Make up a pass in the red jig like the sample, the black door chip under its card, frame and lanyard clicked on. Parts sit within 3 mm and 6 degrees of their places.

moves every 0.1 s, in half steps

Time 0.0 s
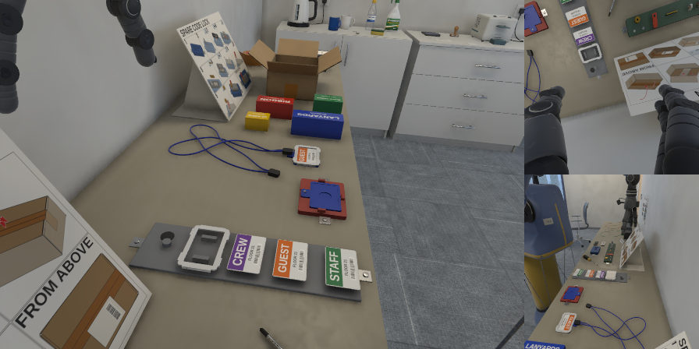C533 R453529341501600500452500412153t500408677i515590678m485590678e541418404

R501498497
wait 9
B497500494
B489499479
B481499463
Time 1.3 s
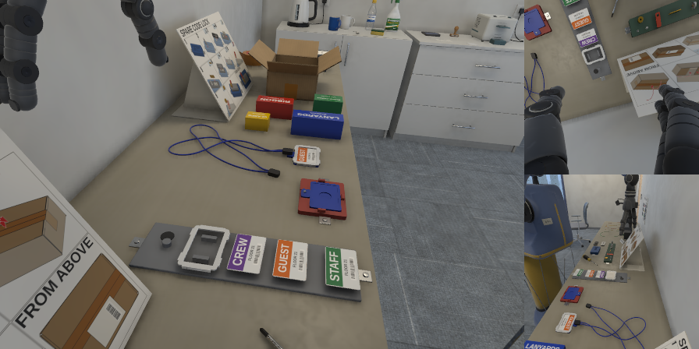C533 R458529346501600500448501415153t500408677i515590678m485590678e546418405

B477499456
B479499460
B486499474
hold
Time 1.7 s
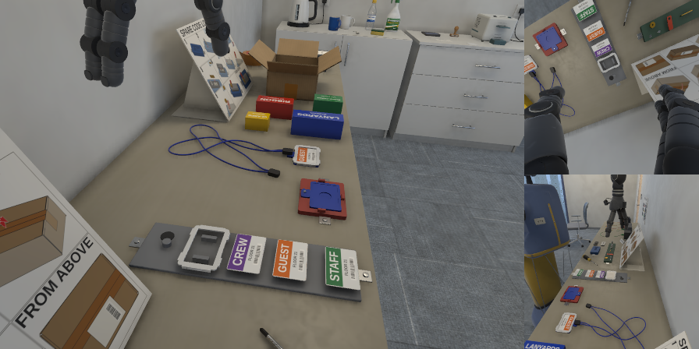C533 R473528357500600500440500420153t500408677i515590678m485590678e567418409

hold
hold
hold
hold
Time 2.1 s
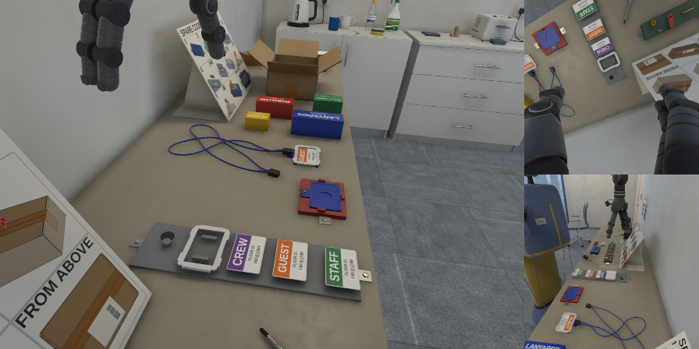C533 R472529358501600500440500420153t500408677i515590678m485590678e568418409

hold
hold
hold
hold
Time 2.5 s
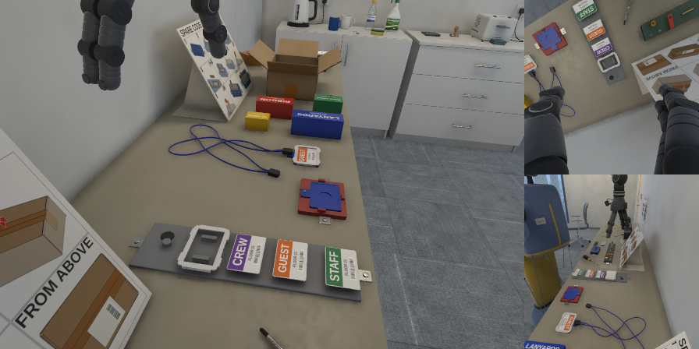C533 R472529358501600500440500420153t500408677i515590678m485590678e568418409

hold
R503498498500492500500t500504500i500496500m500496500
R506500499500482500500t500512500i500488500m500488500
R508502498500472500500
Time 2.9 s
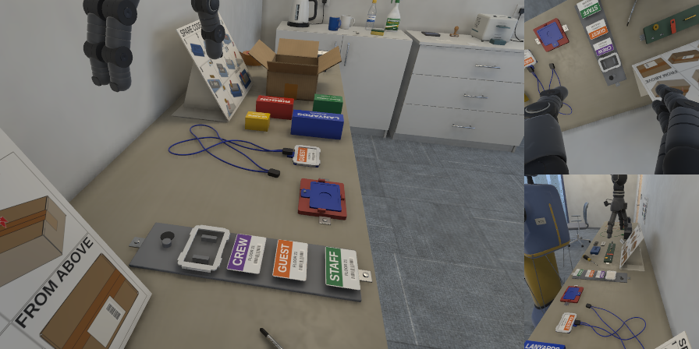C533 R473529358501600500447500415143t500416677i515582679m485582679e568417409

R509504499500464500500t500510499i500490499m500490499
R512506500500462500500t500508499i500490499m500490499
R513506502500462500500t500507500i500489500m500489500e509492499
R514506501501460502500t500506500i500488500m500488500
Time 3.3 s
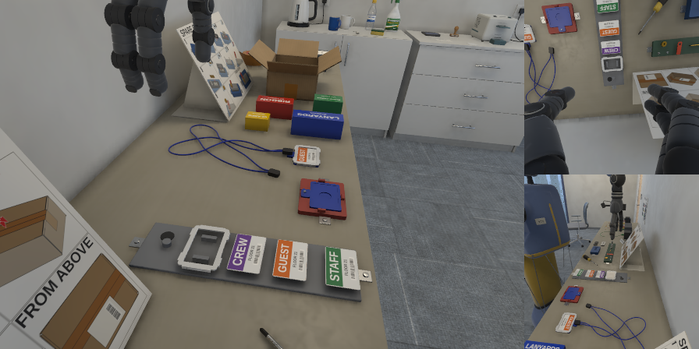C533 R475531359501600500474500404120t500426677i515569678m485569678e570416409

R516508500501460502500t500506500i500487500m500487500
R520510502500462500500t500507500i500488500m500488500
R518510503500462500500t500508500i500488500m500488500
R521512504500462500500t500508500i500488500m500488500
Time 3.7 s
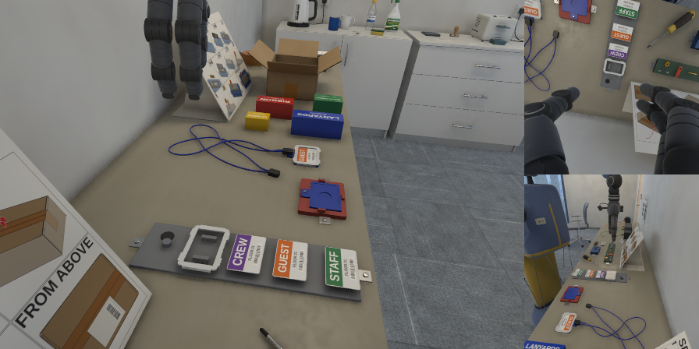C533 R479533360500600500499500400100t500434677i515556678m485556678e573414410

R522514506500460500500t500509500i500488496m500488496e514494504
R524516505500460500500t500509500i500494499m500494499
R525516504502462499500t500510500i500495496m500495496
R526518506500462500500t500510500
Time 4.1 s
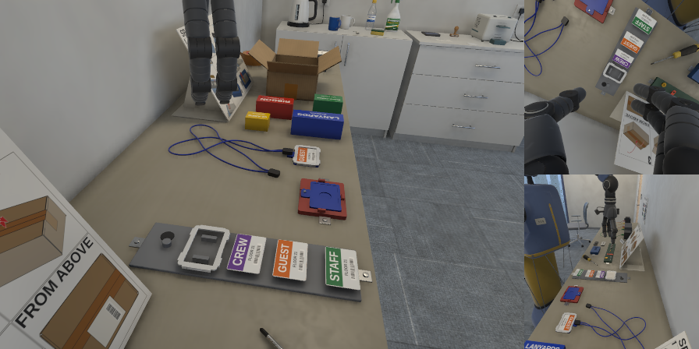C533 R484537361501600500531500405076t500446677i515544675m485544675e576413411

R529520506500462500500t500511495
R527522507500462500500t500502500i500497499m500497499
R526522506501460502500t500502499i500500499m500500499e512498509
R524522505500460500500t500502500i500499499m500499499e511498507
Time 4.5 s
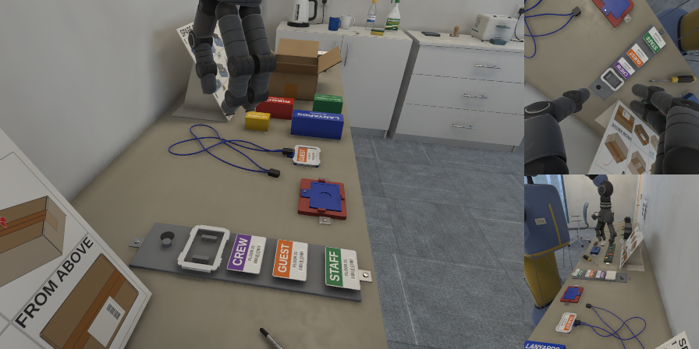C533 R490542364500600500558500418068t500452675i515542673m485542673e580413414

R523520503500460500500t500507499i500498500m500498500
R521522504500462500500t500501500i500499500m500499500
R518522503500462500500t500503500i500498500m500498500
R515520503500462500500t500502500
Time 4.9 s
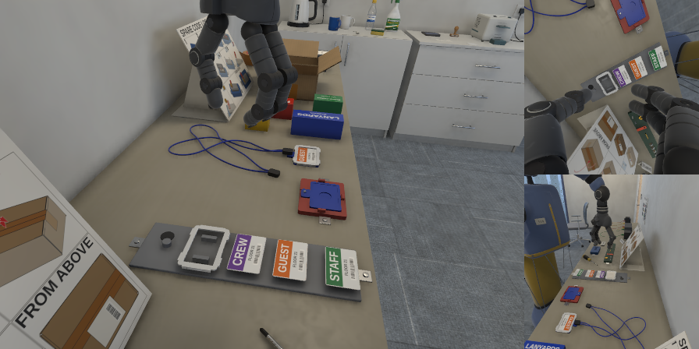C533 R494547365500600500579500438062t500456675i515541673m485541673e582413415

R513518502500462500500i500498499m500498499e500500500
R509518499500460500500
R503516498501460502500i500499500m500499500
R502516499501460502500
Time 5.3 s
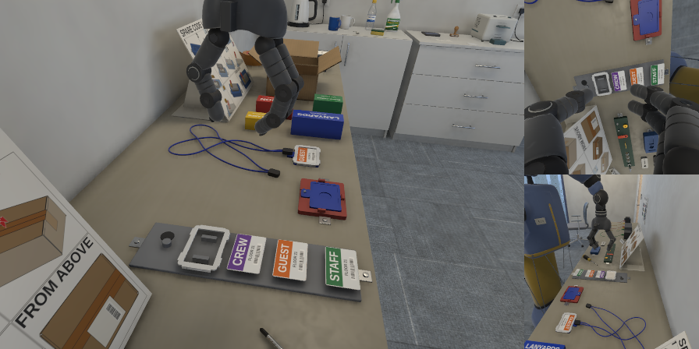C533 R495552366500600500593500464059t500458675i515539672m485539672e582412415

R501514497500462500500
R498512497500470500500
R496508498500478500500e491500492
R498504497e493498492
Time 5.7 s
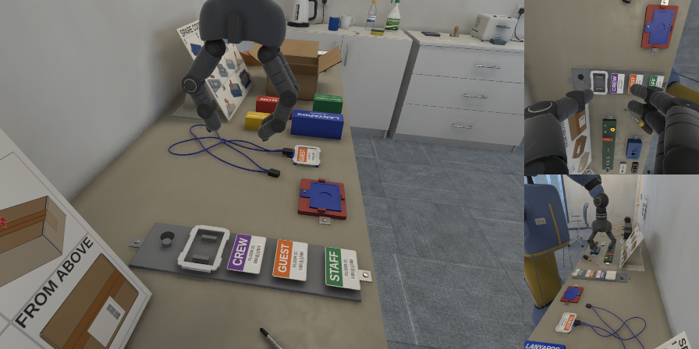C533 R495554366500600499599500484059t500458674i515539672m485539672e580412413

Re497502499
hold
hold
hold
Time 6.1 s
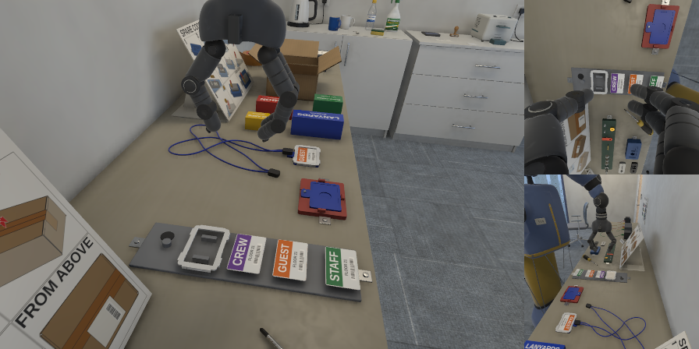C533 R495554366500600499599500484059t500458674i515539672m485539672e580412413

hold
R500496496
R500496493
R501496495
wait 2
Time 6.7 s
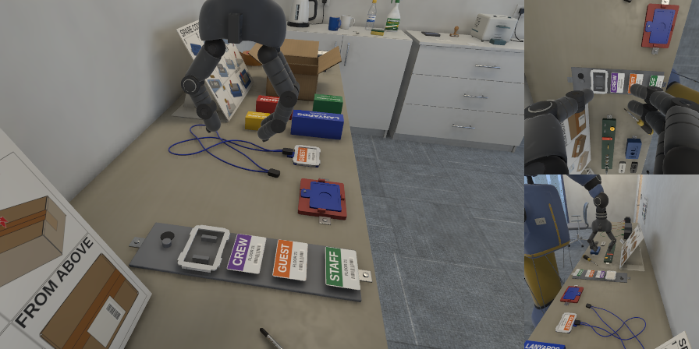C533 R495554365500600499599500484059t500458674i515539672m485539672e580412413

hold
R489502497t500497497i500504501m500504501
R477508500501498502500
R462526501t500497498i500504501m500504501
R451542503502500503500
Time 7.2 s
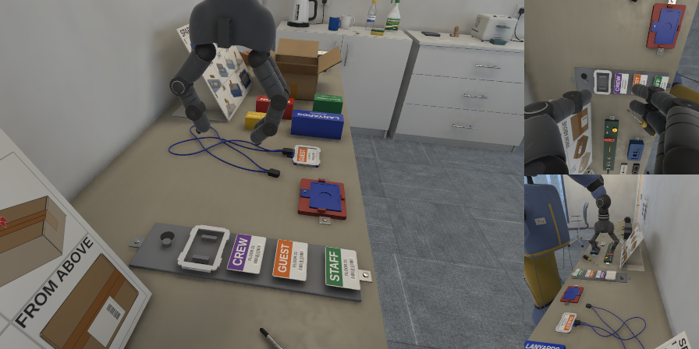C533 R490557366499600500599501485065t500455672i515543673m485543673e576414412

R440560504
R432570506502500503500
R428580507501500506500e429560492
R430582506
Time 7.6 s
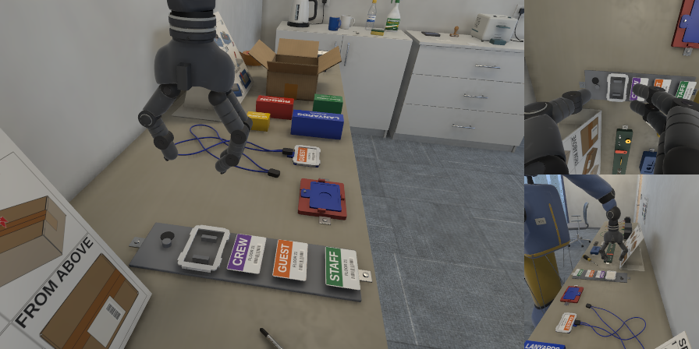C533 R476572367498600500599502484066t500455672i515543674m485543674e562425410

R432582506501500506500
R434582505
R443576505503500505500e447586512
R454570503503500505500e457586518
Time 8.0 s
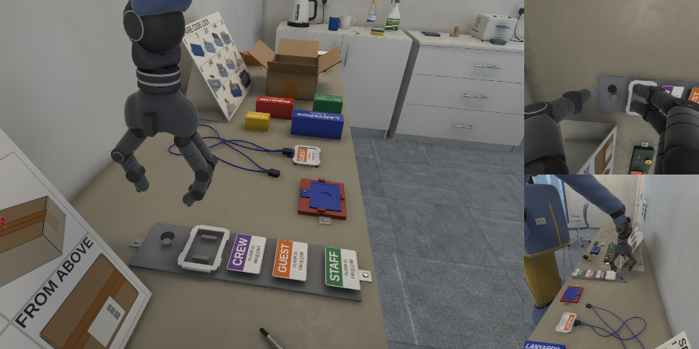C533 R462589369496600501599504485066t500455672i515543674m485543674e548441410

R470556503501500506500e469568515
R481540499e481552515
R492518498e490536515
hold
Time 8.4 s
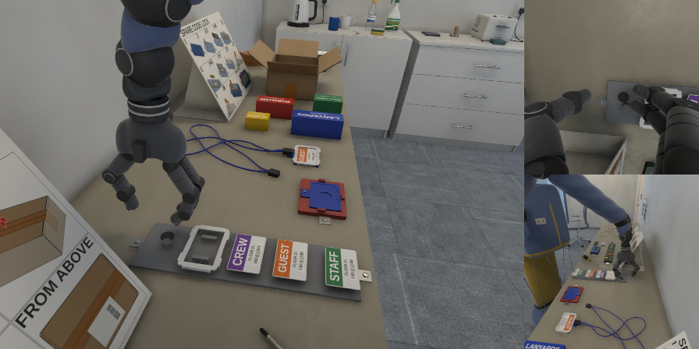C533 R457599370494600501599507485066t500455672i515543674m485543674e544451413

R501498497
hold
R501500497
R498504492500490500500
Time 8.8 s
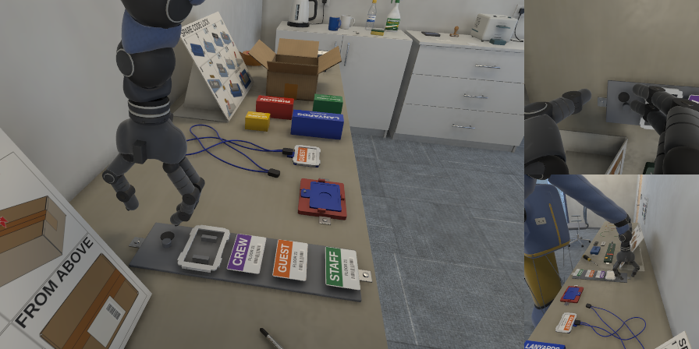C533 R457599370493600501599507485066t500455672i515543674m485543674e544452413

R495510487500478500500
R494516485500472500500e486528499
R492520486501472502500e488542511
R494522490501474502500e489536509
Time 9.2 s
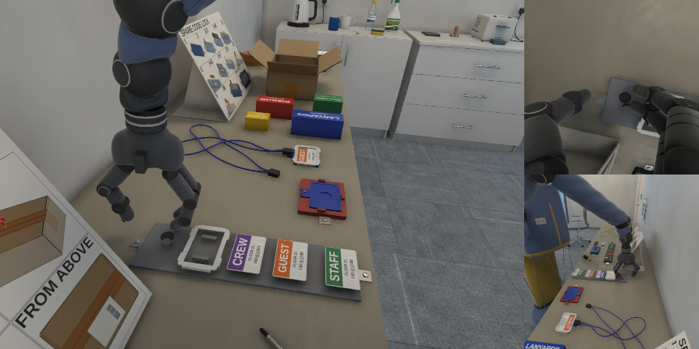C533 R456603367493600500600507503066t500455672i515543674m485543674e542456413

R496518493500476500500
R500514496500484500500
R501510497
R501506497
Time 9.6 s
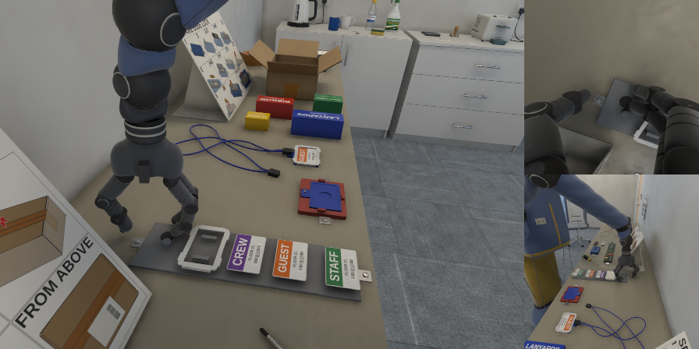C533 R455606367493600499599507515066t500455672i515543673m485543673e541458413

hold
R501504497
hold
hold
R496502498
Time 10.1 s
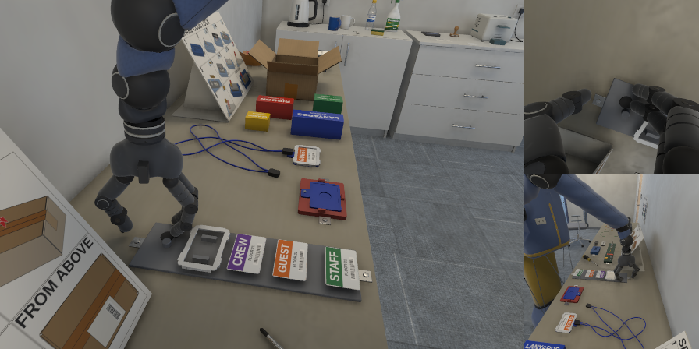C533 R455606367494600499599506515066t500455672i515543673m485543673e541458413

R494502497m500501501
R493502495i500500501m500500501
R493502495
R491502496
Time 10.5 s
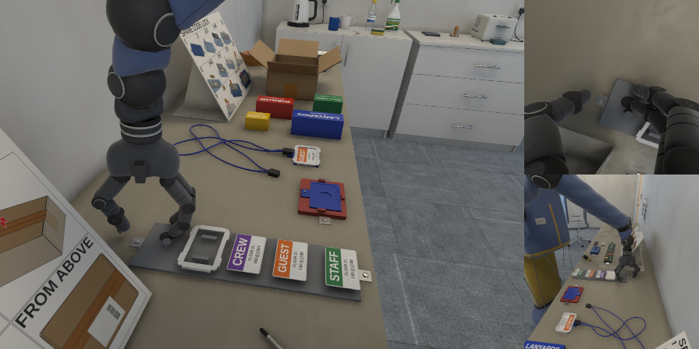C533 R454606366494600499599506515068t500455672i515545674m485545674e540459412

R488504495m500498501
Ri500498501
Rm500497501
hold
Ri500498500
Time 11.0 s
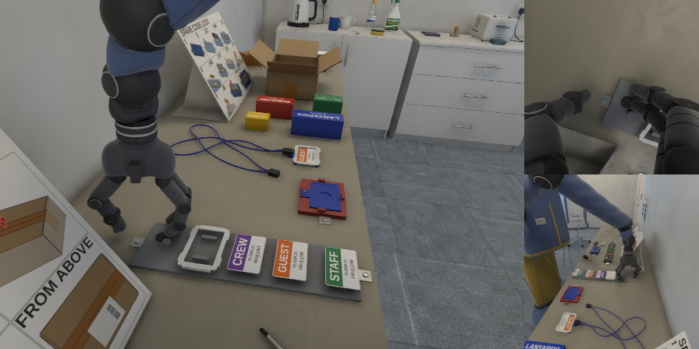C533 R453606366494600499599506515067t500455672i515544674m485544674e539459411

Ri500498500m500497500
hold
R499502498i500498500
R501494497
R501488497
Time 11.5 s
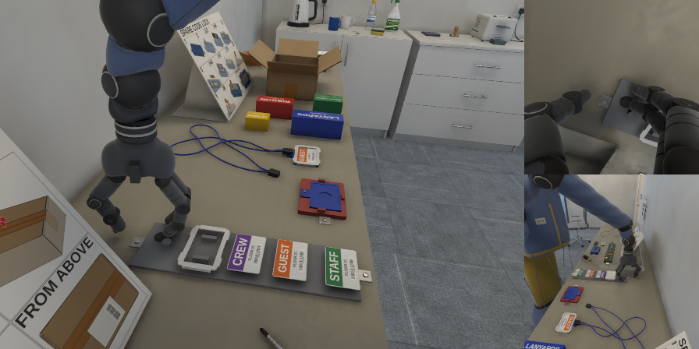C533 R452606366494600499599506515065t500455672i515543674m485542674e539459411

R502486496i500500499m500501500
R502486496501498502500t500503497i500497494m500498494
R502488496500492500500t500509491i500489486m500490486
R502490496502484499500t500512487i500489488m500490487
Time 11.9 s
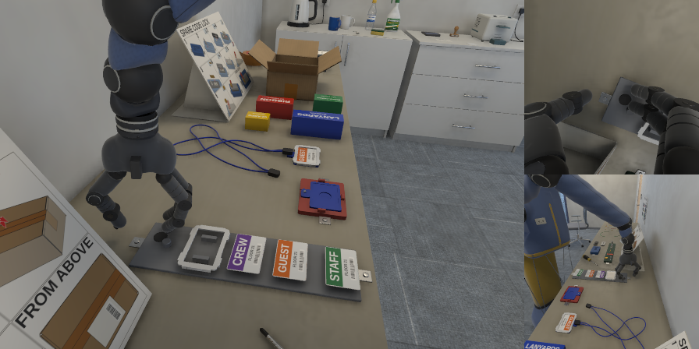C533 R453604366493600499598507517057t500459669i515537668m485538668e540457412

R505492497502474499500i500490492m500490492
R508492493502466499500t500505495i500492498m500491498
R510494494502462496500m500494499e499506503
R512496493502462496500t500503500i500495500m500495500e499512505
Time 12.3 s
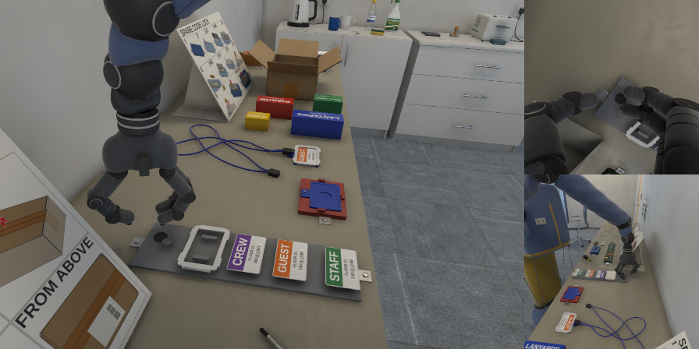C533 R454602365494600499592506539035t500468658i515526660m485526660e540455410

R514498492502462496500t500506500i500496500m500496500e497504499
R515498489502462499500t500503500i500500499m500500499e497492490
R515502489502462499500t500503499i500499499m500499499
R514504492502462496500t500502500i500499500m500499500e495510499
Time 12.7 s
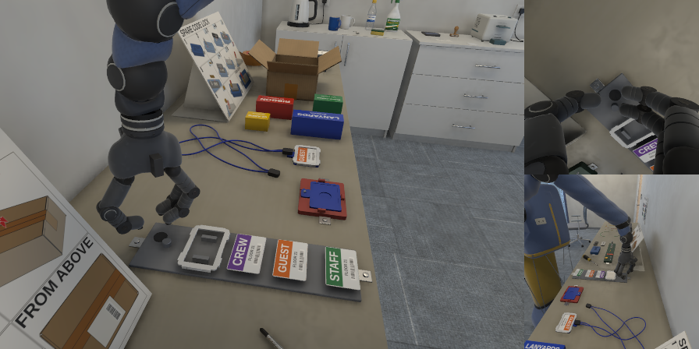C533 R457603364496600499577504564029t500473658i515524660m485524659e540453409

R512504493502462496500t500500499i500499500m500499500e496522509
R510506494502462496500t500502499i500497500m500497500e495514503
R509506495502462499500t500501500i500499500m500500501e491500489
R505506493502464499500t500503500i500499500m500499500e491496484
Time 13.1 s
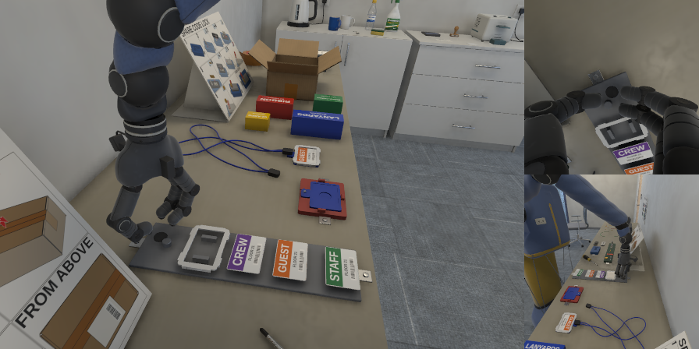C533 R460605363498600499556501583025t500474658i515521660m485522660e540455409

R504506495503472498500t500500501e492514498
R502504496502478499500t500502500i500499500m500498500e495530512
R502502499i500501500m500500501
R502500499500496500500t500501500m500501500
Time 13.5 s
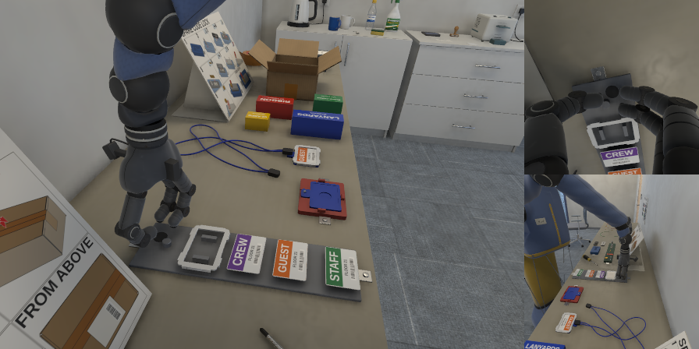C533 R460606363499600500542500591023t500476658i515521660m485521660e539457410

Rm500501500
hold
R501500497502502499500
R497508499501506497500
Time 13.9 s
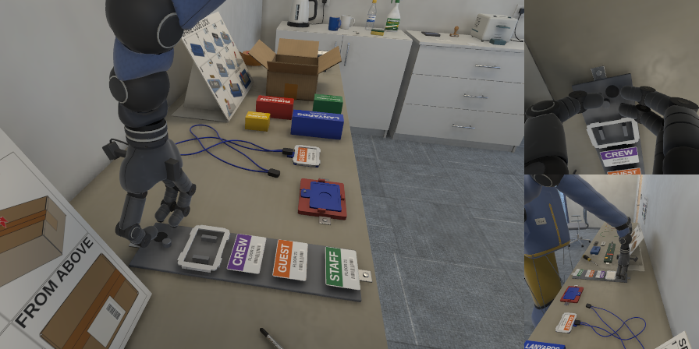C533 R460606363499600501542500591023t500476658i515522660m485522660e539457410

R494516497499510498500
R495520496499508498500
R498518497
R501512497
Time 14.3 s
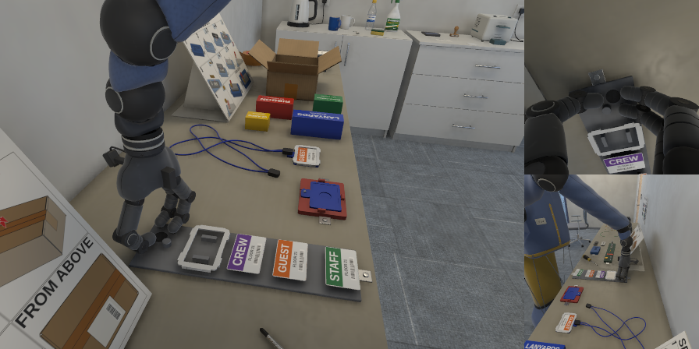C533 R459610363501600500546500589023t500476658i515522660m485522660e537461409

R501508497
hold
hold
Rt500505500i500496500m500495500
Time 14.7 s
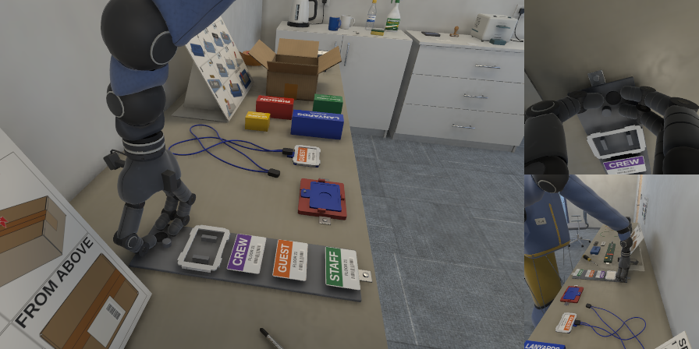C533 R459611363501600500546500589023t500477658i515522659m485522660e537462409

hold
Ri500496501
Rt500503501i500496501m500496501
Ri500496501
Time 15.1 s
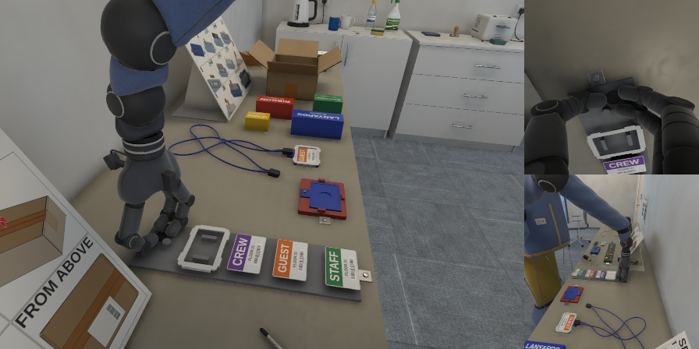C533 R459611363501600500546500589014t500481658i515518660m485517660e537462409

Rt500499500i500500499m500500499
Rt500500498i500499498m500499498
Rt500502499i500498499m500497499
hold
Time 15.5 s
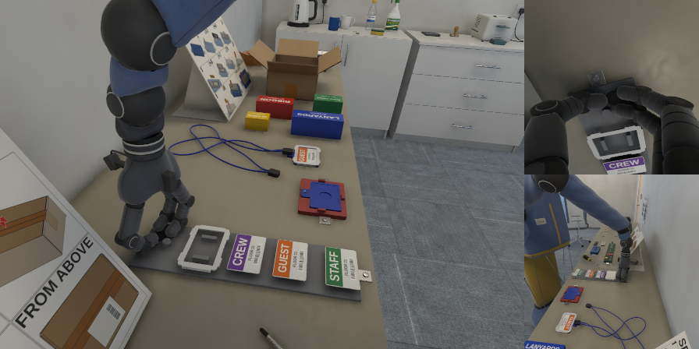C533 R459611363501600500546500589012t500482657i515517659m485516659e537462409

hold
hold
Ri500498500
hold
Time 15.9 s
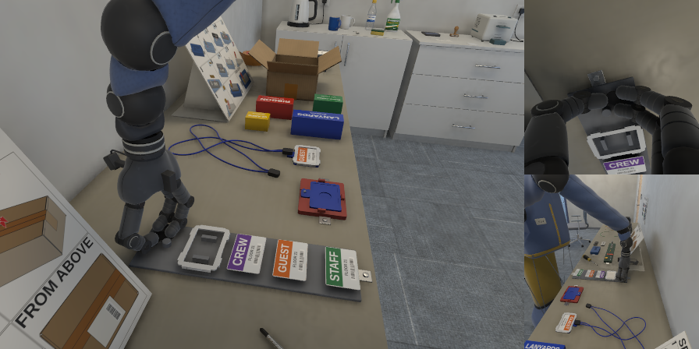C533 R459611363501600500546500589010t500483658i515516659m485515659e537462409

Rt500502499
hold
R503496498
R504490500
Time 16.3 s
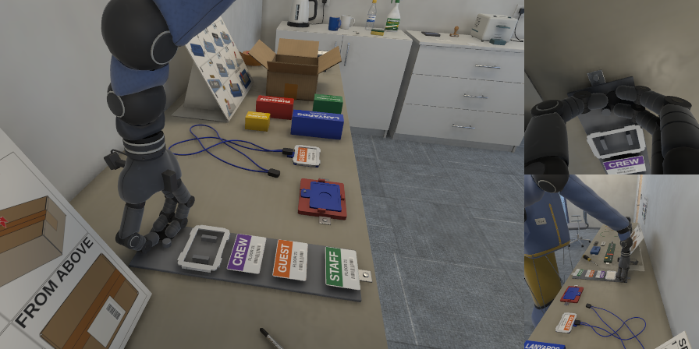C533 R460611363501600500546500589010t500483658i515515660m485514659e537461409

R513482502501504502500
R526474508500512500500
R546472515500522500500
R562474524500530500500
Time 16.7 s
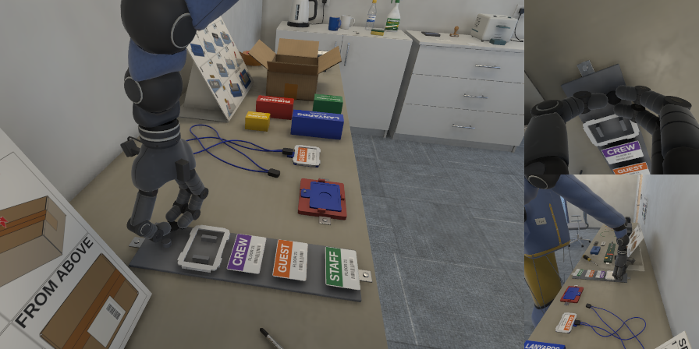C533 R466606365500600500556500583010t500483658i515515660m485514660e542458414

R576478532500536500500
R586480538500538500500
R591484538499536498500
R593488537501536497500e567494561
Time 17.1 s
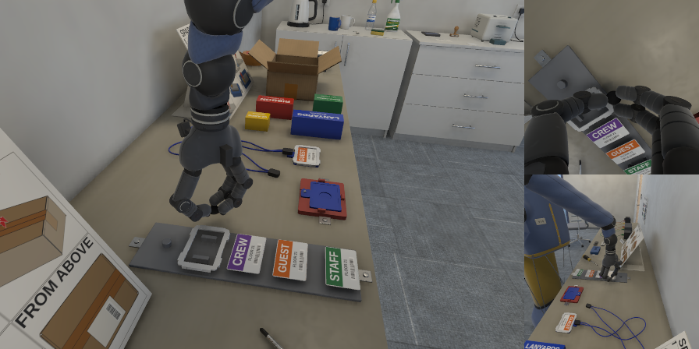C533 R485602374500600500576500565010t500483658i515515660m485514660e556456428

R594490539501538497500e569494557
R594492539499538498500e574498557
R594496539499536498500
R594496539502536499500
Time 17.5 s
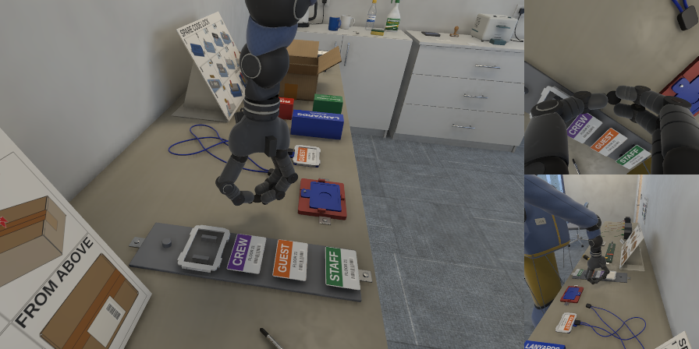C533 R505601383499600500591501541010t500483658i515515660m485514660e573455441

R595498538502538499500
R596500539499538498500e583510549
R594504539499536498500e585510548
R592506540501536497500e585512544
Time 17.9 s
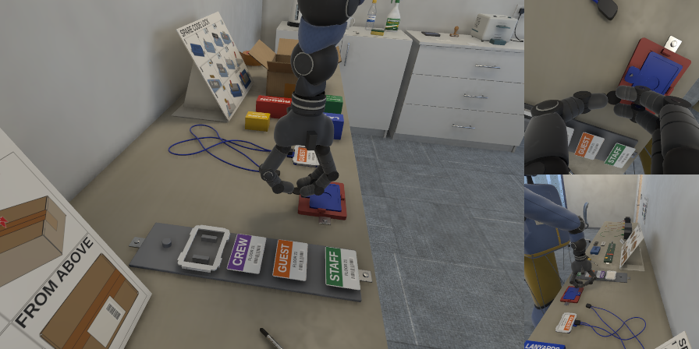C533 R525602391499600500599501515010t500483658i515515660m485514660e591456452

R584508535501538497500e584532546
R574510529500538500500e586556550
R560514524500532500500e568550539
R541518516502526499500e544544528
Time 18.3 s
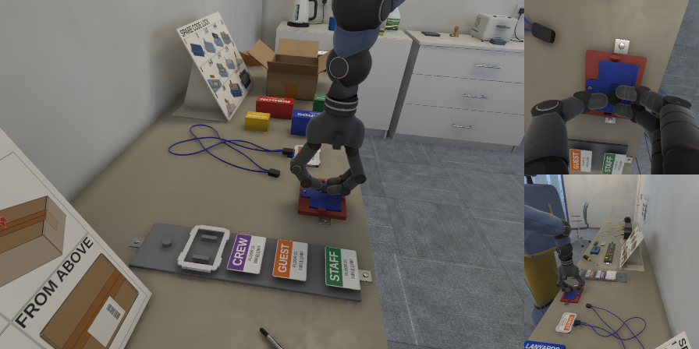C533 R540605398499600500599501489010t500483658i515515660m485514660e608465461

R521512509502516499500e527538519
R510506501
hold
hold
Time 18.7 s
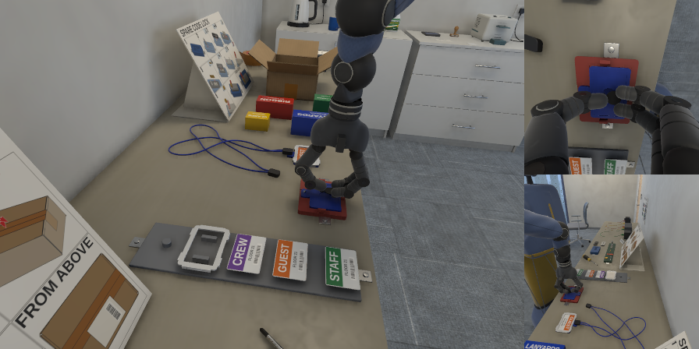C533 R542606399499600500599501484010t500483658i515515660m485514660e612469463

R495502496
R490508494
R491510496
R496508498
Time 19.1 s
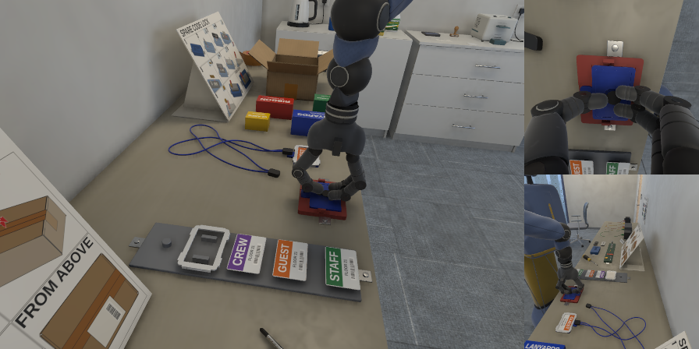C533 R540608398500600500599500484010t500483658i515515660m485514660e609470463

R501506497
R501506497
hold
hold
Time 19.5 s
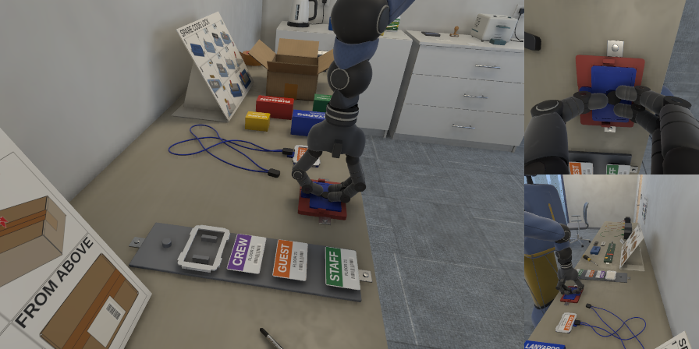C533 R540609398499600500599501484010t500483658i515515660m485514660e609471463

R501500497499500498500
R501496497t500503499m500498499
R500496496501500497500t500501500i500499500m500499500
Rt500499500i500502500m500503500
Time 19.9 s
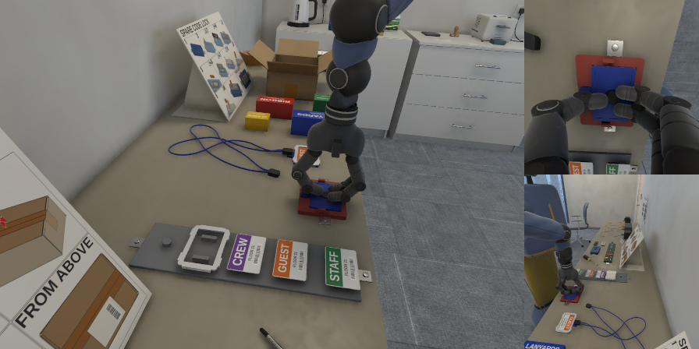C533 R540609398500600500599500484010t500483658i515515660m485514660e609471463

Rt500497500i500504500m500505500
Rt500496500
Rt500497501i500503501m500504501
Rt500496501i500505501m500505501
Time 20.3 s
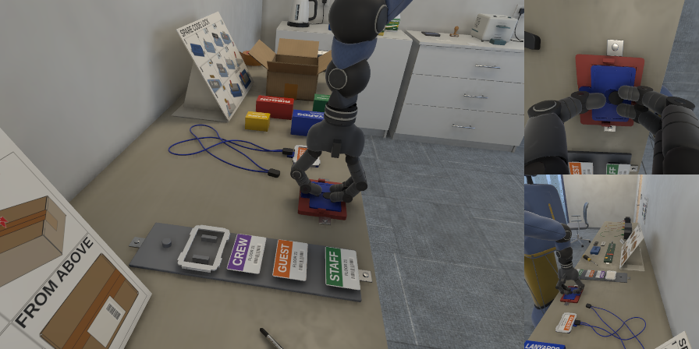C533 R540609398500600500599500484018t500479658i515519660m485519660e608471463

R499496498500500504500i500505500m500505500
R496496500501500509500t500496500m500503500
R495496499502500512500t500496500i500503500m500503500
R495496499503500514500t500496500i500502500
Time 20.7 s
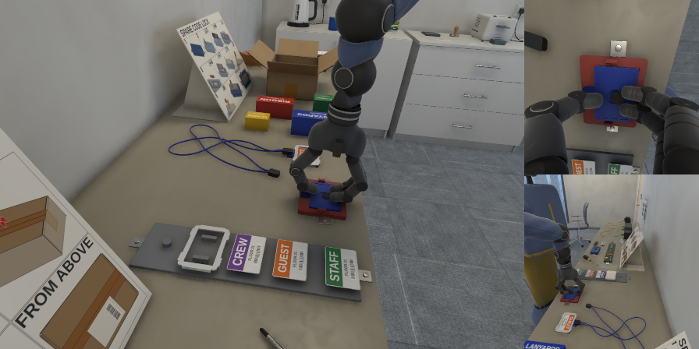C533 R539609398494600501599507484027t500475659i515524660m485524660e611471464

R496494498502500512500t500495500i500504500m500504500
R495496499501500511500t500497500m500504500
R493496500501500509500t500495500i500505500m500506500
R493498500t500498500i500503500m500503500
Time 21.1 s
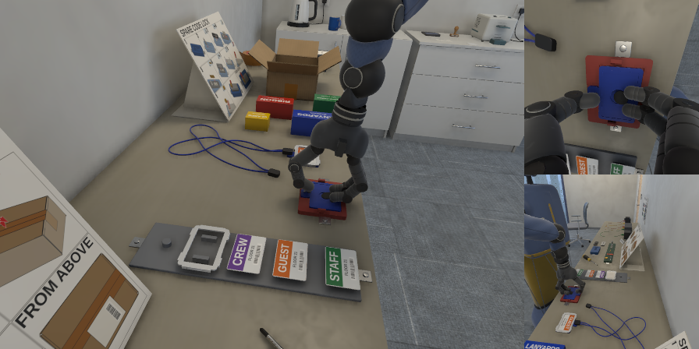C533 R538608399487599502598514485036t500470659i515528660m485529660e615473465

R494498497t500495500i500506500m500506500
R494498497t500497500i500503500m500503500
R492496498501500497500t500494502i500507502m500507502
R493494500499500494500t500497500i500505501m500505501
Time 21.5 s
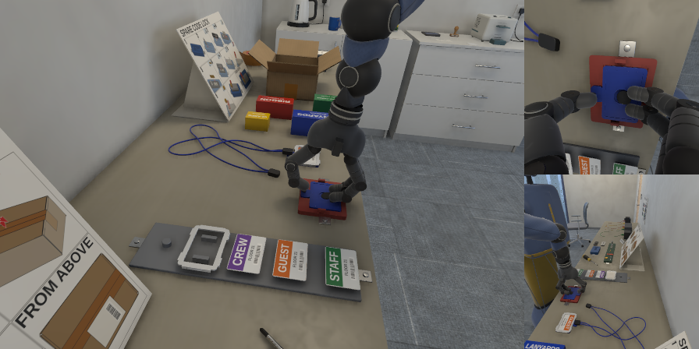C533 R536608399488599502598512485047t500465659i515534661m485534661e614473465

R490494499499500489500t500495504i500507506m500507506
R490492499499500487500t500496505i500505506m500505506
R487492498499500487500t500494508i500502506m500502506e468484488
R488494500499500489500i500503506m500503506
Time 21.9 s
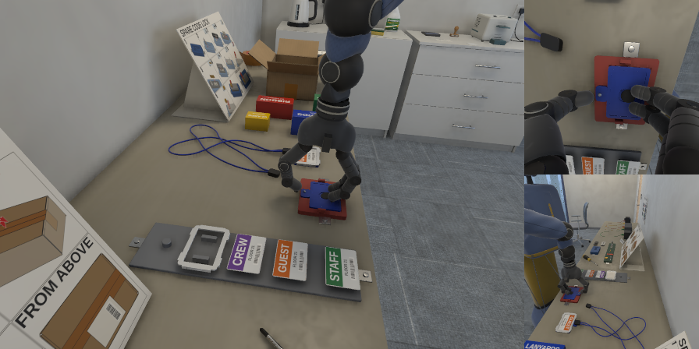C533 R534607399497600501599503484058t500459666i515540667m485540667e608470462

R492496498499500494500i500502504
R495498499i500502503m500502503
R499494498
R503488498m500500501
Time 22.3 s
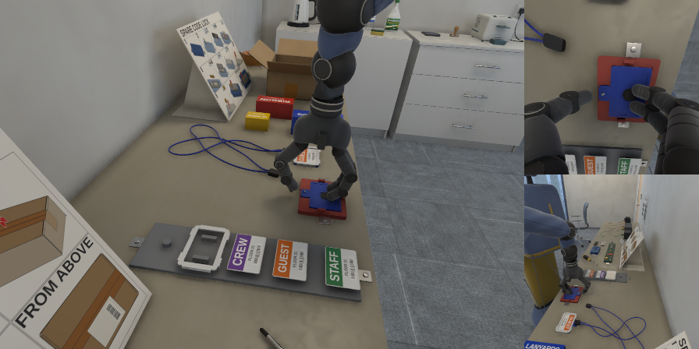C533 R533606399499600500599501484062t500458668i515542671m485542671e606469461

R511482496500500500500i500499500m500499500
R518478495501500497500i500499499m500499499
R513484495i500499498m500499498
R505492497
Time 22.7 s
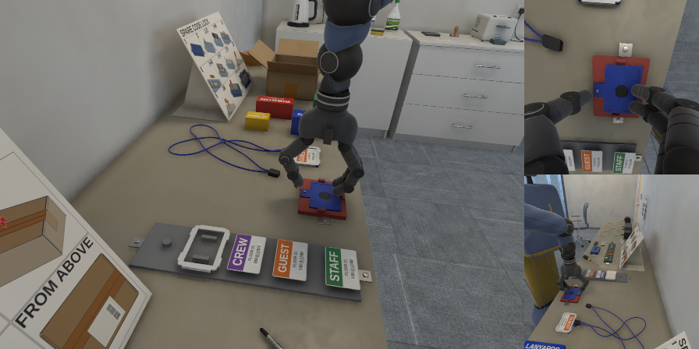C533 R536603399500600500599500484061t500458668i515541669m485541669e608467461

hold
hold
R498486492
R496472484t500502498i500495494m500496494
R489466465t500505493i500495493m500495493
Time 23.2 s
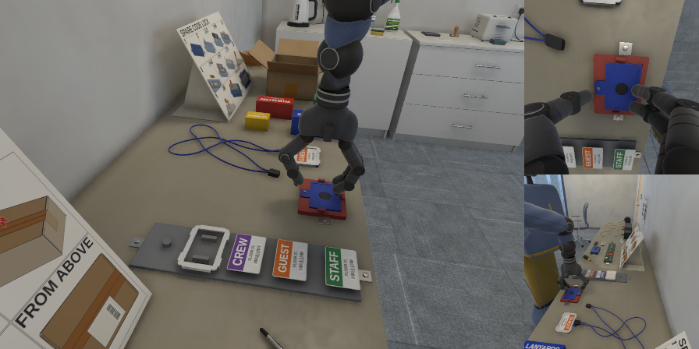C533 R535600398500600500599500484059t500458667i515539668m485540668e607465461

R483470445e461478481
R475476424t500502500i500500501m500500501e437478471
R467482410t500501503i500499501m500499501e422484464
R465492403t500500499i500500499m500500499e414492462
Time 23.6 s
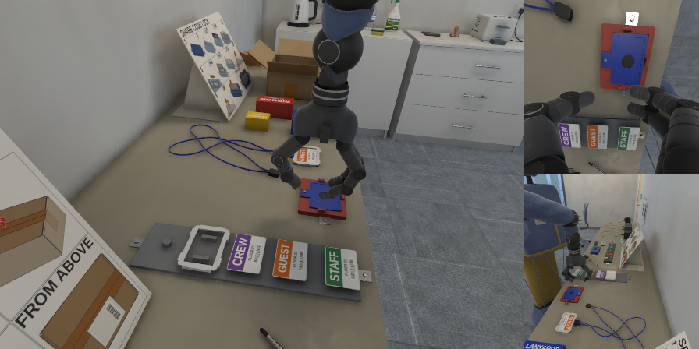C533 R530595383500600501599500484052t500462664i515536664m485536664e594460454

R465500398t500500501i500499499m500499499e406504457
R466508397t500501500i500497498m500497498e403508452
R467514399t500500498i500501500m500501500e408514451
R470520411498500501500t500500498m500501500e420520456
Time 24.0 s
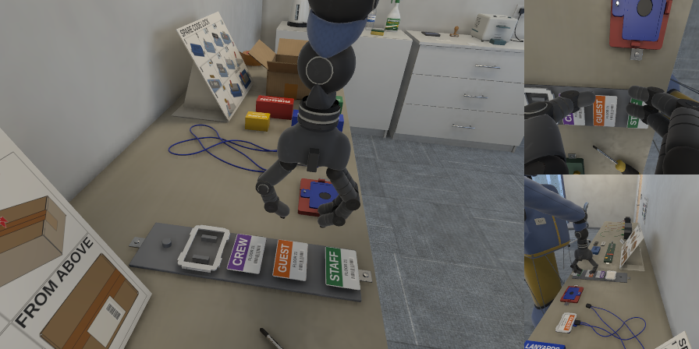C533 R523597362501600501599500484049t500463663i515534662m485534662e572460443

R474524427t500499498i500502500e435522463
R483526450e454526476
R491526468t500500499
R497514486
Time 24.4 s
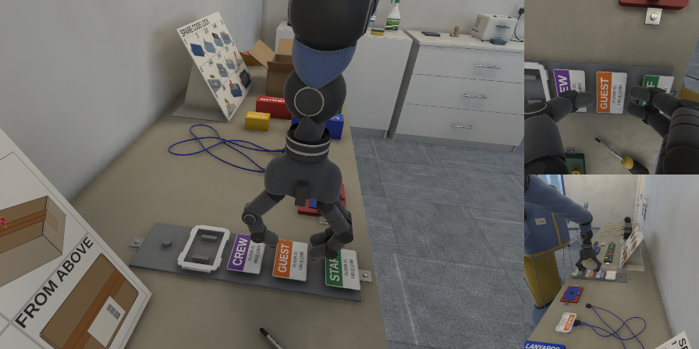C533 R518603351500600500599500484051t500463661i515536662m485536662e560465436

R499504494
hold
R501498497
R501500497
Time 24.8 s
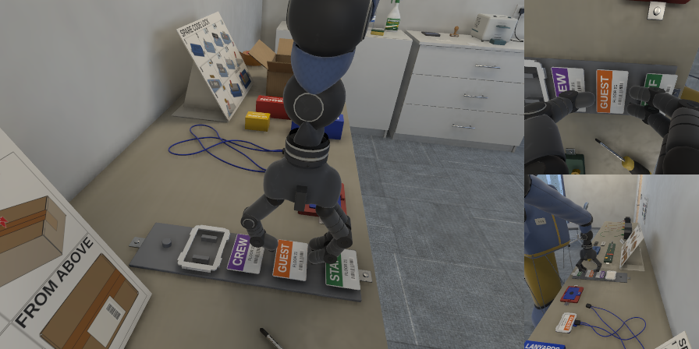C533 R518604350500600500599500484051t500463661i515536662m485536662e559466436

R501506497
R500514496
R500518496
R501516497
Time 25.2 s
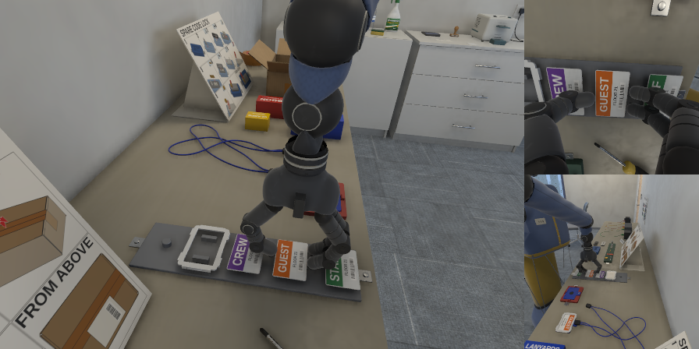C533 R518607350500600500599500484051t500463661i515536662m485536662e558468435

R501512497
R501506497
R501502497
hold
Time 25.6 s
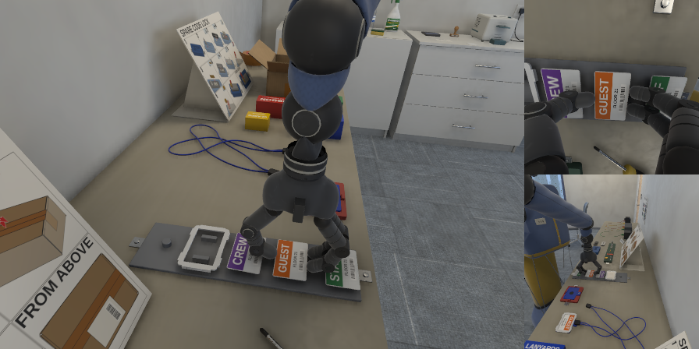C533 R518609350500600500599500484051t500463661i515536662m485536662e558470436

Rt500505498i500495498m500495498
hold
Rt500499500
Rt500499500i500501500m500501500
Rt500501500i500500501m500500501
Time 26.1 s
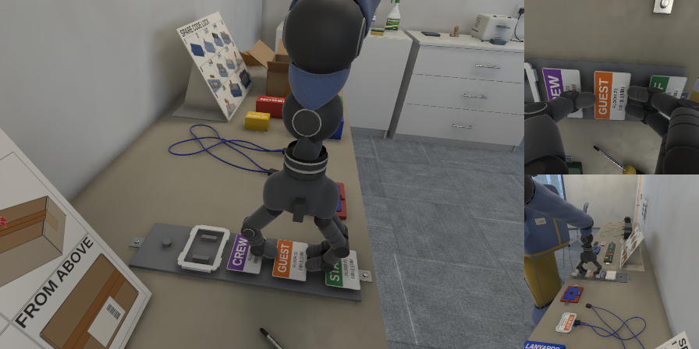C533 R518608350500600500599500484046t500464660i515533661m485533661e558470436

Rt500503500m500501501
Rt500504498i500498498m500498498
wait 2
Rt500504500i500497500m500497500
Rt500503500i500497500m500497500
hold
Rt500503499
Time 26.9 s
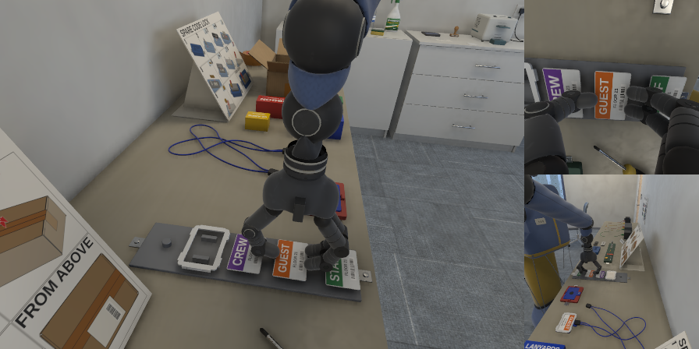C533 R518608350500600500599500484041t500467659i515531659m485531660e558470436

R501496497
R502488499
R506476510
R514468529
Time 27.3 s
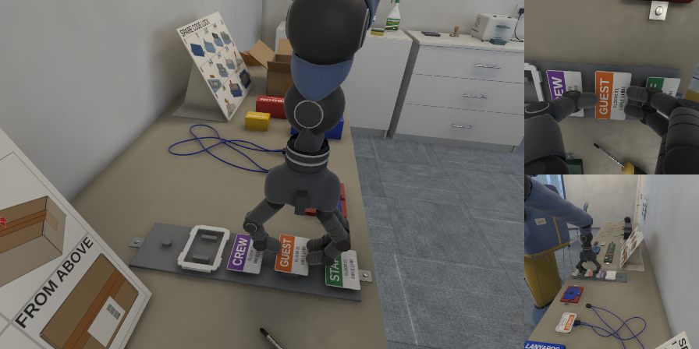C533 R519605352500600500599500484041t500468658i515531660m485531660e560468437

R524466551e564474539
R533472573e583480552
R539478588e599488561
R544488597e607496563
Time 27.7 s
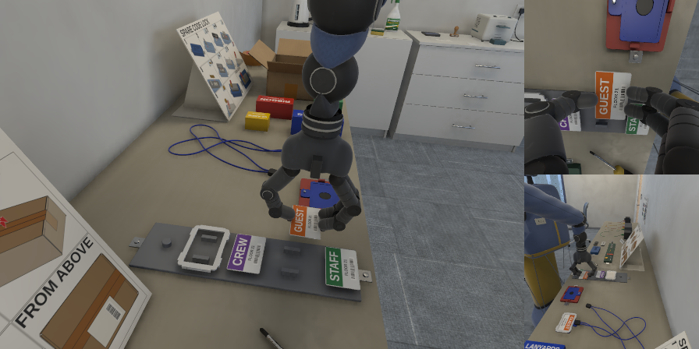C533 R526600369500600500599500484041t500468658i515531660m485531660e576463447

R546496600e614502562
R545502599e610510555
R542508594e604514549
R537514585e589520539
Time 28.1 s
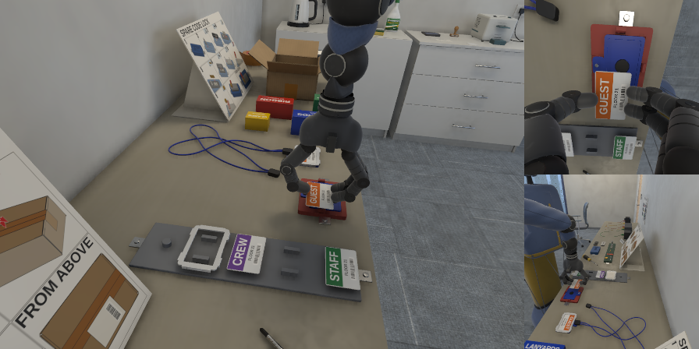C533 R536601390500600499599500484041t500468658i515531660m485531660e600465458

R530520564e565522529
R520524544
R511518524
R504508507
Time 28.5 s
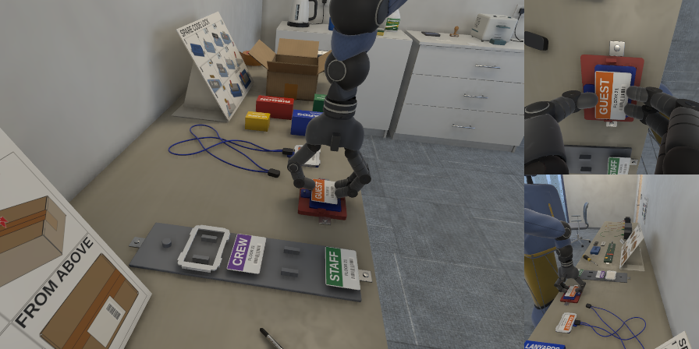C533 R540606399500600499599500484041t500468658i515531660m485531660e610469463

hold
hold
hold
R503502498500498500500
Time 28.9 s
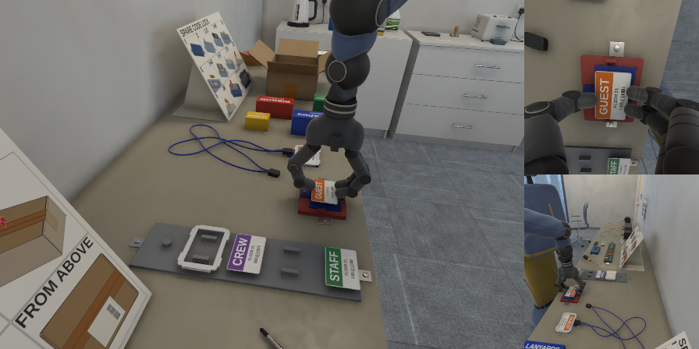C533 R540606398500600500599500484041t500468658i515531660m485531660e609469463

R503506498
R503506498
R501504497t500503499i500497499
Rt500502500i500499500m500499500
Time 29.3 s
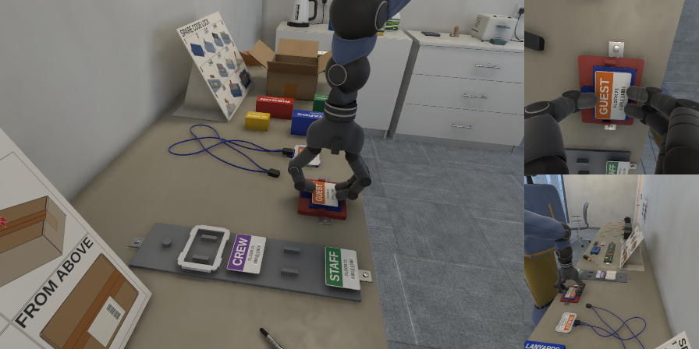C533 R540608398500600500599500485041t500468658i515531660m485531660e610470463

Rt500499500i500501500m500501500
Rt500497500i500503500m500503500
Rt500496500
Ri500503500m500503500
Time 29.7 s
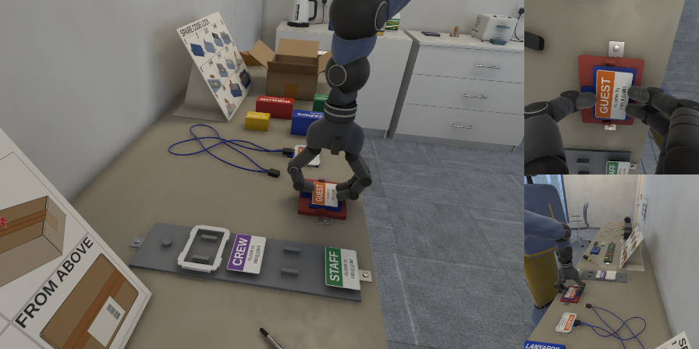C533 R540608398500600500599500485046t500465659i515533660m485533660e609470463

Ri500502500
Ri500501500
Rt500498503i500502503m500502503
R503496498m500502503
R507494496t500497504i500504506m500504506
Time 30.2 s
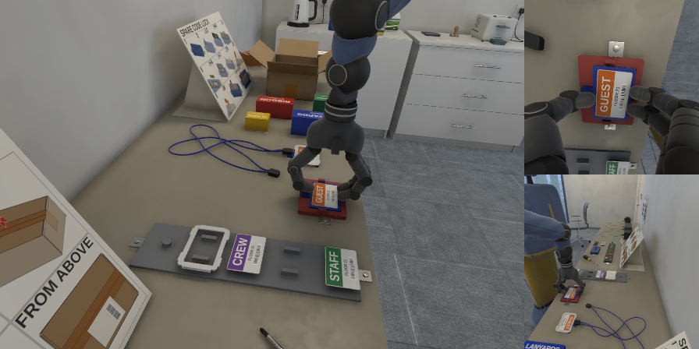C533 R540608398500600500599500485050t500464660i515536662m485536662e610470463

R510492497501500497500t500495505
R510492497500500496500i500503504m500503504
R507492496500500496500t500495504i500502503m500502503
R505494497500500496500t500499500
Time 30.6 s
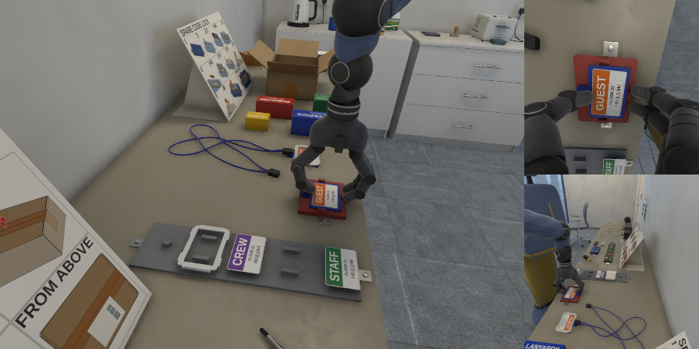C533 R542606398502600499599498485059t500459665i515540667m485540667e610469463

R507496496t500501498
R507498496t500503496m500500501
R510498497t500501501
R508496498t500498503
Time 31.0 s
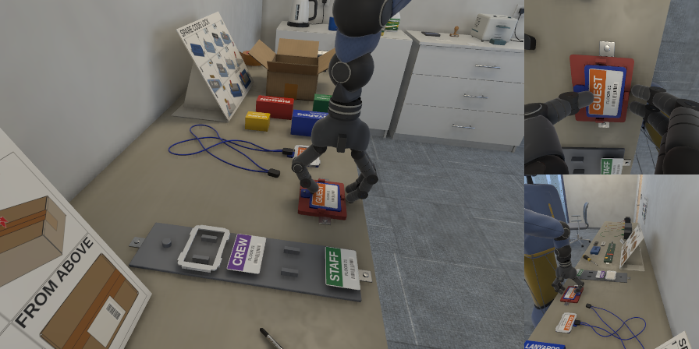C533 R544606398503600499599497485058t500461663i515541669m485541669e611469463

R502488496t500497504
R498482497t500498503
R492480498502500503500
R490482499501500506500
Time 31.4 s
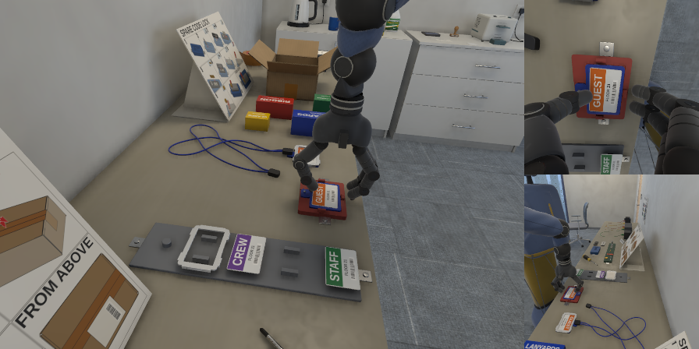C533 R543604398502600500599498485061t500458668i515541669m485541669e612467463

Re513494502
R499496498501500502500
hold
hold
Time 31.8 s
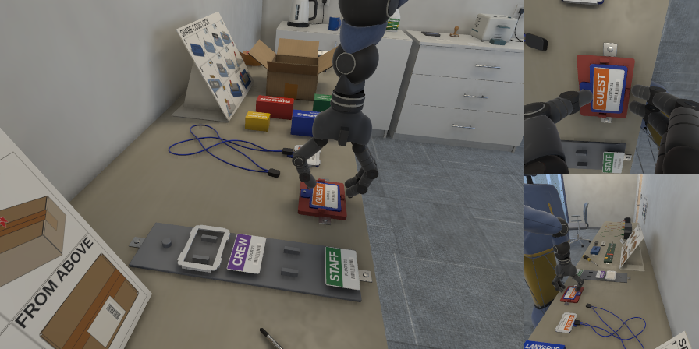C533 R542603398500600500599500485061t500458668i515541669m485541669e612466463

R506498506499500498500
R513498515500500496500
R521498525499500494500
R525500532498500492500
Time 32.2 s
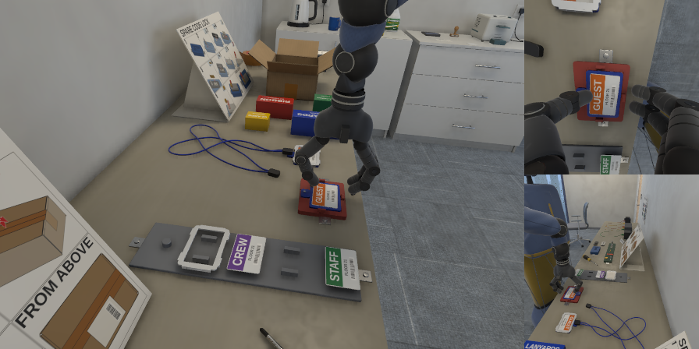C533 R545603401503600499599497485061t500458668i515541669m485541669e616467463

R528502537499500491500
R528502537499502491500
R520504528500502493500e521502504
R514506517501500495500
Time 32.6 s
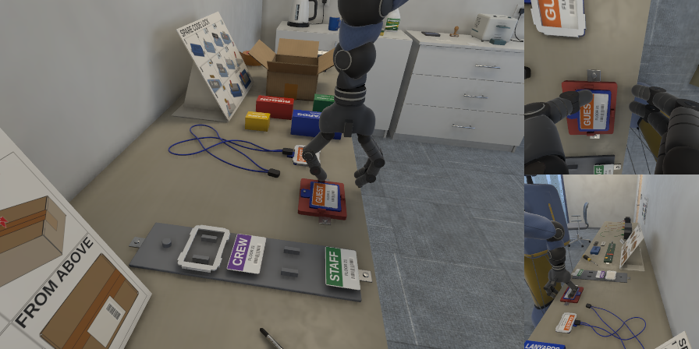C533 R551604409508600498598491485061t500458668i515541669m485541669e622468465

R508506507
R504510500501500497500
R502510496
R502508492
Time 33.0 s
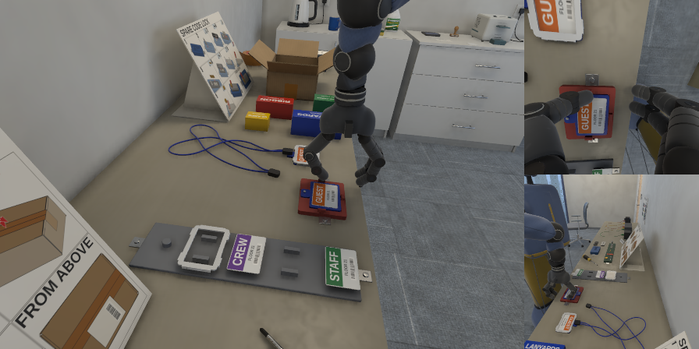C533 R551604410509600499598491485060t500459667i515541669m485541669e622468465

R503508489
R503506489
R502498492t500498502
R499490491
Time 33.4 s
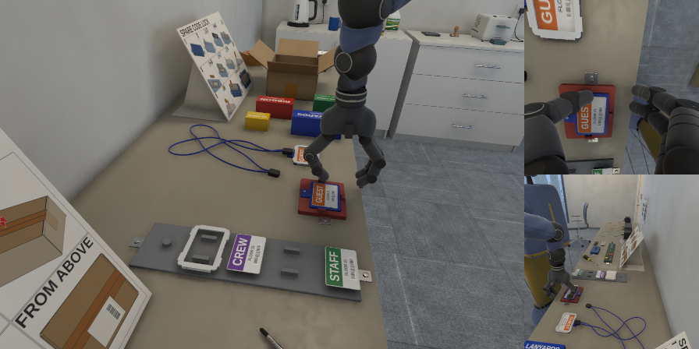C533 R551604409509600499598491484059t500459667i515541669m485541669e621468465

R483488475499500503500t500497502
R465490455501500511500t500499500e474498494
R458492446502500512500e461500492
R459494448502498512500t500501499e464500493
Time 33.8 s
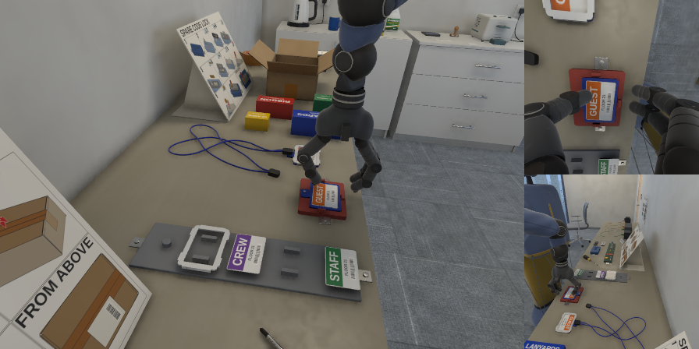C533 R545603402504600500599496484062t500457668i515541669m485541669e615466463

R474496467501500509500e482504497
R492496486
hold
hold
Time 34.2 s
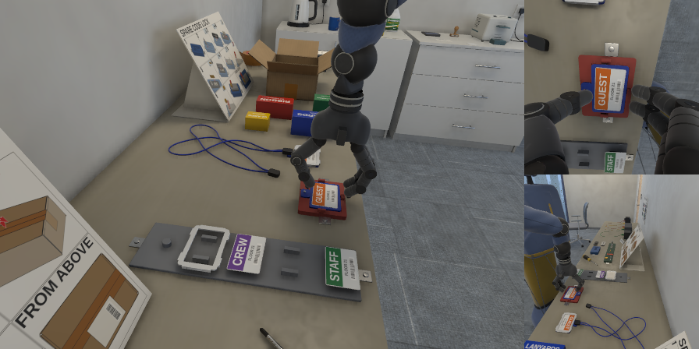C533 R542602398500600500599500484061t500458668i515541669m485541669e612466463

R506498506499500498500
R512498514500500496500
R521500525499500494500
R528500532498498492500
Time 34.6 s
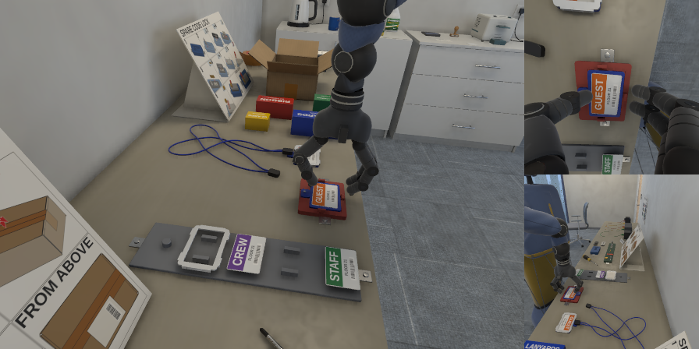C533 R544603401503600499599497484061t500458668i515541669m485541669e615467463

R531502538499498491500
R530502536499500491500e529502506
R523504528499500491500
R517506518
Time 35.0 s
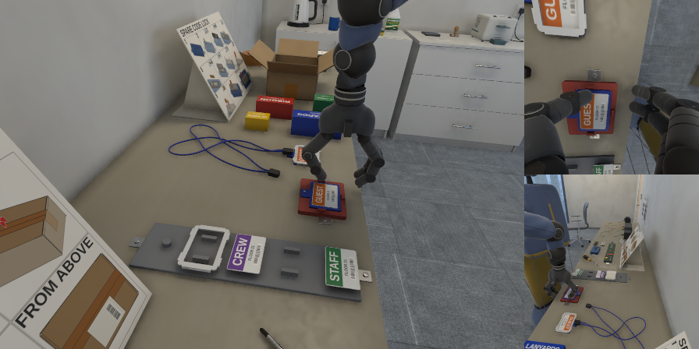C533 R550604409509600498599491485061t500458668i515541669m485541669e621467465

R508508507501500497500
R504510502
R501510497
R501508495
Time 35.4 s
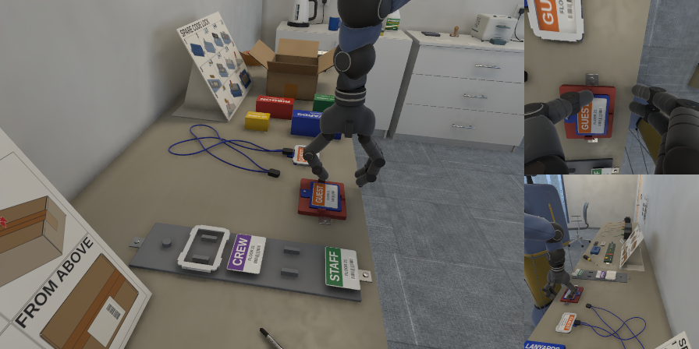C533 R551605410509600498599491486059t500459666i515541669m485541669e622468465

R501508490t500498502
R503506489
R504498491
R499490491t500498503
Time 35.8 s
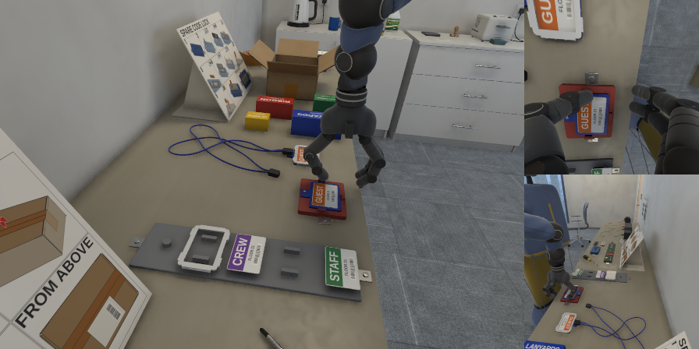C533 R551604410508600499599492485060t500458667i515541669m485541669e622468465

R483488475499500503500
R465490455501500509500e470496492
R458492446502500512500t500501499e460496491
R459492448502500512500e463498491
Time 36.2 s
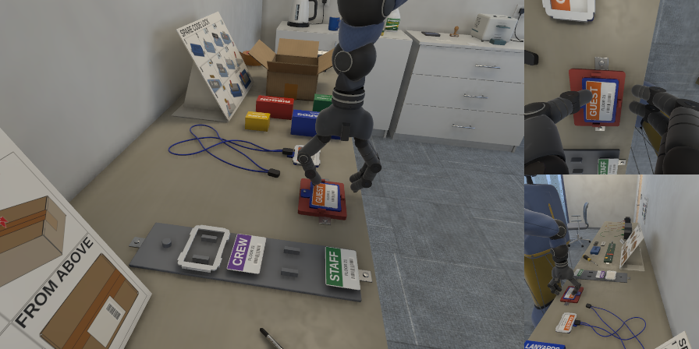C533 R545603402503600499599497485061t500457669i515541669m485541669e616466463

R474494467
R491498484500500504500
R501498497
hold
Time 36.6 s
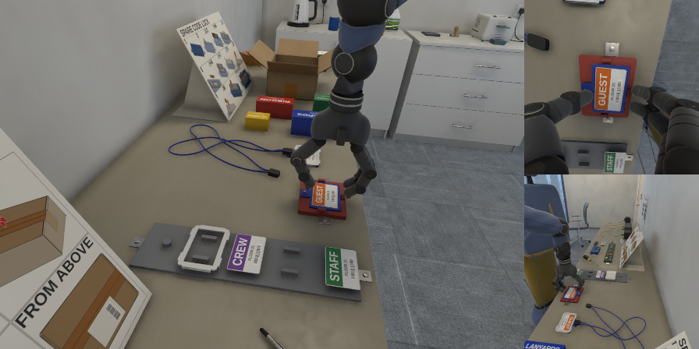C533 R542603398500600500599500485060t500458668i515541669m485541669e612466463

hold
hold
R507498505499500498500
R515498514500500496500
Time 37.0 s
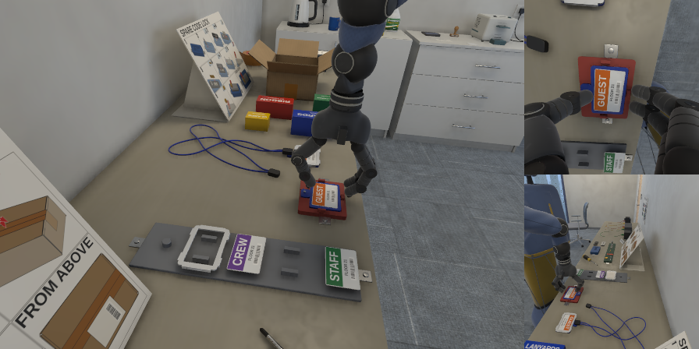C533 R543603399500600499599500485060t500458668i515541669m485541669e613466463

R521498525500500493500
R527500531499500491500
R530502536499500489500
R530502536499500489500e529504506
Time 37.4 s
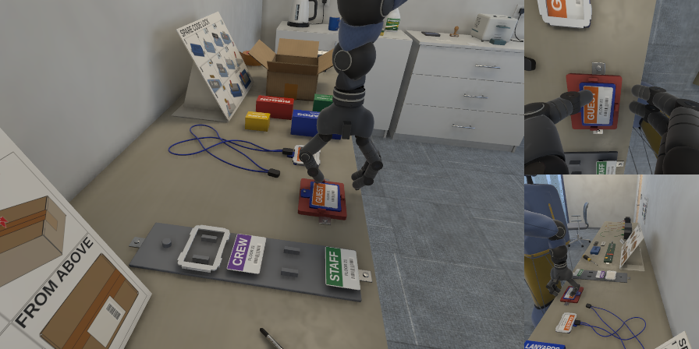C533 R548603407507600498599493485060t500458668i515541669m485541669e619467464

R522504527499500491500e516504504
R516506516e511504503
R508508507501500497500
R504510502
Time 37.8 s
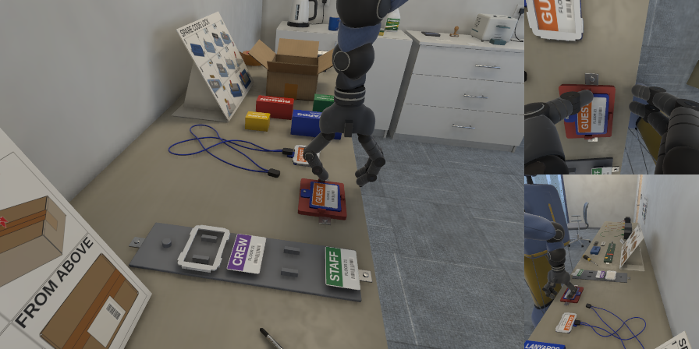C533 R551604410510600498598490485060t500459667i515541669m485541669e622467465

R502510496
R503508494t500498501
R501508490t500498502
R502506487
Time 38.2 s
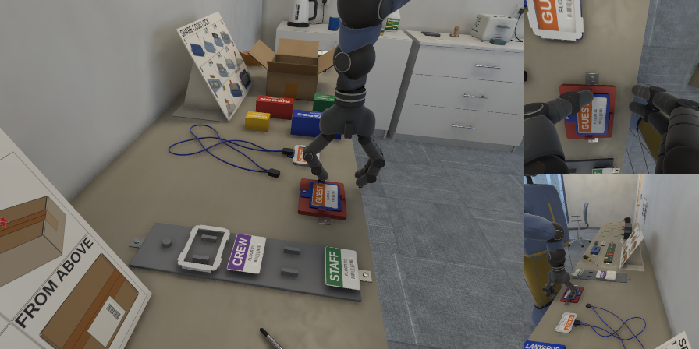C533 R551605410509600499598491485059t500459666i515541669m485541669e621468465

R502498492
R500490493t500497503
R483490475499500503500
R465490455501500509500t500499501
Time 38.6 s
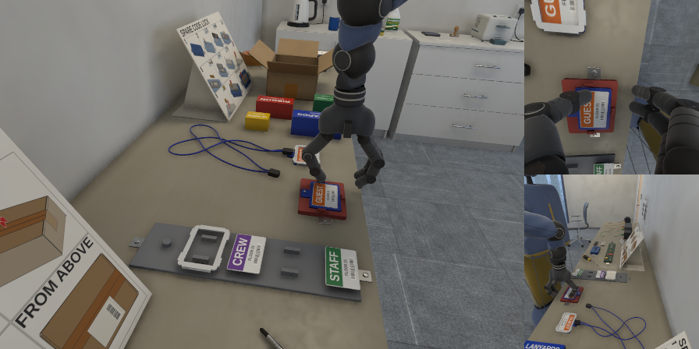C533 R549603406507600498599493485062t500457669i515541669m485541669e620467465

R457492444502500512500t500501499e460498491
R459492448502500512500e462496490
R474494467
R490496487500500504500
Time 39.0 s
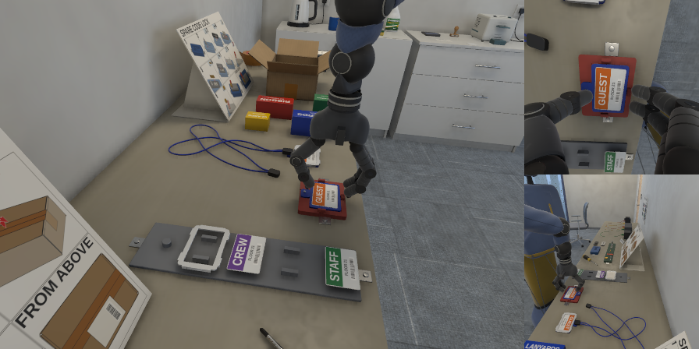C533 R541602398501600500599499485061t500458668i515541669m485541669e611466462

hold
hold
R494498501499500503500t500498503i500503505m500503504
R487500505500500504500t500498504
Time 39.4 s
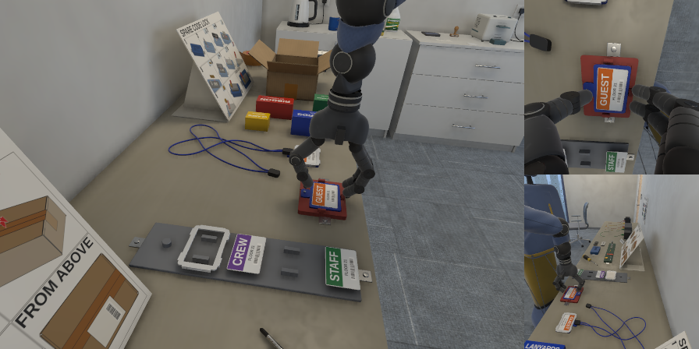C533 R540603399499600500599501485064t500457669i515543671m485543671e612466463

R485502506501500506500
R487506505501500506500t500499502
R492510502
R499510498501500502500
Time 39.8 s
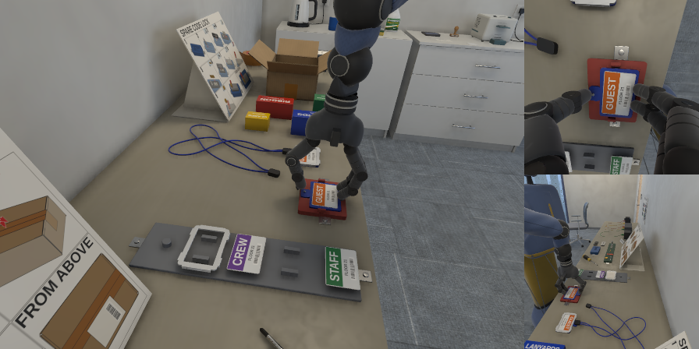C533 R538605400496600500599504485067t500455672i515544673m485543673e613468463

hold
R501502497
Rm500501501
Ri500500501
R499502498
R496502498m500502502
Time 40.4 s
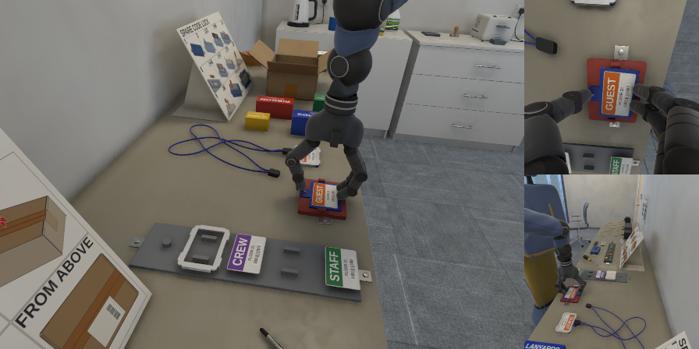C533 R538605400496600500599504485066t500455672i515544673m485543673e612469463

R495502499
R492502498
R492504498
R495504499
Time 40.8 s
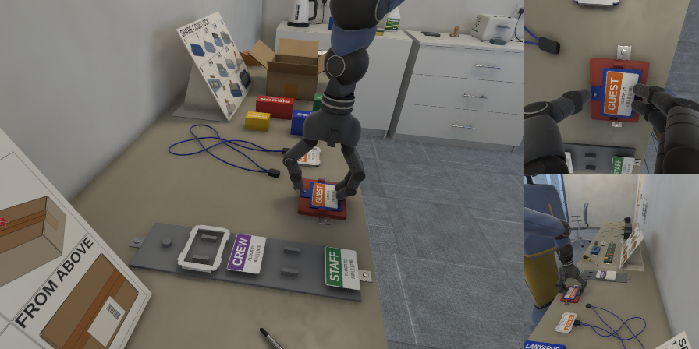C533 R537604400497600500599503485068t500455672i515544674m485546674e611469463

R495504499i500499500
Rm500497501
hold
Rm500495500
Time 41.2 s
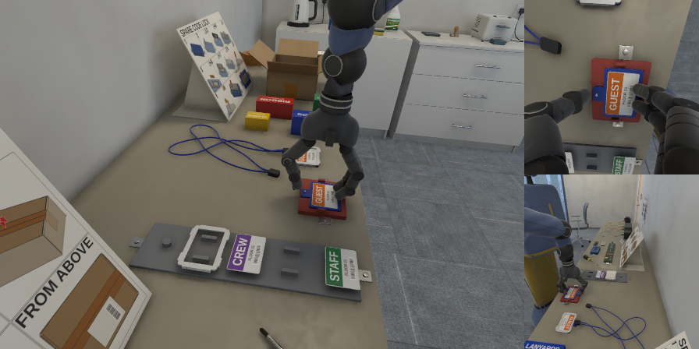C533 R536605400497600500599503485068t500455672i515544674m485546674e611469463

hold
R501500497
R502494496
R506488494m500496499
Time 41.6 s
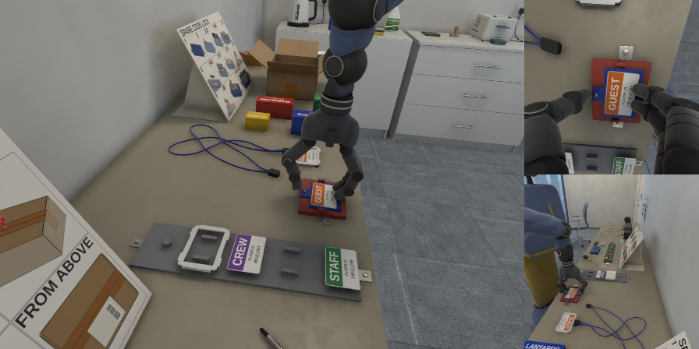C533 R536605400496600500599504485066t500455672i515543674m485544674e611469463

R515484487501500497500m500499500
R525486479499500491500m500501500e493486495
R526496473499500489500e484490493
R523506475499500489500
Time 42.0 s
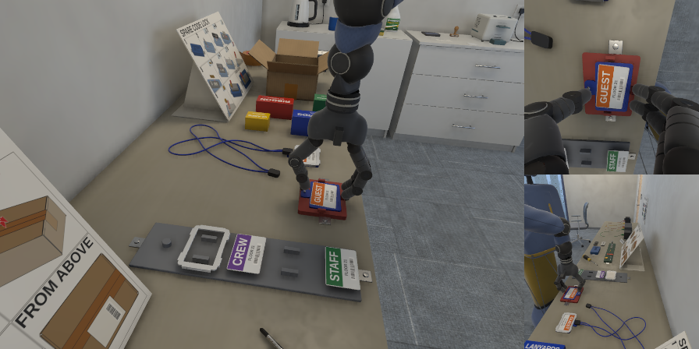C533 R541603397501600500599499485066t500455672i515543674m485543674e609466462

R516512484
R506510494
R505506497499500498500
R507502496
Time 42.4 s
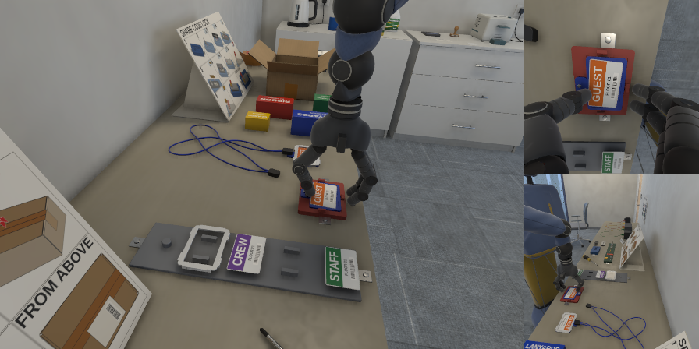C533 R543605395504600499599496485066t500455672i515543674m485543674e608467462

R510502497
R510502497
R510502497
R507500496
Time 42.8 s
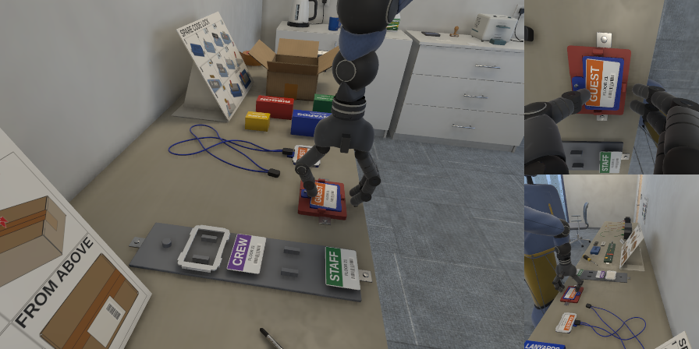C533 R544605395503600499599497485067t500453672i515543674m485543674e609467462

R503492498t500502500
R499484498t500503500
R492480502502500503500t500502500
R487484505502500508500t500501500
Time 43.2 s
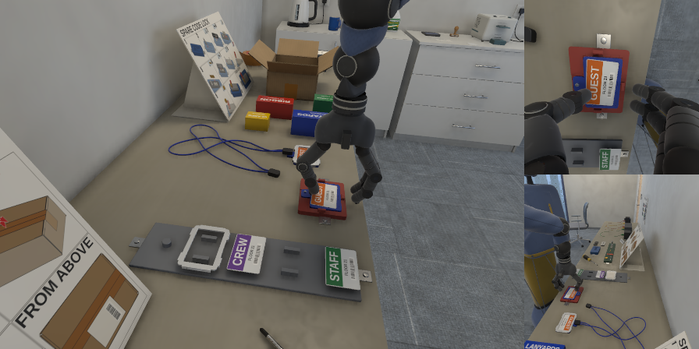C533 R544602395503600499599497485065t500455672i515543674m485543674e610466462

R491490505501500506500t500499500
Rt500499500
hold
hold
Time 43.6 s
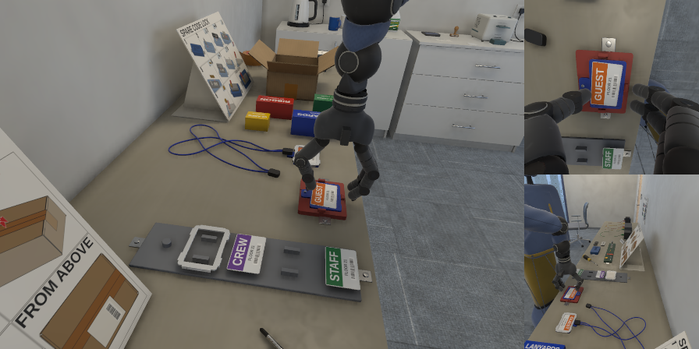C533 R543601396500600500599500485066t500455672i515543674m485543674e612466462

R497506495500500496500
R496514493499500491500
R496516493
R500512496
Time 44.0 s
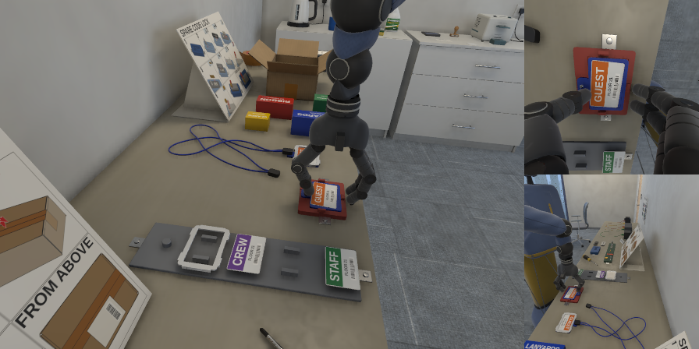C533 R542605395504600499599496485066t500455672i515543674m485543674e607467461

R504504495500500500500
R508502493
R508500491e500500500
R507500489t500501500
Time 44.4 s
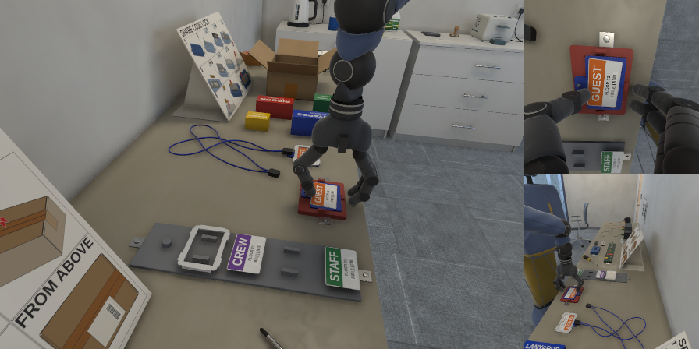C533 R543605394504600500599496485067t500454672i515543674m485543674e607467462

R506500487
R507500489t500502500
hold
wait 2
R503500494
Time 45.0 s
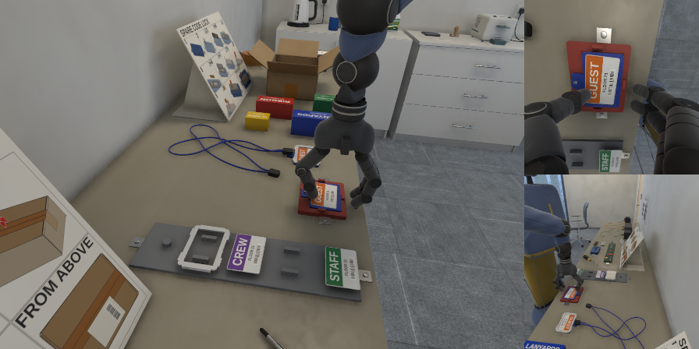C533 R544605393503600500599497485067t500454672i515543674m485543674e607467461

R505500493
R507500492
R507500492t500503500
Rt500504500
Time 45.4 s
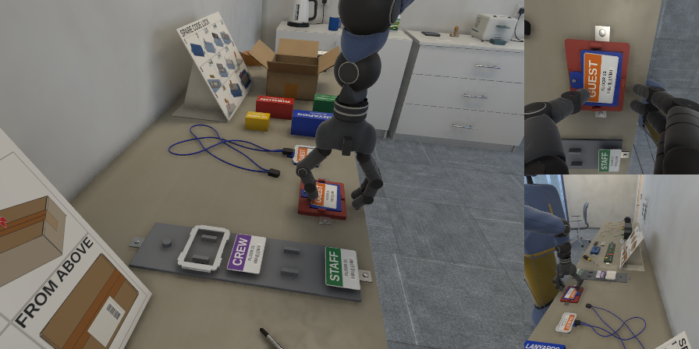C533 R545605392503600500599497484068t500453672i515543674m485543674e607467461

Rt500505500
hold
Rt500503500
hold
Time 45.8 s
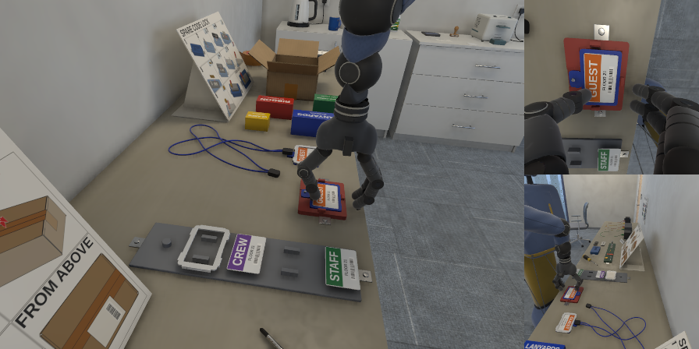C533 R545605392503600500599497485065t500455672i515543674m485543674e607467461

hold
R501496497
R497488499t500500501
R495482499500500504500t500499500
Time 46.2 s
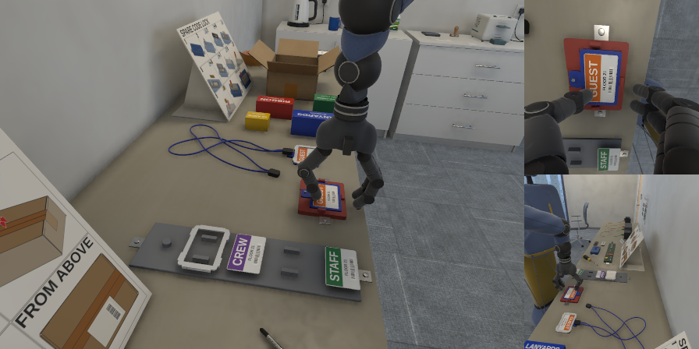C533 R545604392504600499599496485064t500457672i515543674m485543674e607467461

R494478497502500508500t500498500
R496484498501500506500
hold
Rt500499500
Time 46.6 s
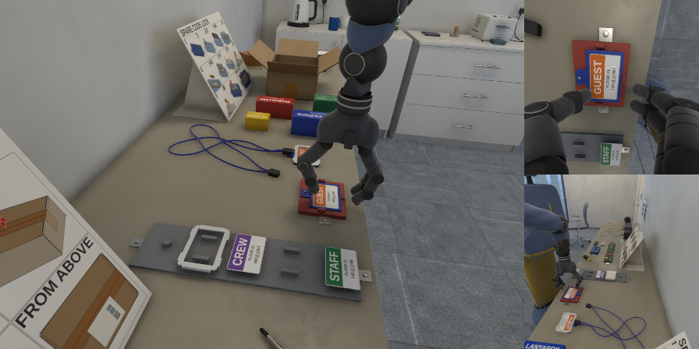C533 R544601392500600500599500485065t500456672i515543674m485543674e609466462

hold
hold
R498492497
R494486494t500496504i500504504m500505504
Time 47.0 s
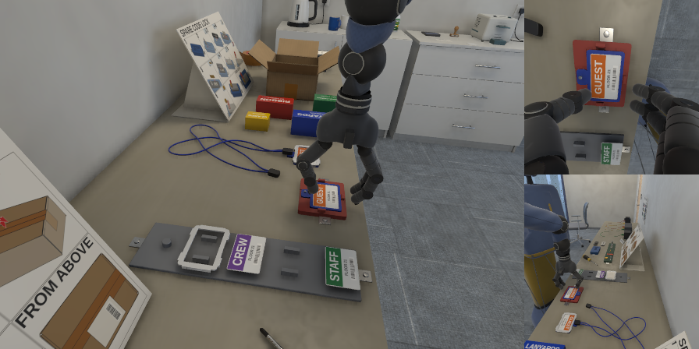C533 R543601392500600500599500485066t500455673i515544674m485543674e609465462

R487482489500508500500t500487504i500513504m500513504
R479482484500518500500t500480503i500520503m500520503e483488491
R472484479500526500500e471488486
R465484474500534500500t500491500i500509500m500509500
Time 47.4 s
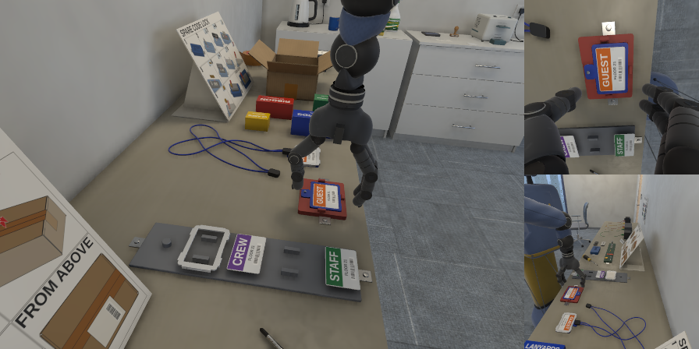C533 R538597389500600500595500470104t500436676i515562678m485562678e605462459

R457486469500538500500
R451488466500538500500
R445490465500538500500
R443490461500538500500e445496476
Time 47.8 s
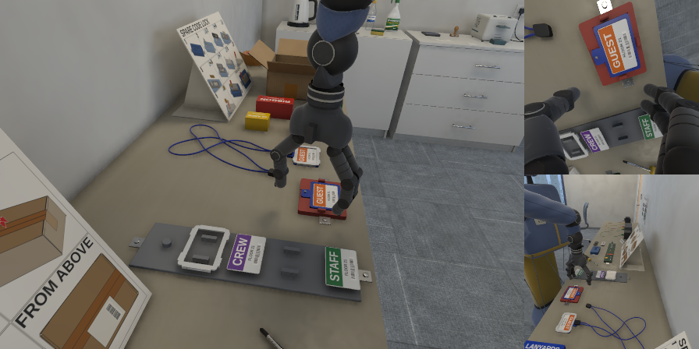C533 R527595382500600500583500444107t500435676i515564678m485563678e594462455

R443492461500538500500
R443494461500538500500
R440496460498538501500
R440496460499538503500
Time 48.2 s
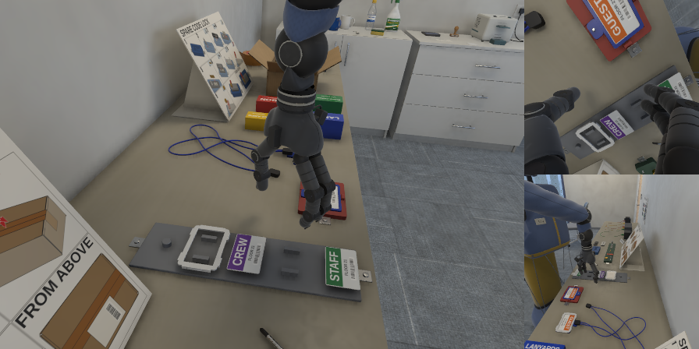C533 R515595374501600499564499423107t500435676i515564678m485564678e580462449

R441496462501538502500e446506471
R443500461500538500500e444508467
R442500459500538500500e449512471
R443502461501538502500e449518471
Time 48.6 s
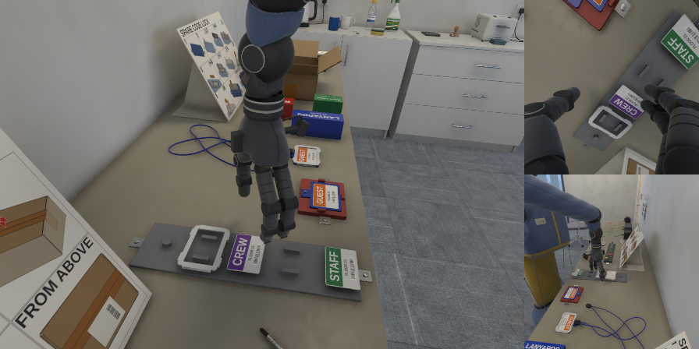C533 R502595366501600500539499408107t500435676i515564678m485564678e568463441

R444502463501536502500e452520472
R444506463498536501500e454522471
R449508467498538501500
R455508470501538502500
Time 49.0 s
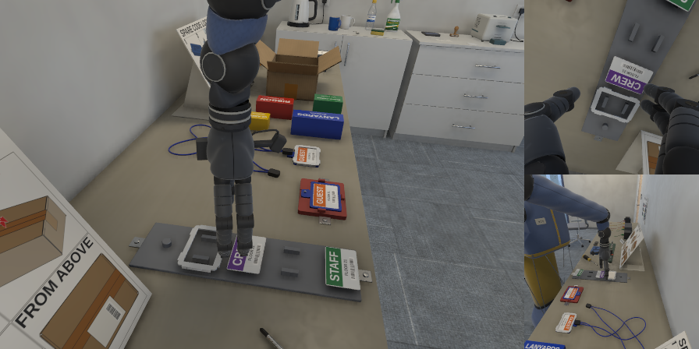C533 R490597360500600499512499401107t500435676i515564678m485564678e558467435

R464512472501538502500
R472514479501536502500
R480514486500530500500
R487514489500522500500
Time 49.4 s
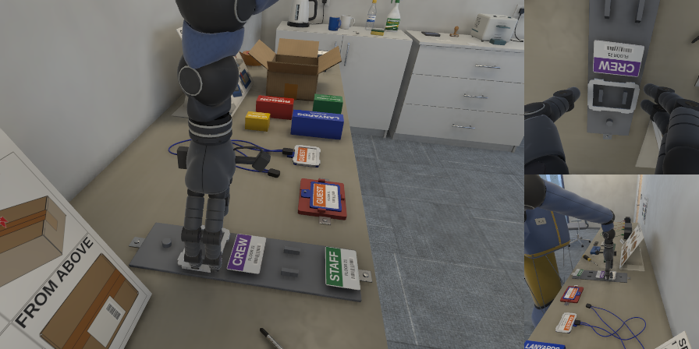C533 R485600356501600500488500401107t500435676i515564678m485564678e551472431

R493508492499512503500
hold
R501496497500500500500
hold
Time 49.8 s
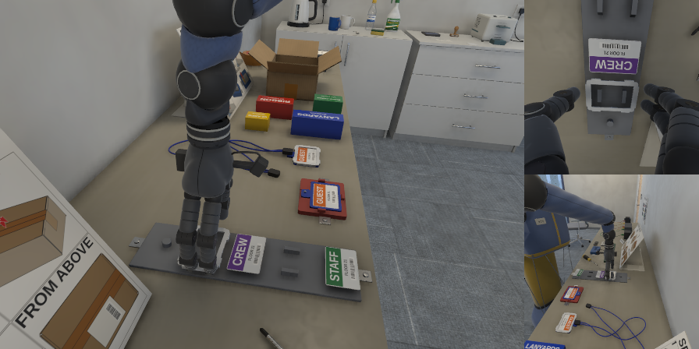C533 R484601356500600499484499401107t500435676i515564678m485564678e551474431

hold
R498508497
R498516497
R500520496e495512499
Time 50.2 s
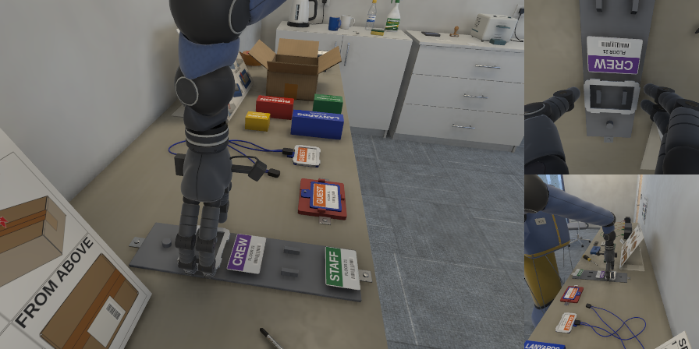C533 R484603355500600499484499401107t500435676i515564678m485564678e550475431

R500516496
R501512497
R502508499
hold
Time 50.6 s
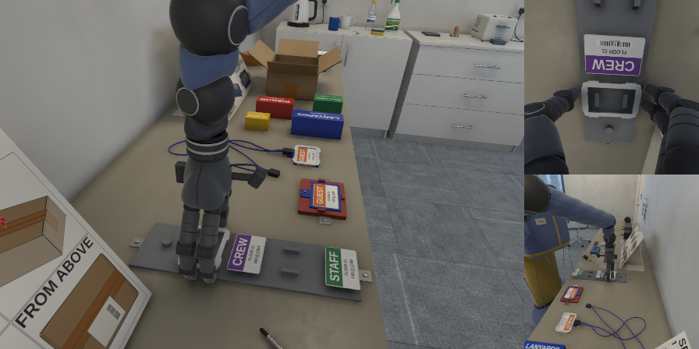C533 R484606355500600499484499401107t500435676i515564678m485564678e549477430

hold
Rt500507500i500496500m500495500
Ri500495500
Ri500495500m500495500
Rt500498500i500499500m500499500
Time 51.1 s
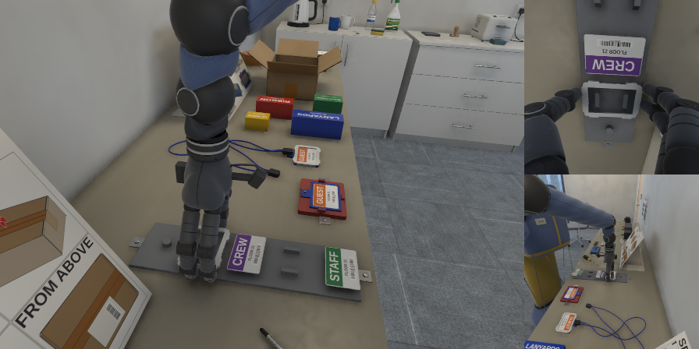C533 R484606355500600499484499401100t500439676i515561678m485561678e549477430

Rt500502500i500497500m500497500
Rt500505501i500495501m500495501
hold
Rt500507500i500495500m500494500
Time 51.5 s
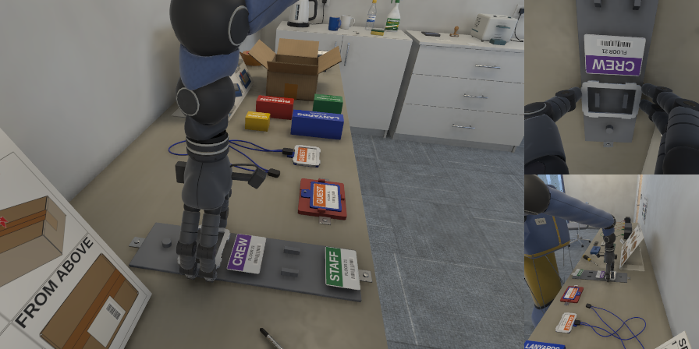C533 R484606355500600499484499401099t500438677i515560678m485560678e549477430

hold
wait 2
R502490499
R505482501
R519474510
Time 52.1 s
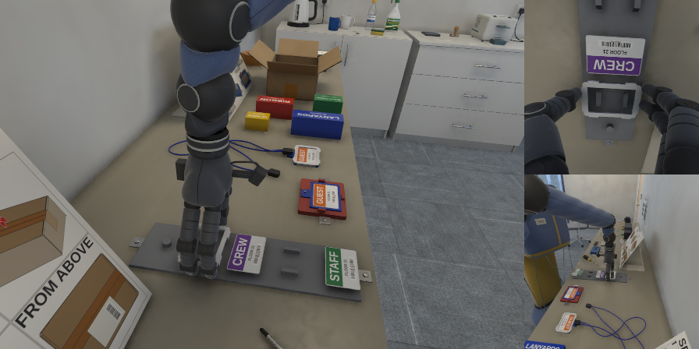C533 R484604356500600499484499401099t500438676i515559678m485560678e550476431

R535470521
R553470536498498501500
R568472546e573482555
R580478556498500501500e585484560
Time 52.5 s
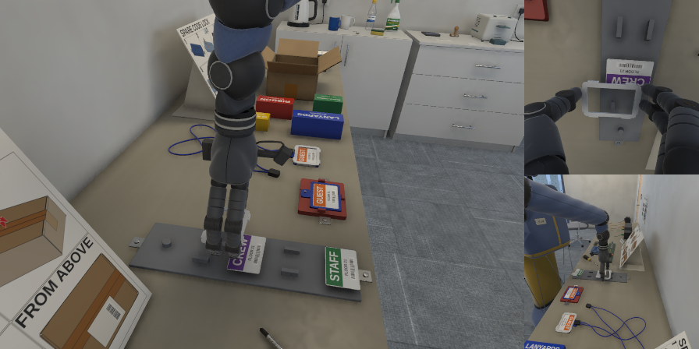C533 R495599363499600499485498401099t500438676i515559678m485560678e562472440

R584484558e590490561
R589490562499500498500e598498562
R589492562499500498500e601502560
R588496560497500499500e605506555
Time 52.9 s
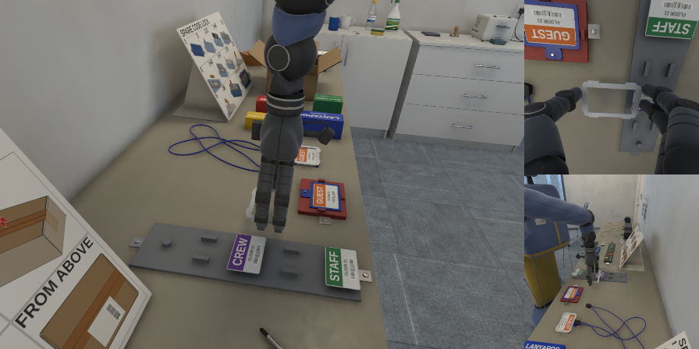C533 R513597377498600497485497401099t500438676i515559678m485560678e583470452

R586498561e608508551
R588504560499500498500e610512548
R585506560499500498500e609516541
R576510553499500498500e600520535
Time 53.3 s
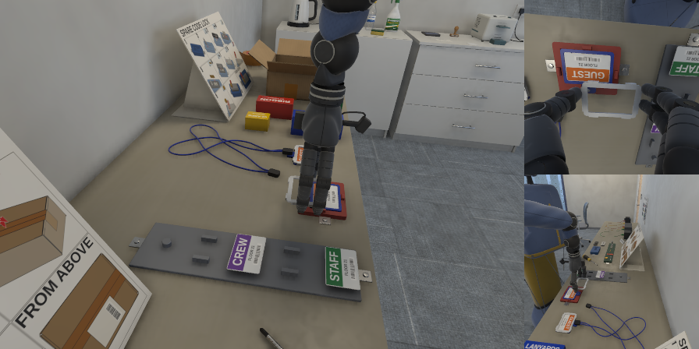C533 R532597390498600496485495401099t500438676i515559678m485560678e606472462

R565514546499500498500e588522528
R548518532e565522521
R532518519499500498500e542520513
R514512508
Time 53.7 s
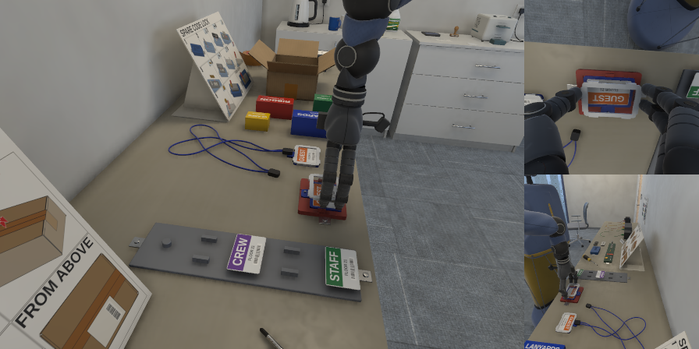C533 R543601398499600494485494401099t500438676i515559678m485560678e620476467

hold
hold
R501496497
hold
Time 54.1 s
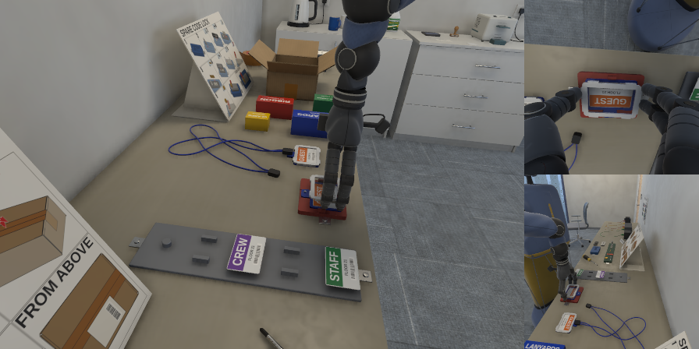C533 R543602398499600494485494401099t500438676i515559678m485560678e621476467

hold
R500504496
R500508496
R501508497
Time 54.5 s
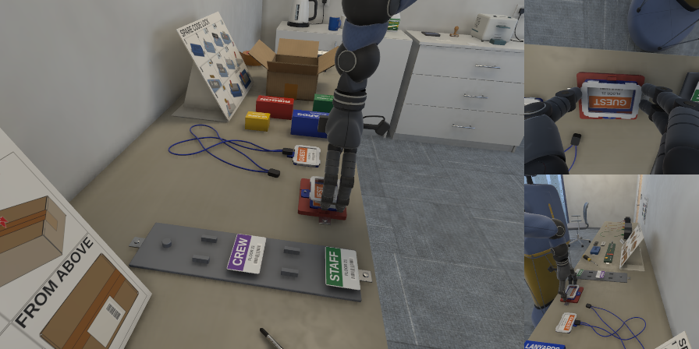C533 R543603398499600494485494401099t500438676i515559678m485560678e620477467

R501506497t500505500i500497500m500496500
Rt500502500i500499500m500499500
Rt500499500i500501500m500501500
R501498497t500498500i500502500m500502500
Rt500497500i500503500m500503500
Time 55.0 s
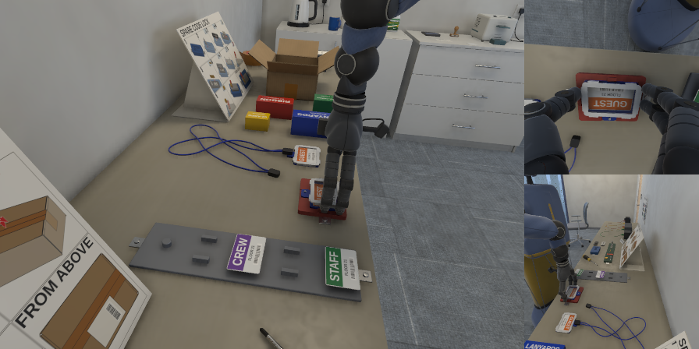C533 R543604398499600494485494401102t500437676i515561678m485561678e620478467

hold
R501498497
Rt500498500
hold
R501492497t500498500
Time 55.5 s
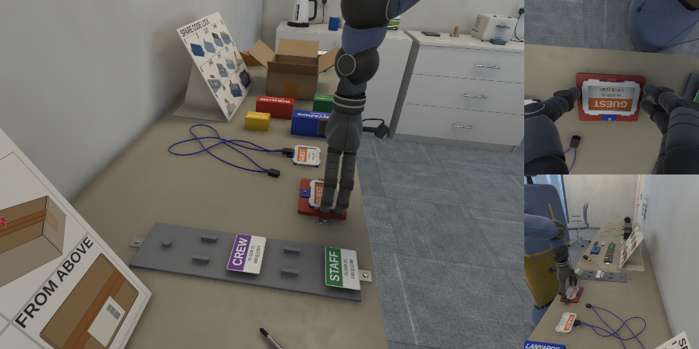C533 R543604398499600494485494401106t500435676i515563678m485563678e620478467

R499484498t500505500i500495500m500495500
R494482497506502499500t500513500i500488500m500487500
R488484495512502498500i500488500
R484488496t500509500i500488499m500487499
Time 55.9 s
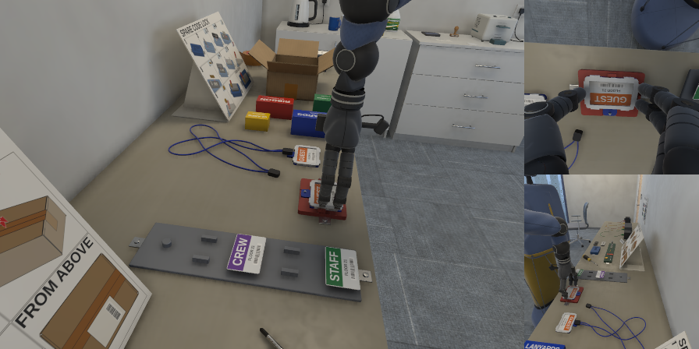C533 R542602398500600498484498401087t500445676i515554678m485553678e616475466

R487494498504500500500t500504500i500495500m500495500
R496498500t500503500i500495499m500495499
Rt500504500i500497498m500497498
Rt500505499
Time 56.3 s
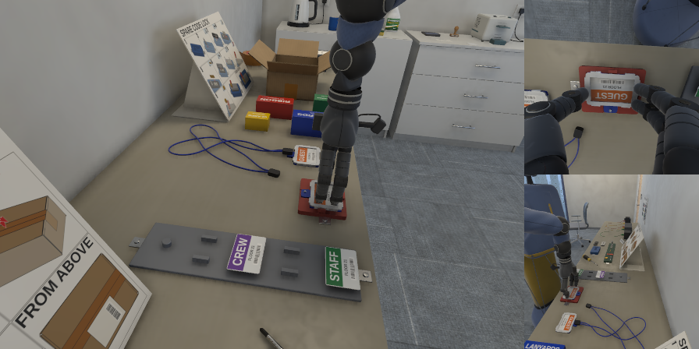C533 R541601398500600500484500401073t500450676i515546676m485545676e614474465

Rt500501500i500498500m500498500
Rt500504500i500496500m500497500
Rt500502498i500499500m500500501
Ri500501500m500501500
R501502497i500502500
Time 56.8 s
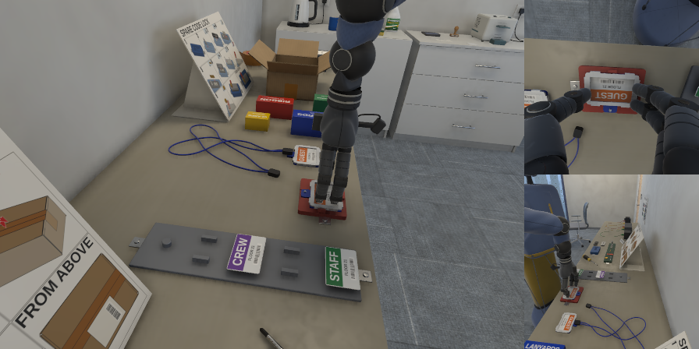C533 R541601398500600500484500401068t500454675i515544676m485544676e614474465

R499510498
R499516498
R499518498
R501518497e496510500
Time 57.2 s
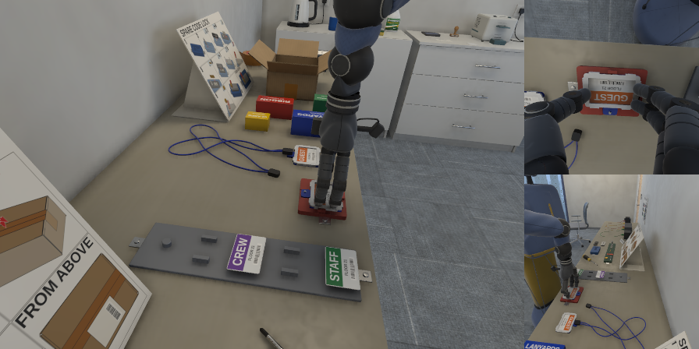C533 R540604398500600500484500401069t500454674i515545675m485545676e613476465

R501526497
R502528499t500500501
R503532501t500501501
hold
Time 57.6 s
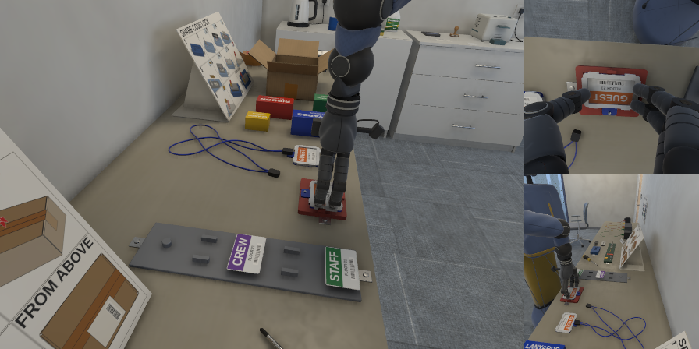C533 R540604398499600500484500401069t500453674i515544675m485544675e613476465

Ri500502502
R502532499t500501502m500501502
Ri500502503
R502528499
R502510499
R502492499m500501502
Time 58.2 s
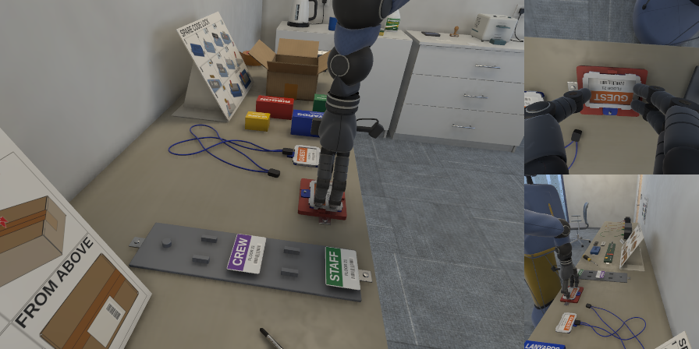C533 R540604398500600500484500401069t500454675i515545676m485545676e613476465

R502484499500500500500
R499478498
R494476501t500500499i500499499m500499499
R486476508500504500500t500503495i500495494m500496494
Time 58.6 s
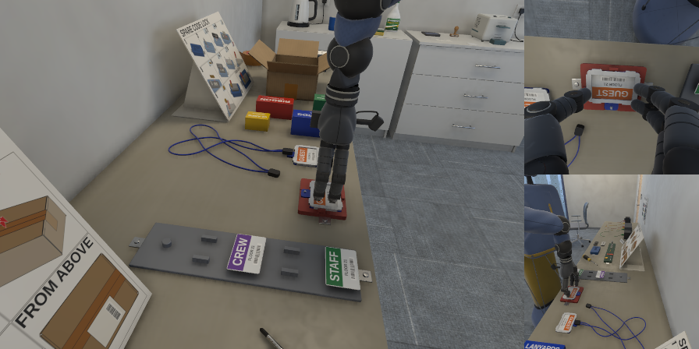C533 R539600399500600500484500401069t500454675i515546677m485545676e614474465

R478480517500508500500t500507490i500488483m500488483
R470484524502510499500t500511485i500489485m500489485e500492500
R464488530502510499500t500510488i500490490m500490490e494492497
R459490533500510500500t500507493i500490497m500490497e494496497
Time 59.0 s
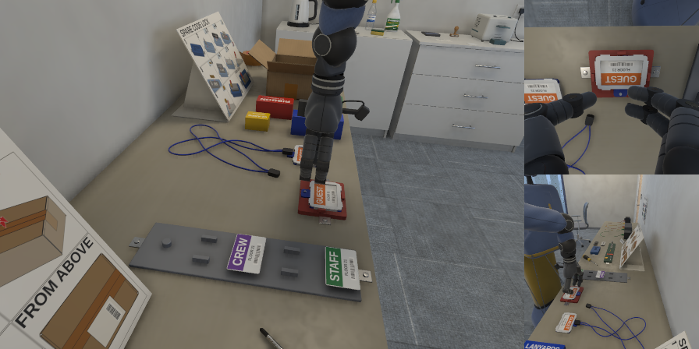C533 R532597405501600500477500403043t500467660i515532661m485532661e613472464

R455496537501510502500i500491499m500488499e493502500
R452500541501510502500t500502499i500494499m500495499
R450506542501510502500t500505500i500494500m500495500
R453510538500510500500t500507500i500496500
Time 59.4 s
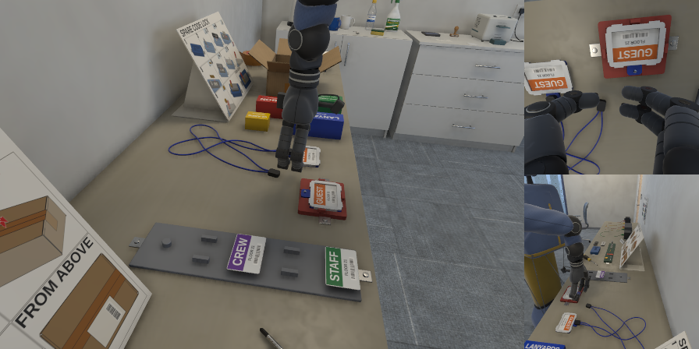C533 R522598414500600499470499405029t500471658i515523660m485523660e611472464

R460514535502512499500t500505500
R466516529503512501500t500504500e483512498
R473518522501510502500t500499500e485512497
R479518516501510502500t500501499i500497499m500497499
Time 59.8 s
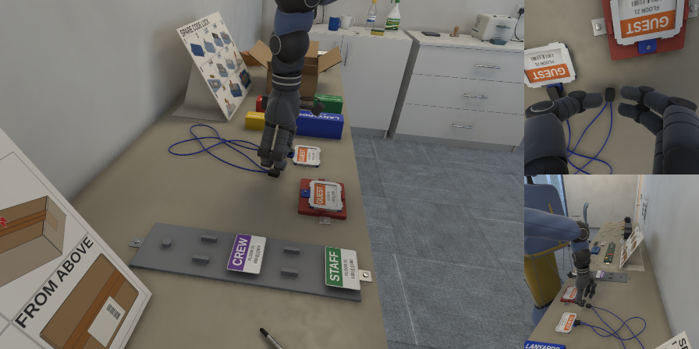C533 R515602421501600499462500407024t500475658i515521660m485521660e606475463

R487518510501508502500t500502500i500499500m500499500
R493516504501506502500t500503499i500498499m500498499
R497508499t500502500i500501500m500501500
R499500498
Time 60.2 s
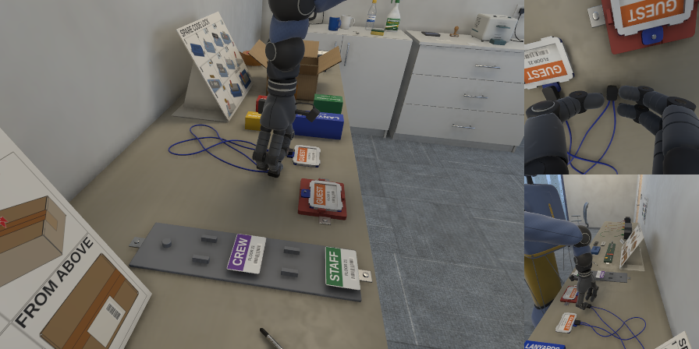C533 R514605422500600500459500409021t500477658i515520660m485520660e605477463

Rt500500501
R501498497
R501500497
R499506498
R497514499503502501500
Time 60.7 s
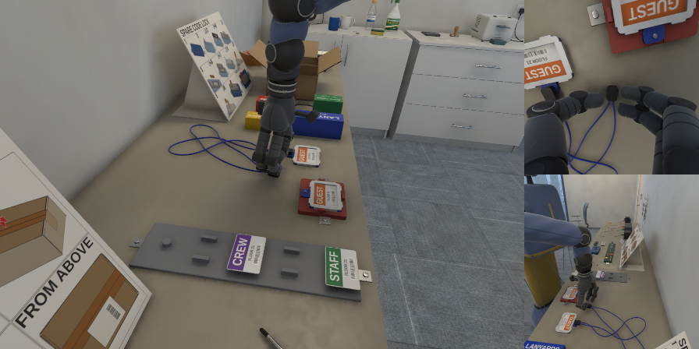C533 R513606422500600500459500409021t500477659i515521660m485520660e604478463

R499518498
R500518496
R501512497500500500500
R501508497
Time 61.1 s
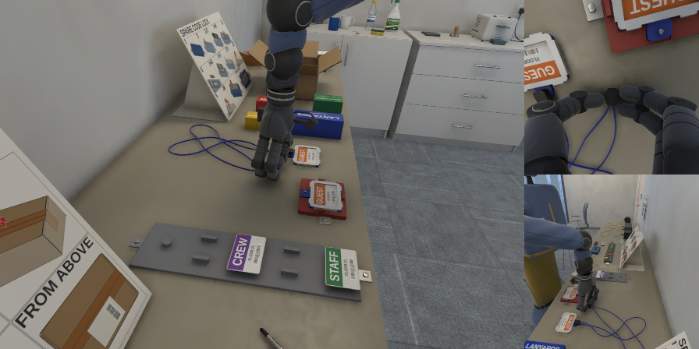C533 R513610422500600501458500409021t500477659i515521660m485520660e603480463

hold
hold
Rt500505500i500496500m500496500
Rt500506500i500495500
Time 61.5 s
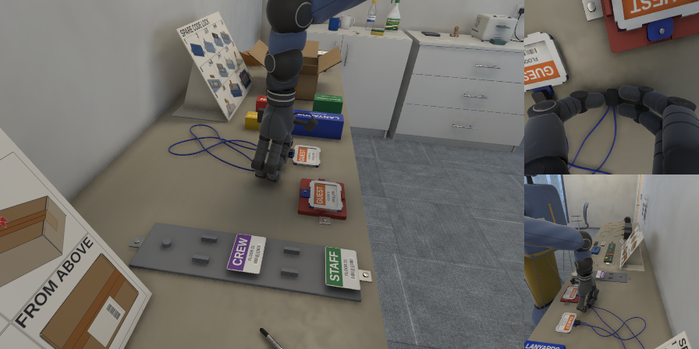C533 R513610422500600501458500409017t500479659i515519660m485519660e603480464

Rm500495500
Rt500504500i500495500m500495500
Rt500501498i500498499m500498499
Rt500506495i500494496m500494496
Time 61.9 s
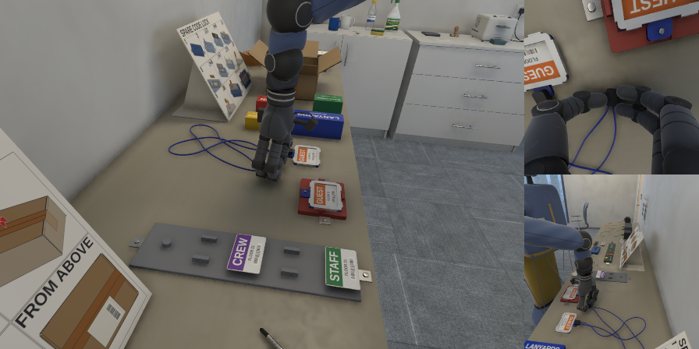C533 R513610422500600501458500409013t500481659i515517660m485517660e603480464

Rt500512492i500490494m500490494
Rt500514492i500489494m500489494
Rt500515492i500488494m500488494
hold
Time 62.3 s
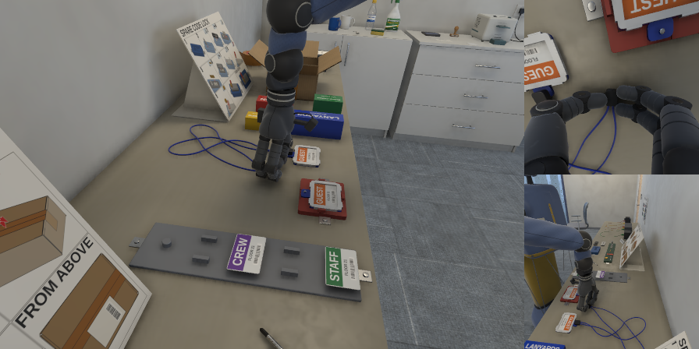C533 R513610422500600501458500409013t500482659i515517660m485517660e603480464

hold
hold
R501488497
R503478494
R509464483501494502500
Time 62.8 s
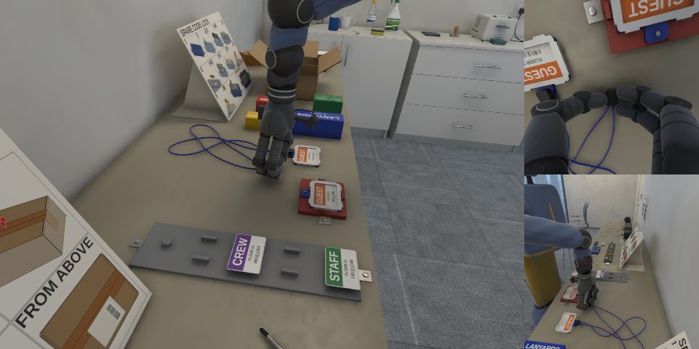C533 R514608421500600501458500409013t500482659i515517660m485517660e604479464

R518456471501488502500e519472501
R533454449500482504500e523472500
R545460430500478504500e523478500
R550480423500476504500
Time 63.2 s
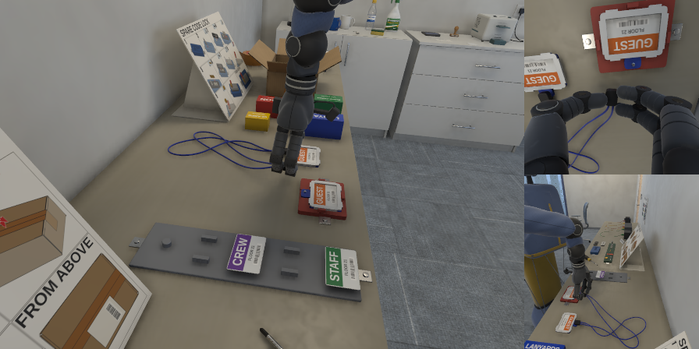C533 R521599410496600501472500404013t500482659i515517660m485517660e608473464

R546498428500476504500
R534516446500480504500
R521524467501486502500
R510516485
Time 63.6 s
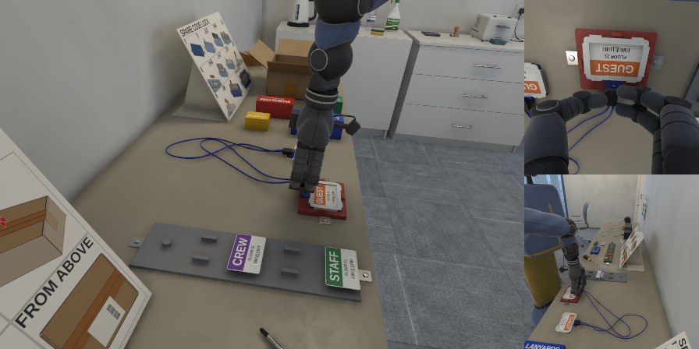C533 R527603401493600502484500401013t500482659i515517660m485517660e609475464

hold
hold
R504506495498498501500
R503514494498496501500
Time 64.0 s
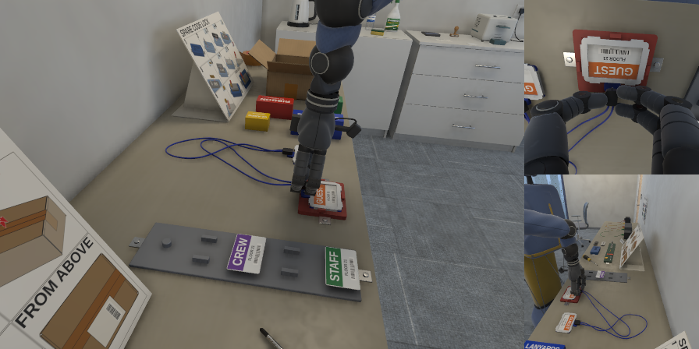C533 R528604400493600501485500401013t500482659i515517660m485517660e609476464

R504516495500498500500
R501512497e495504499
R499510498e497502499
R501512497e498514501
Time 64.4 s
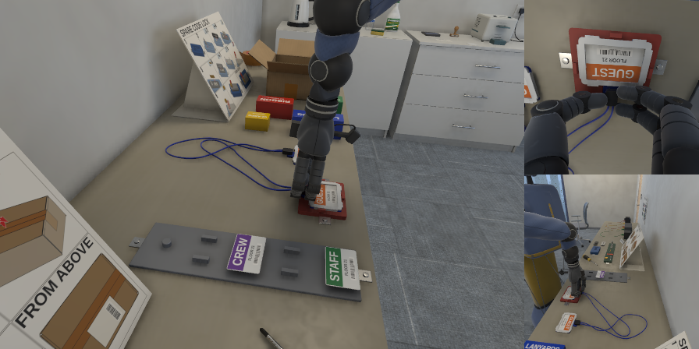C533 R528607400493600501486500401013t500482659i515517660m485517660e608477464

R501514497e503520505
R501518497e499516503
Re498512501
hold
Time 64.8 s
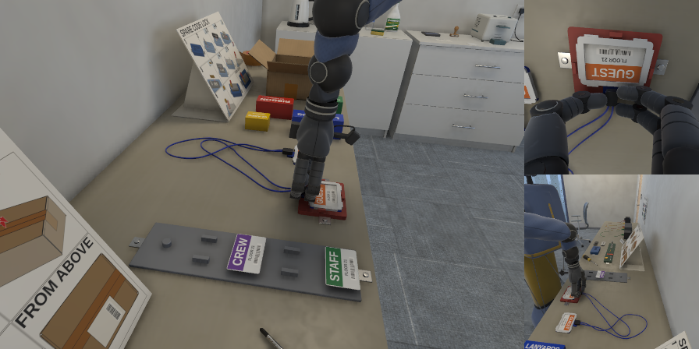C533 R528607400493600501486500401013t500482658i515517659m485517660e607478464

hold
R503506498
R503496498
R502494496
R502492496
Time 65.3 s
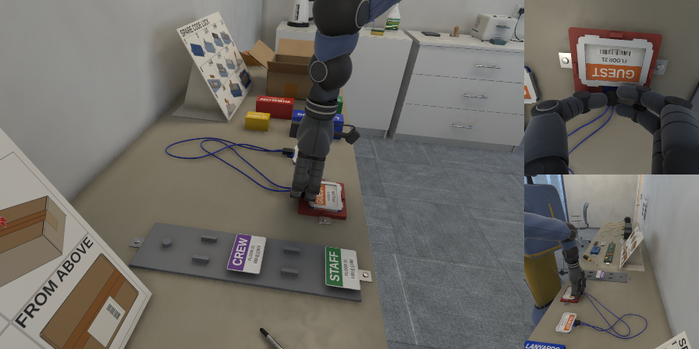C533 R528607400493600501486500401013t500482659i515517660m485517660e608478464

hold
hold
hold
R501500497500500496500
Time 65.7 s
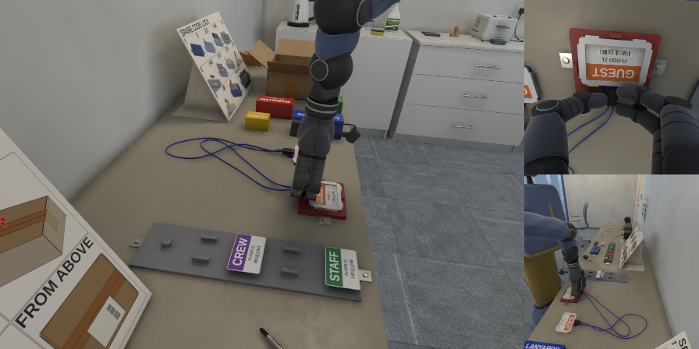C533 R528607400493600501486500401013t500482659i515517660m485517660e608477464

R501502497499500494500t500511493i500490495m500490495
Rt500504498i500496498m500497498
Rt500499500i500501500m500501500
Rt500498500i500502500m500502500
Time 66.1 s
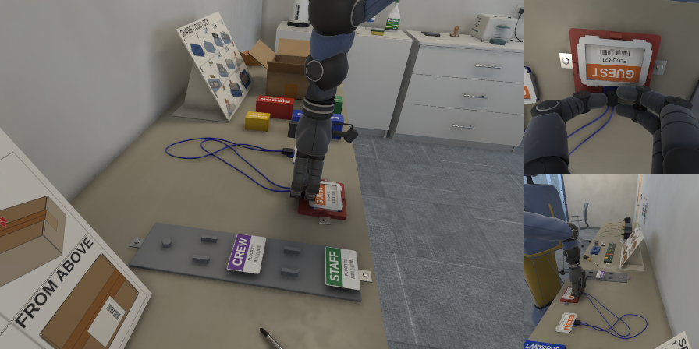C533 R528607400496600500486499401013t500482659i515517660m485517660e606477464

Rt500496500i500504500m500504500
Rt500495500i500505500m500505500
Rt500495500i500504500
Rt500497500
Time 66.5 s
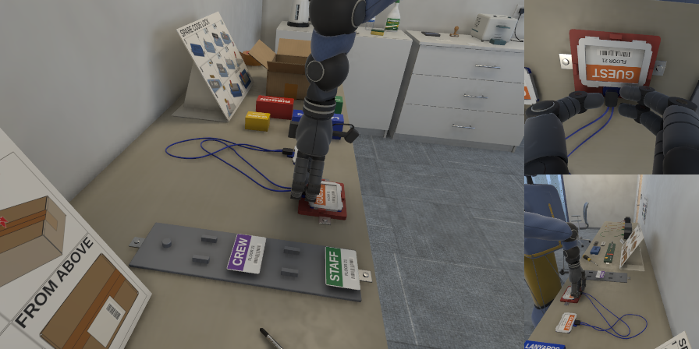C533 R528607400496600500486499401023t500476659i515522660m485522660e607477464

Rt500499500
hold
R501494497
R501484497499502498500
R502468496t500497500i500504500m500504500
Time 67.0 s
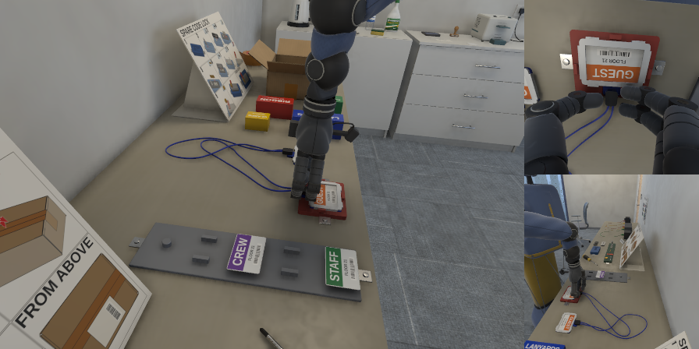C533 R528606400496600500485499401024t500476659i515522660m485522660e607477464

R507448496501500497500t500488500i500512500m500512500
R516434496t500488501i500513501m500513501e523460496
R526420492501500497500i500509501m500509501e535452496
R534414492t500496501e544452496
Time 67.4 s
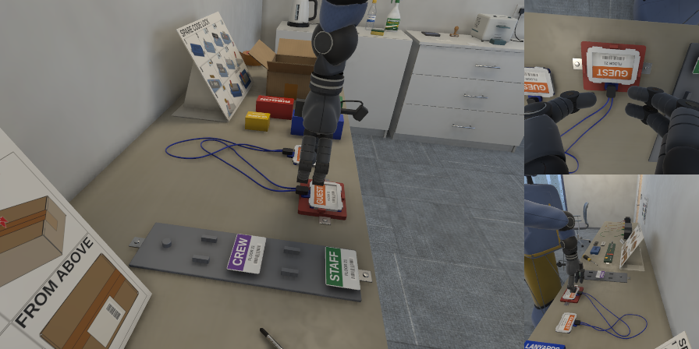C533 R531593400497600500485500401047t500464659i515534661m485534661e612468463

R539418492500500496500e547458498
R537430493e546464499
R531448494e536472498
R524462493e526468492
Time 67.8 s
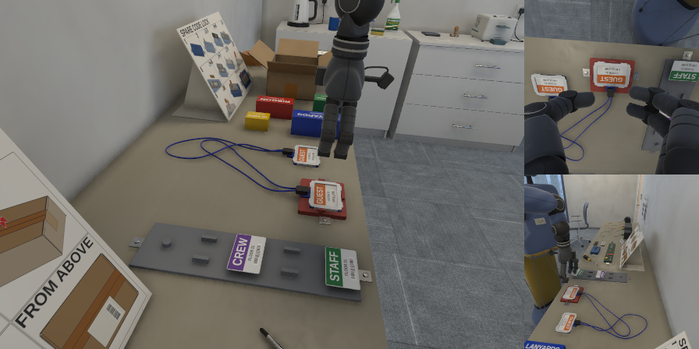C533 R539578399498600500485500401050t500463660i515535661m485535661e621460462

R513478495498500497500e515478494
hold
hold
hold
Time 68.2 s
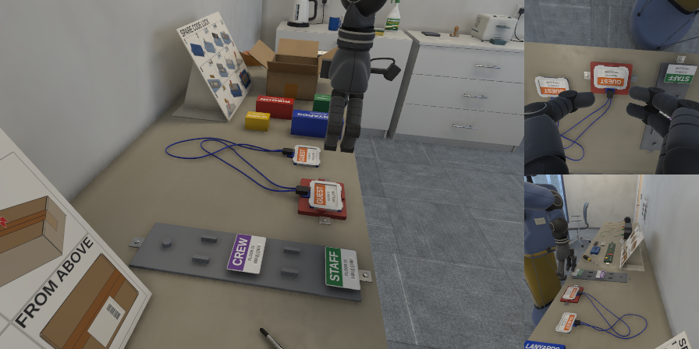C533 R541576398500600499485499401050t500463660i515535661m485535661e622456461

hold
hold
hold
hold
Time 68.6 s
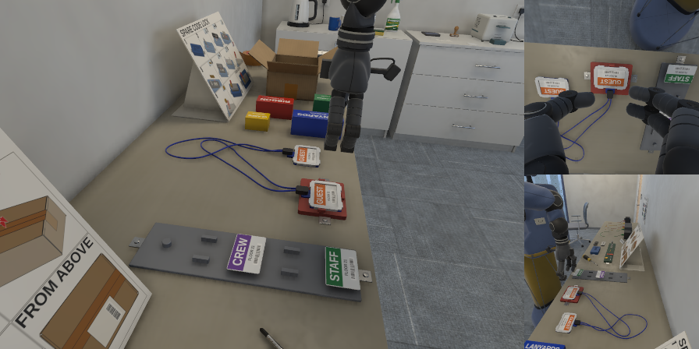C533 R541576398500600499485499401050t500463660i515535661m485535661e622456461

hold
hold
hold
hold
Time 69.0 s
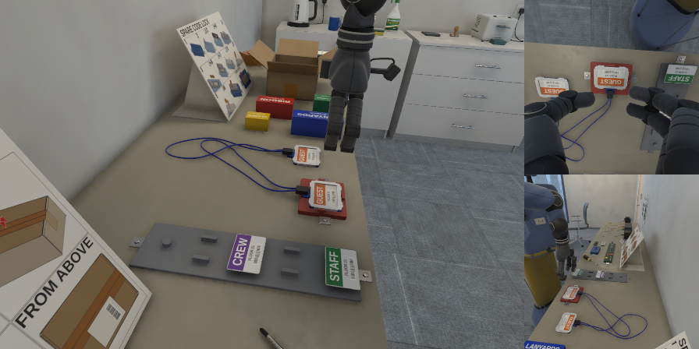C533 R541576398500600499485499401050t500463660i515535661m485535661e622456461

done
